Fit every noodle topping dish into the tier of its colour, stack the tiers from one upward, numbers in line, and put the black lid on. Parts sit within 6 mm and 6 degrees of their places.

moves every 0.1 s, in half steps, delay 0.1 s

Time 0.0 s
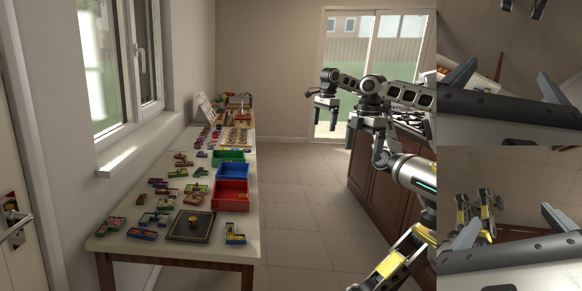C518 R617574548500600500475500597110e681545569 L618575464500600500525500403110e667537413

hold
R500496500 L500496500
R500484500e500484500 L500484500e500484500
R500468500e500466500 L500468500e500466500
R500454500e500456500 L500454500e500456500
R500446500e499454496 L500448500e499458503
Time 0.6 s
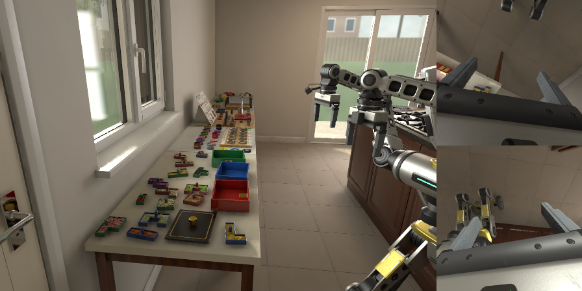C518 R617567548500600500475500597110e681539568 L618568464500600500525500403110e667532414

R500452500e499456498 L500452500e499460503
R500458500e500460500 L500458500e501460502
R500462500e501460502 L500462500e500460500
R500462500e501460502 L500462500e500458500
R500460500e500458500 L500460500e500458500
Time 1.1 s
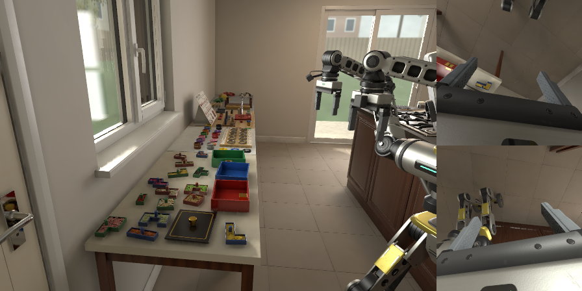C518 R617556548500600500475500597110e681530568 L618557464500600500525500403110e667523414

R500460500e500458500 L500458500e500458500
R500468500e501462504 L500466500e499458496
R500482500e502474506 L500482500e500470496
hold
R500500500 L500500500
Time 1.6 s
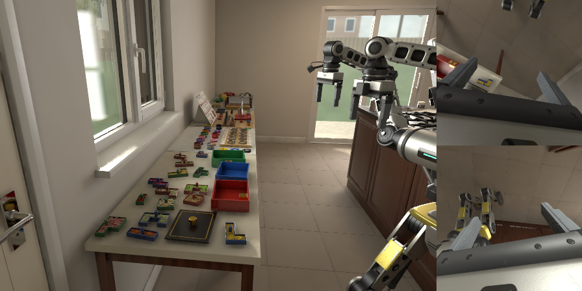C518 R617548548500600500475500597110e681520569 L618549464500600500525500403110e667512413

hold
hold
hold
L501502497
L502508489499502496500
L504518475499506492500e481512466
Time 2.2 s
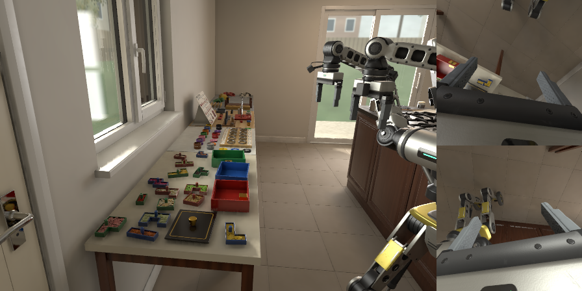C518 R617548548500600500475500597110e681520569 L618550463501600500525499403110e667512413

L506530459500512489500e468524444
L511540443501516487500e465534423
L513546431500520487500e463546411
L512552423500520489500e464558403
L511554415502520495500e470572396
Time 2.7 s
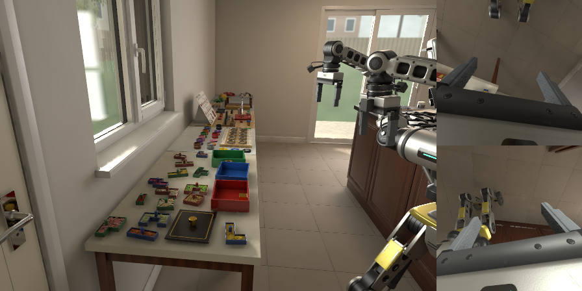C518 R617548548500600500475500597110e681520569 L621561447511599499509498400110e658523391

L510554413503518501500e479580397
L508552414502514506500e490584404
L507548421502510510500e500582415
L505544428502506512500e510574428
L505536438500502511500e513562444
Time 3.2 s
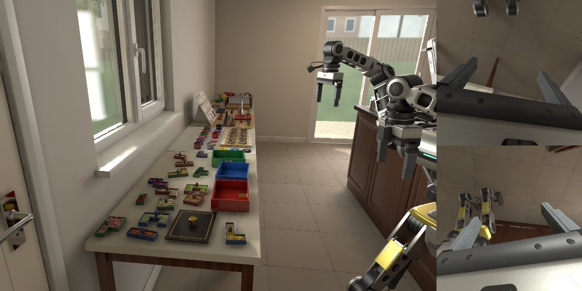C518 R617548548500600500475500597110e681520569 L623575424505600501497501400110e656544366

L505526456499500509500e511546462
L503516473e507528478
L502508489499500503500
L499502498
hold
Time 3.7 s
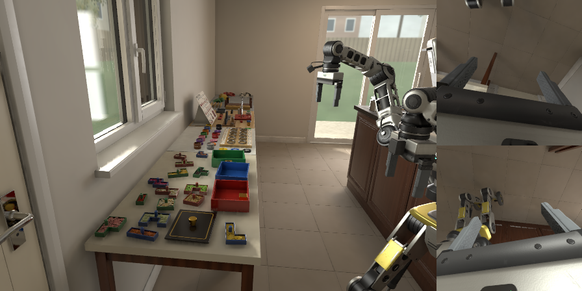C518 R617548548500600500475500597110e681520569 L624579418500600500497500400110e658551360

hold
hold
B500500494
B500500480
B500500463
R501500502 B500500449
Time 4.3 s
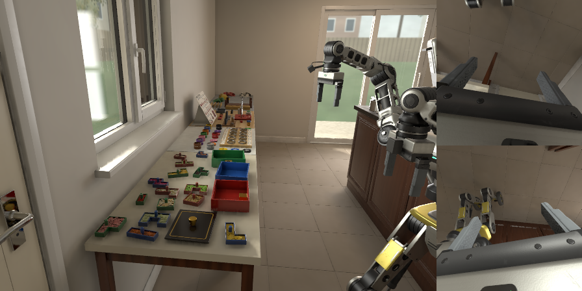C518 R621548551500600500479500598110e687520570 L622579421500600500493500400110e652551363

B500500439
R503500501 L501500502 B500500434
B500500436
B500500443
B500500454
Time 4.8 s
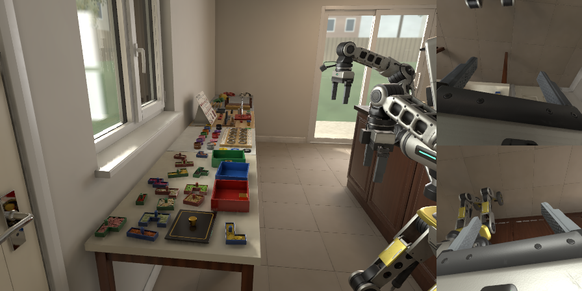C518 R642548568500600500501500600110e711520571 L613579441500600500471500404110e629551378

L499500498 B500500469
R497500499 B500500486
B503500493
R497500499 L499500498 B510500487
B518500475
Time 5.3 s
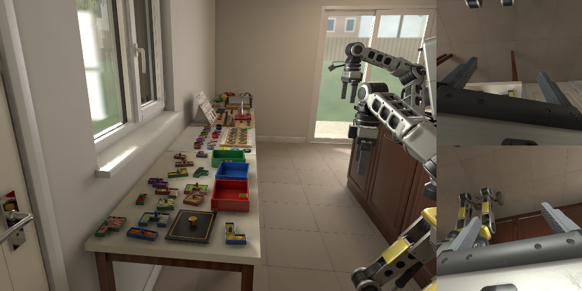C518 R650548573500600500510500599110e717520570 L610579449500600500463500407110e620551384

B525499463
R501500502 B532498453
L499500503 B538498444
B543498436
B547497430
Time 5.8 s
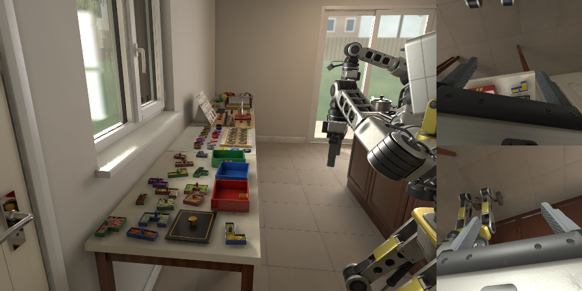C518 R652548584500600500527500596110e718520569 L591579468500600500448500415110e588551404

B550497426
B552496424
B552496422
B552496422
B551496424
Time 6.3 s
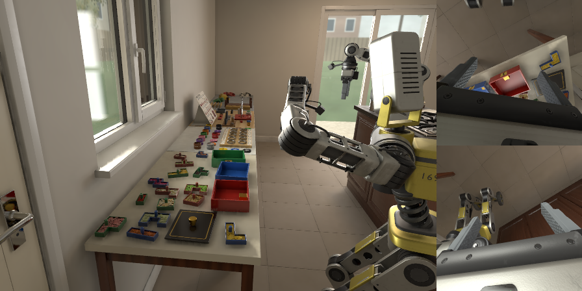C518 R659548600500600500553500585110e718520568 L568579506500600500426500433110e547551447

B548497429
B544497434
B540498441
B535498449
B528499458
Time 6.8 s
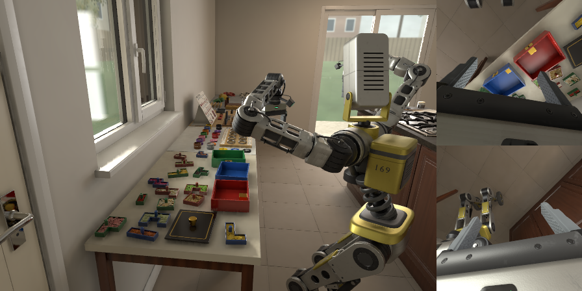C518 R669548612500600500573500569110e718520566 L558579544500600500411500454110e523551490

B521499468
B513500480
R499500498 B506500491
R497500499 L499500496 B507500498
B517500500
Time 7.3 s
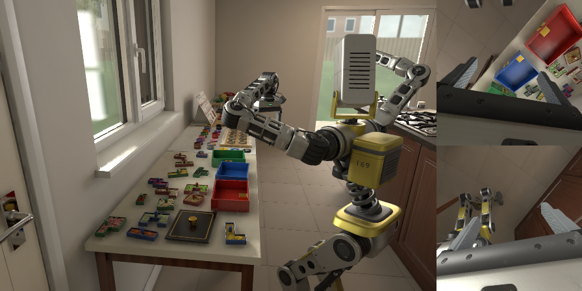C518 R673548616500600500578500562110e718520567 L557579558500600500408500462110e518551504

B532500500
B545500499
B554500499
B559500498
B560500498
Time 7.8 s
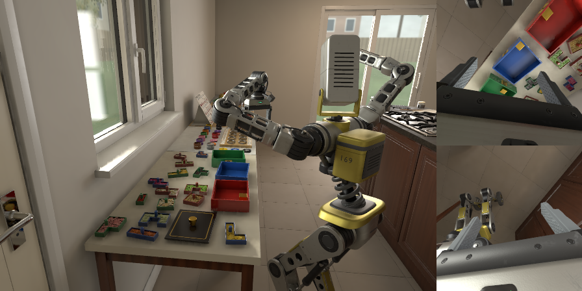C518 R660548633500600500578500562110e703520585 L544579574500600500407500462110e503551523

B557500499
B549500499
B539500499
B526500499
B512500500
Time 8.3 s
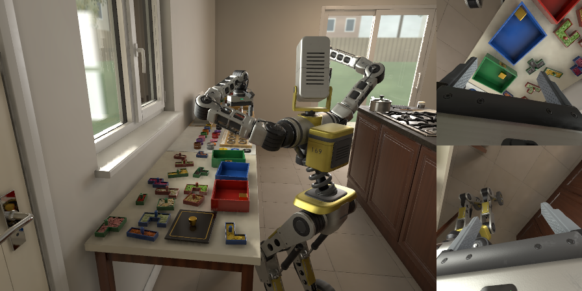C518 R644549654500600500579500562110e688520604 L527579596500600500407500463110e487551542

R503498497 L503498497
hold
hold
hold
hold
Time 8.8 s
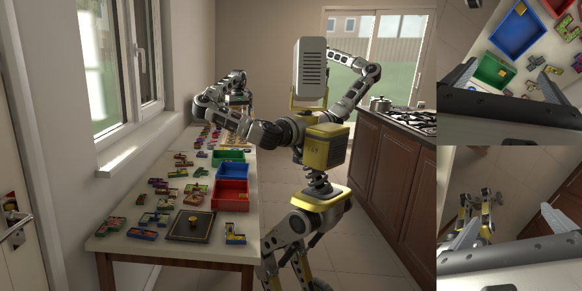C518 R643548655500600500579500562110e688520605 L526579597500600500407500463110e487551543

hold
L489510498500498500460e497498486
L473524495500494500460e493494469
L448538487500488500460e487496447
L425548481500484500460e481514437
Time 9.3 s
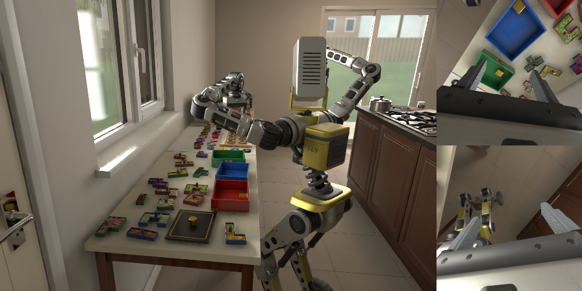C518 R643548655500600500579500562110e688520605 L520584596500600500409500458070e486551536

L402554472500478500460e476538430
L387556465500474500500e478544425
L381554455500474500500e485542420
L382554448500474500500e492538422
L387554442501472502500
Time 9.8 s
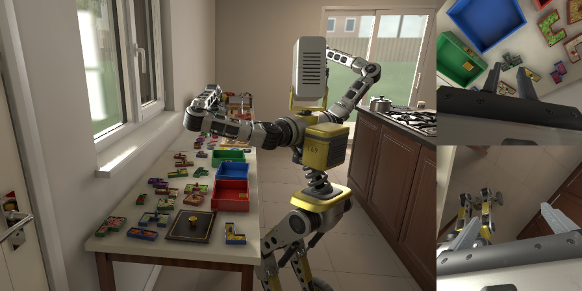C518 R643548655500600500579500562110e688520605 L491599585501600500421501439030e481561516

L390554434499472503500
L397554423498474501500
L403554417500474500500
L410556408501472502500
L420556400501472502500
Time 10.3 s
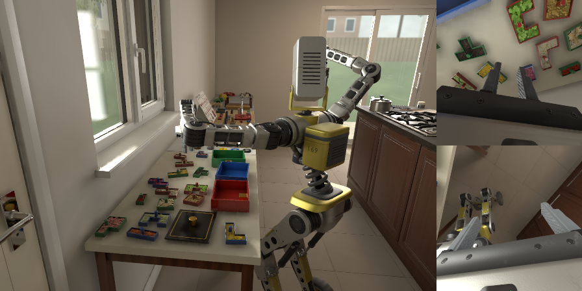C518 R643548655500600500579500562110e688520605 L463614564500600500440500420030e484571496

L431554394500474500500
L439552388500474500500
L449554385498472501500
L460554381498472501500
L469548377501472502500
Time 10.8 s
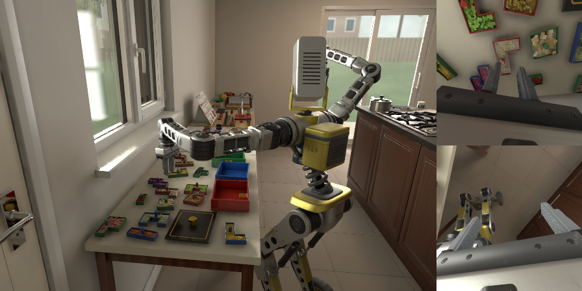C518 R643548655500600500579500562110e688520605 L447629533500600500462500408030e493576478

L477540374501474502500
L485526373498474501500
L491512378498474501500e549510454
L496502393500476500500e545510460
L501502412500480500500e536506470
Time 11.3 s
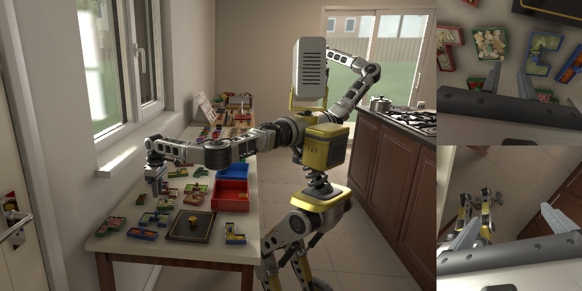C518 R643548655500600500579500562110e688520605 L443635500500600500486500401030e506578464

L501510440500488500500e522504483
L501516463500494500500
L501512485500496500500
L500504496
hold
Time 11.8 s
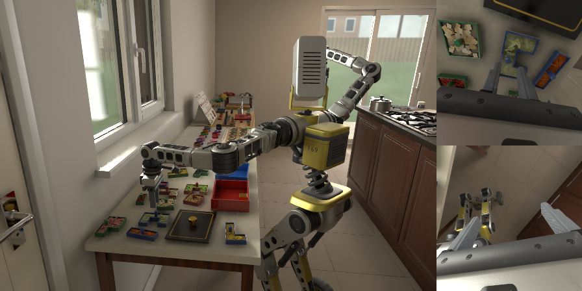C518 R643548655500600500579500562110e688519605 L444637491500600500492500400030e509579461

hold
L501518504
L504538505
L503544503
L500540500
L500528500
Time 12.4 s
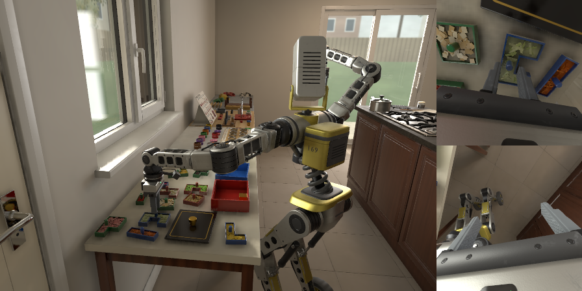C518 R643548655500600500579500562110e688519605 L444645491500600500492500400030e509578461

L500516500500500500470
hold
L500502500
hold
L501498502
L508482510
L518458521
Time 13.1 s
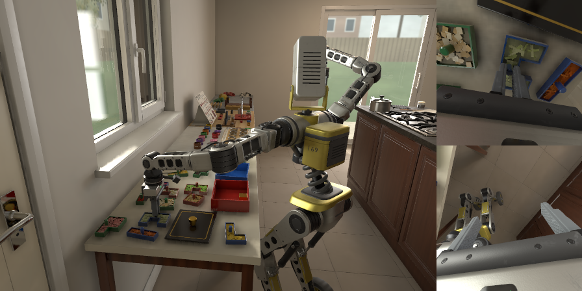C518 R643548655500600500579500562110e688519605 L444647492500600500492500400012e509578461

L537430542498502501500e517502487
L553414561e514508491
L569434581500502500500
L582464593
L588486598501502497500
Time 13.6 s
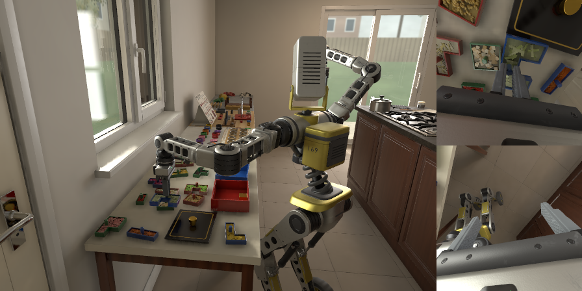C518 R643548655500600500579500562110e688519605 L458631507499600499491499400012e512578459

L586496600e480500514
L587500602501502497500e467502525
L588500604500504500500e454500538
L590500603
L589500601502502499500
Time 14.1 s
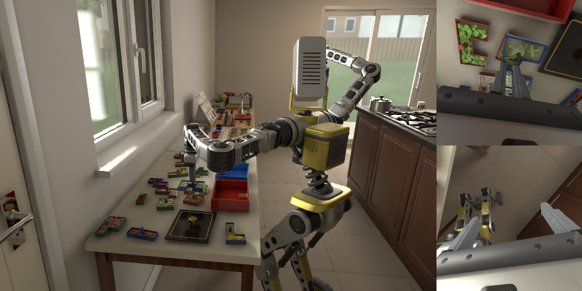C518 R643548655500600500579500562110e688520605 L479630531499600499489499401012e505578464

L589502601501502497500
L588500604
L588500604502502499500
L589500601502504499500
L589500601e454486652
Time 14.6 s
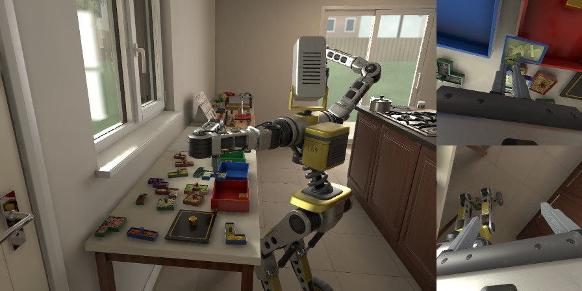C518 R643548655500600500579500562110e688520605 L505630561499600500487500401012e483575496

L586500600499502498500e467484653
L576500589e488486641
L563500572502502499500
L542504550
L526510531
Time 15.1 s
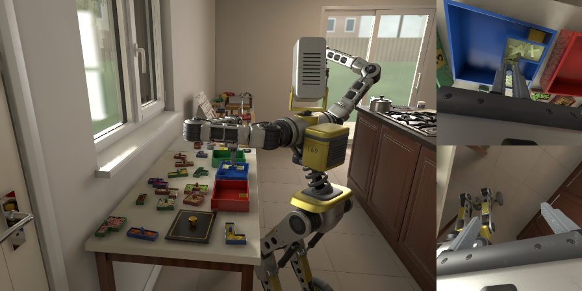C518 R643549655500600500579500562110e687520605 L524630583500600499485499401012e480572526

L512510515
hold
hold
hold
L497500499
L497504499
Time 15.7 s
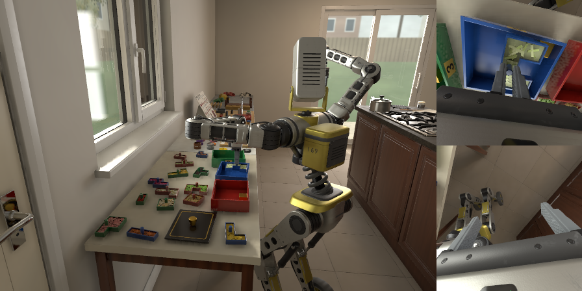C518 R643548655500600500579500562110e687520605 L527632587500600500485500401012e480573532

L498520501
L501536502
L501542502
L500540500
L501538497
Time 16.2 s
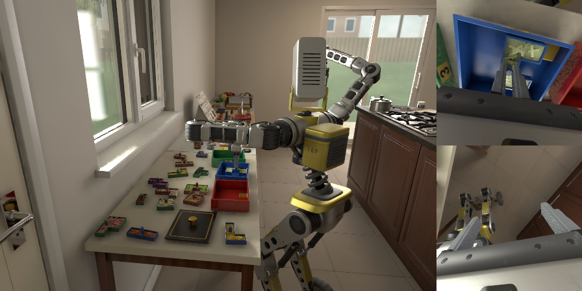C518 R643548655500600500579500562110e687520605 L527640587500600500485500401012e480577533

L503532497
L503518497
hold
hold
L500502500500500500510
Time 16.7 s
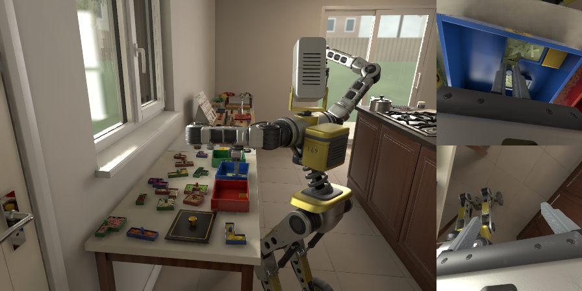C518 R643548655500600500579500562110e687520605 L528645587500600500485500401012e481579533

L500502500500500500504
L500498500
L500480500
L500464500
L496458495
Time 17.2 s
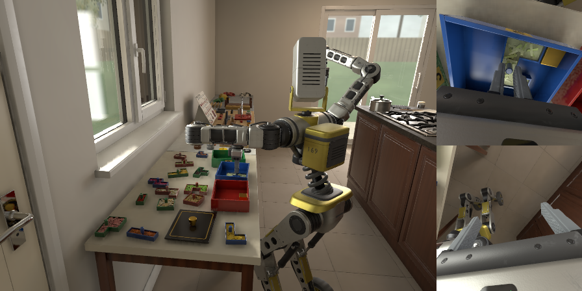C518 R643548655500600500579500562110e687520605 L528641586500600500485500401016e480578533

L489460489500496500500
L476476475500492500500
L461492457500486500514e493492430
L444500435500480500500e500494397
L431502419500476500500
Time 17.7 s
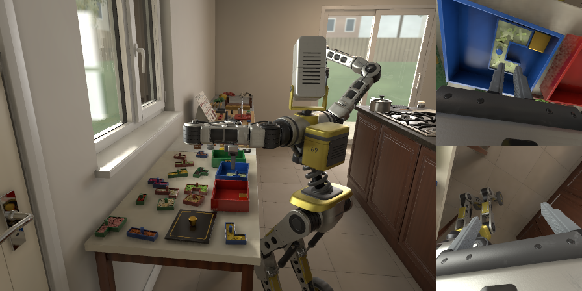C518 R643548655500600500579500562110e688519605 L519636577500600500495500400030e479574517

L423500409498474501500
L419498404498472501500
L421500401500472500500
L423500401500472500500
L423500401498470501500
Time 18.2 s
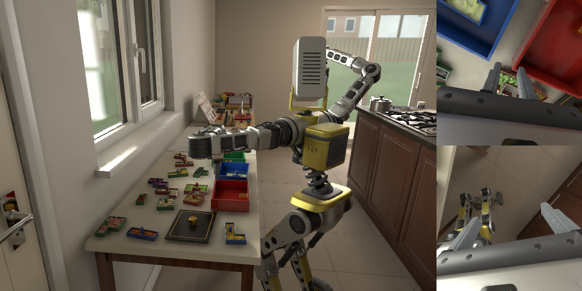C518 R643548655500600500579500562110e688520605 L498636551500600501521501402030e492576479

L423500401498470501500
L423500401498472501500e573506426
L424500398498472501500e566510441
L424500400498472501500e557510453
L426500399498472501500e550506462
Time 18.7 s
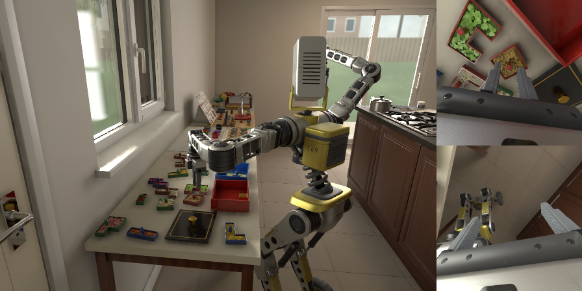C518 R643548655500600500579500562110e688520605 L477636524500600500546500411030e510578460

L427500397501472502500e540500475
L427500397501470502500e533498479
L429500396498470501500e519502489
L429498396498472501500e509502495
L429498396498472501500e500500500
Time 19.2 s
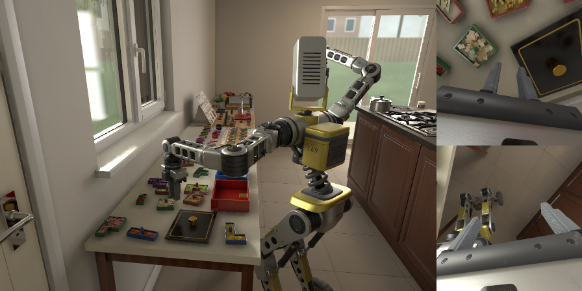C518 R643548655500600500579500562110e688520605 L458636495500600500569500427030e517579455

L431500395498472501500e491498505
L433500399498472501500e481498511
L437500406499474503500e472498517
L447500421499478503500e475502518
L461500440498484501500
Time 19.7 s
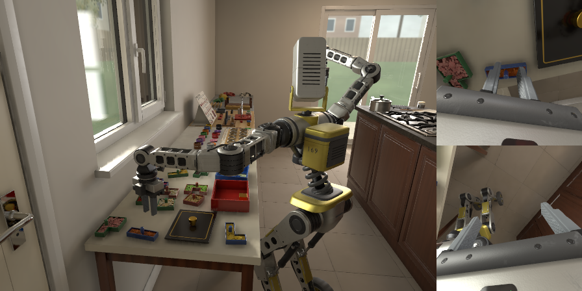C518 R643548655500600500579500562110e688519605 L441635469500600500584500446030e512579459

L476506464498490501500
L485510482
L492508495
hold
L499500503500498500500
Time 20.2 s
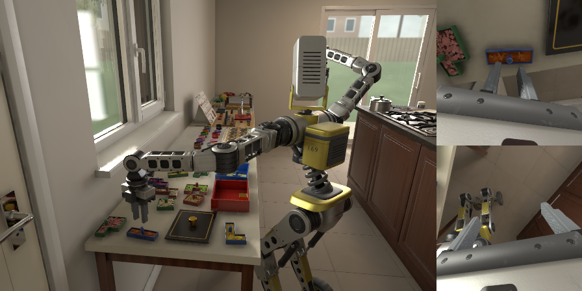C518 R643548655500600500579500562110e688519605 L437637463500600500587500450030e509578461

hold
L500500500
L500504500
L503520501
L503538503
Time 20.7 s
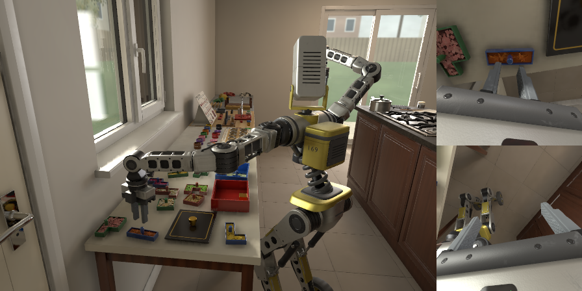C518 R643548655500600500579500562110e688519605 L438639464500600500587500451030e509578461

L503546501
L500540500
L500528500
L500516500501500502470
hold
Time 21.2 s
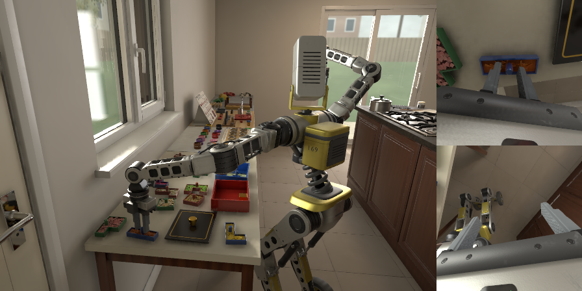C518 R643548655500600500579500562110e688519605 L438648464500600500587500451025e509579461

L500502500
hold
L501498502
L506482511500498500500
L512460521500492500500e515502488
L524434542500484500500e525502482
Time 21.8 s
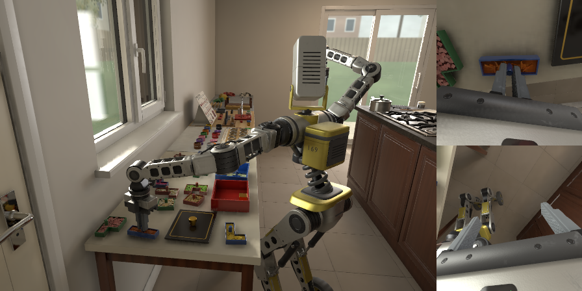C518 R643548655500600500579500562110e688519605 L439644466499600500588500453012e511579460

L536418563500476500500
L548432583499468498500
L558460598501462497500
L561484607502458499500e511504494
L564496609502458499500e502508499
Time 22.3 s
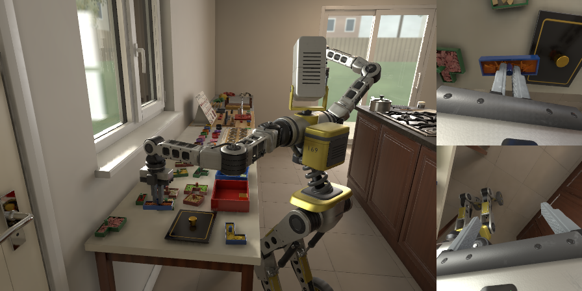C518 R643548655500600500579500562110e688520605 L452630489499600499598501482012e517578456

L565500610502458499500e491502505
L565502610502458499500e483496511
L563502611501458497500e469500520
L563502611501458497500e460500525
L563502611502458499500e453498535
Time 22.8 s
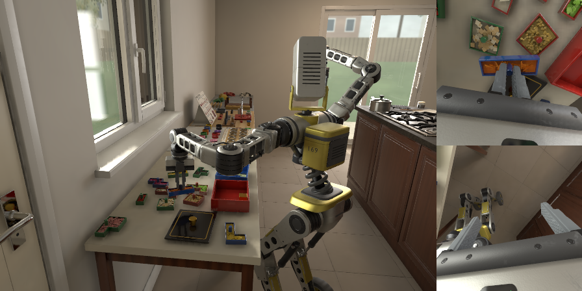C518 R643548655500600500579500562110e688520605 L469630518500600499598500521012e511578460

L565500610500458500500
L565500610500458500500
L564502609502458499500
L561500607502458499500
L561500607502456499500
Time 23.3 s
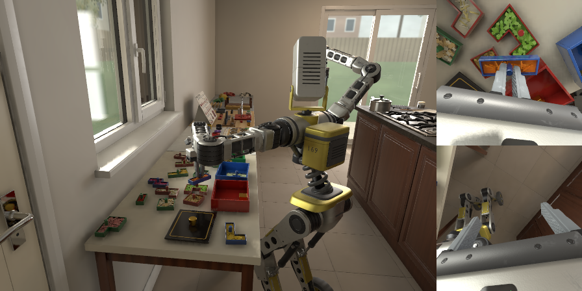C518 R643548655500600500579500562110e688520605 L487630548499600499583501556012e494576476

L562500609502456499500
L562500609500458500500e447490620
L561500607500458500500e456488627
L559498602502458499500e471490622
L552500589502464499500
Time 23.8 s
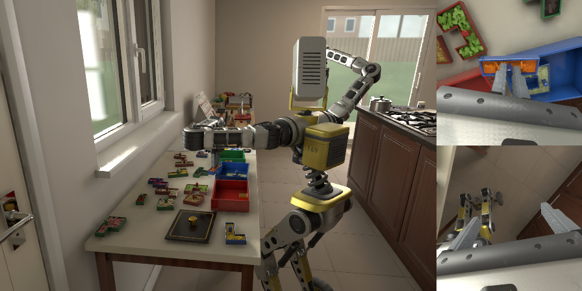C518 R643548655500600500579500562110e688520605 L503630577500600499555501584012e480574509

L542500574500472500500
L529506549500480500500
L517512528502488499500
L507508512502494499500
L501502504
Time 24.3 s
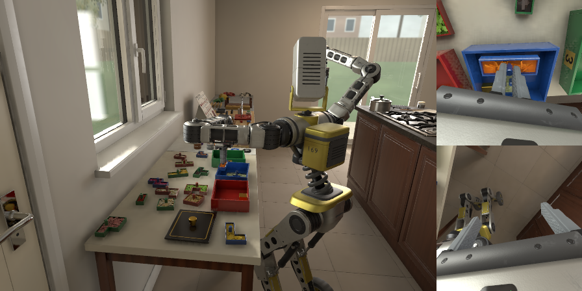C518 R643548655500600500579500562110e688520605 L510632589500600500540500592012e480574524

hold
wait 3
L500502500
L500506500
L498522501
L496536501
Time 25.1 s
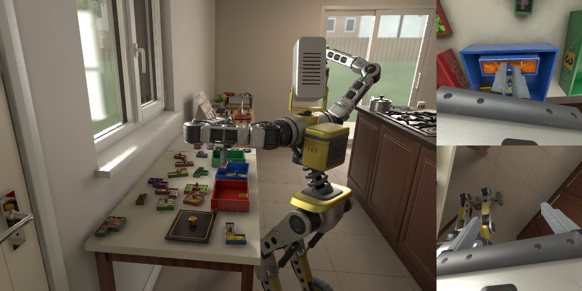C518 R643548655500600500579500562110e688520605 L510634589500600500540500592012e479575524

L498542501
L500540500
L500538500
L497532499
L497518499
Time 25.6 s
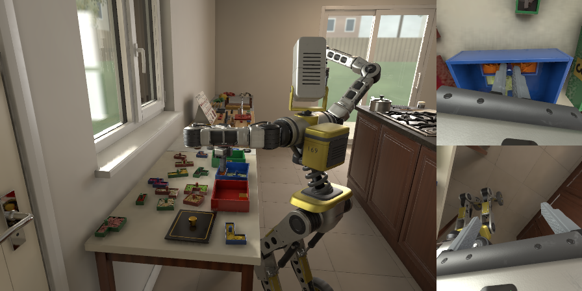C518 R643548655500600500579500562110e688520605 L510645589500600500540500592012e480580525

hold
L500502500
hold
L500502500500500500510
L500502500500500500504
L500498500
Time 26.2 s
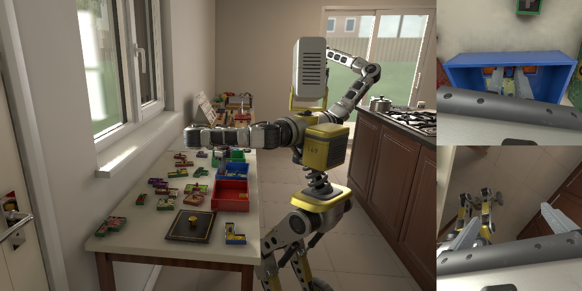C518 R643548655500600500579500562110e688520605 L510646589500600500540500592022e480580525

L500482500
L500464500
L499456498e499476498
L496458495
L487474481500502500500
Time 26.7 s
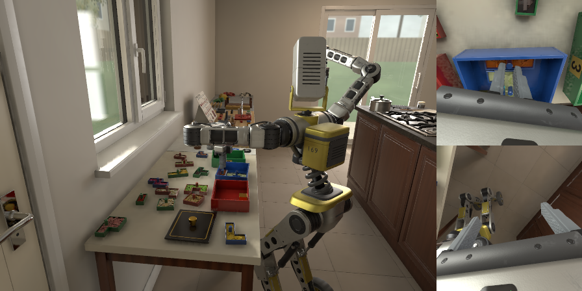C518 R643548655500600500579500562110e688520605 L509637589500600500540500592016e479576523

L473492467500504500514
L455500448500506500500
L442500430500508500500
L430500415500510500500
L425500408498512501500
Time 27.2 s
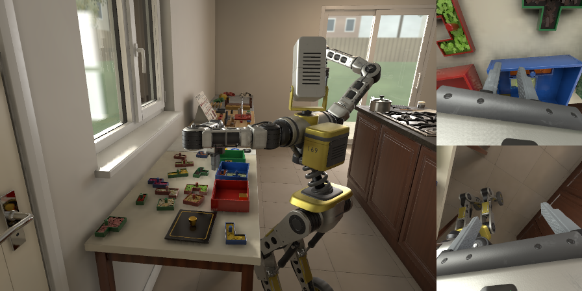C518 R643548655500600500579500562110e688520605 L496636573500600500546500589030e482576503

L422500405498512501500
L422500405500512500500
L422500405500512500500
L422500405498512501500
L422500405498512501500
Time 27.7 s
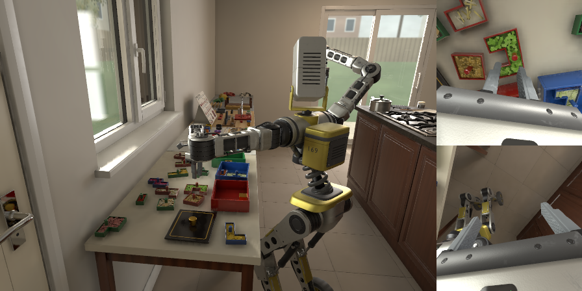C518 R643548655500600500579500562110e688520605 L477636550500600500554500584030e491576481

L420500406500512500500
L422500405500512500500
Re502500499 L425500408498512501500e527506471
L435500422499510503500
L447500439501508502500
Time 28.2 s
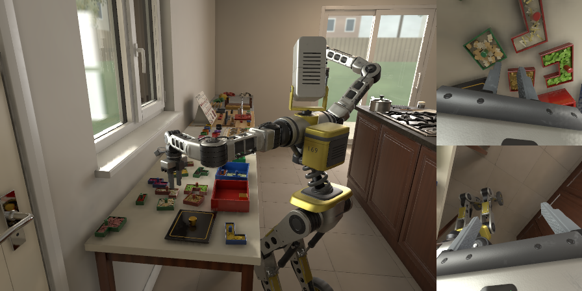C518 R643548655500600500579500562110e688520605 L455636523500600500563500577030e501577468

L465506458500506500500
L478510474498504501500
L489508489498502501500
hold
hold
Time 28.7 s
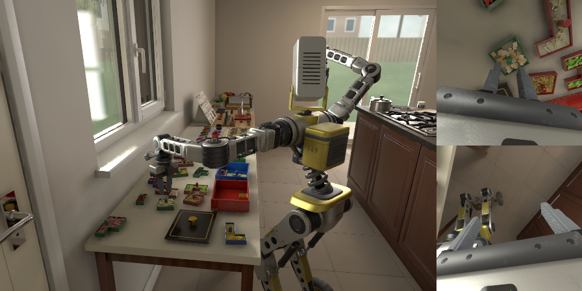C518 R643548655500600500579500562110e688520605 L449637516500600500566500575030e502577467

L500520500
L500538500
L500544500
L501540502
L501528502
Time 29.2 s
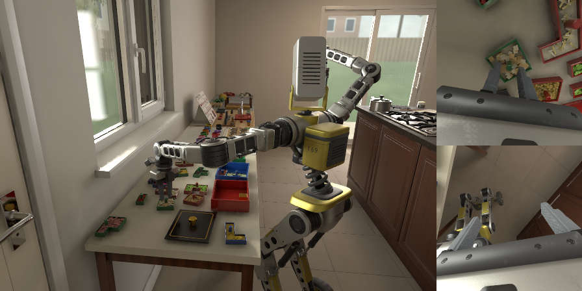C518 R643548655500600500579500562110e688520605 L449646516500600500566500575030e501576468

L502516499500500500470
L500506500
L500502500
hold
L500498500
L505482509
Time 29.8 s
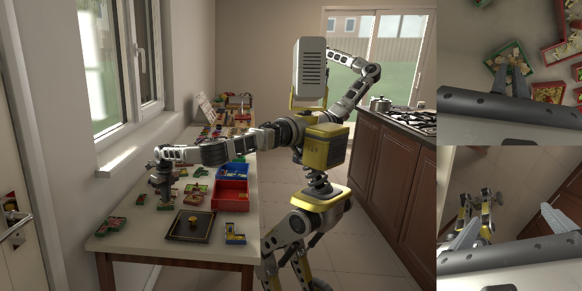C518 R643548655500600500579500562110e688520605 L449648516500600500566500575012e500576468

L514462520
L528434541
L541418559500502500500
L555434580
L565460593500502500500
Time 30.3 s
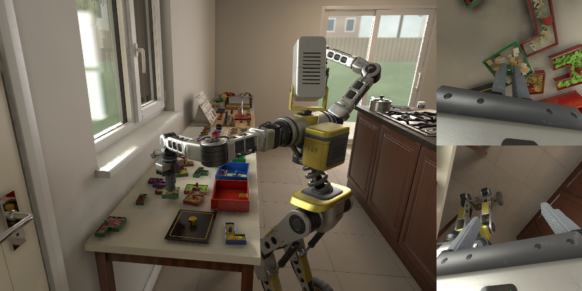C518 R643548655500600500579500562110e688520605 L457633527499600500567501575012e499576470

L569482600
L570496602
L570500602502502499500
Re500500500 L570502602e455494574
L570500602501502497500
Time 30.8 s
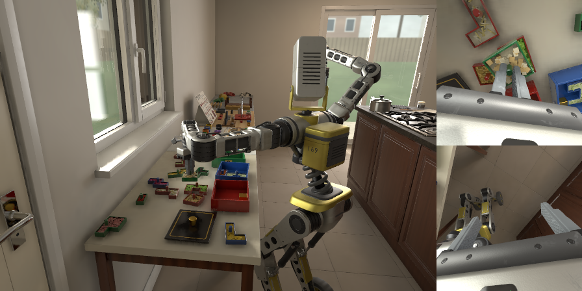C518 R643548655500600500579500562110e688520605 L476630554499600500568501574012e488576486

L570498602500502500500
L572500601500502500500
L570500602
L570500602502502499500
L570500602e493494620
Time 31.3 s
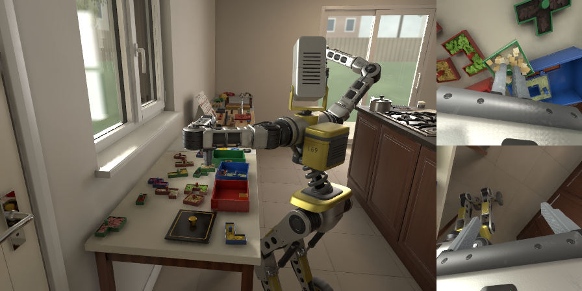C518 R643548655500600500579500562110e688520605 L495630582499600499569501573012e480574515

L570500602500502500500e504492625
L571500604500502500500e516494622
Re498504501 L573500603502502499500e525496619
L570498602502502499500
L569498600502504499500
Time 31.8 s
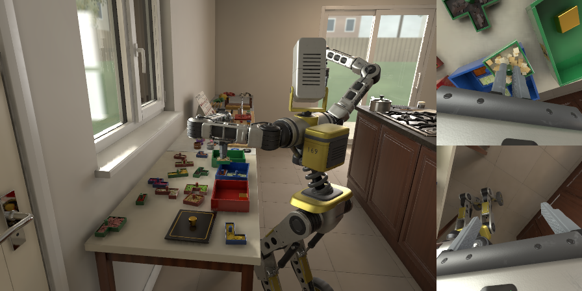C518 R643548655500600500579500562110e688520605 L514630610500600499570501571012e485573548

L568502596
L559500585
L547500568
L530506546
L519512527
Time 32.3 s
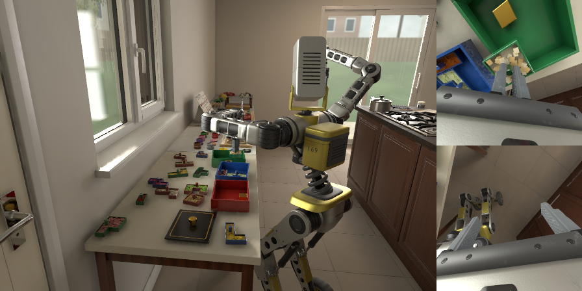C518 R643548655500600500579500562110e688520605 L530631632500600500571500570012e498574569

L509508512500502500500
L501502504
hold
hold
L499498498500498500500
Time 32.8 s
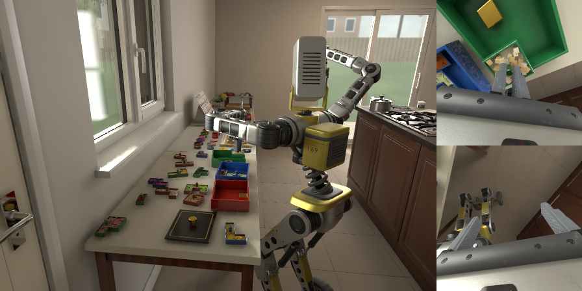C518 R643548655500600500579500562110e688520605 L531632635500600500572500570012e499575571

L499498496
L497500497
L497506499
L500522500
L500536500
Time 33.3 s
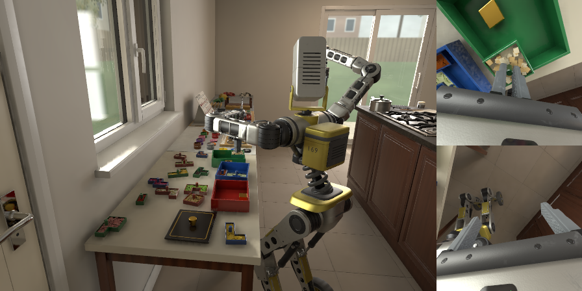C518 R643548655500600500579500562110e688520605 L531634634500600500571500570012e499576570

L500542500
L501542497
L503538497
L505530496
L505518496
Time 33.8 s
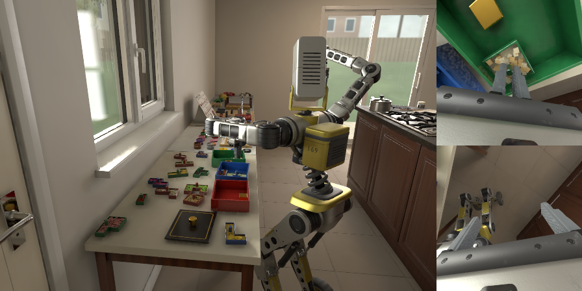C518 R643548655500600500579500562110e688520605 L532645634500600499571500570012e499581570

hold
hold
L500502500500500500510
L500502500500500500504
L500500500
L500480500
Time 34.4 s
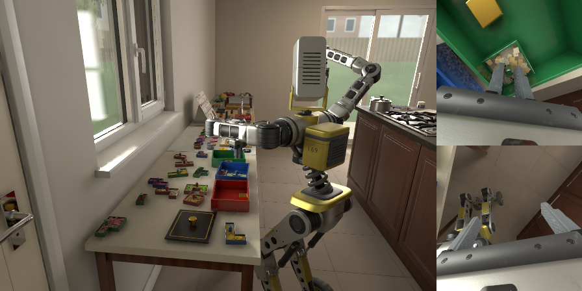C518 R643548655500600500579500562110e688520605 L532646634500600500571500570016e499581570

L499462498
L494456496
L485462493500504500500
L465476485500508500500
L443492474500512500514
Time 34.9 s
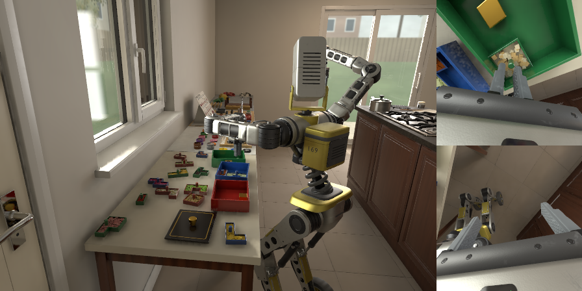C518 R643548655500600500579500562110e688520605 L530637632500600500573500569016e496577567

L420500462500518500500
L401500452500524500500
L388500446500526500500
L385500444500526500500
L385500444498526501500
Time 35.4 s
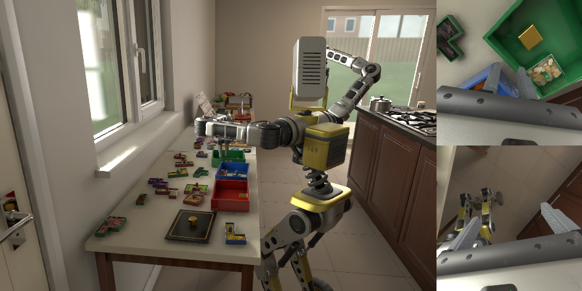C518 R643548655500600500579500562110e688520605 L504636620500600500585500553030e485577549

L384500445498526501500e476494434
L384500445500526500500e481494439
L385500444500526500500e486496445
L385500444500526500500
L389498448500526500500
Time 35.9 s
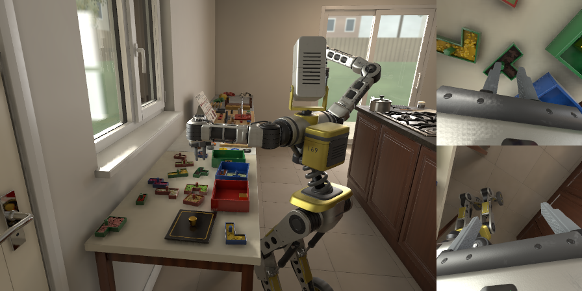C518 R643548655500600500579500562110e688520605 L476636607500600500594500534030e481576535

L402500453501522502500
L420502462499518503500
L445506473498514501500
L468510484500510500500
L485508493
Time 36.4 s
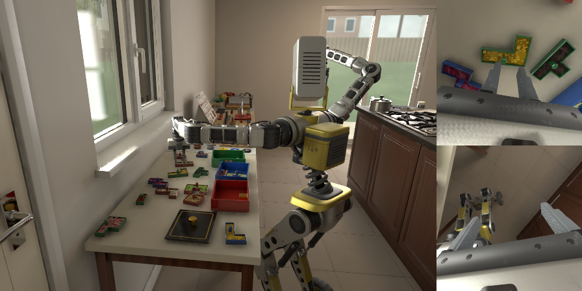C518 R643548655500600500579500562110e688520605 L451637595500600500599500515030e480577529

hold
L501500502
hold
hold
hold
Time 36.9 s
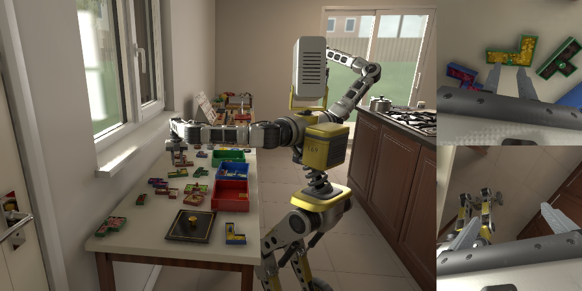C518 R643548655500600500579500562110e688520605 L450637594500600500599500514030e480577529

L500520500
L500538500
L500546500
L500540500
L502528499
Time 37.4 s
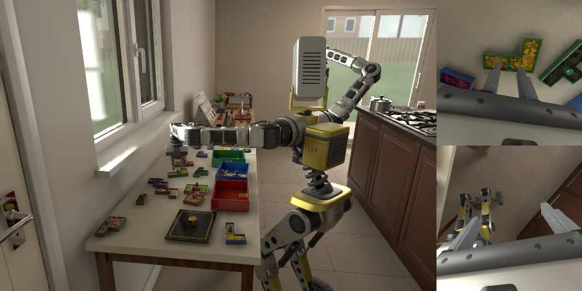C518 R643548655500600500579500562110e688520605 L450646594500600500599500514030e480581530

L500516500500500500470
hold
hold
hold
L503496501
L511478507
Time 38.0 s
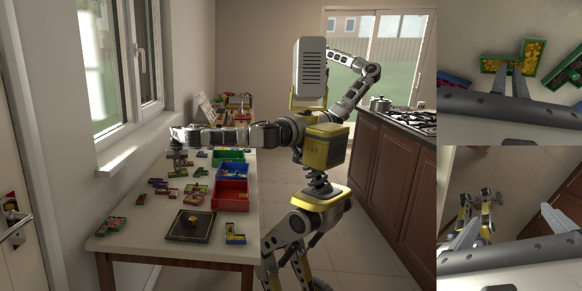C518 R643548655500600500579500562110e688520605 L450648594500600500599500514012e480581530

L525456514500502500500
L547430529500508500500
L569416543500510500500
L591436556500512500500
L607466565500514500500e509480546
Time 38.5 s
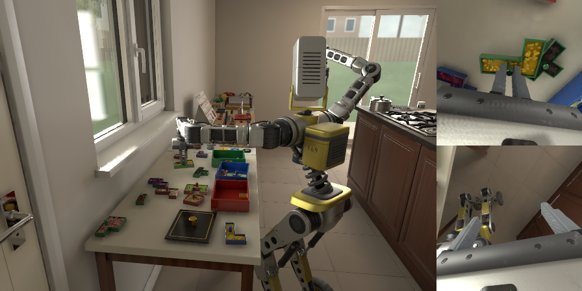C518 R643548655500600500579500562110e688520605 L460635600500600500600500509012e480576531

L613488569500516500500e513488557
L613496569500516500500e517494564
L614502566499516498500
L610500566499516498500
L598500557502514499500
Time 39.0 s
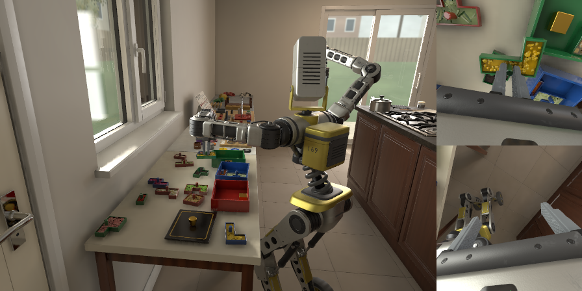C518 R643548655500600500579500562110e688520605 L493630620499600499600501493012e486573551

L580502549502510499500
L555506533500506500500
L533510520500504500500
L514508510
hold
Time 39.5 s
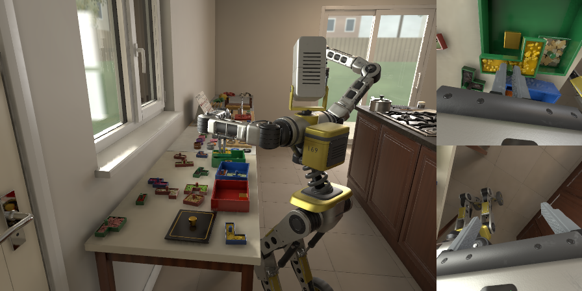C518 R643548655500600500579500562110e688520605 L510632630499600500599501486012e491574561

L500500500
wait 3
L497500499
L497506499500502500500
L497522497
L499536496
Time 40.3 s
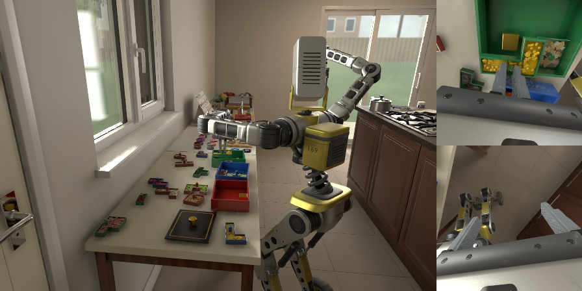C518 R643548655500600500579500562110e688520605 L509633630499600500599501485012e491576560

L499542498
L499540498
L500536500
L501532497
L501518497
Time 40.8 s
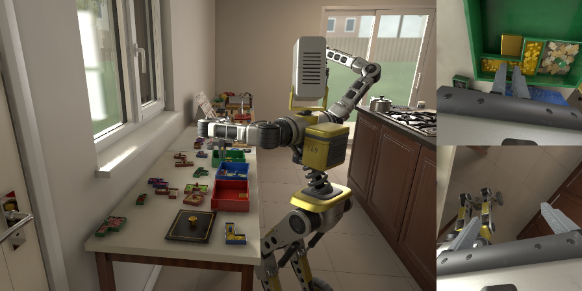C518 R643548655500600500579500562110e688520605 L509644629499600500599501485012e491581560

L500506500
hold
hold
L500500500500500500510
L500500500500500500504
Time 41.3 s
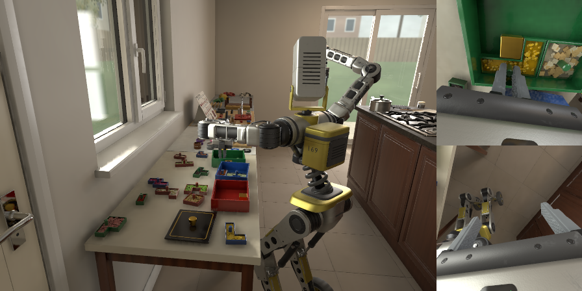C518 R643548655500600500579500562110e688520605 L509645629500600500599500485022e491581560

L500496500
L500480500
L500462500
L499456498
L497462497
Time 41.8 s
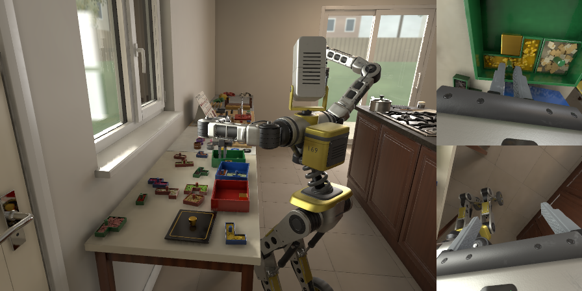C518 R643548655500600500579500562110e688520605 L509639629499600500599500485016e491578560

L485478488500506500500
L468492476500514500514
L443500457500522500500
L425500442500530500500
L410500431499536498500
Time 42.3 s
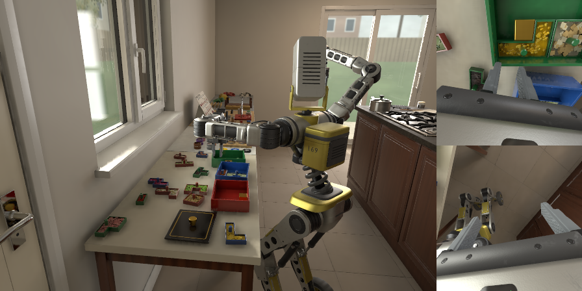C518 R643548655500600500579500562110e688520605 L498636620499600500595501469030e485577549

L401500424499540498500e471496417
L395500419498542501500e478494417
L395500419498542501500e484496423
L395500419500542500500e489500430
L398500421500542500500e493500434
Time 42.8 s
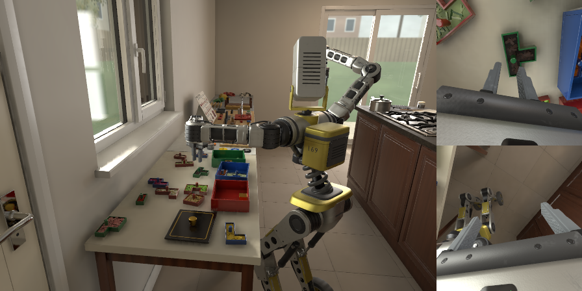C518 R643548655500600500579500562110e688520605 L473636601500600500579500439030e480576532

L398500421500544500500e497500446
L396500421498544501500
L396500421498542501500
L400500422500542500500
L412500430501538502500
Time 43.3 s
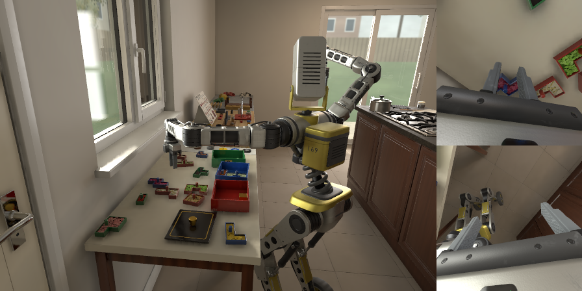C518 R643548655500600500579500562110e688520605 L442636577501600500546500411030e480576516

L428500444501530502500
L450506463498522501500
L469510480498514501500
L486508490
hold
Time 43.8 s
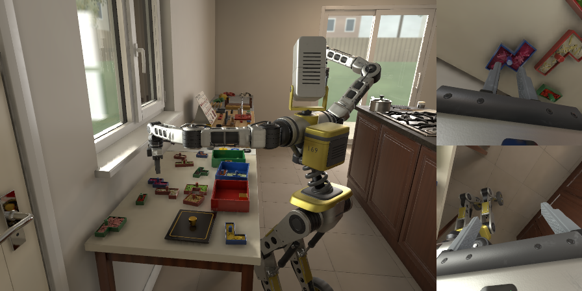C518 R643548655500600500579500562110e688520605 L429637568500600500530500405030e480577516

L500500500
hold
L501504502
L501520502
L503536501
L500544500
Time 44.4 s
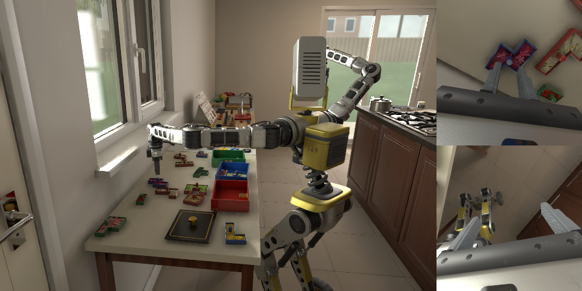C518 R643548655500600500579500562110e688520605 L429640568500600500530500405030e480579517

L500542500
L500528500
L500516500500500500470
hold
hold
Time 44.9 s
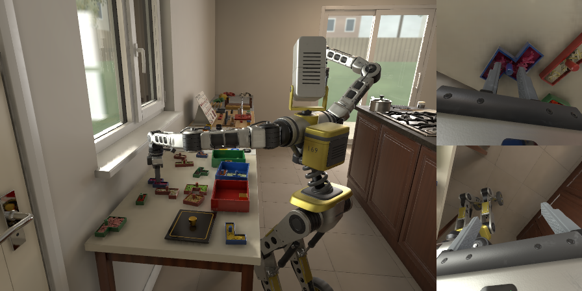C518 R643548655500600500579500562110e688520605 L430648568500600499530499405012e480581518

hold
L503498501
L512480504
L527456509
L552428519502502499500
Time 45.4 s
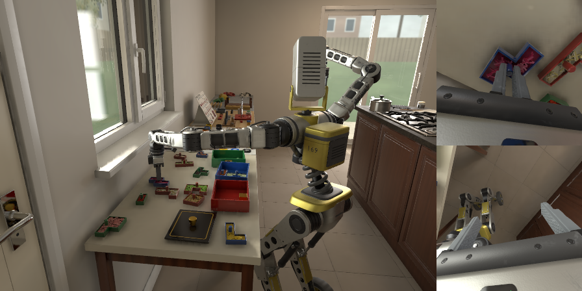C518 R643548655500600500579500562110e688520605 L432644569500600499530499405012e480580515

L574416528
Re499500498 L599434536500502500500e503472473
L616464542e503480484
L625486543499502498500
L625498543499502498500
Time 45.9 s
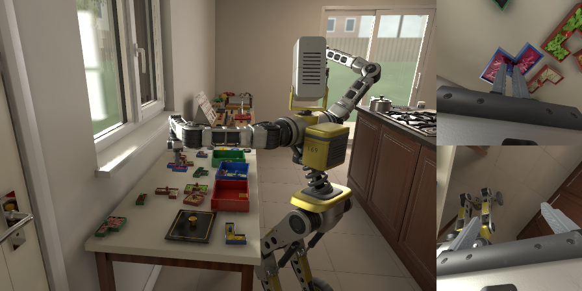C518 R643548655500600500579500562110e688520605 L459630579499600500528500404012e480574510

L626500545500502500500
L626500547500504500500
L626500547
L626502545501502497500e498494558
L623502544501502497500e501492566
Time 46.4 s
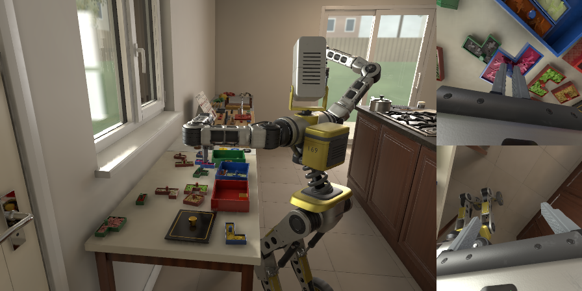C518 R643548655500600500579500562110e688520605 L493630591499600500526500403012e479574520

L620500543
L606498539499502498500
L587498534
L562508522500502500500
L536512512
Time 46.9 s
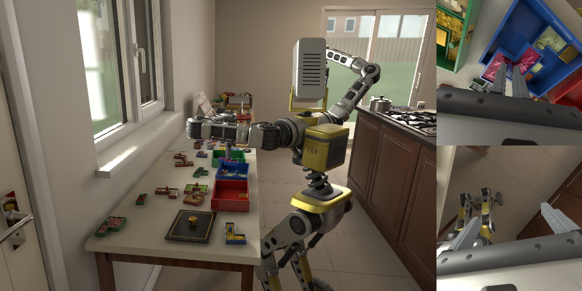C518 R643548655500600500579500562110e687520605 L519631600499600500524500403012e482573539

L517508504
hold
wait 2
L498502501
L496508501
L496522501
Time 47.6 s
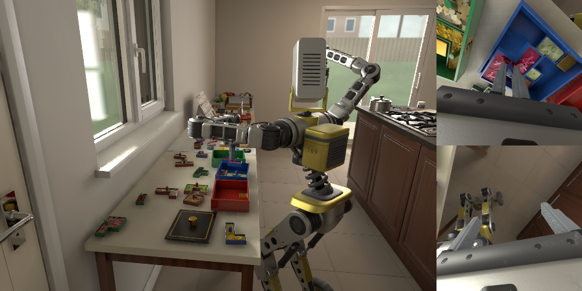C518 R643548655500600500579500562110e687520605 L521632601500600500524500403012e482574540

L499536503
L501542504
L501540502
L497538499
L495532498
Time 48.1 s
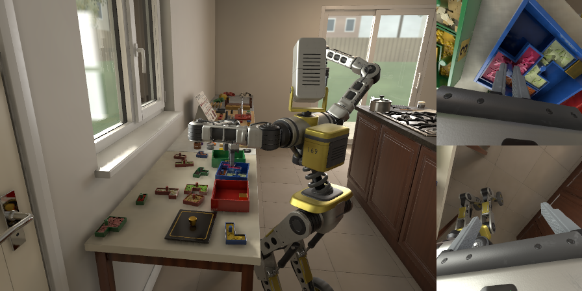C518 R643548655500600500579500562110e687520605 L521642601500600500524500403012e482579541

L496518500
hold
hold
L500502500500500500510
L500502500500500500504
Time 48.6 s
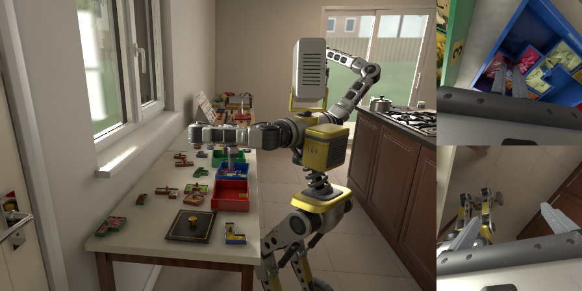C518 R643548655500600500579500562110e687520605 L520645601500600500524500403012e482581541

L500492500
L500472500
L497458499
L494456496
L482466487500502500500
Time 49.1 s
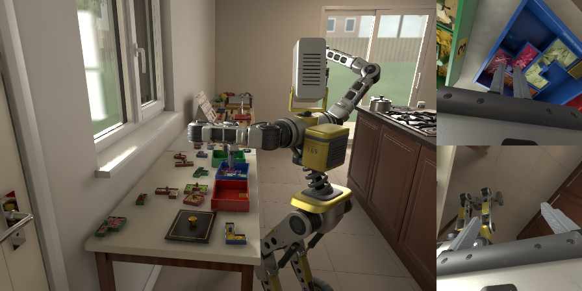C518 R643548655500600500579500562110e687520605 L520639601500600500524500403016e482577540

L465482475500504500500
L446496458500506500514
L426500444500506500500
L412500435500508500500
L405500429500510500500e502496397
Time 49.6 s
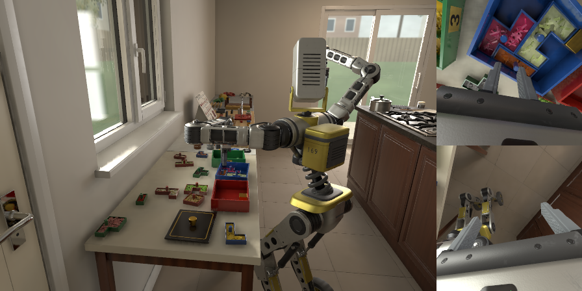C518 R643548655500600500579500562110e687520605 L506636591500600500519500402030e479577521

L403502427500510500500e509494403
L402500426498508501500
L402500426498508501500
L402500426500510500500
L402500426500510500500
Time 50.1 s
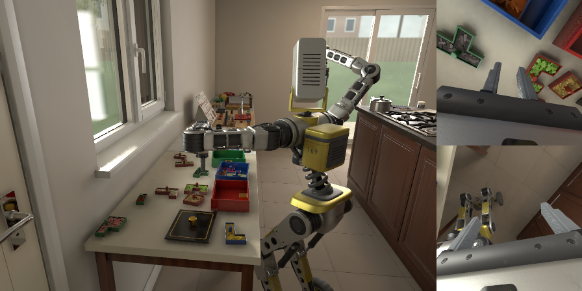C518 R643548655500600500579500562110e687520605 L479636571500600500511500401030e483577496

L400500426498510501500
L401500428498510501500
L403500427500510500500
L403500427501510502500
L403500427499510503500
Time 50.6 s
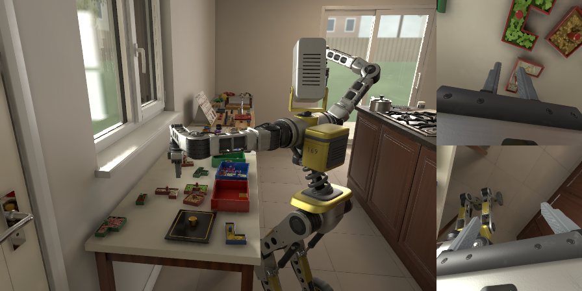C518 R643548655500600500579500562110e687520605 L452636550501600500502500400030e487577487

L403500427498510501500
L403500429500510500500
L412500435501510502500
L424500445499508503500e488494526
L443504461498506501500
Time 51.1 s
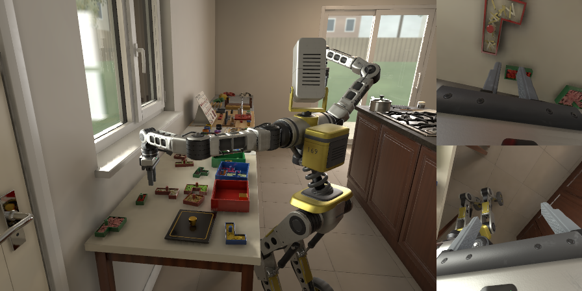C518 R643548655500600500579500562110e687520605 L427636531501600501493501400030e486577490

L464510477
L481510490499502503500
L492504496501502502500
hold
hold
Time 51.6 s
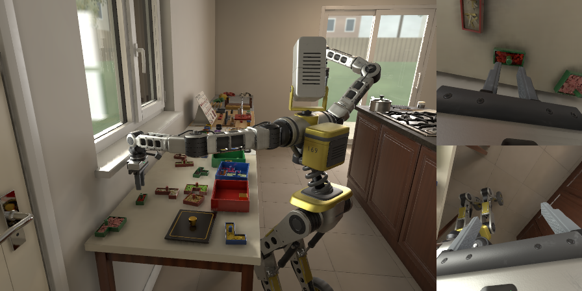C518 R643548655500600500579500562110e688520605 L420637526500600500491500400030e484577494

hold
L501520502
L501540504
L501546502
L500540500
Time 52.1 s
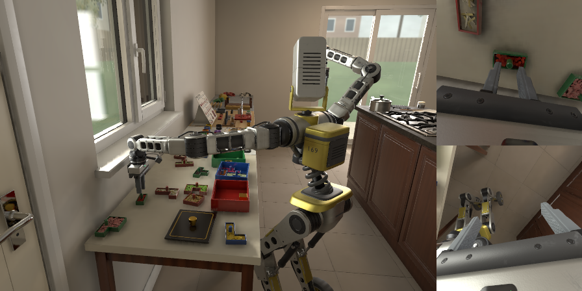C518 R643548655500600500579500562110e688520605 L420643527500600500491500400030e484579494

L500528500
L501516502498500501470
hold
L500502500500500500500
hold
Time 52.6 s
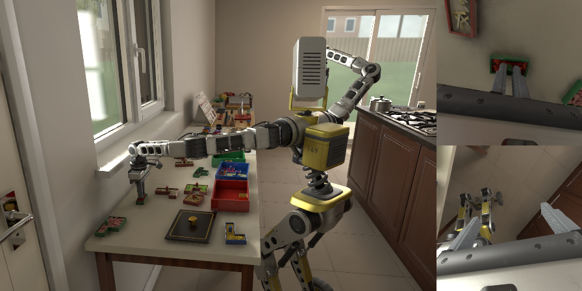C518 R643548655500600500579500562110e688520605 L420648527500600500491500400012e484580495

L503498501
L510480509
L518456521
L536430540
L554416559
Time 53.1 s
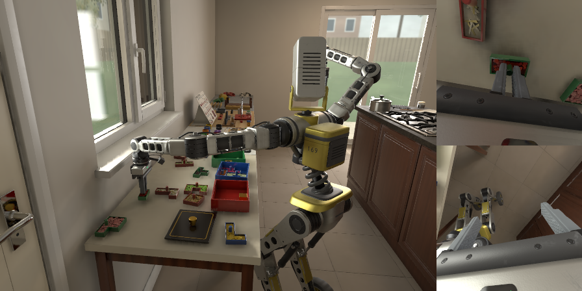C518 R643548655500600500579500562110e688520605 L425640531500600500491500400012e485578492

L572434578
L583466591
L589488597
Re500502500 L590498599502502499500e490492525
L590500599e487492539
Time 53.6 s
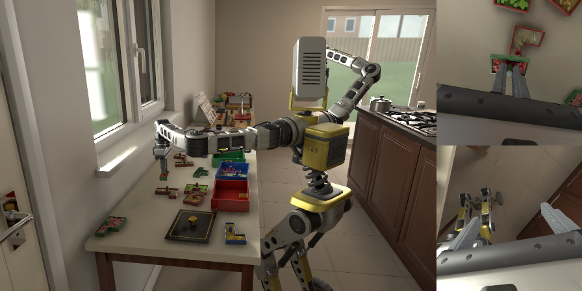C518 R643548655500600500579500562110e688520605 L447630555499600500490500400012e484576494

L590500599e484494549
L592502598499500498500
L589500597
L589500597
L589500597502502499500
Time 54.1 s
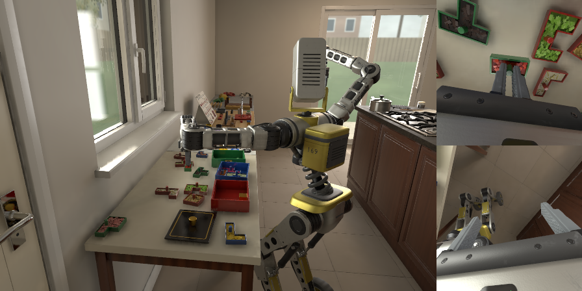C518 R643548655500600500579500562110e687520605 L471630582500600499490499401012e480575511

L589500597e496490591
L589500597
L589500597
L589500597
L589500597
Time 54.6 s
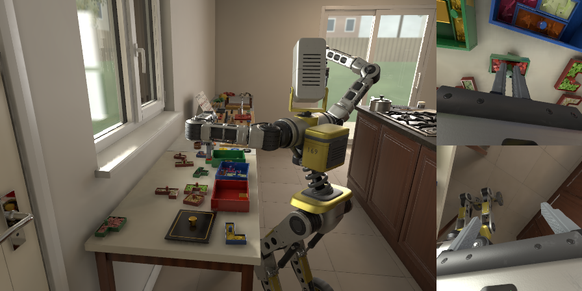C518 R643548655500600500579500562110e687521605 L496630608500600500489500401012e482574538

L589500597500502500500
L589500597
L589500597
L589500597
L587498596
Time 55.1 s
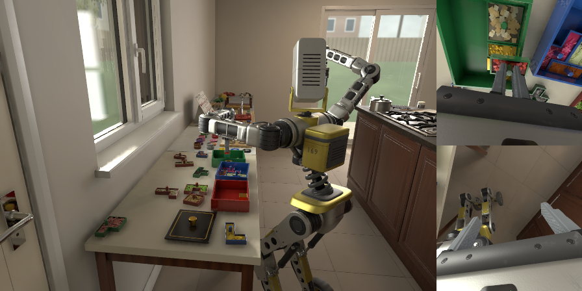C518 R643548655500600500579500562110e687521605 L518630632500600499488499401012e492574562

L576500583
L562502569
L542506549
L526510529
L509510512
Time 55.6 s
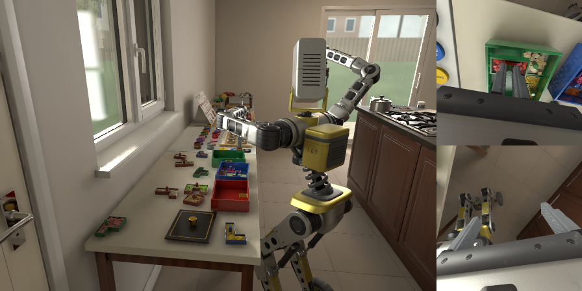C518 R643548655500600500579500562110e687521605 L536632651500600499488499401012e513575583

L501504504
hold
hold
L499500498
L497504499
L498520501
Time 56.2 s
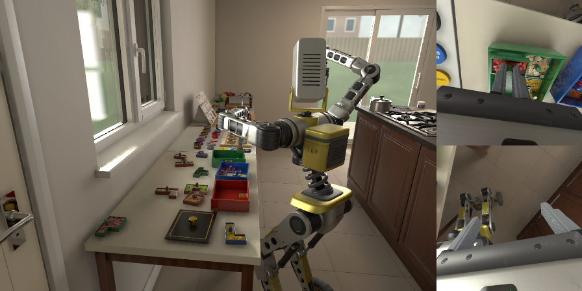C518 R643548655500600500579500562110e687521605 L536633651500600500488500401012e513576583

L499536503
L501542502
L502540499
L504538499
L504534500
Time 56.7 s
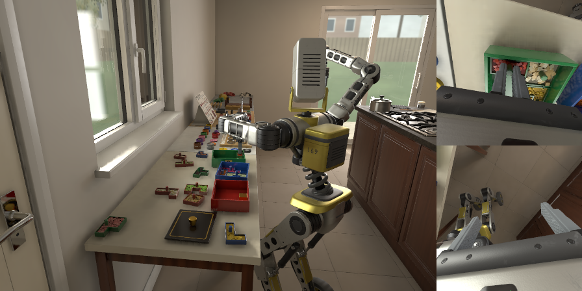C518 R643548655500600500579500562110e687521605 L536643652500600500488500401012e514581583

L503518501
hold
L500500500
hold
L500500500500500500510
L500500500500500500504
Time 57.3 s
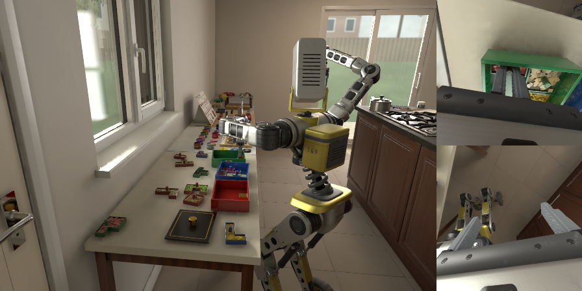C518 R643548655500600500579500562110e687521605 L536645652500600500488500401020e515583584

L500496500
L500478500
L500458500
L500448500
L500452500500500500514
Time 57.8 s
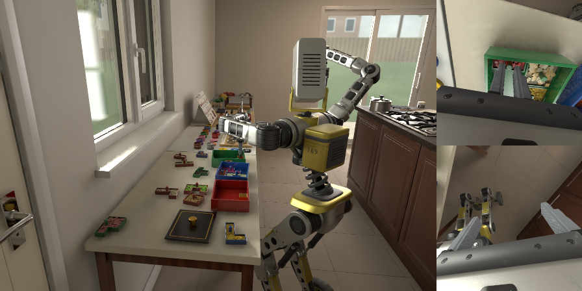C518 R643548655500600500579500562110e687521605 L536638652500600500488500401016e514579583

L500472500
L500490500
hold
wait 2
B500500503
B502500511
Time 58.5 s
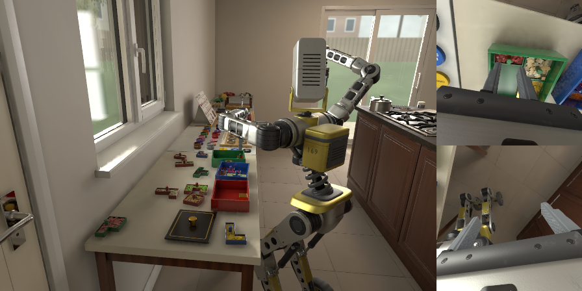C518 R643548655500600500579500562110e687521605 L536634652500600500488500401030e514577583

B505500523
B508500536
R496500501 L497502499 B511501547
B513501556
L497500499 B514501564
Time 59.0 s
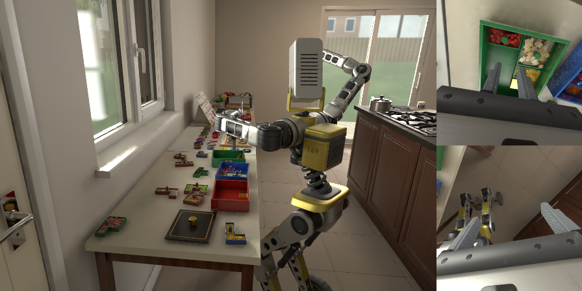C518 R626548662500600500570500571110e674521620 L521634645500600500501500400030e506577573

R498500501 B515501570
B517501574
B517501576
B517501576
B516501574
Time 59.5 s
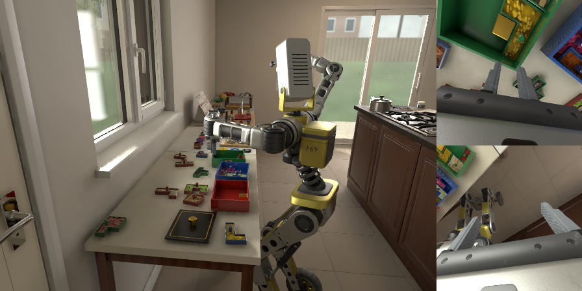C518 R587548669500600500548500588110e644520642 L490634624500600500528500404030e496577550

B515501570
B514501563
B513501555
B510500545
B507500534
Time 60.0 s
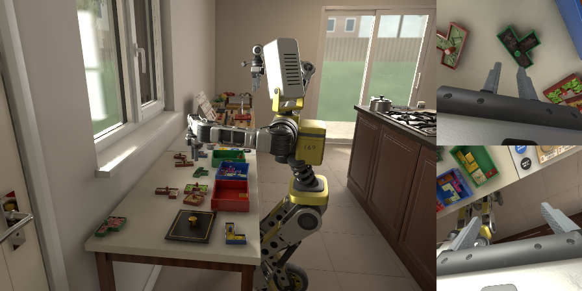C518 R552548667500600500526500597110e616520653 L469634600500600500550500413030e492577530

R504500500 B505500523
L503500501 B502500511
R503500501 L501500504 B496500509
B486500520
R502500499 L501498497 B474499537
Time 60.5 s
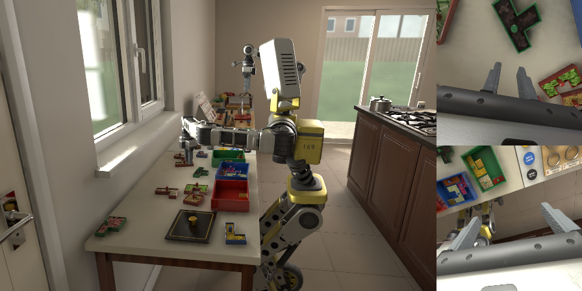C518 R544548664500600500519500598110e611521655 L466634592500600499556499417030e495577524

B463498552
R501498497 L501498497 B457498561
B454498566
L499500498 B455497565
B459497560
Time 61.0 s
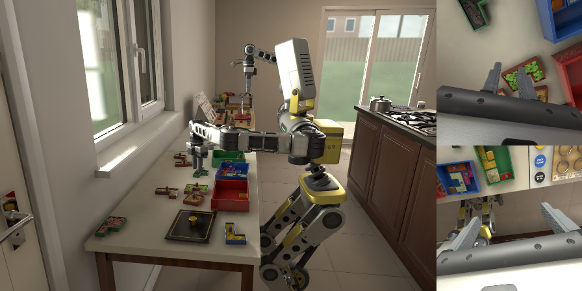C518 R544548650500600500498500600110e610520655 L483634563500600500572500431030e527577502

B466498549
L499502503 B476499535
R498502501 B488500518
hold
R499502503 L497502503
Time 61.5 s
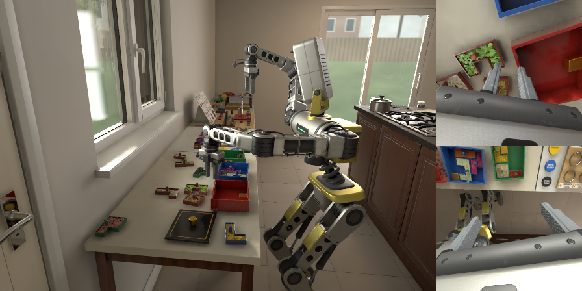C518 R545548642500600500484500599110e610521656 L497634547500600500581500442030e545577494

L499500503
hold
hold
hold
L504500488500492500500
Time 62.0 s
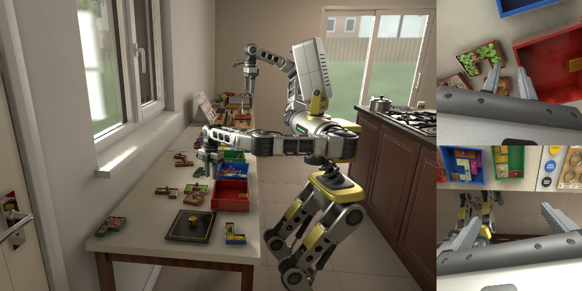C518 R545548642500600500484500599110e610521656 L496634547500600500581500441030e545577494

L507500472500480500500
L512502446500464500500
L519502420500446500500
L526500397500430500500
L530500380500418500500
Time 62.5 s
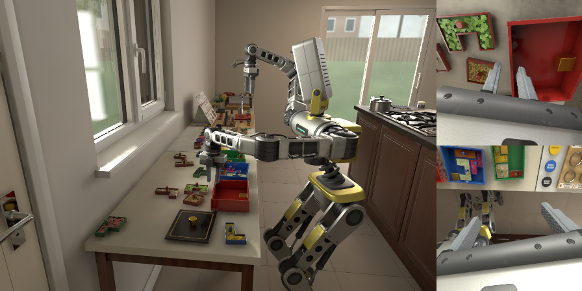C518 R545548642500600500484500599110e610521656 L500634530500600500598500478030e548576476

L532502373500412500500
L531502371500410500500
L532500373500410500500
L534500372500412500500
L532502373500412500500
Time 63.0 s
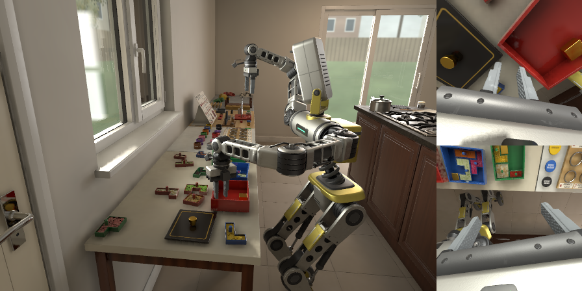C518 R545548642500600500484500599110e610521656 L509635495499600500582501558030e564576448

L531502376499414498500
L527502390499424498500
L522502411500438500500
L516510439500456500500
L509516462500474500500e519500487
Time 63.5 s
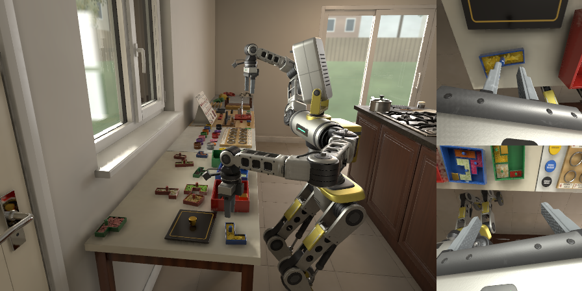C518 R545548642500600500484500599110e610521656 L516636469499600500531500595030e580577435

L504512482499488498500
hold
hold
hold
hold
L500500500
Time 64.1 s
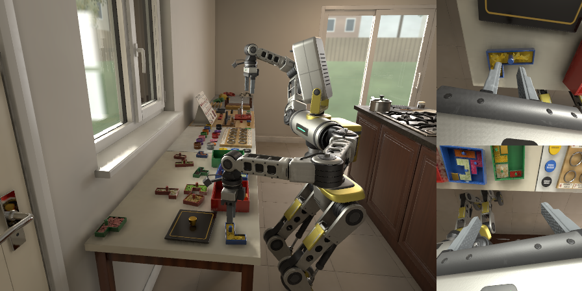C518 R545548642500600500484500599110e611520656 L516637466500600500526500597030e581577435

L499512503
L500530504
L500542504
L499544503
L498536501
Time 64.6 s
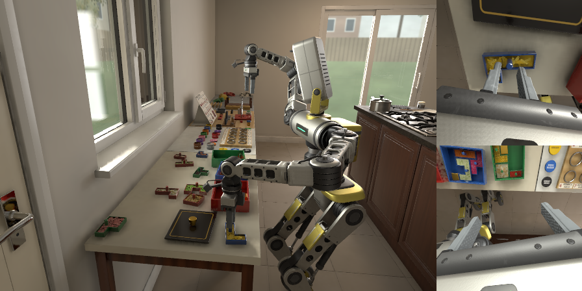C518 R545548642500600500484500599110e611520656 L516645467500600500526500597030e580580435

L500522500
L500510500499500503470
hold
L500500500500500500500
L500500500
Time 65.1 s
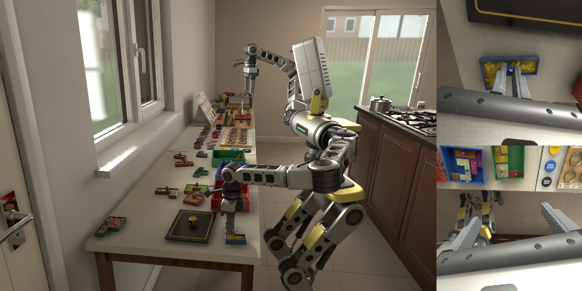C518 R545548642500600500484500599110e611520656 L516648467500600500526500597012e580581435

L500490506500498500500
L500474517500494500500
L499446537500486500500
L501422559500476500500
L502422585500468500500e465464526
L501446606500458500500
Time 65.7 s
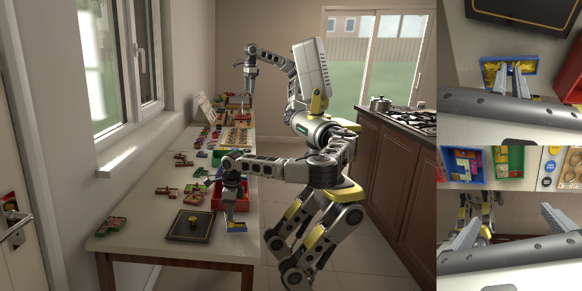C518 R545548642500600500484500599110e610521656 L516635477499600500512500599012e575575438

L499472618500454500500
L501490623502452499500
L501498623502450499500
L501500623500450500500
L499500624500450500500
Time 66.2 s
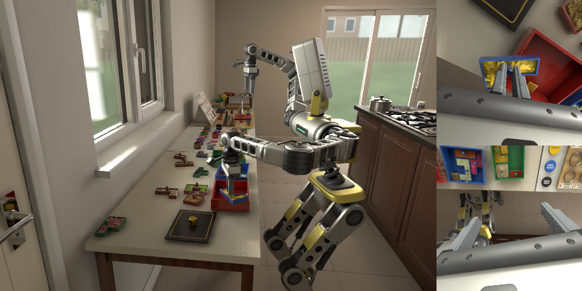C518 R545548642500600500484500599110e610521656 L516630510500600500469500595012e559573455

L500500626500450500500
L501500623501450502500
L501500623501450502500
L501500623503452501500
L500500621502452499500
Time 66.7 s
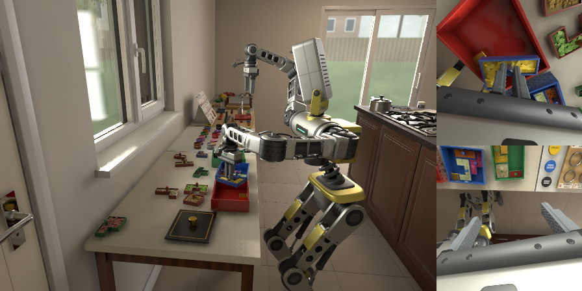C518 R545548642500600500484500599110e610521656 L516630544500600499430500571012e547573482

L501500611500456500500
L501500594500462500500
L501502570501472502500
L500508545501482502500
L499510522501490502500
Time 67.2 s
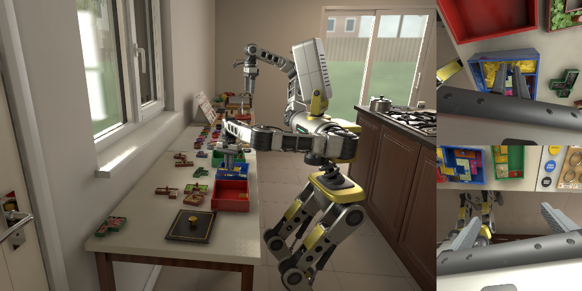C518 R545548642500600500484500599110e610521656 L517631569500600499410500543012e545574504

L498506507
hold
hold
hold
L502502499
L502506499
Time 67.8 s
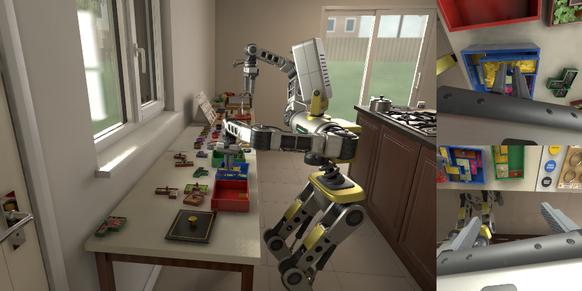C518 R545548642500600500484500599110e610521656 L517632571499600500409499541012e545574504

L499520498
L497536497
L497542497
L499540498
L500538500
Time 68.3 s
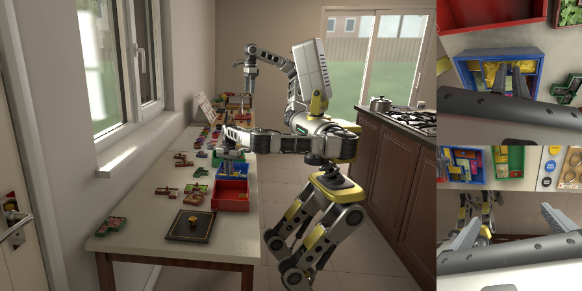C518 R545548642500600500484500599110e610521656 L516641570499600500409500541012e545579504

L500532500
L500518500
hold
hold
R501502502
R501504508
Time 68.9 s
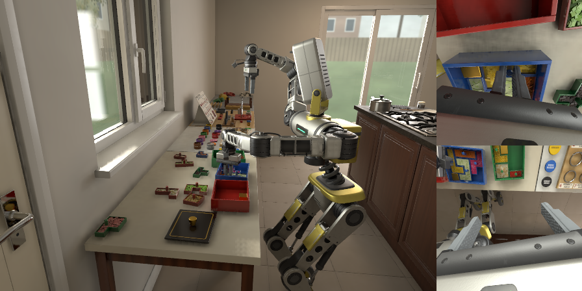C518 R545548642500600500484500599110e610521656 L516645570499600500409500541012e545581505

R501510521498500501500
R501520536496500501500
R504532550494500500500
R503544561494500500500
R503556565494498500500
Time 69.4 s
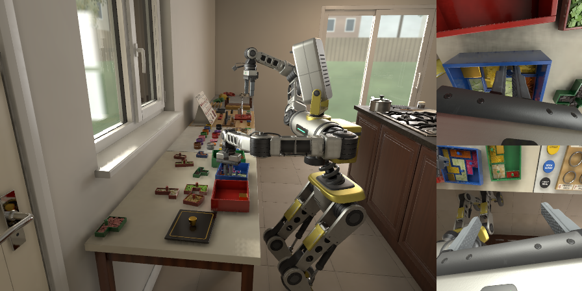C518 R546555653499600496484504599110e612529663 L516645570499600500409500541012e545581505

R499570566493494498500
R496586563492490496500
R490598555492486495500e488578549
R484608542493480494500e478588549
R474618527495474493500e467592542
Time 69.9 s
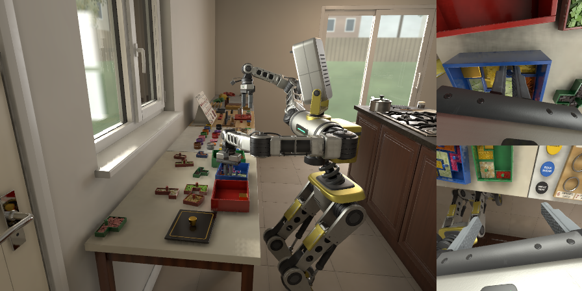C518 R544580668504599488474513596110e610549677 L516645570499600500409499541012e545581505

R465620509497468493500e452590533
R456616491500462494500e443586523
R446604471501462497500e433580514
R441580450498478501500e432568506
R440556435496494501500e434552499
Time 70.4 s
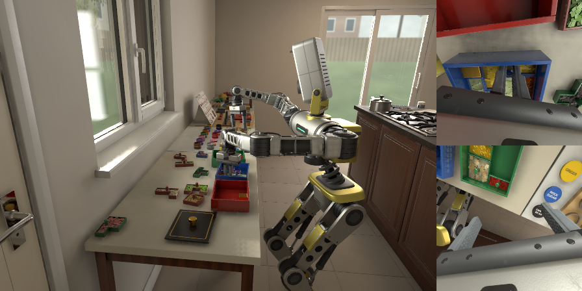C518 R531609664511599488447516584110e594571682 L516645570499600500409500541012e545581505

R441540426497500503500
R442530424500498504500e433530486
R446520424501498504500
R450510429504496505500e433518480
R454504434507496506500
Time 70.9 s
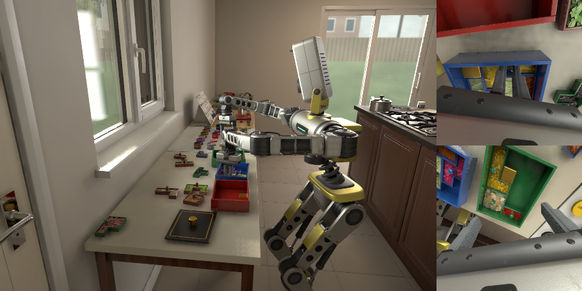C518 R517616645509599488446515583110e579579679 L516645570499600500409500541012e545581505

R459496441509496507500
R466496449509496507500e454488481
R471492457509498507500e472450487 Le498502501
R479490467507498508500e481454488
R485492476507498506500e483478489
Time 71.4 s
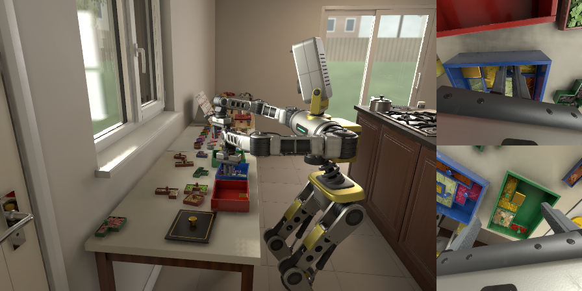C518 R507615630502600498442503581110e564574672 L516645570499600500409500541012e545581505

R489496483e486490490
R492496490503500503500
hold
hold
hold
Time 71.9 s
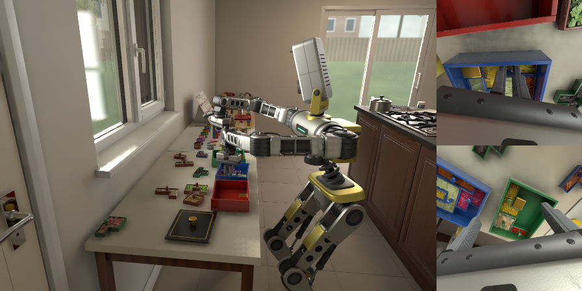C518 R505614628500600500442500581110e561573671 L516645570499600500409500541012e545581505

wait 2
L500500500500500500510
L500500500500500500504
L500492500
L500476500
R496508495500504500460 L500460500
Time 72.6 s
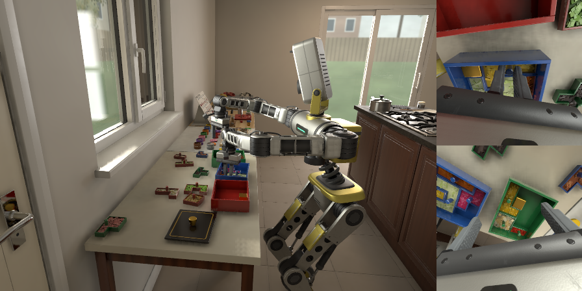C518 R505614628500600500442500581110e562573671 L516643570499600500409499541016e545580504

R488520490500514500460 L502448499
R474538476499530498460 L511452494499504498500
R457556458499552498460 L526474488501508497500
R439568444500572500500 L545494477502514499514
R423570431501590502500 L566500465500520500500
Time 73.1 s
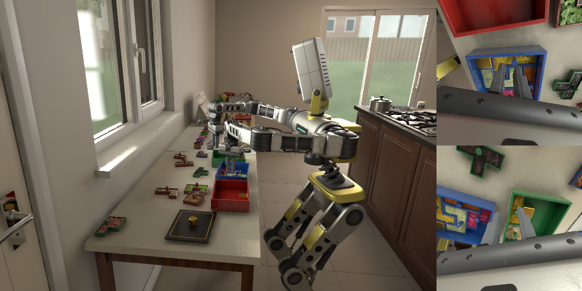C518 R496626619501600500476500597030e552576664 L522634567500600500411500546027e545575499

R422558427501594502500e427514425 L586500455498526501500
R428540433500586500500e440508424 L601502450500530500500
R443524449498568501500 L608502445499532498500
R463520465499544503500 L608500445499534498500
R478514481501524502500 L599500450499532498500e511490455
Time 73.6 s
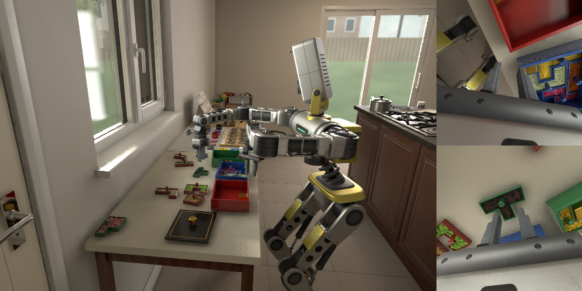C518 R479636604501600500543500590030e538579646 L548634554499600500427499569030e547574482

R491508493501510502500 L585500458499526498500
L565500467499520498500
L542500480499512498500
L524500489499506498500
hold
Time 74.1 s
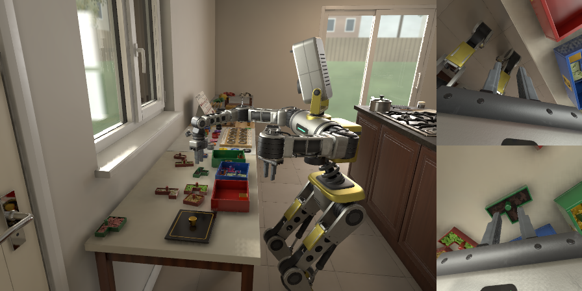C518 R478638603500600500547500588030e537579645 L563634546500600500439500579030e548572476

hold
hold
L500500500
R500502500
R499516498
R499534496
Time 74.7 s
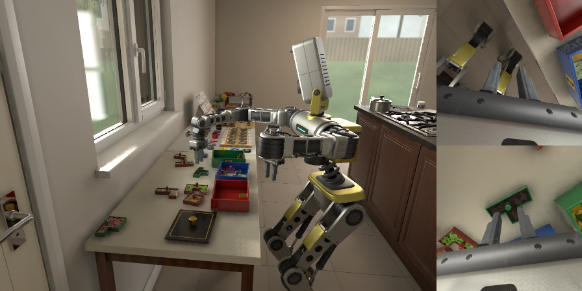C518 R478639603500600500547500588030e537580645 L564634546500600500439500580030e548572476

R499544496
R499542498
R500530500
R500518500500500500470
hold
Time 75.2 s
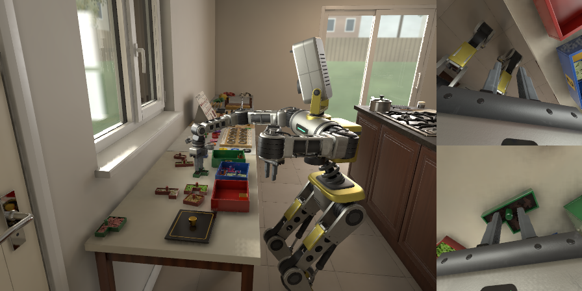C518 R478648603500600500547500588022e537584644 L564634546500600500439500580030e548572476

hold
hold
R500498500
R502482506
R507460514500498500500
R517432534500496500500
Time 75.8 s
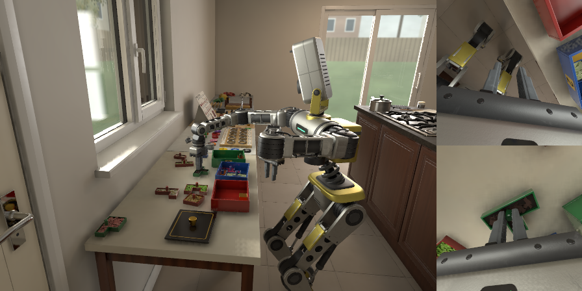C518 R478644604500600500547500589012e537583645 L563634546500600500439500580030e548572476

R529416555500492500500
R541432583499488498500e550468571
R553462602499486498500e565482576
R558486611499486498500e576496578
R558496611500484500500e580500571
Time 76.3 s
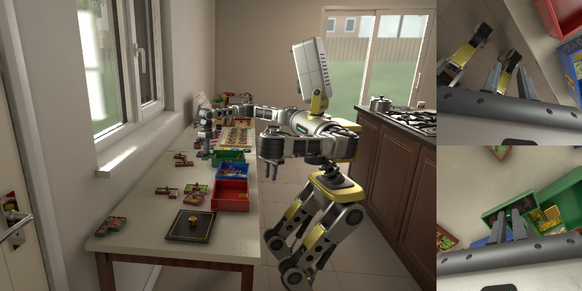C518 R490630627500600499537501593012e552577664 L564634546500600500439500580030e548572476

R552500600500486500500e574498556
R544502584500488500500
R530506557502492499500
R518510536502496499500
R508508516
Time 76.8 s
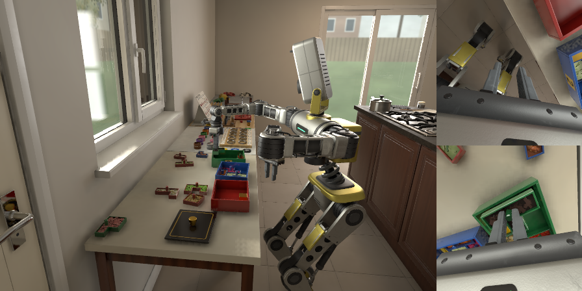C518 R500631646500600500527500596012e567577674 L564634546500600500439500580030e548572476

R502504506
hold
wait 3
R500500500500498500500
R502506499
R501522502
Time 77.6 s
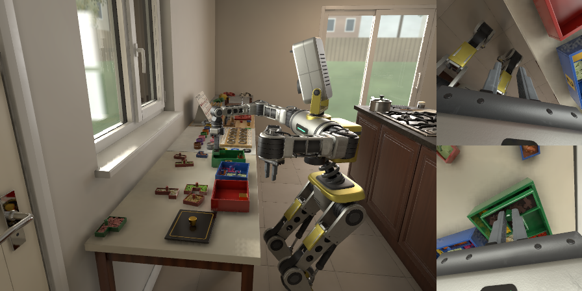C518 R501632647500600500527500596012e568577675 L564634546500600500439500580030e548572476

R497536503
R497542503
R500540500
R499536498
R499532498
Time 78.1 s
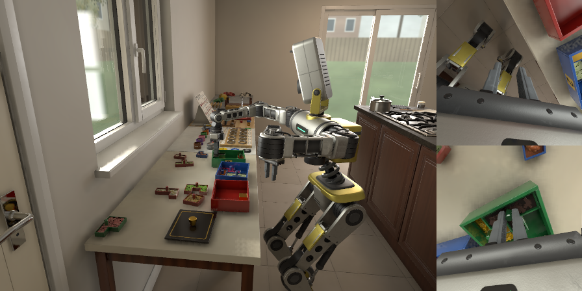C518 R500642647500600500527500596012e567580674 L564634546500600500439500580030e548572476

R499518498
R500504500
R500500500
hold
R500500500500500500510
R500500500500500500504
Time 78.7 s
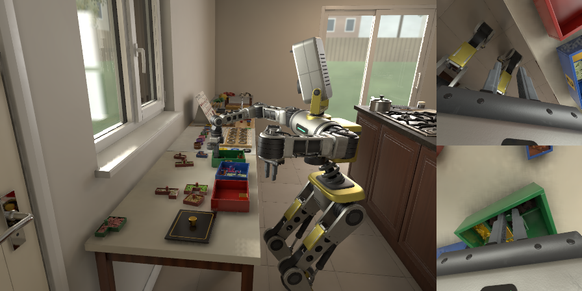C518 R500645647500600500527500596012e567580674 L564634546500600500439500580030e548572476

R500498500
R500484500
R500466500
R498456501
R495458504
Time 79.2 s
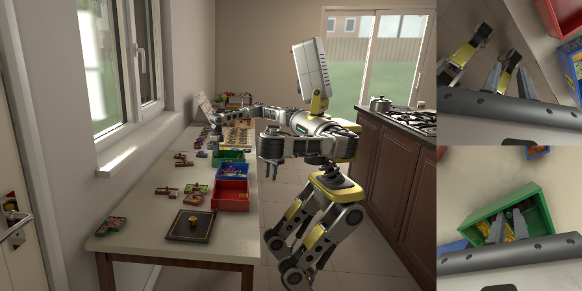C518 R500640647500600500527500596016e567579674 L564634546500600500439500580030e548572476

R486474514499498498500
R471492526500498500514
R451500540500496500500
R434502552500494500500
R425502562500494500500e444494463
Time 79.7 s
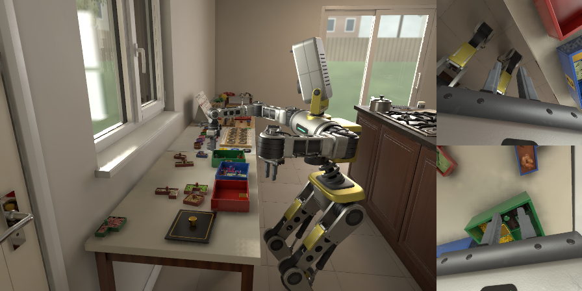C518 R492636654500600499524501597030e560579670 L564634546500600500439500580030e548572476

R424502565500494500500
R432498557501494502500
R446500544
R466506528503498501500
R482512515503498501500
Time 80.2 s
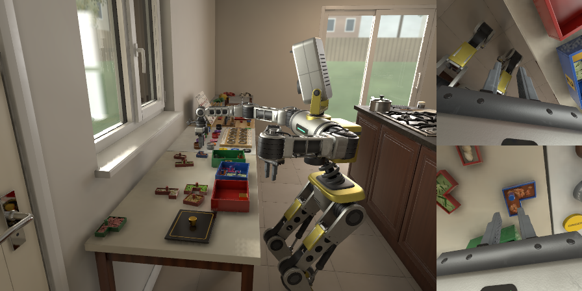C518 R475636668501600499520501598030e545579657 L564634546500600500439500580030e548572476

hold
hold
R500500500
hold
hold
hold
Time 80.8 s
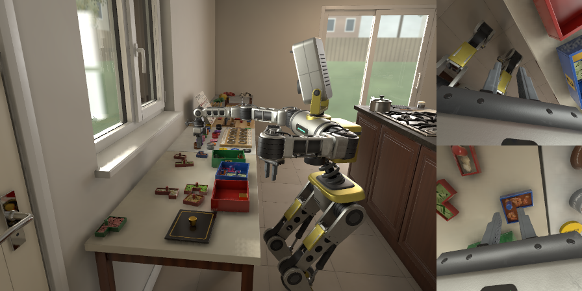C518 R474638670500600500519500598030e544579656 L564634546500600500439500580030e548572476

R498520501
R498538501500500500497
R497546499
R500540500500500500497
R500528500
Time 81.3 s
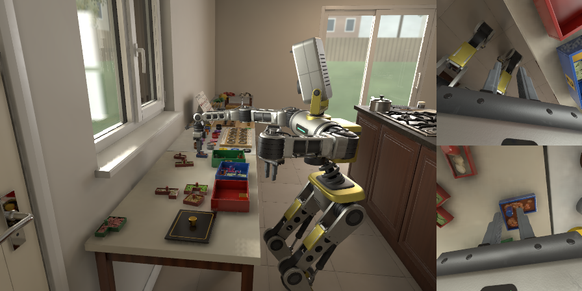C518 R473646670500600500519500598024e543583654 L564634546500600500439500580030e548572476

R500516500500500500497
hold
R498502501500500500497
hold
R499500498500500500497
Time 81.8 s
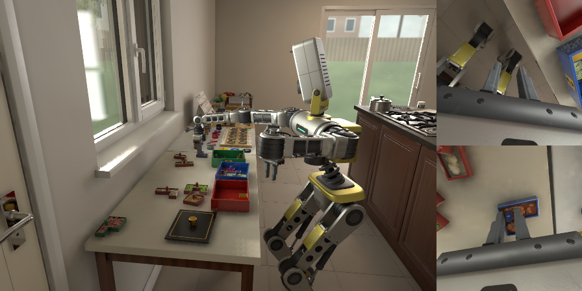C518 R473648670500600500519500598018e543585653 L564634546500600500439500580030e548572476

hold
R501498502500500500497
hold
R500500500500500500497
hold
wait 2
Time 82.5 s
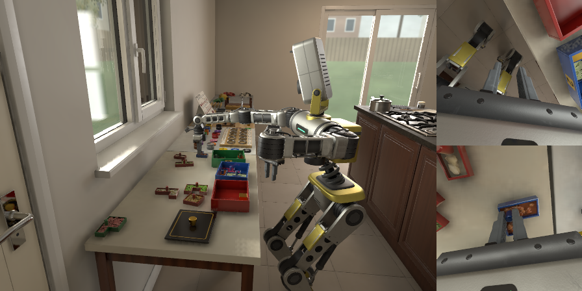C518 R473648670500600500519500598012e543585653 L564634546500600500439500580030e548572476

R500496500
R500480500
R503458497500496500500
R511432489500484500500
R522416479500470500500
R539434462500448500500e547470553
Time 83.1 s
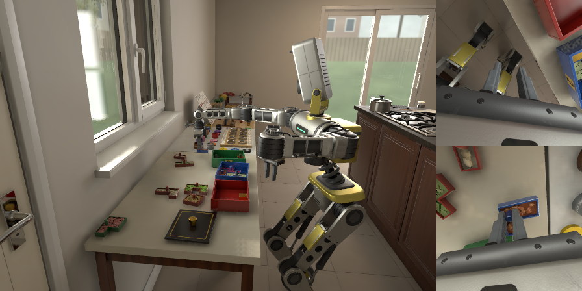C518 R476635667500600500507500600012e547579659 L563634546500600500439500580030e548572476

R553462446500426500500e556482552
R565486433498410501500e558492547
R572496424497398499500
R578500422499394498500
R578502422500394500500
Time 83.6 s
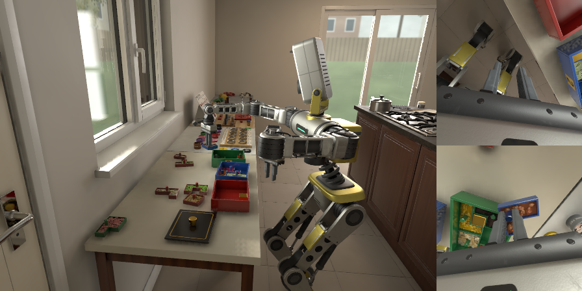C518 R493630650500600500431500572012e562577671 L564634546500600500439500580030e548572476

R577502420499394498500
R577500420499392498500
R577500420499392498500
R577500420497394499500e511498507
R575502421497394499500e503496503
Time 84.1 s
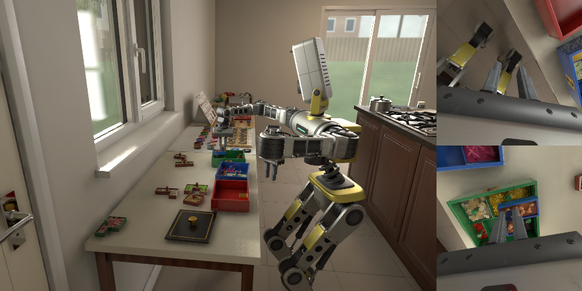C518 R514630628500600500402500481012e569577675 L563634546500600500439500580030e548572476

R575502421499394498500e495498498
R575500421500394500500e486500492
R572500424500398500500e479496489 Le501500502
R565500433499410498500
R553500446499426498500
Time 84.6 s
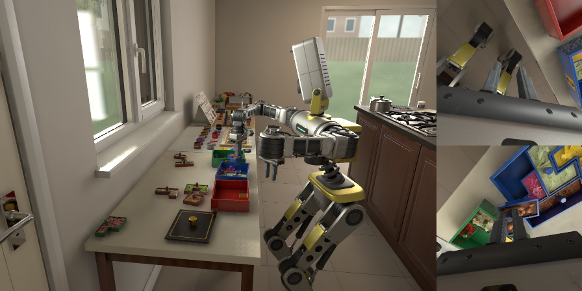C518 R533630608500600500459500409012e565576673 L564634546500600500439500580030e548572476

R537506463497450499500
R521512477497470499500
R509508490500486500500
R503502497500496500500
hold
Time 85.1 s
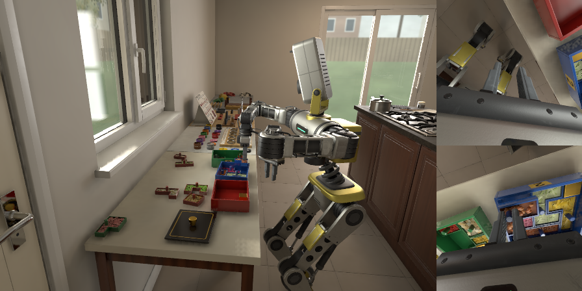C518 R539631603500600500485500401012e562577671 L564634546500600500439500580030e548572476

hold
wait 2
R497506499500502500500
R497514499500504500500
R501526502
R503536503
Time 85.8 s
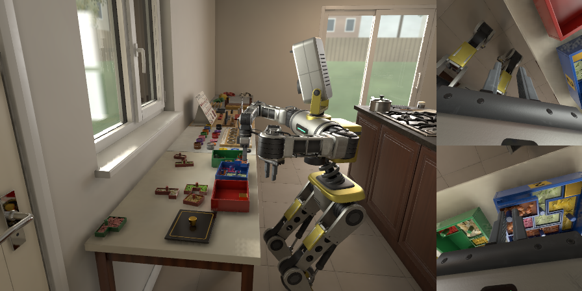C518 R539634602500600499483499401012e562578671 L564634546500600500439500580030e548572476

R503540503
R500540500
R500536500
R500530500
R500516500
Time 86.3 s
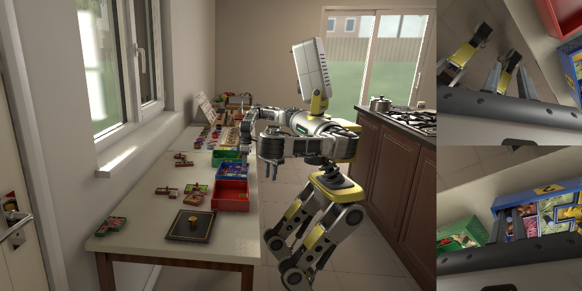C518 R539643603500600500483500401012e562581671 L564634546500600500439500580030e548572476

hold
hold
R500500500500500500503
hold
R500498500
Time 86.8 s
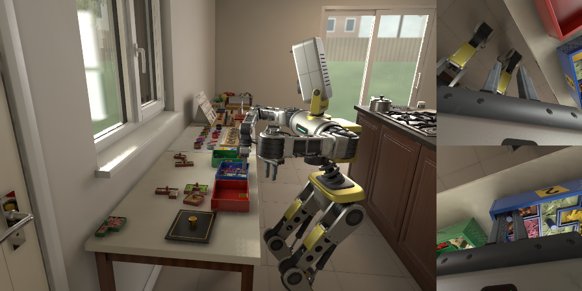C518 R539645603500600499483500401015e562582671 L564634546500600500439500580030e548572476

R500482500
R498464501
R500456500
R499458498500502500500
R490474491500506500500
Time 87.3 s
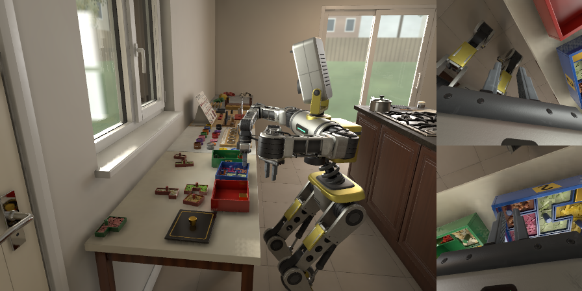C518 R539638603500600499483499401015e562579671 L564634546500600500439500580030e548572476

R476490481500514500515e472490483
R456500467500524500500
R440500454500534500500
R424500439500544500500
R410500431500552500500
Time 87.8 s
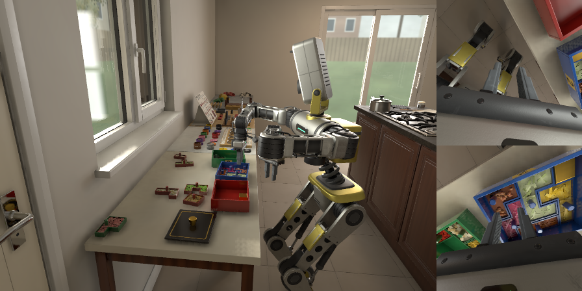C518 R528636594500600500462500407030e549579661 L564634546500600500439500580030e548572476

R404500427500554500500
R404500425500556500500
R403500423501556502500e444494406
R404500425501556502500
R404500427499554503500
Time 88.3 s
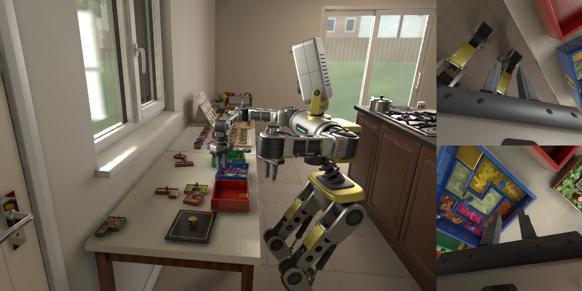C518 R502636574501600500421501438030e533579636 L564634546500600500439500580030e548572476

R407500428499552503500
R419500438499546503500
R434500450501538502500
R454506468501526502500
R471512481501516502500
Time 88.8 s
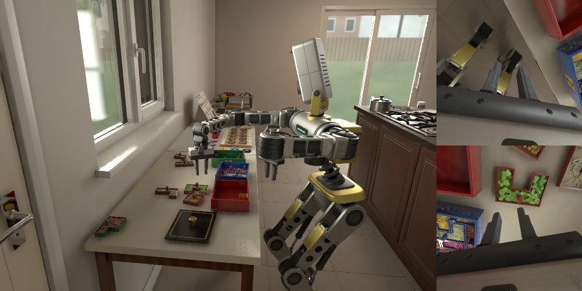C518 R481636558501600500403501476030e527580612 L564634546500600500439500580030e548572476

R486510492
R495504498498502501500
hold
hold
R500520500
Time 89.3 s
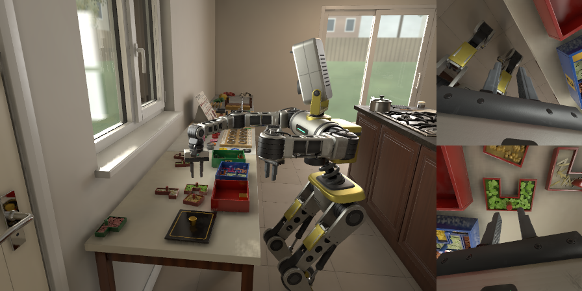C518 R479637556500600500402500481030e527581609 L564634546500600500439500580030e548572476

R500538500
R500546500e500514496
R500540500
R500528500
R500518500500500500470
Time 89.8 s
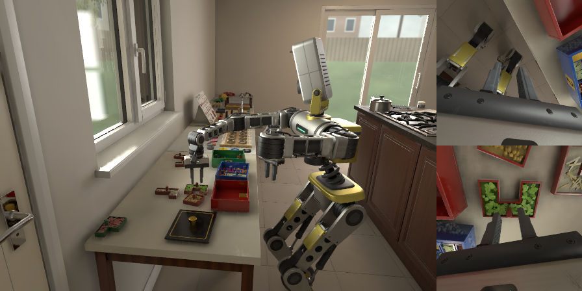C518 R479647556500600500402500481030e528584609 L564634546500600500439500580030e548572476

hold
hold
hold
R500498500
R505480496500510500500
R509456490500522500500
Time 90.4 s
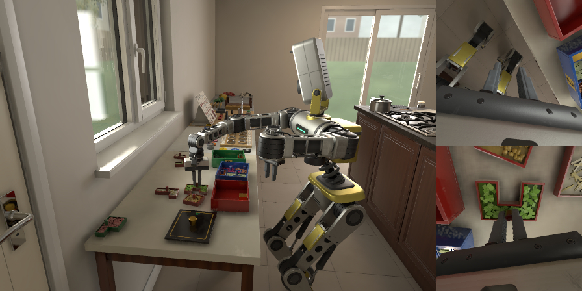C518 R479648556500600500402500482012e528584609 L563634546500600500439500580030e548572476

R516430479500544500500
R524416468500564500500
R533432458500584500500
R538462452500598500500e500480477
R541486449500606500500e502486476
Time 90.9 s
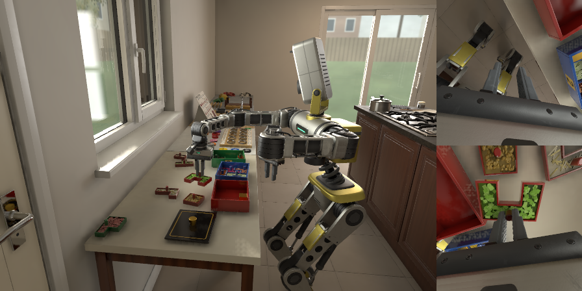C518 R484631549500600500404500529012e527578607 L564634546500600500439500580030e548572476

R541496449500608500500e500496472
R540500447499608498500e501500470 Le501496502
R540500447497608499500e503496467
R541500449500608500500
R541498449500608500500
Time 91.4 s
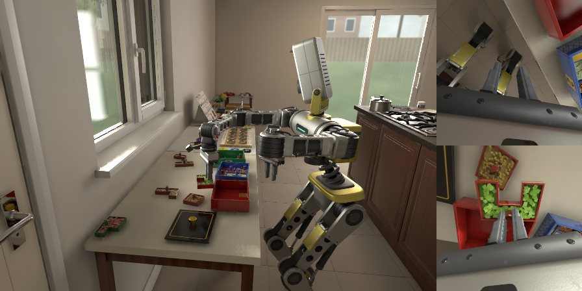C518 R496630534500600500482500598012e528576597 L564634546500600500439500580030e548572476

R541500449498608501500
R541500449498608501500
R541498449500608500500e510496458
R539500449500606500500e511496462
R535498455498592501500e510496464
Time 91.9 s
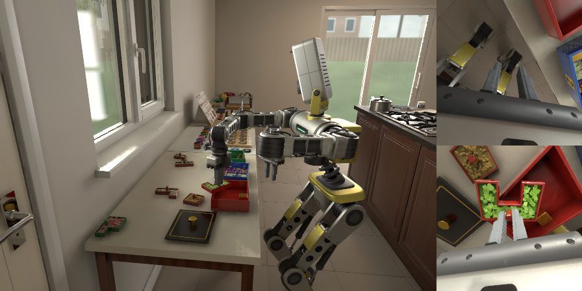C518 R507630519500600500574500568012e530576587 L564634546500600500439500580030e548571476

R529500464498576501500e509498473
R519506476500554500500e508504480
R512510485499532498500e505504485
R506508493499516498500
hold
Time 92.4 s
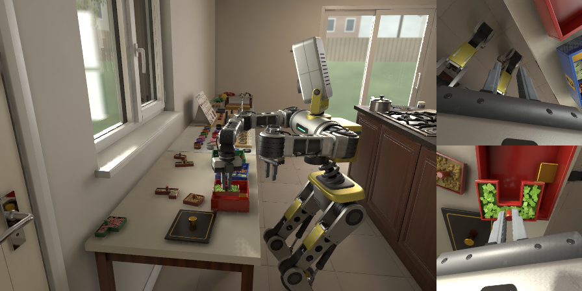C518 R513631512500600500598500521012e532577582 L564634546500600500439500580030e548572476

hold
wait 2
R500500500
R500502500
R499506498
R499516496
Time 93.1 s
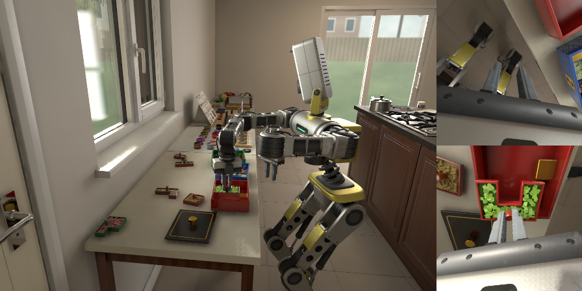C518 R513632512500600500598500520012e532577582 L564634546500600500439500580030e548572476

R499530496
R499540498
R499540498
R499538498
R499534498
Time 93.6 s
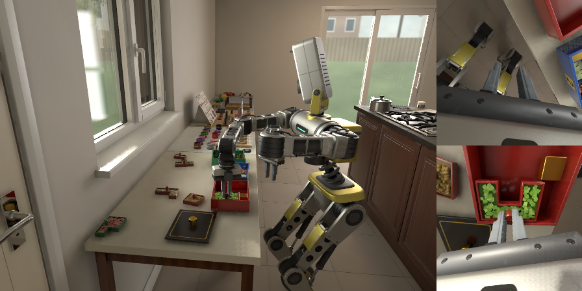C518 R513641511500600500598500520012e533582581 L564634546500600500439500580030e548572476

R497526499
R497510499501502502500
R500502500
hold
hold
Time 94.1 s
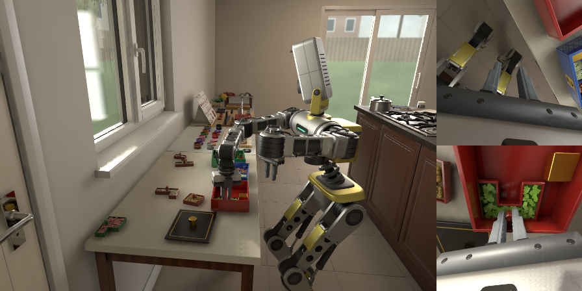C518 R512645511499600500598501519012e533584580 L564634546500600500439500580030e548572476

R500500500500500500510
R500500500500500500504
R500488500
R500468500
R500452500
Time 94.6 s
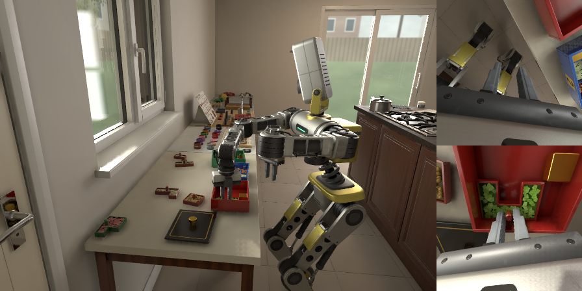C518 R512643511500600500598500519016e533583580 L564634546500600500439500580030e548572476

R500448500
R500460500500500500514
R500480500
hold
hold
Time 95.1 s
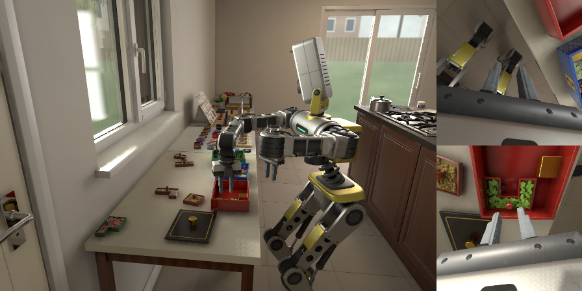C518 R512634511500600500598500519030e533579581 L564634546500600500439500580030e548572476

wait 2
B500500503
B499500514
B497500528
R501500497500498500500 B495500543
B494500555
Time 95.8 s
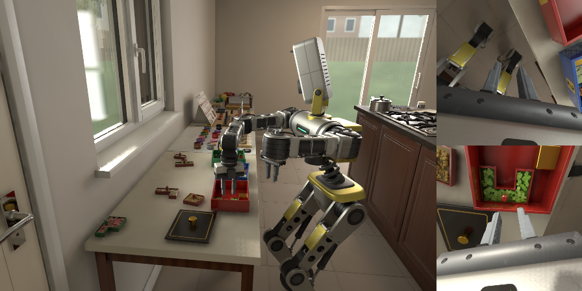C518 R517634503500600500596500527030e532579574 L566634542500600500433500575030e556572470

L501500497 B493499564
R502500499 B493499569
B492499571
B492500571
B493500566
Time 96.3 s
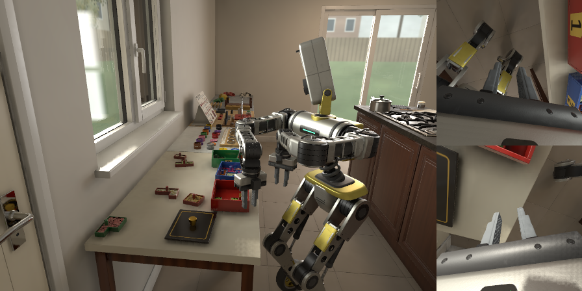C518 R539634479500600500586500551030e535579551 L575634528500600500417500555030e584572457

B494500558
B495500548
R498500501 B496500535
L498500501 B498500520
B501500508
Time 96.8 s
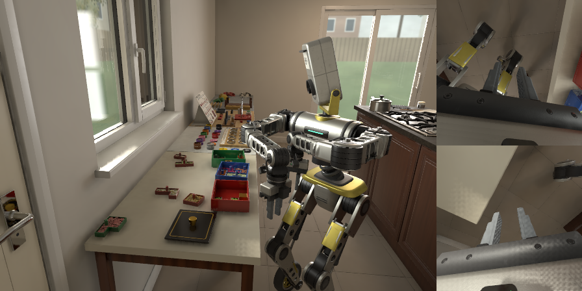C518 R554634466500600500577500564030e539579537 L582634521500600500409500541030e603572453

R496500501 B506500510
B515500521
R501500497 B524500535
R501502497 B532501547
B538502558
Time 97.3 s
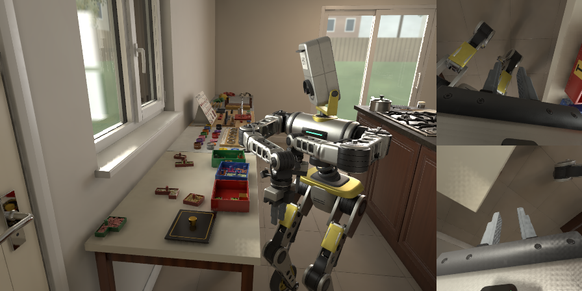C518 R556634453500600499570500571030e534579522 L579634511500600500405500532030e606572444

B543503566
R501502497 B547503571
Re503494497 B550503574
R502500499 L502500499 B551504576
B549504574
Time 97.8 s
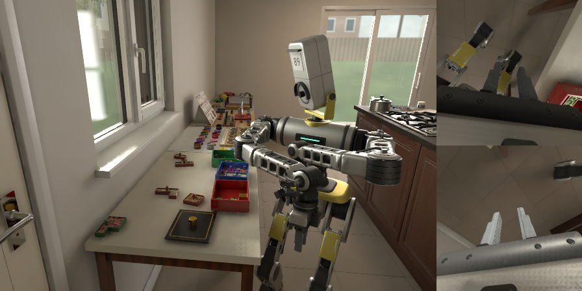C518 R569634419500600500548500588030e529578479 L575634481500600500400500505030e619572424

B546503570
B542502564
B537502556
B530502546
B523501534
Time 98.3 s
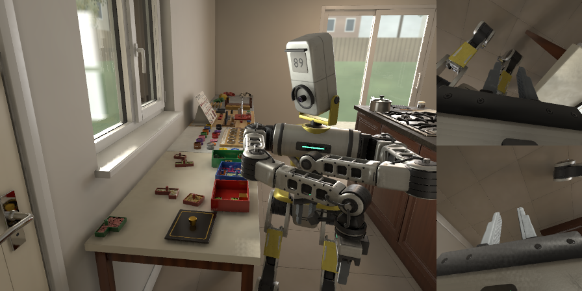C518 R587634394500600500527500596030e534578443 L579634455500600500402500482030e635572410

R498498501 L499500503 B514500522
R496500501
hold
hold
hold
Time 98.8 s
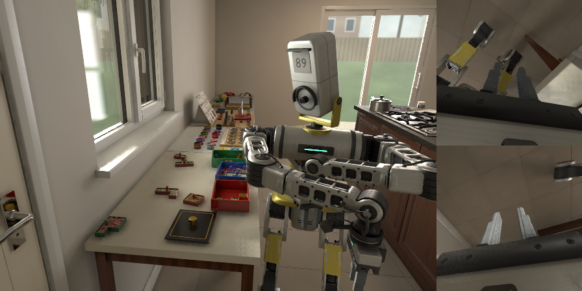C518 R590634390500600500523500597030e535578438 L580634451500600500402500478030e637572408

hold
hold
R489500504 L503500514500506500500
R474500512 L506500528500514500500
R451500523 L508500533500518500500
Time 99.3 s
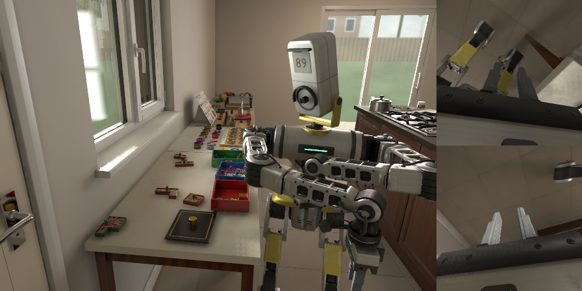C518 R587634391500600499523500597030e532578438 L581634454500600500401500483030e636572408

R428500531500498500500 L507500531500516500500
R406502539 L505500519
R391502547500498500500e384498539 L502500506500502500500
R383500552502498499500e384492550
R381500553503496501500
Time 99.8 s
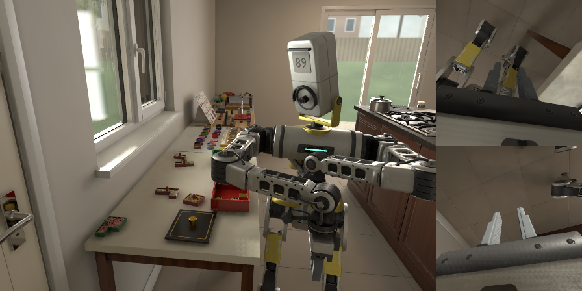C518 R562634403501600499522501598030e504578446 L582634458500600500400500491030e633572408

R381500553
R383500552
R381502553502498499500
R380502551502496499500e420498594
R382500550e431492596
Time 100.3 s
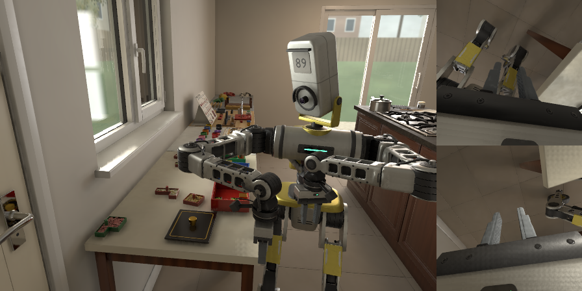C518 R529634417501600499519500598030e479578469 L582634458500600500400500490030e633572408

R383500552501498502500
R383500552501498502500
R381500553
R380500551500498500500
R383502552500496500500
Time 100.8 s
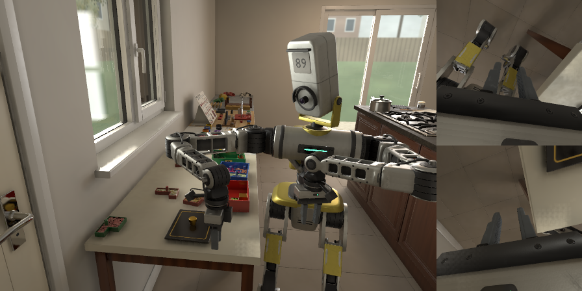C518 R497634431501600499517501599030e466578497 L582634458500600500400500490030e633572408

R383502552
R382500550501498502500
R382500550501496502500
R383502552
R381502553
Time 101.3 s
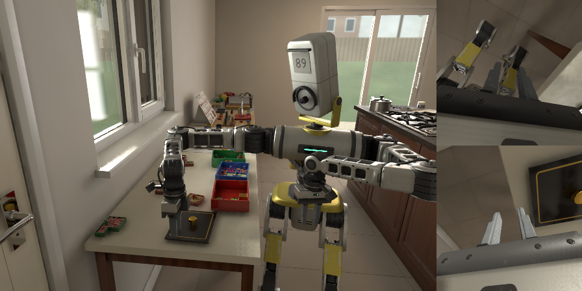C518 R465635445500600499514501599030e465578518 L582634458500600500400500490030e633572408

R381500553501498502500
R383500552501496502500
R383500552
R382500550500496500500
R382500550
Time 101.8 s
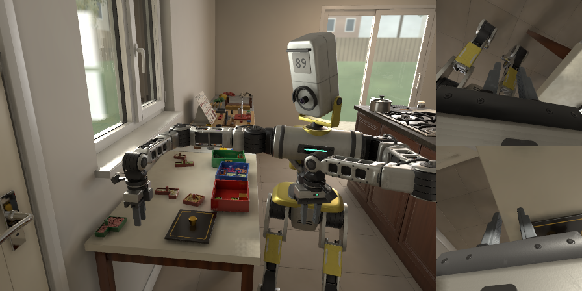C518 R433635460500600499512501599030e466578524 L582634458500600500400500490030e633572408

R384502550
R388502548501498502500e495496457 Le501500502
R400502541501496502500
R416500533
R444510523
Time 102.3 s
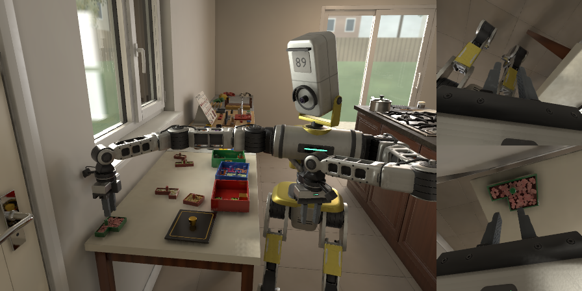C518 R405635473501600499510501599030e465578512 L582634458500600500400500490030e633572408

R466516513
R484512504501498502500
hold
hold
R506510498
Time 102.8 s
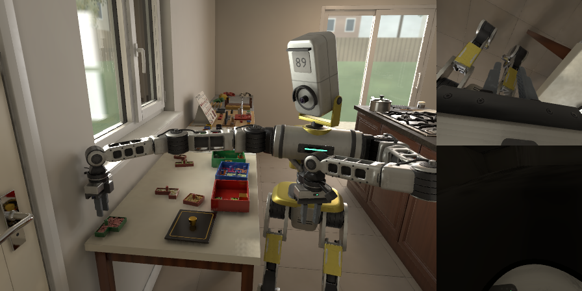C518 R400637475500600500509500600030e465579507 L582634458500600500400500490030e633572408

R511522500
R509530501
R503534501
R499532498
R500528500
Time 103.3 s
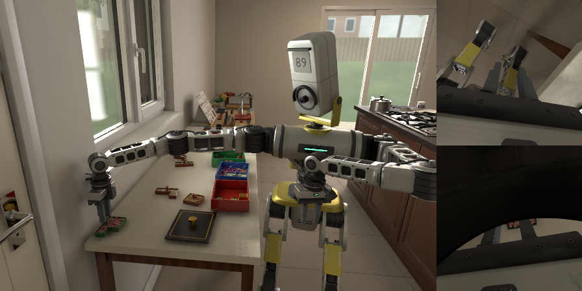C518 R402645475500600500509500600030e465582508 L582634458500600500400500490030e633572408

R500520500
R500512500
R500506500
hold
R500500500
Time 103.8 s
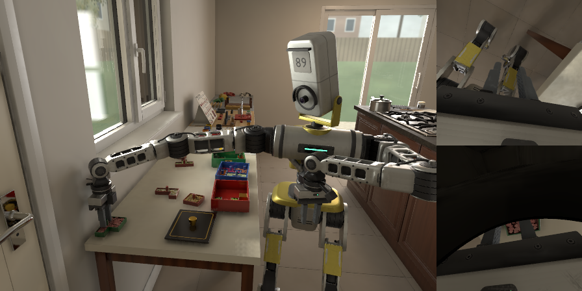C518 R402648475500600500509500600030e465583508 L582634458500600500400500490030e633572408

R500500500500500500470
hold
hold
hold
R500496500
R500480500
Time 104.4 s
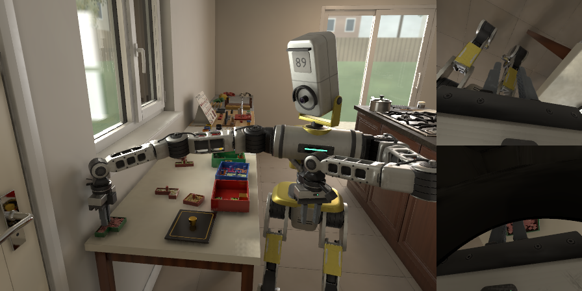C518 R402648475500600500509500600012e465583508 L582634458500600500400500490030e633572408

R500458500
R500430500
R500412500
R502422499
R501446502
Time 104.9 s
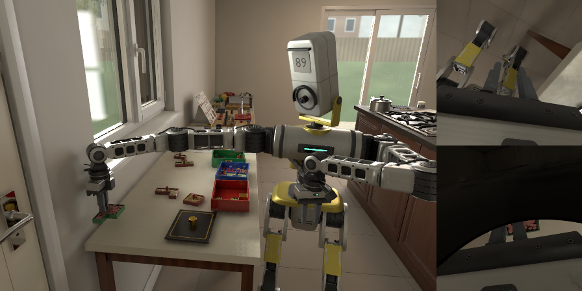C518 R402631475500600499509501600012e465577510 L582634458500600500400500490030e633572408

R500474500
hold
hold
hold
R512500498
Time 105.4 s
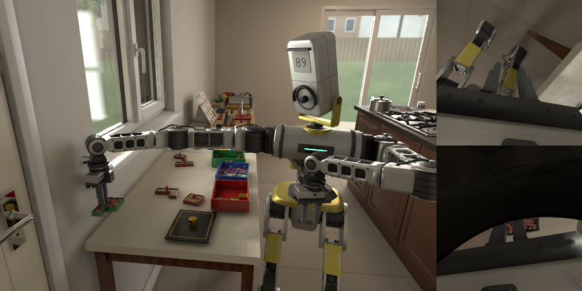C518 R402627475500600500509500600012e465576510 L582634458500600500400500490030e633572408

R530500495
R555498492
R577498488
R589500488
R593500487
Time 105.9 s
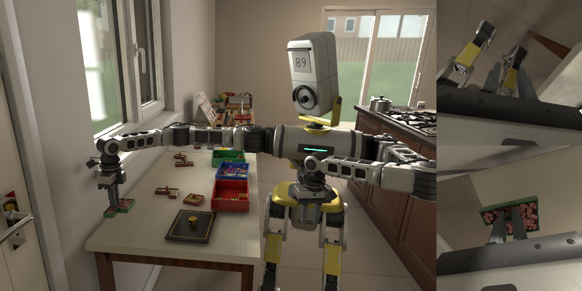C518 R418627472499600500509500600012e466577526 L582634458500600500400500490030e633572408

R575498489
R548498493
R524500495
hold
hold
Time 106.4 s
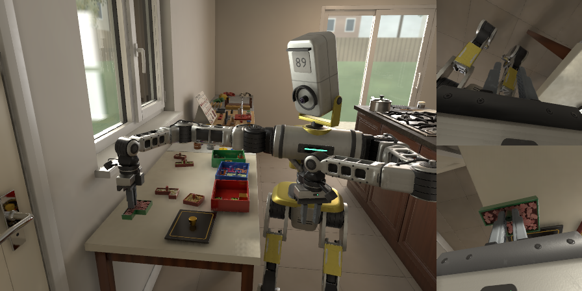C518 R429628470500600500509500600012e467576532 L582634458500600500400500490030e633572408

hold
B495500494
B485500483
B472501468
R500498506 L500498504 B461502455
R500498506 L499500503498502501500 B451502444
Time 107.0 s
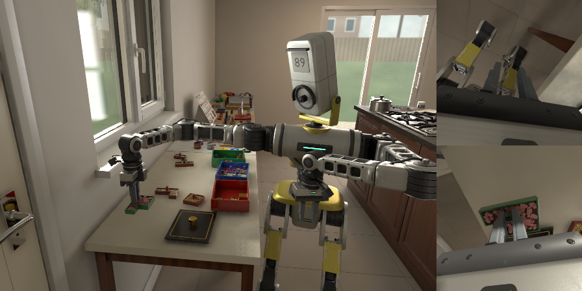C518 R429628484500600500514500599012e470576544 L581634465500600500400500495030e630572412

B444503436
R501498504 B440504430
B438504427
B438504427
B441504431
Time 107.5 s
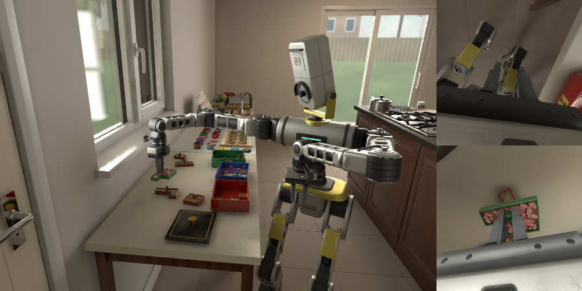C518 R442628562500600500540500591012e502576614 L583634502500600500403500523030e615572441

B446504438
B454503447
B464502458
R499500496 L499500498 B476501470
R498500494 B488500485
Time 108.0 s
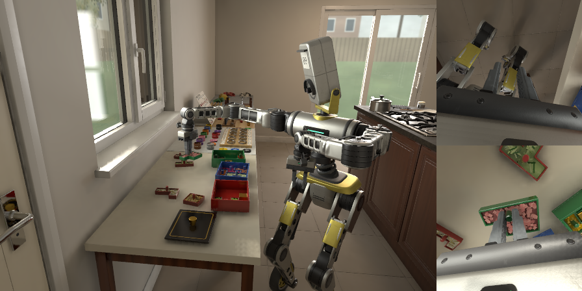C518 R466627616500600499558501581012e532576651 L591634528500600499410500543030e610572460

R495500493 B501500492
L499500498 B513499484
R500500500 B524499468
B533498452
R501500504 B541498440
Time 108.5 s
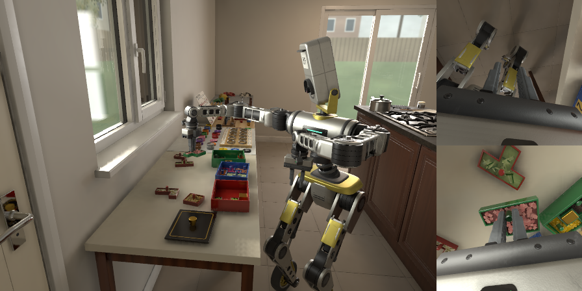C518 R467627625500600500565500576012e534576654 L585634528499600500413500550030e594572457

B545497433
B547497432
B545497434
B541498440
B534498451
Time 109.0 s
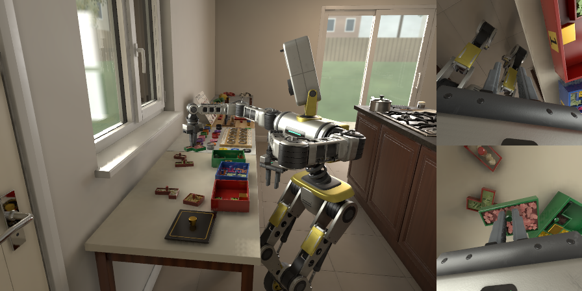C518 R467628649500600500581500558012e539576661 L557634526500600500428500570030e549572455

B524499465
R500498500 B512500481
R499498498
hold
R499498498
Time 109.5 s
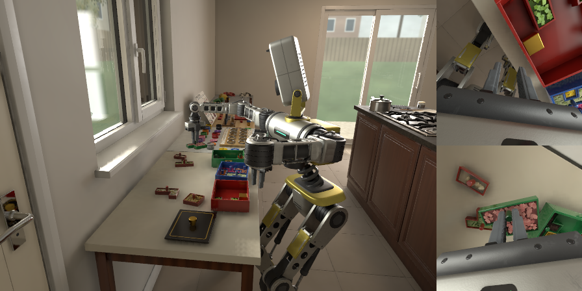C518 R468627658500600500586500550012e540576663 L547634527500600500435500576030e536572456

hold
hold
R513500500500504500500
R527502498500508500500
R551502500500516500500
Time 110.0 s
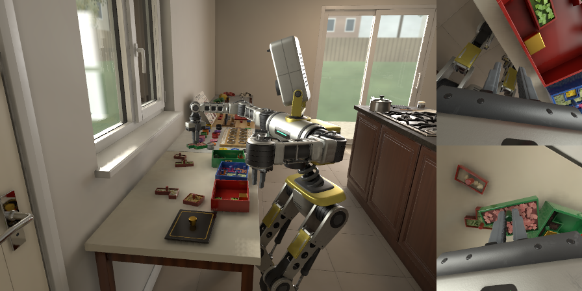C518 R470628658500600500587500549012e541576663 L547634527500600500435500576030e537572456

R574504498500522500500
R597504498500528500500
R614504496499534498500
R622502495497538499500e617492504
R620502496497536499500e619496494
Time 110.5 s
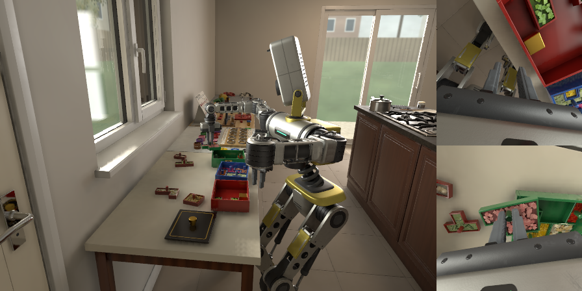C518 R494629657500600500597500525012e562573667 L547634527500600500435500576030e536572456

R606504497499532498500e604498487
R585504498499526498500
R559510499499518498500
R536516499500512500500
R517512500
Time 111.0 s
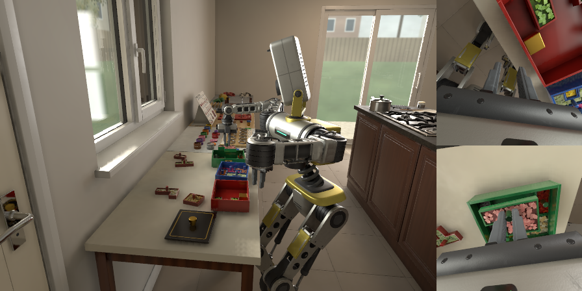C518 R518631656500600500600500500012e590572663 L547634527500600500435500576030e536572456

hold
hold
hold
R500502500
R500508500
R500522500
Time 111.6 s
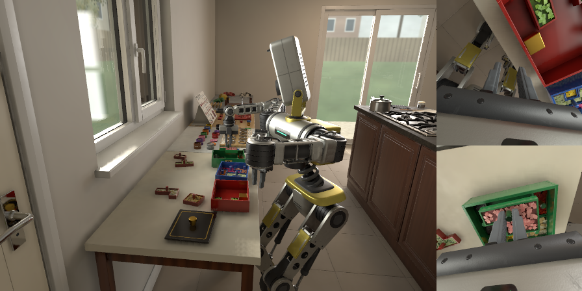C518 R518633656500600500600500500012e590572663 L547634527500600500435500576030e536572456

R501536502
R501542502
R500540500e494510502
R500536500e494512502
R500530500
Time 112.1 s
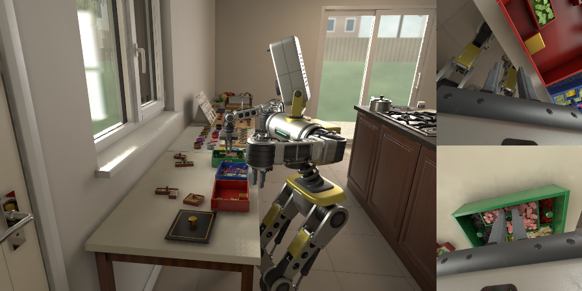C518 R518642656500600500600500500012e589573663 L547634527500600500435500576030e536572456

R500516500
hold
R500500500
hold
R500500500500500500510
R500500500500500500504
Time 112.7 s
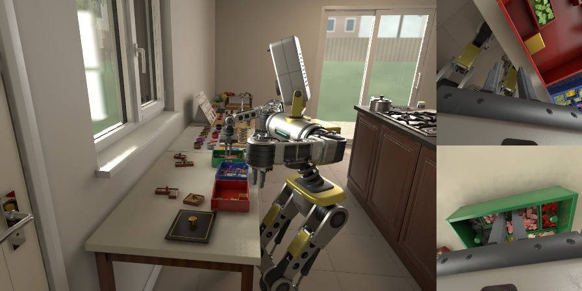C518 R518646656500600500600500500022e588574664 L547634527500600500435500576030e536572456

R500496500 L499500498
R500480500 L497500491
R500464500 L492500478
R496456500 L486500456
R485460501 L480500435
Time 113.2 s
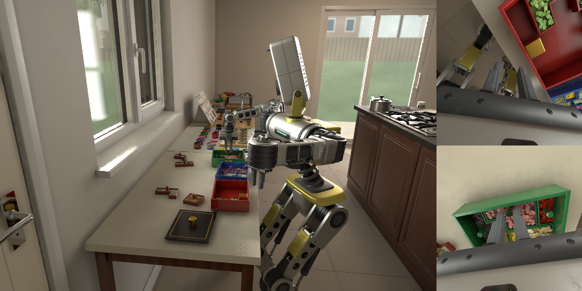C518 R518639656500600500600500500016e589573663 L545634522500600500435500576030e540572450

R463476503 L478500412
R439492503500500500514e440510516 L478500395
R412500505e413514518 L483500385
R392500508e394508514 L492500381
R381500508e382506505 L502500380
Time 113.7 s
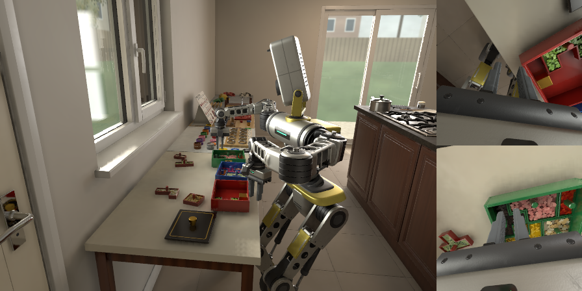C518 R499636658500600500600500500016e571574667 L541634494500600500435499576030e564572425

R375500508e376510495 L510500379
R373500509 L518500382
R373500509 L525500388
R373500509 L527500407
R376500510 L526500426
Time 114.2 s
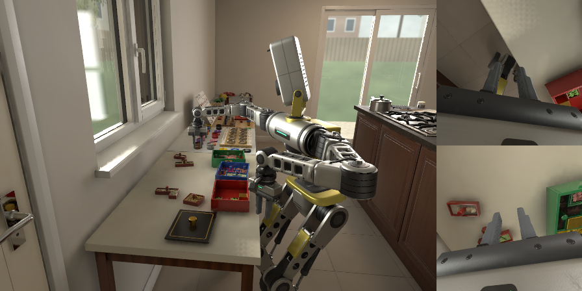C518 R465636660500600499600500500030e537577661 L546634463499600500435499576030e598575414

R392502508 L520500450
R414502509 L512500470
R441506507 L505500485
R463510505
R482508504
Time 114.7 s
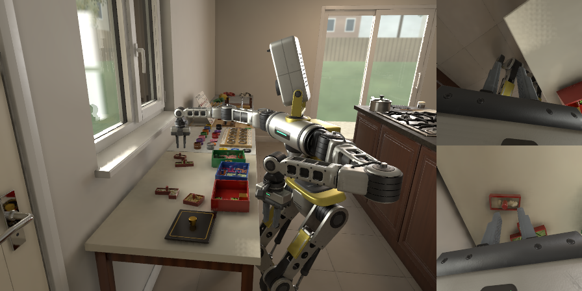C518 R445637661500600499600500500030e515580647 L549634456499600500435500576030e608576414

hold
hold
hold
hold
R498520501
R498538501
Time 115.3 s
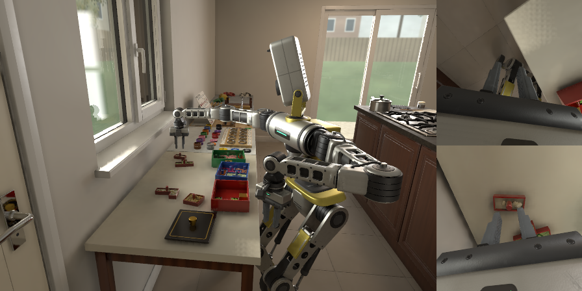C518 R444638661499600500600501500030e515580647 L549634456499600500435500576030e607576414

R500546500499500498500
R500540500
R500528500
R500516500500500500470
Re497494499
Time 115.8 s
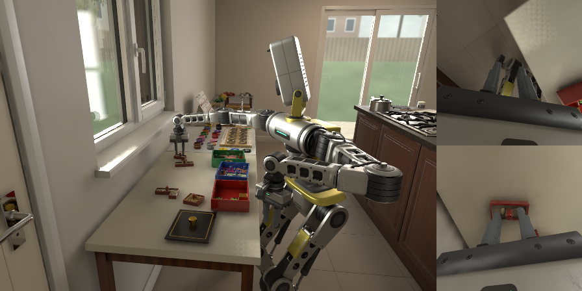C518 R444648662500600500600500500025e513584645 L549634456499600500435500576030e607576414

hold
hold
R501496497
R507478489500496500500
R514456475500492500500
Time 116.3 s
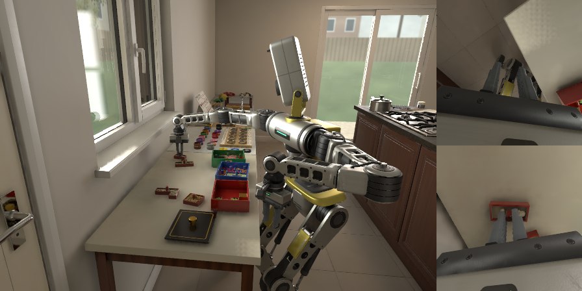C518 R444646660500600500600500501012e514582646 L549634456500600500435500576030e607576414

R528430453500484500500
R541418432500476500500
R554436410500468500500
R563464393499464498500
R567486388497462499500
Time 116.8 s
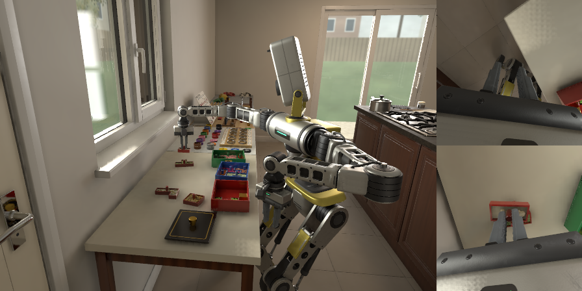C518 R456630640500600501597500525012e527577656 L549634456500600500435500576030e607576414

R568498385497460499500
R567500383499460498500
R569500382499460498500
R569502382499460498500
R568502385497460499500
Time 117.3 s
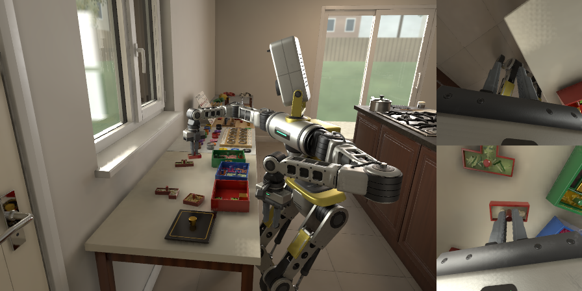C518 R474630609499600501581500558012e529578657 L549634456500600500435500576030e607576414

R567502383497460499500e464496479
R567500383499458498500e450496468
R567500383499458498500e440498458
R568500385499460498500e432500444
R568500385499462498500
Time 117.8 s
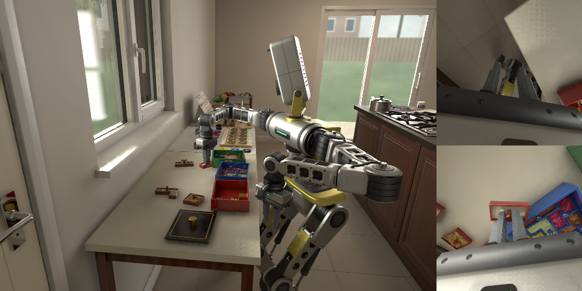C518 R493630578500600500554500584012e515577647 L549634456500600500435500576030e607576414

R568500385500460500500
R566500386498460501500
R566500386497462499500
R566500386499462498500e441498370
R566500386499460498500e454494364
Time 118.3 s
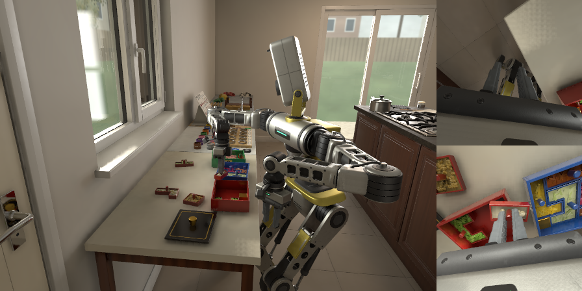C518 R511630547500600500520500598012e496578617 L549634456500600500435500576030e607576414

R567498388498460501500e470494362
R566498390498462501500
R557500402498466501500
R548502418499472498500
R532506443499480498500
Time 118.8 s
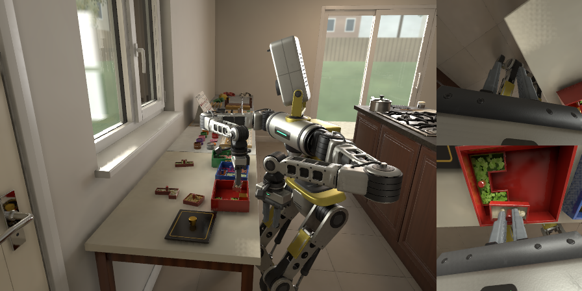C518 R527630520500600501486499599012e492577583 L549634456500600500435500576030e607575414

R520510467498488501500
R510508486
hold
hold
R498500501
hold
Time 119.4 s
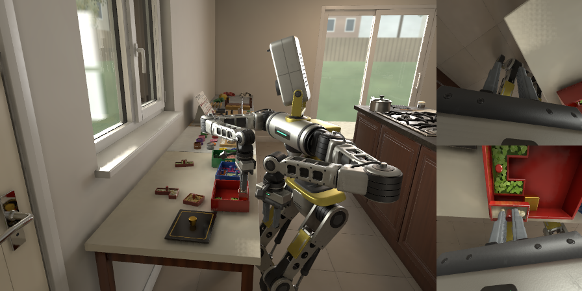C518 R530631515500600500481500598012e493578577 L549634456499600500435500576030e607575414

R500504500500498500500
R500510500
R502524499
R503536497
R503542497
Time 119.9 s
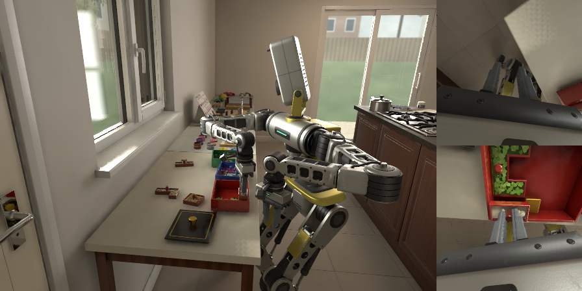C518 R530636515500600500480500598012e493581577 L549634456499600500435500576030e607576414

R502540499
R500536500
R500530500
R500518500
hold
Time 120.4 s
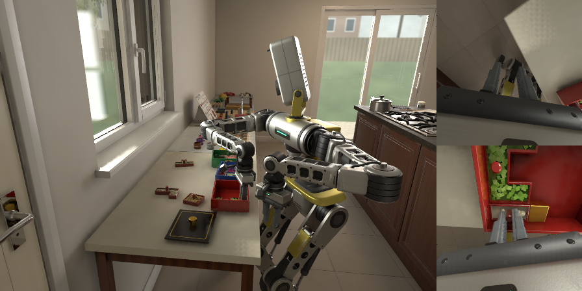C518 R531645515500600500480500598012e494586577 L549634456499600500435500576030e607575414

hold
hold
R500500500500500500510
R500500500500500500504
R500488500
R500470500
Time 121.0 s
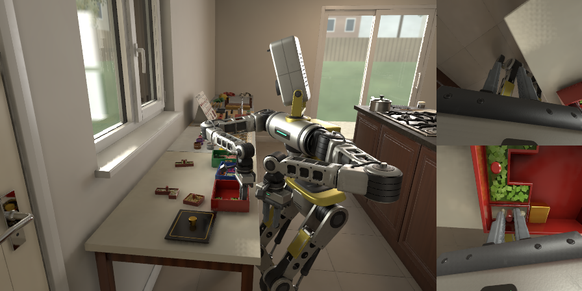C518 R531644515500600500480500598016e494586577 L549634456499600500435500576030e607575414

R498458501
R494458502500498500500e497470503
R481468507500492500500
R463484514500486500500
R436498524502478499514
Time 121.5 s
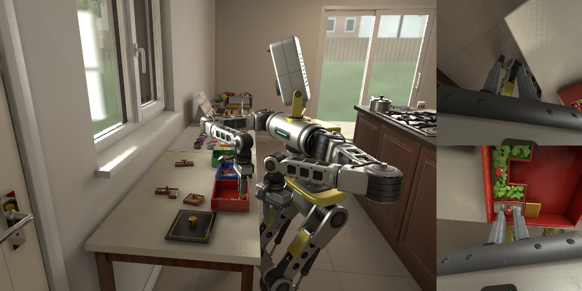C518 R526635516500600499475500597016e493580580 L549634456499600500435500576030e607576414

R409502532502468499500
R391500539500462500500
R381500542500458500500
R378502545500456500500
R376502546500454500500
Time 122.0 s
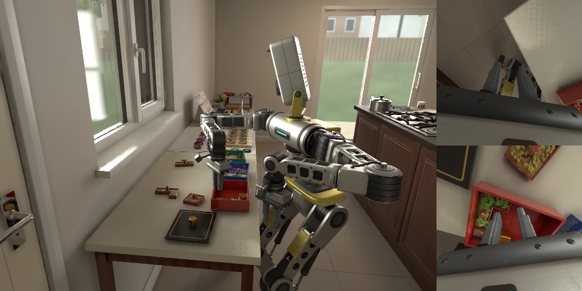C518 R497636527501600500443501582030e492580599 L549634456499600500435500576030e607576414

R376500544501454502500e505492541
R376500544501454502500e503488526
R377500543501454502500
R377500543500456500500
R387500540500458500500
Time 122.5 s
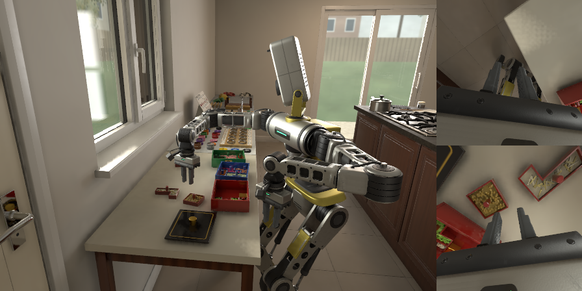C518 R463636539501600500415501552030e493579605 L549634456499600500435500576030e607576414

R404500534499464503500
R428504525499472503500
R452510514501482502500
R474512505501490502500
R490506502
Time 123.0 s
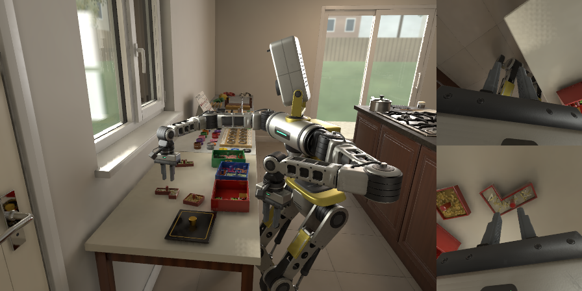C518 R446637546501600500405501532030e492580601 L549634456499600500435500576030e607576414

hold
hold
hold
hold
R497518499
R495538498
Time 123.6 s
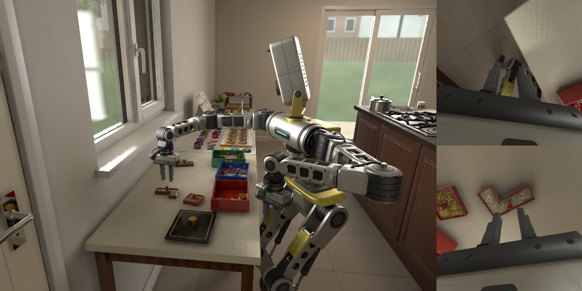C518 R445639546500600500405500532030e492581601 L549634456499600500435500576030e607576414

R497546499
R500540500
R500528500
R500518500500500500470
hold
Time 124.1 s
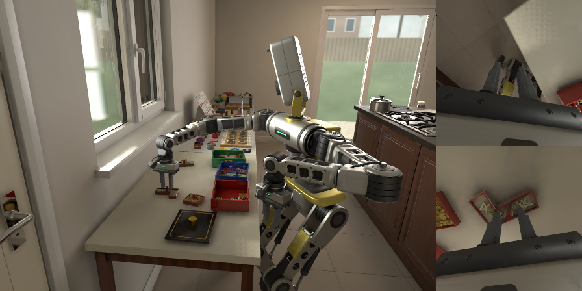C518 R445648545500600500405500532015e492585600 L549634456499600500435500576030e607576414

hold
hold
R502498499500498500500
R510484498500492500500e498482505
R525462497500482500500e501476519
R545434494500466500500e504468533
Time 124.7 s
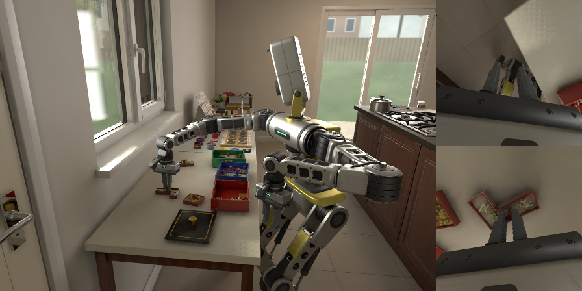C518 R447646545500600500404500528012e492582601 L549634456500600500435500576030e607575414

R567420492500450500500e504462539
R590432490500432500500
R609456489502418499500
R619478488501412497500
R623492486499410498500
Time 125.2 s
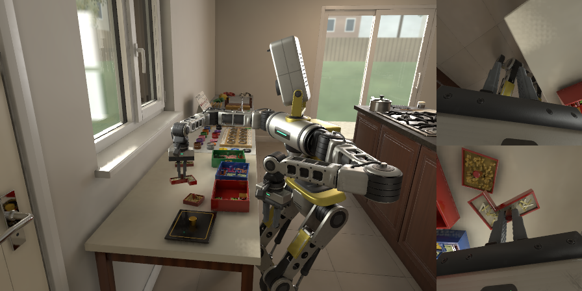C518 R466631543499600500403499477012e494576610 L549634456500600500435500576030e607575414

R620500485499410498500e503496507
R617502486501414497500
R602500488501424497500
R582500491499440498500
R555506494500458500500
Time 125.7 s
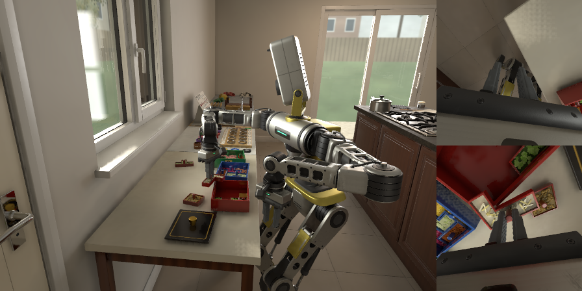C518 R499630539500600500453500412012e494576611 L549634456499600500435500576030e607575414

R533512496500474500500
R516508496
R504502499
hold
hold
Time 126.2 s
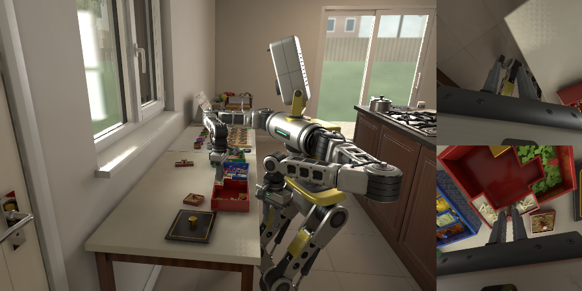C518 R506632538500600500468500405012e493577610 L549634456500600500435500576030e607575414

R500504500
R500510500
R500522500
R501536502
R501542502
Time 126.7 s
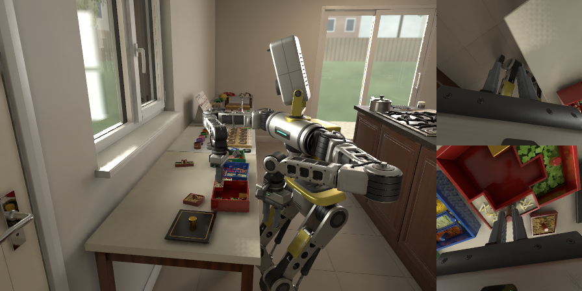C518 R506636539500600500468500405012e494580610 L549634456499600500435500576030e607575414

R501540502
R498536501
R494532502e501508502
R496518501
hold
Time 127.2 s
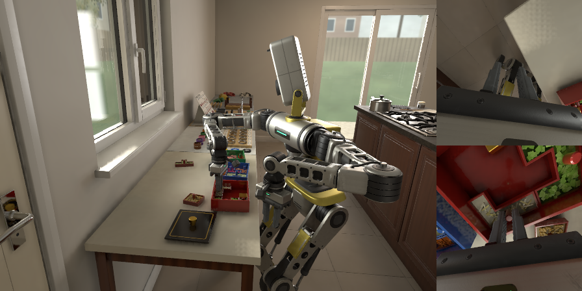C518 R505645539500600500468500405012e494583610 L549634456500600500435500576030e607576414

hold
R500500500500500500510
R500500500500500500504
R500490500
R500474500
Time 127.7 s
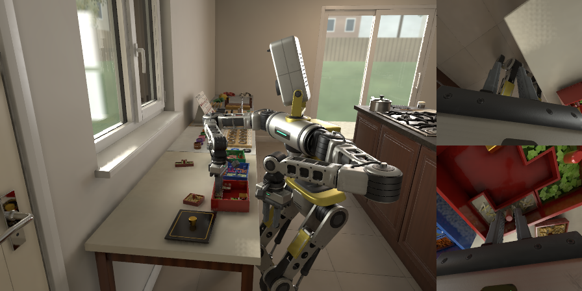C518 R505645539500600500468500405016e494583610 L549634456499600500435500576030e607575414

R499460503
R500456504
R493466511
R484486527
R471498549500502500514
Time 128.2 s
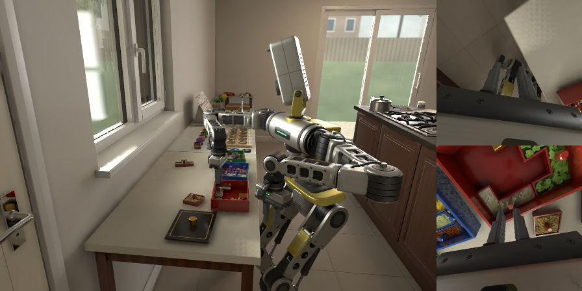C518 R503636542500600500468500405016e495579614 L549634456499600500435500576030e607575414

R461500572
R450500589
R443500600
R441500605
R440500608500502500500e556490577
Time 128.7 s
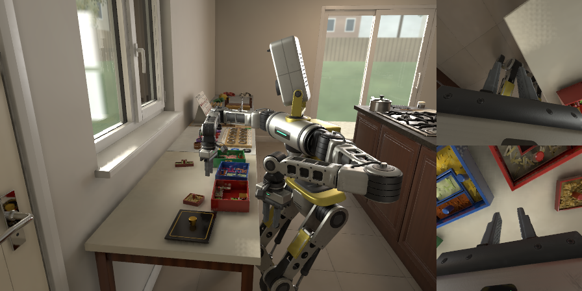C518 R490636566500600500467500406030e506579637 L549634456499600500435500576030e607576414

R440502608
R440500608
R440500610
R440500608502502499500
R440500608
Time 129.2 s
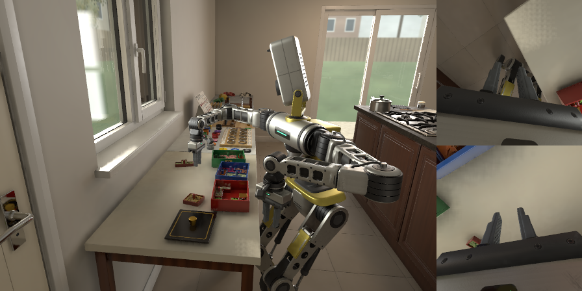C518 R473636596501600499465500406030e520578651 L549634456499600500435500576030e607575414

R440500608501502502500
R441500605
R444502602
R450502589
R460500570
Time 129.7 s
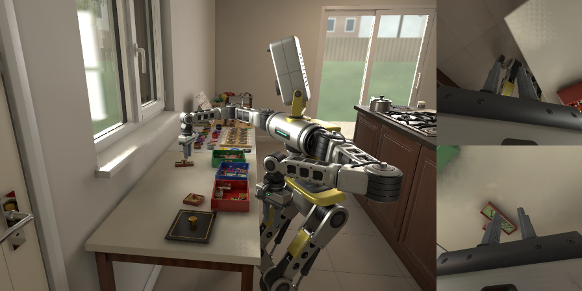C518 R458636624500600499464499407030e524578654 L549634456499600500435500576030e607575414

R471502547
R483508528
R492510514
hold
hold
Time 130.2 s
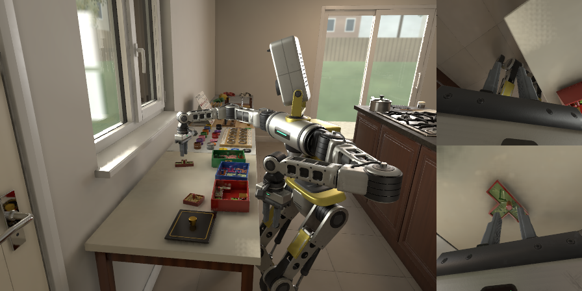C518 R454638631500600500464500407030e523579653 L549634456499600500435500576030e607575414

R499500498500502500500
hold
hold
R502518499e498496501
R502536499
R499544498
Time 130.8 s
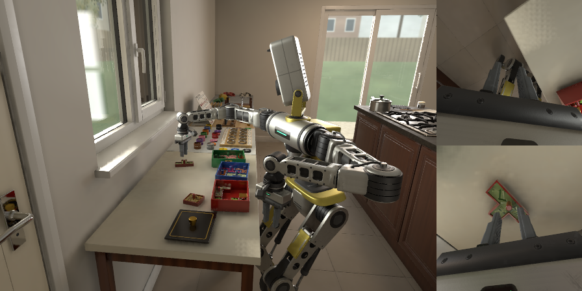C518 R454640631500600500464500407030e522578653 L549634456499600500435500576030e607575414

R500542500
R500528500
R500516500500500500470
hold
hold
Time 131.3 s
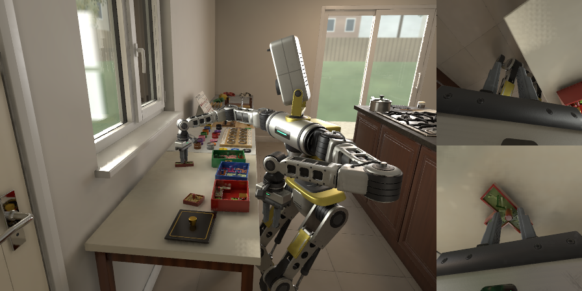C518 R454648631500600500464500407014e521580652 L549634456499600500435500576030e607575414

hold
R502496499
R507482491501504502500
R513460478501512502500
R524434457500522500500
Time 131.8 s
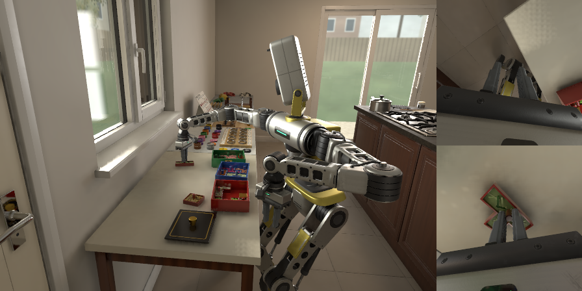C518 R456644629500600500460500408012e523579653 L549634456500600500435500576030e607575414

R535418438499530498500
R548432418499542498500
R559460401500550500500
R563484393500552500500
R564494391499554498500e477494483 Le501500502
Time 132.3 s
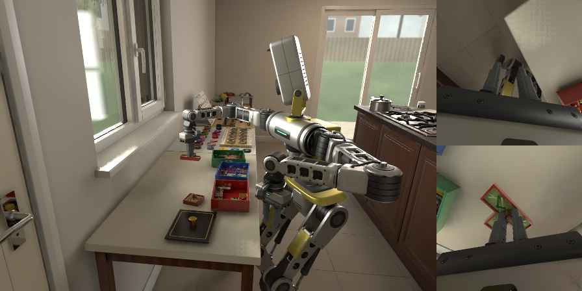C518 R469630606499600500428499431012e523577654 L549634456500600500435500576030e607575414

R564500391499556498500e466496477
R564500391499556498500e458498469
R564502391499556498500e450500459
R564500391498556501500e447498449
R564500391498556501500e443498438
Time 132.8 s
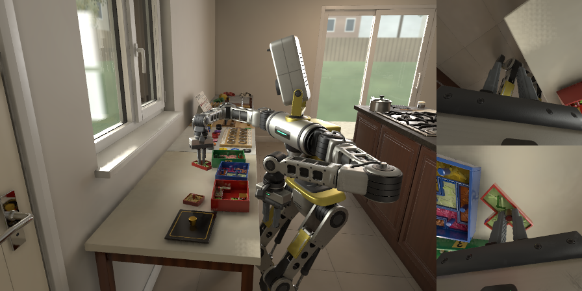C518 R486630576499600500403499476012e512576644 L549634456500600500435500576030e607575414

R564498391499556498500e440496424
R564500391499556498500e442496413
R563500393499556498500e445496403
R563498393498554501500e451498397
R560498397498552501500e461494389
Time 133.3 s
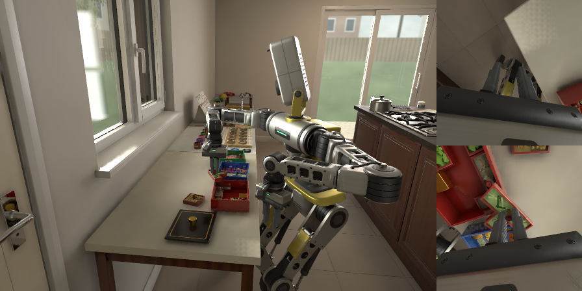C518 R503630547499600500404499526012e496575619 L549634456500600500435500576030e607576414

R554500410499548498500e472498397 Le499492503
R541500427499540498500
R529506451498526501500 L500498500500500500500
R517514470498516501500
R508510486 L500500500
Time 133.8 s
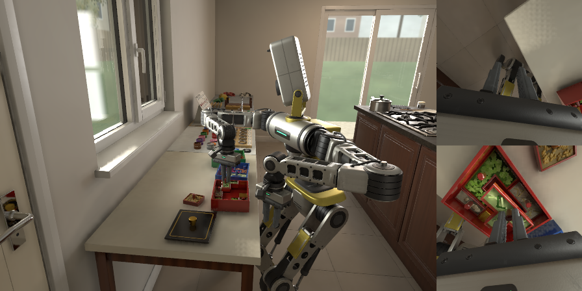C518 R513631530500600500416500555012e492576599 L549634456500600500435500576030e607575414

hold
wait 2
R499502503
R499506503500502500500
R499520503
R500536500
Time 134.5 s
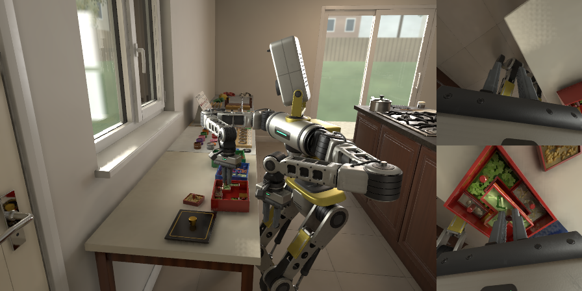C518 R514633529500600500417500556012e492577598 L549634456500600500435500576030e607575414

R500542500
R500540500
R499536498
R499530496
R499518498
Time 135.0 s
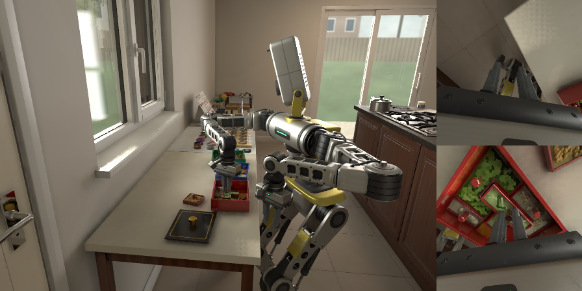C518 R513644529500600500417500556012e492583598 L549634456500600500435500576030e607575414

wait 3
R500500500500500500510
R500500500500500500504
R500490500
R500474500
R498460501
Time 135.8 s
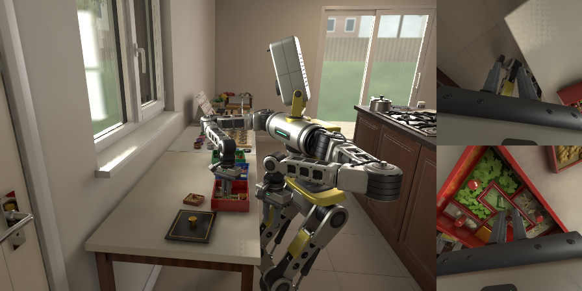C518 R513644529500600500417500556013e492582598 L549634456500600500435500576030e607575414

R494454500
R482464498e498474507
R463482499
R441496496502502499514
R419500494
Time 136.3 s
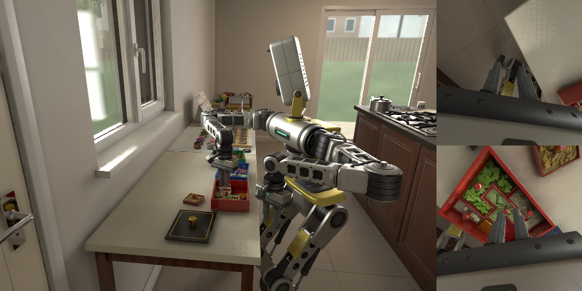C518 R508635529500600500417500556016e492578600 L549634456500600500435500576030e607575414

R405502492500502500500
R399502493
R410500493500502500500
R428500495
R449504495e499494492
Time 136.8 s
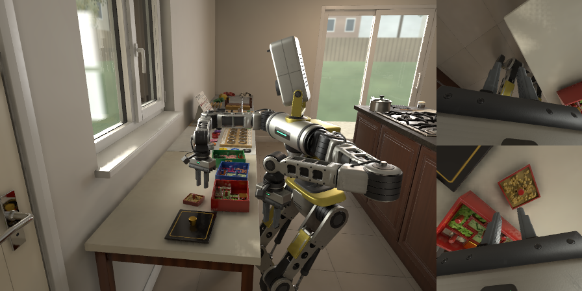C518 R483636527501600500418501558030e492579598 L549634456500600500435500576030e607575414

R471510498499502503500
R489510498
hold
hold
R500500500
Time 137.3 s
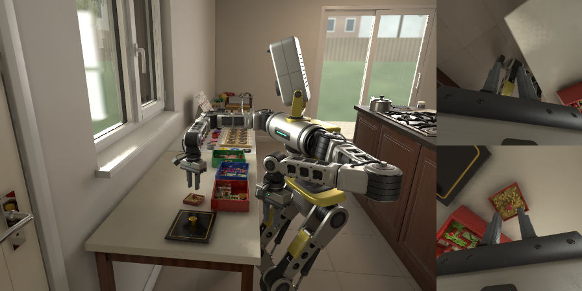C518 R478637527500600500419500558030e492579598 L549634456500600500435500576030e607575414

hold
R500510500
R500528500
R501540502
R503544501
R500536500
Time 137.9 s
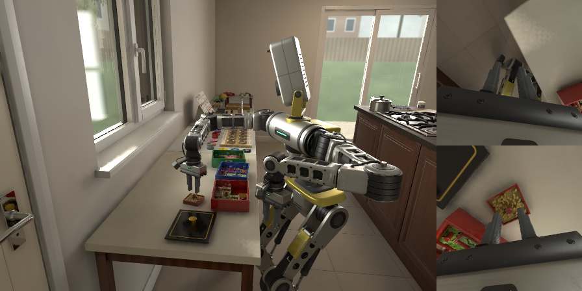C518 R478644527500600500419500558030e492582597 L549634456500600500435500576030e607575414

R500522500
R500510500500500500470
hold
hold
hold
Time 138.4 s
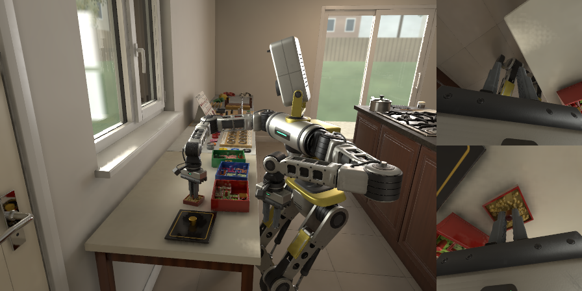C518 R478648527500600500419500558012e492584597 L549634456500600500435500576030e607575414

R500490500
R500470500
R504444500500498500500
R517420504
R536422512500494500500e500462517
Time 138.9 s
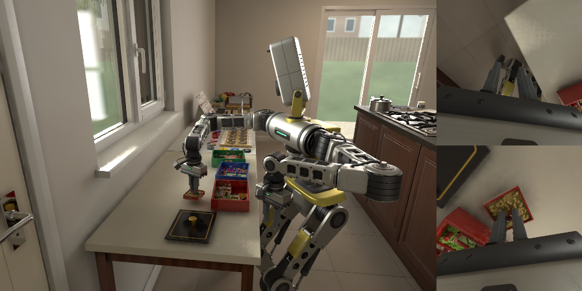C518 R479637527500600500418500558012e492579598 L549634456500600500435500576030e607575414

R560448518500488500500e503470525
R584476526500484500500e504482528
R606494533501482497500
R618498535501480497500
R622500536502480499500
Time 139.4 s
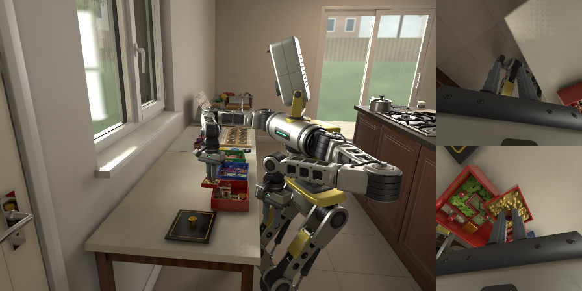C518 R503630534500600500411500545012e493575606 L549634456500600500435500576030e607575414

R613500535500482500500
R596500528499484498500
R572504522501488497500e498498490
R547510512501492497500e497500493
R527512505499494498500e499504492
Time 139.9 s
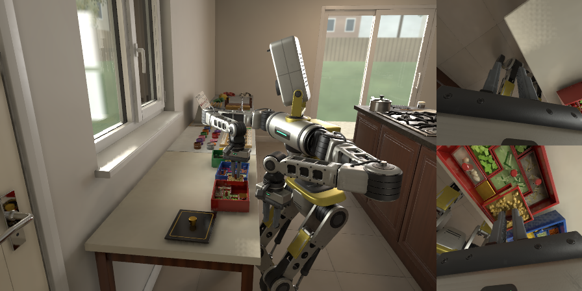C518 R526631541500600500406500533012e493575605 L549634456500600500435500576030e607575414

R511506502
hold
hold
hold
R498502501500502500500
R498508501
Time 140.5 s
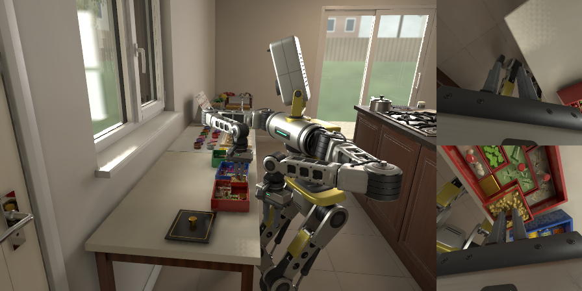C518 R527632542500600500405500532012e493576605 L549634456500600500435500576030e607575414

R503522501
R505536502
R503542501
R500540500
R500536500
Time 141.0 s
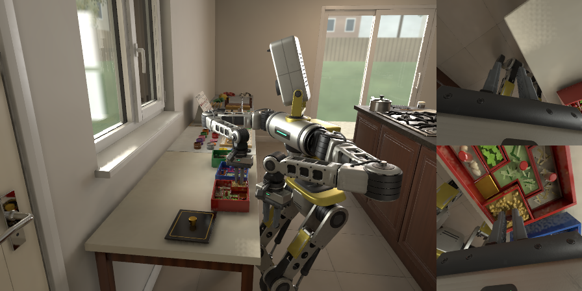C518 R528639542500600500405500532012e493580605 L549634456500600500435500576030e607575414

R500532500
R500518500
hold
hold
R500500500500500500510
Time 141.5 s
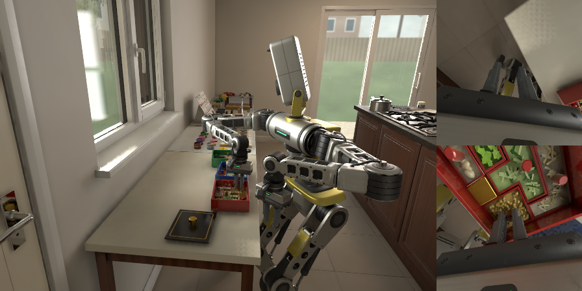C518 R528645542500600500405500532012e493584605 L549634456500600500435500576030e607575414

R500500500500500500504
R500496500
R500480500
R499464503
R495452504
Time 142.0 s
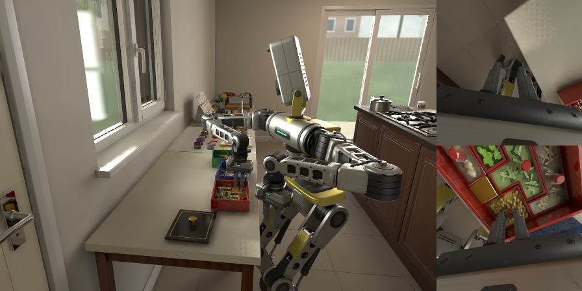C518 R528641542500600500405500532016e493582605 L549634456500600500435500576030e607575414

R488448509
R474466522500498500500
R460488541500494500500
R443500564500492500500
R434500582500490500500e547494615
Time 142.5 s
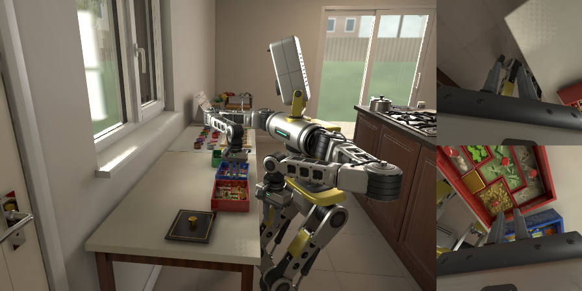C518 R519634551500600500404500529016e497578620 L549634456500600500435500576030e607575414

R436500598500490500500e565494623
R445500610501490502500e581498619
R458502618503490501500e595500612
R471500617503490501500
R483500604500490500500
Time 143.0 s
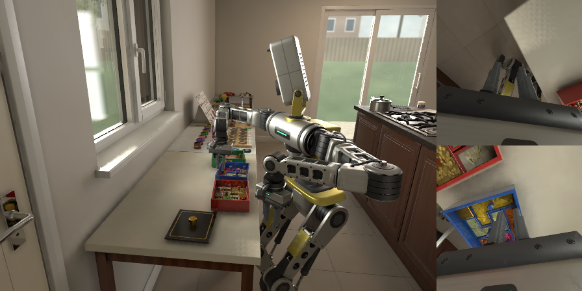C518 R506634581500600500402500520016e520577651 L549634456500600500435500576030e607574414

R493500586500492500500
R498500558503494501500
R500500534503496501500
R501500515
hold
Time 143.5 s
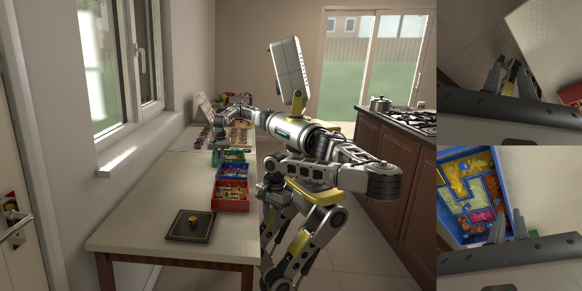C518 R505634595500600500401500515016e535577660 L549634456500600500435500576030e607574414

R500500500
hold
R500504500
R502518499
R502536499
R502546499500502500500
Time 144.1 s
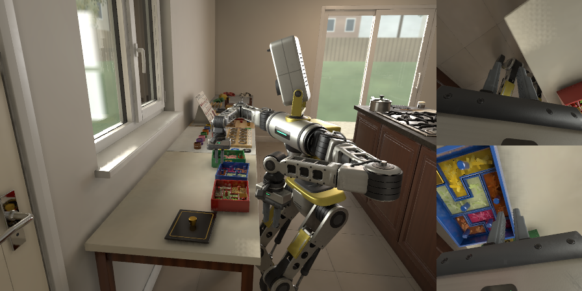C518 R505637595500600500401500515016e535577660 L549634456500600500435500576030e607574414

R500546500
R500534500
R500522500
hold
hold
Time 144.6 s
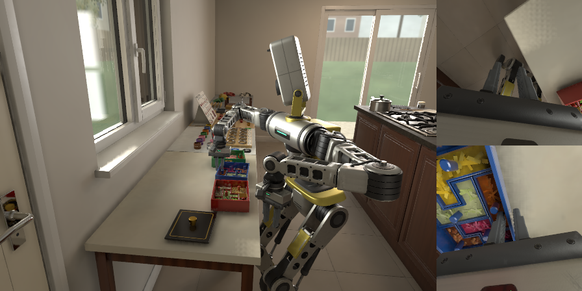C518 R505646595500600500401500516016e534578660 L549634456500600500435500576030e607574414

R500500500
R500500500500500500484
hold
hold
hold
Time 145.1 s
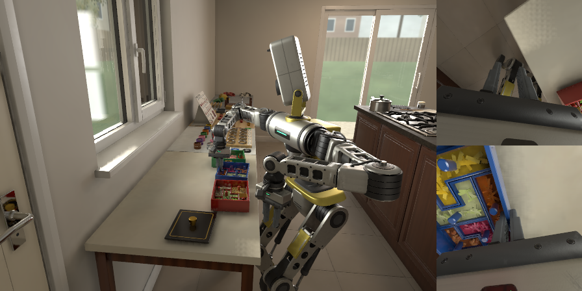C518 R505646595500600500401500516006e534578660 L549634456500600500435500576030e607574414

R500496500
R500486500
R500474500
R501464497
R501462497
hold
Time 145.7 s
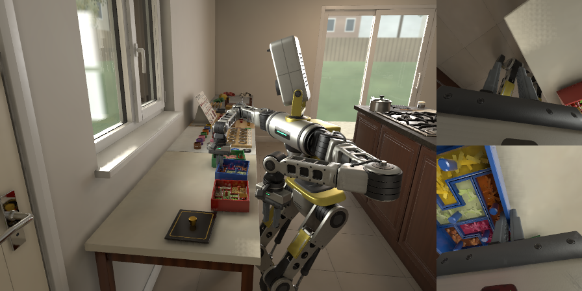C518 R505640595498600501401498516006e535578660 L549634456500600500435500576030e607574414

L500500500
hold
R502496499498500494500
hold
hold
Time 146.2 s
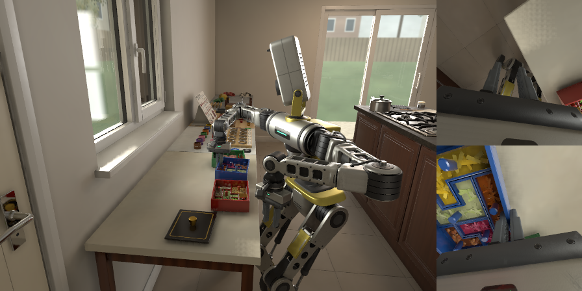C518 R505639595499600500401499516006e535578660 L549634456500600500435500576030e607574414

R502478499498500494500
R502458495
R504442482499498496500
R508438465
R514456439499496498500
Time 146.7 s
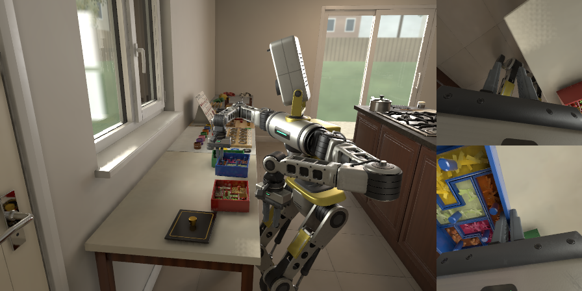C518 R506629591500600500401500515006e531577658 L549634456500600500435500576030e607574414

R518480416499496496500e418488445 Le501500502
R520494399499494496500e401486424
R521494390499494496500e399488405
R523496385497494497500e406490386
R524496387497494497500e421488384
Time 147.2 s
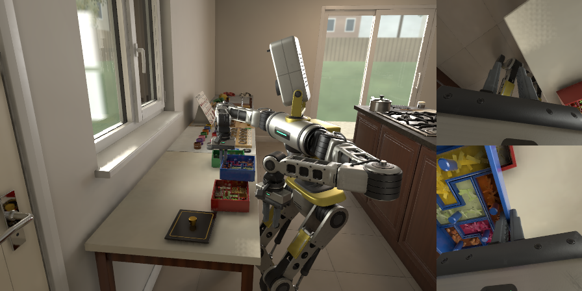C518 R511627564500600500401500511006e505574636 L549634456500600500435500576030e607574414

R521496401497494497500
R519496418498494494500
R513500442
R506502464497498497500
R503502484
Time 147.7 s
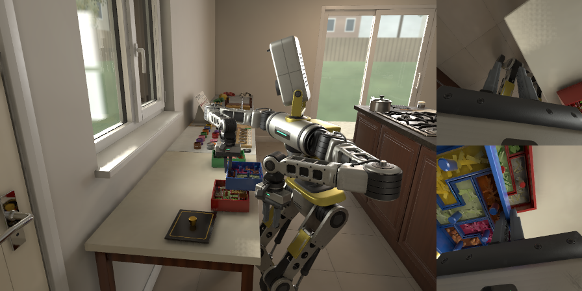C518 R515627545500600500400500507006e495573614 L549634456500600500435500576030e607574414

hold
hold
hold
R485496493502500495500
R466496483505500496500
R456496474504500499500
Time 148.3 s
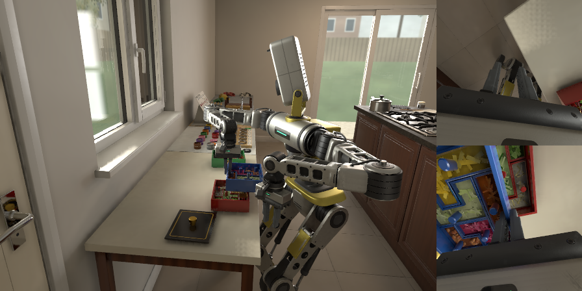C518 R514628544500600500400500506006e495573613 L549634456500600500435500576030e607574414

R453496471502500499500
R455498472
R461500476
R474500482
R486502490
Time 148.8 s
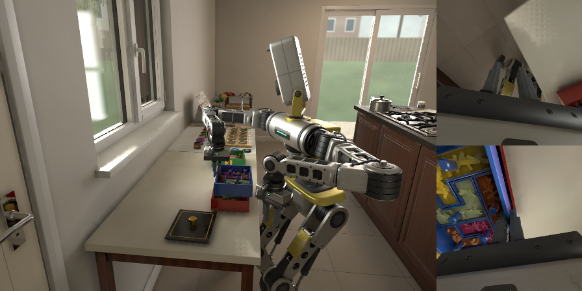C518 R501629536499600503400499507006e493574606 L549634456500600500435500576030e607574414

R494506496
R499506498
R505502496
R509500495
R505502496498500494500
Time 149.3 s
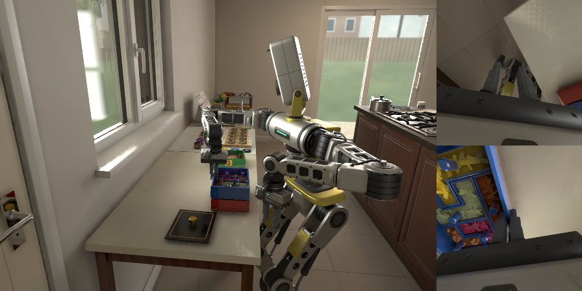C518 R500631535499600503400499506006e493575605 L549634456500600500435500576030e607574414

R500506500496500495500
R499506503496500495500
R501504502e501498504
hold
R500498500499500498500
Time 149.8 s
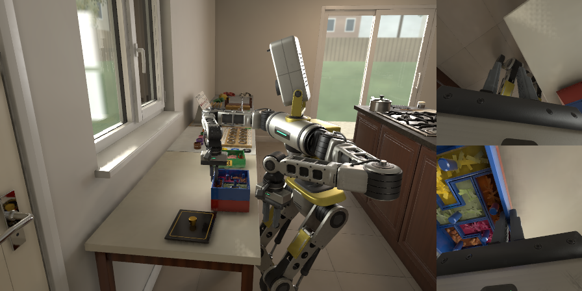C518 R500633535501600501400501507006e493575606 L549634456500600500435500576030e607574414

hold
hold
R501502502503500501510
hold
hold
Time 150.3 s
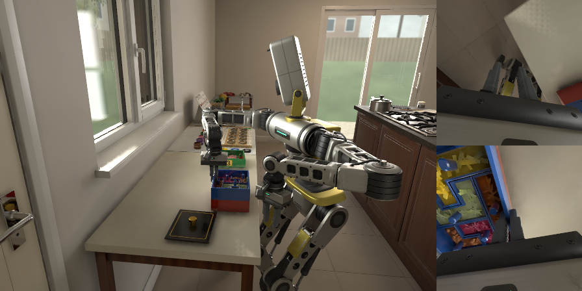C518 R500633535500600501400500506016e493576606 L549634456500600500435500576030e607574414

hold
R500496500
R500482500
R500464500
R500454500
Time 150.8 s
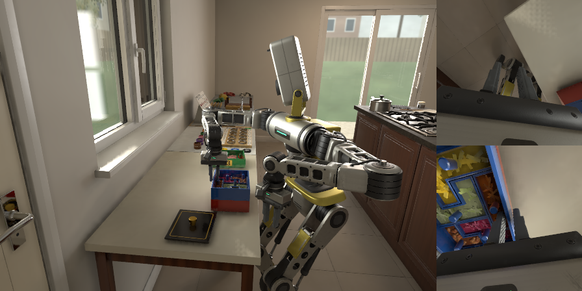C518 R500630535500600501400500506016e493574606 L549634456500600500435500576030e607574414

R501452502500502500500
R497470516500508500500
R491490533498516501500
R488500560500528500500
R486500582500538500500
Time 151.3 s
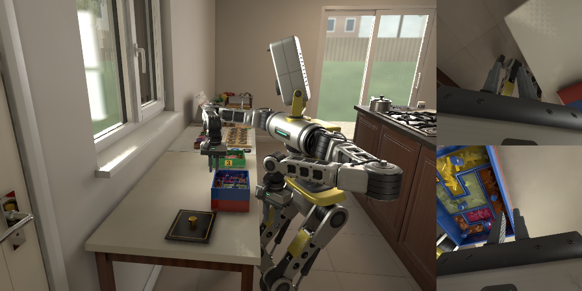C518 R498623540500600500401500515016e495571614 L549634456500600500435500576030e607574414

R488500605500548500500e542498602
R491500619500556500500
R497500625500558500500
R506500626500558500500
R516500624500558500500
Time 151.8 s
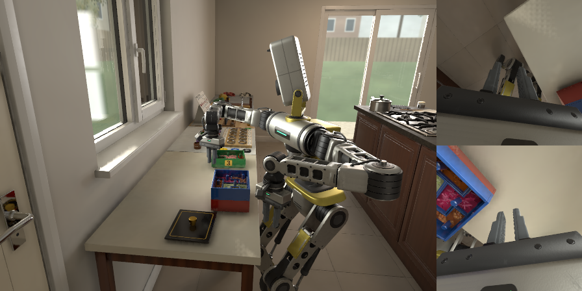C518 R496623570500600500420500560016e512573644 L549634456500600500435500576030e607574414

R524500623502558499500
R535500622502558499500
R542502619500558500500
R551508613500558500500
R555518608502556499500e652524535
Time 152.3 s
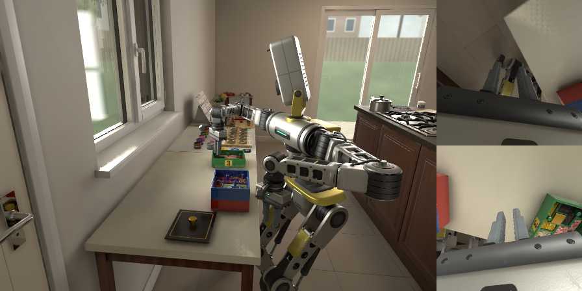C518 R505623603499600499463500593016e548577665 L549634456500600500435500576030e607574414

R553536591502548499500e636524516
R546548572499540498500
R533544549501526497500
R522532530502516499500
R511516513
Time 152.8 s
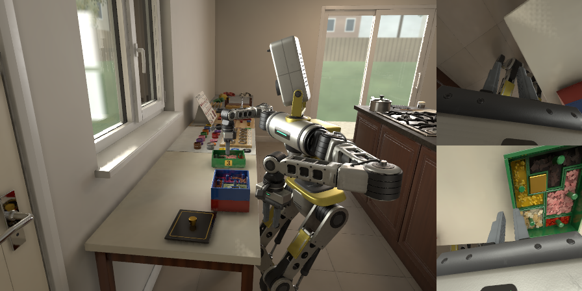C518 R517633623500600500499500600016e576580667 L549634456500600500435500576030e607574414

hold
hold
hold
R498518501
R496536501
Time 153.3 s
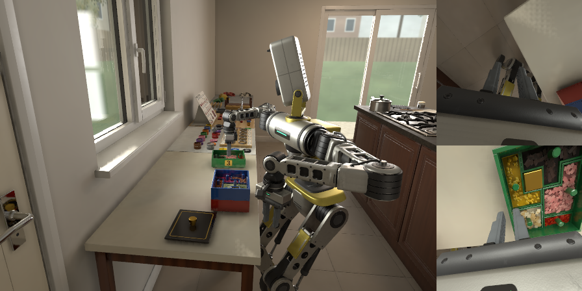C518 R518636624500600500501500600016e576580666 L549634456500600500435500576030e607574414

R498546501
R499544498e496502501
R499534498
R500522500
R500512500
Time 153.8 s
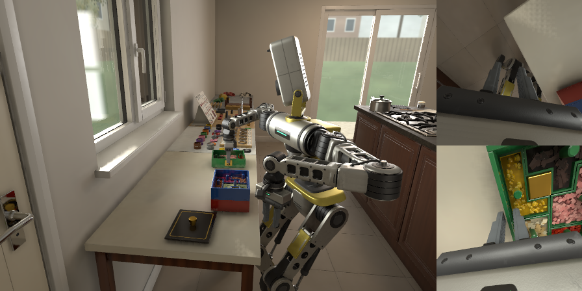C518 R518645624500600500501500600016e575580667 L549634456500600500435500576030e607574414

hold
R500500500
R500498500500502500484
hold
R500500500
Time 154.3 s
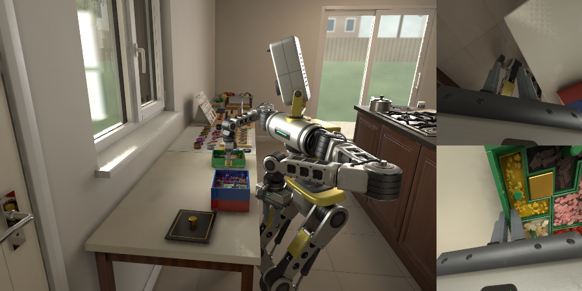C518 R518646624500600500501500600005e575579667 L549634456500600500435500576030e607574414

hold
R500498500
R500492500
R500482500
R500468500
R501462502
R501468502
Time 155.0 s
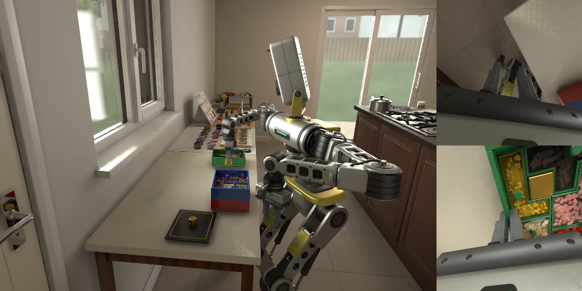C518 R518642624500600498502502600006e576579666 L549634456500600500435500576030e607574414

hold
hold
R500496500
R499492498504498500500
R495480491506494500500
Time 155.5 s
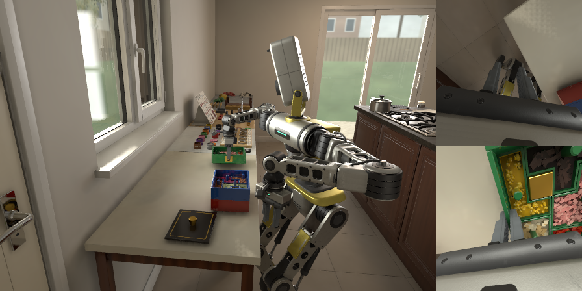C518 R518639624500600498501502600006e576579666 L549634456500600500435500576030e607574414

R489462481506490500500
R482436462504480500500e442510505
R475418443504470500500 Le500506500
R467412423504460500500
R465418406503452501500
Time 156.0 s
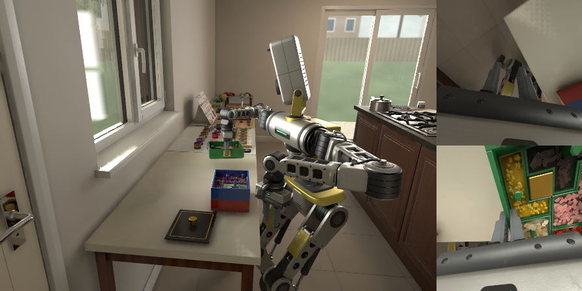C518 R513625614500600501483499599006e556580666 L549634456500600500435500576030e607575414

R470438396503448501500
R479464391503446501500
R489484389502448499500
R499494389502448499500
R510498390501448502500
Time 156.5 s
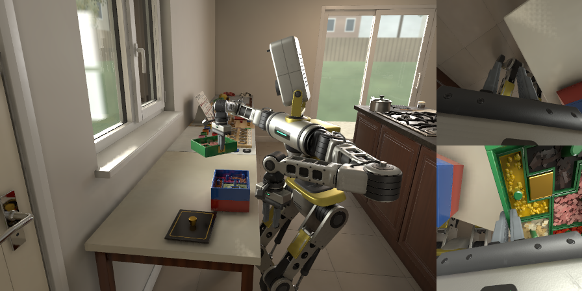C518 R507614585501600501438500579006e520572651 L549634456500600500435500576030e607575414

R520498392501448504500e408474408
R529498395501448502500e417474398
R536498397503448501500e425478389
R547498402501450502500e437480387
R553498408501452504500e450484384
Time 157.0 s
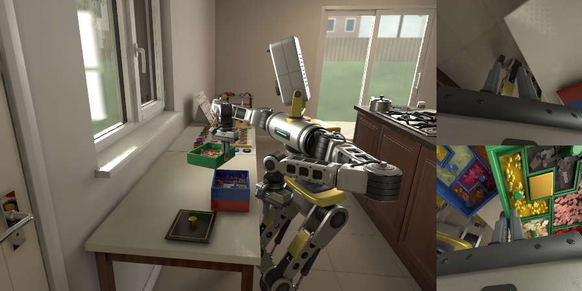C518 R515614556501600501408501539006e499567623 L549634456500600500435500576030e607575414

R551496424501458504500e464482398
R542498442501466502500e478488418
R528500460499476503500e488492445
R517504477500486504500e494494466
R507500489
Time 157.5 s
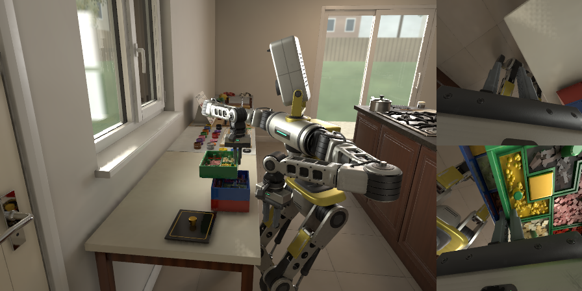C518 R526615540502600501400502508006e493565603 L549634456500600500435500576030e607575414

R501498497501498504500
R500496500500500504500
hold
hold
R516492481500500506500
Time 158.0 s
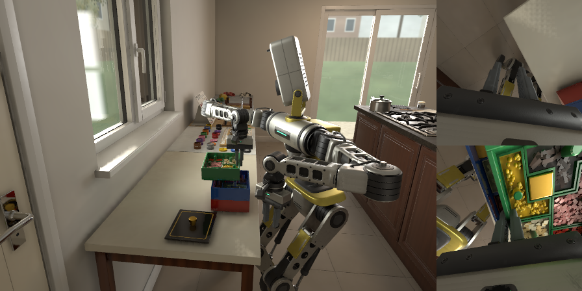C518 R527615539501600501400501507006e493565602 L549634456500600500435500576030e607575414

R535490463502500506500
R543494454
R538498458501498502500
R526502471
R515504482501500502500
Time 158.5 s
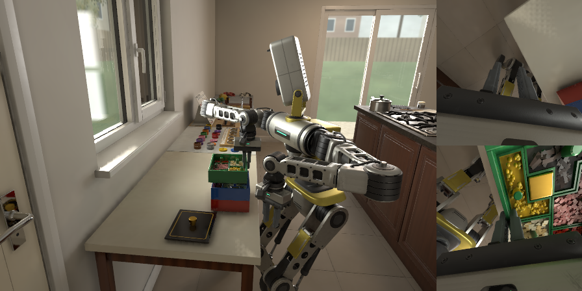C518 R536615529501600502400501506006e493563586 L549634456500600500435500576030e607575414

R505506492
R499506498
R496502500
R494500496
R497502497498500507500
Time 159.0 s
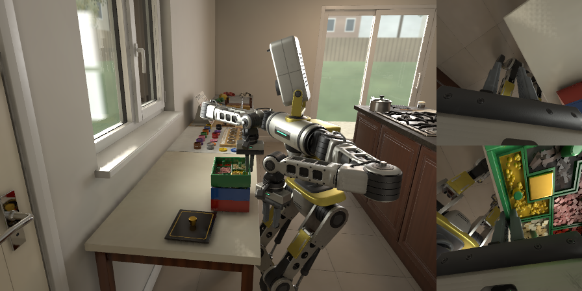C518 R537618528501600502400501506006e493564584 L549634456500600500435500576030e607575414

R500506500496500508500
R501506502
R501504502
R501502502499500503500
hold
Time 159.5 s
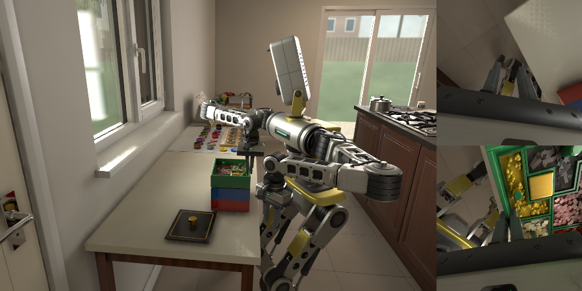C518 R537620527499600501400499506006e493564584 L549634456500600500435500576030e607575414

hold
hold
R500500500500500500510
hold
hold
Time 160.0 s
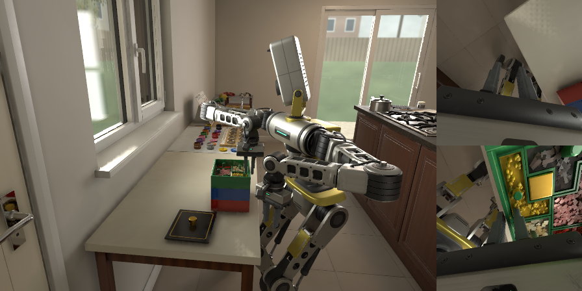C518 R537620528500600500400500506016e493565585 L549634456500600500435500576030e607575414

hold
R500492500
R500474500
R500458500
R500452500
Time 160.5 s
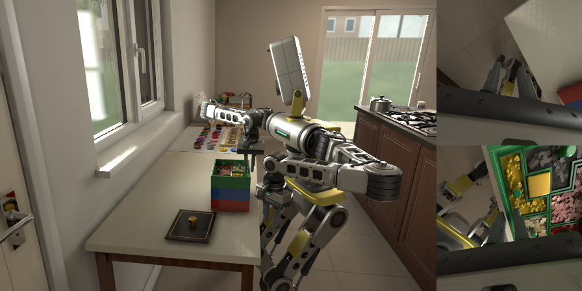C518 R537615528499600500400499506016e493562585 L549634456500600500435500576030e607575414

R494462496500504500500
R484482485500508500500
R466496472500514500530
R450502457500522500500
R433502442500530500500e502500482
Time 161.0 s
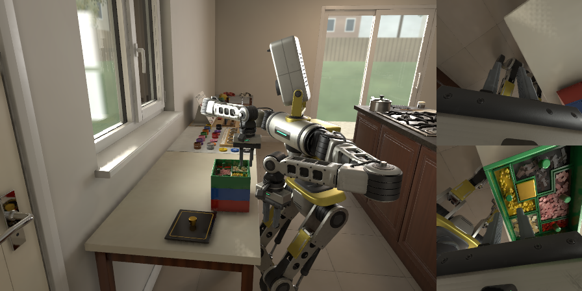C518 R530610522499600500401499517046e494560584 L549634456500600500435500576030e607575414

R418500428500536500500e506496470
R409502421498540501500
R408510419498540501500
R408528419500542500500
R405548418500542500500
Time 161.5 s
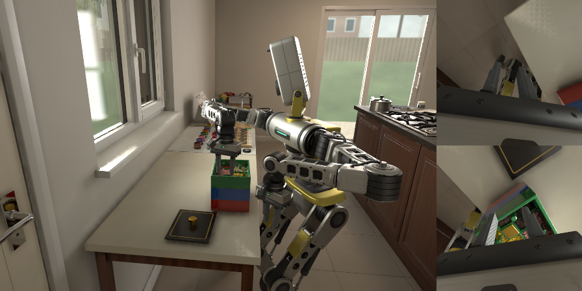C518 R506613501500600500414500551046e496562572 L549634456500600500435500576030e607575414

R408564419499540503500
R415572425499538503500e527536424
R424576432499534503500
R437574445499528503500
R455564459498520501500
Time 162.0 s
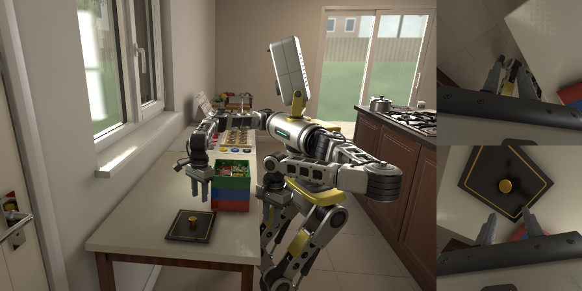C518 R484631483500600501436499577046e504574551 L549634456500600500435500576030e607575414

R474544476496510501500
R489526487499504503500
R496512495
hold
hold
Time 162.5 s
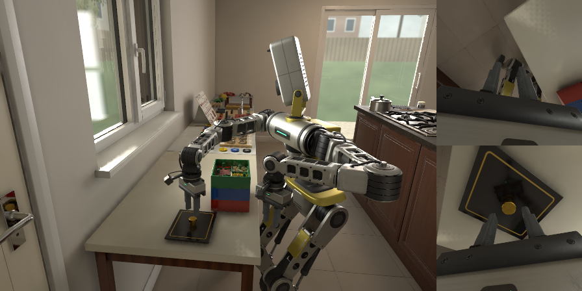C518 R481638479500600500440499580046e508578546 L549634456500600500435500576030e607575414

R499518498
R499536498
R502546499
R502546499
R500536500
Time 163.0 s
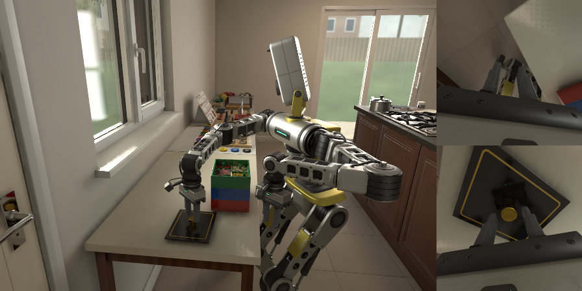C518 R481647479500600500440499580046e509583545 L549634456500600500435500576030e607575414

R499522498498500501460
R500510500498500501460
R498504501500500500460
R500500500
hold
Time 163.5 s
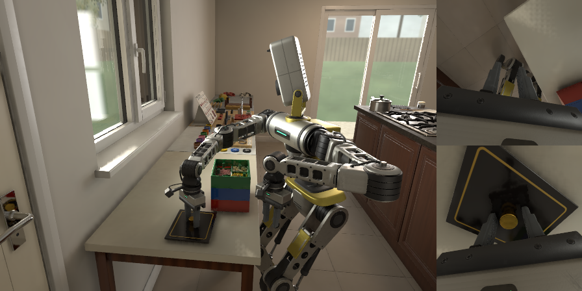C518 R481650479499600500440500580044e510585545 L549634456500600500435500576030e607575414

R500498500500502500460
R500500500500502500490
R500500500500500500490
R500496500500500500490
R500480500
R500460500
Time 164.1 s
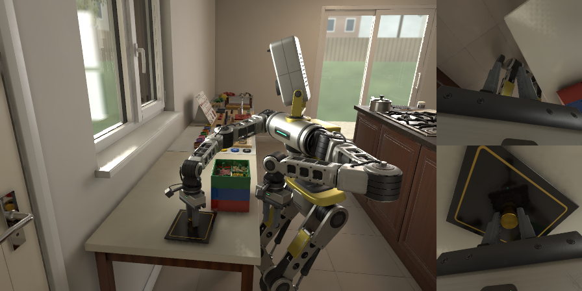C518 R481649479500600500440500580029e509584545 L549634456500600500435500576030e607575414

R500432500
R500408500e493446505 Le500502500
R500398500e498440501
R501398502e502446499
R501400502e507450497
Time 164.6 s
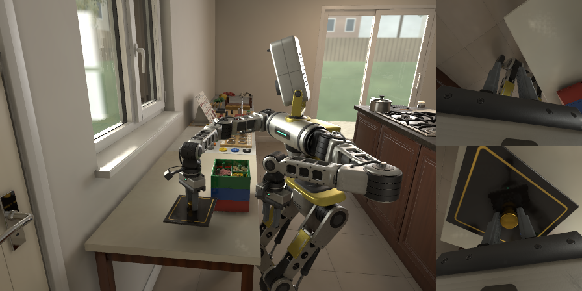C518 R481628479499600500440500580029e508571546 L549634456500600500435500576030e607575414

R500402500e515450490
R502414499
R503432503
R509460514500498500500
R519484529
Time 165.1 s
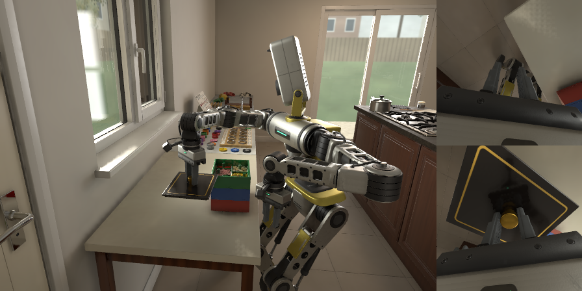C518 R482606480499600500440500580029e510561546 L549634456500600500435500576030e607575414

R534498545500498500500
R545500558499496498500e452486584
R555500573e456488593
R565500589502496499500e462492598
R572500595502496499500e470494592
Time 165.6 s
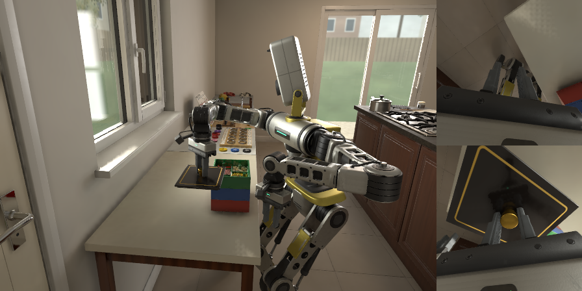C518 R491605492499600499438500579029e500559564 L549634456500600500435500576030e607575414

R574500596501496497500e478496591
R569500587499496498500e487494580
R558500575500496500500
R541502553502496499500
R525504533
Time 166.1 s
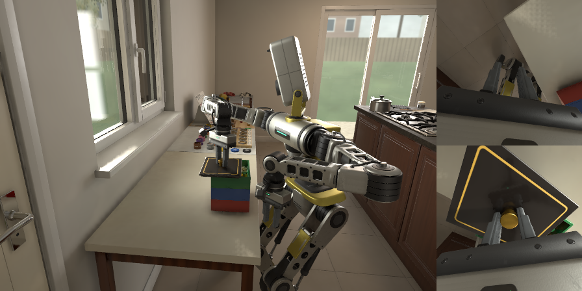C518 R510605518499600499435500576029e494557589 L549634456500600500435500576030e607575414

R513504519
R507502506
hold
hold
R501498502
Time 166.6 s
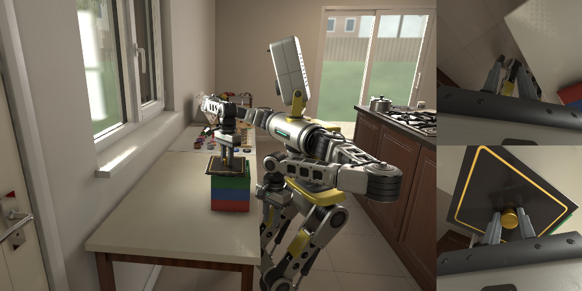C518 R513606521499600500434500575029e494558590 L549634456500600500435500576030e607575414

R507500512499498503500
R513502523495498504500
R517504528495500504500
R517504530499500503500
R514504520
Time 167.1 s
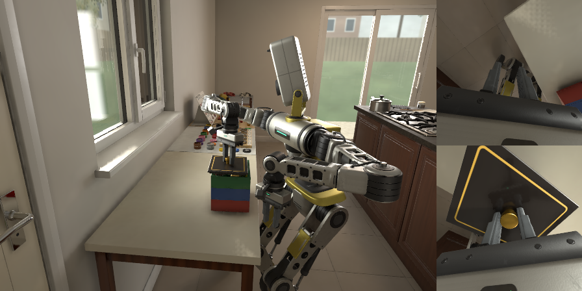C518 R516607526497600497434500575029e494558596 L549634456500600500435500576030e607575414

R509506512
R504510505
R501510504
R503506503
R506504504
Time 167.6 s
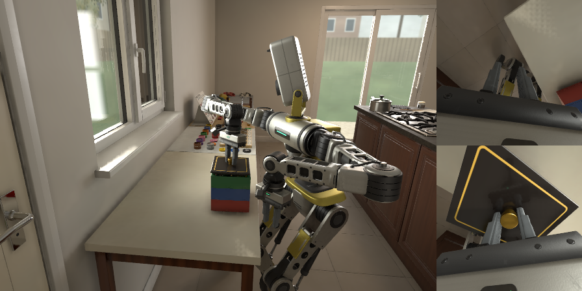C518 R517609529497600498434499575029e494559597 L549634456500600500435500576030e607575414

R503504503501500497500
R500506500502500495500
R499508498
R499506498503500497500
hold
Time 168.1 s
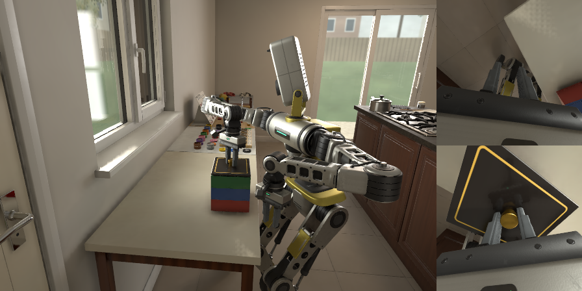C518 R518611529499600499434500575029e494560597 L549634456500600500435500576030e607575414

hold
hold
R500502500500498500517
hold
R500502500500500500500
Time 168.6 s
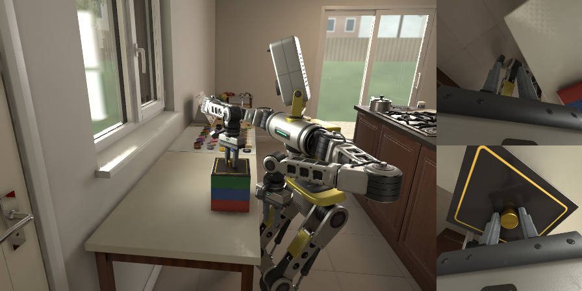C518 R518611529500600500433500574046e493560597 L549634456500600500435500576030e607575414

R500500500
R500488500
R500468500
R499442503
R500418504
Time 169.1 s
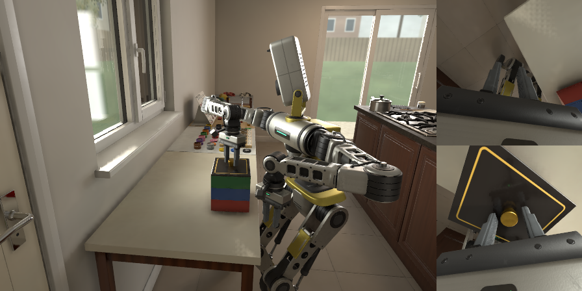C518 R518606529500600500433500575046e494557597 L549634456500600500435500576030e607575414

R496414518
R489434540
R479464565500500500514e512492568
R474486591e516510594
R471498600e521522603
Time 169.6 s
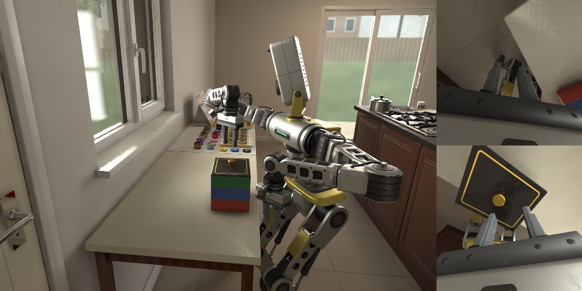C518 R515590540499600499433500575060e498553611 L549634456500600500435500576030e607575414

R471502594e527522597
R479502574e531510578
R486500548e526500552
R493500526e516498526
hold
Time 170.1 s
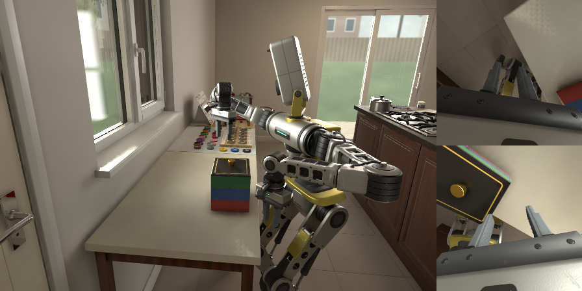C518 R509590560500600499433500575060e505556629 L549634456500600500435500576030e607575414

hold
hold
hold
hold
hold
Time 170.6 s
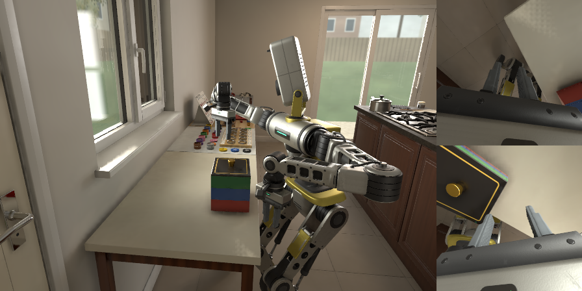C518 R509590560500600500433500575060e505556629 L549634456500600500435500576030e607575414

hold
hold
hold
hold
hold
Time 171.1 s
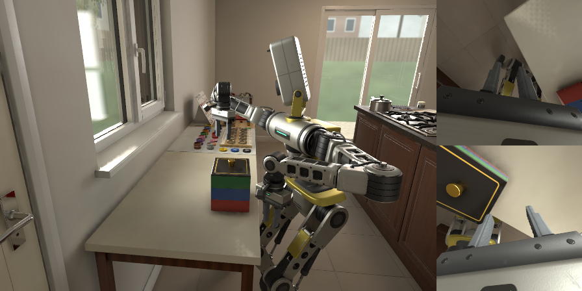C518 R509590560500600500433500575060e505556629 L549634456500600500435500576030e607575414

done
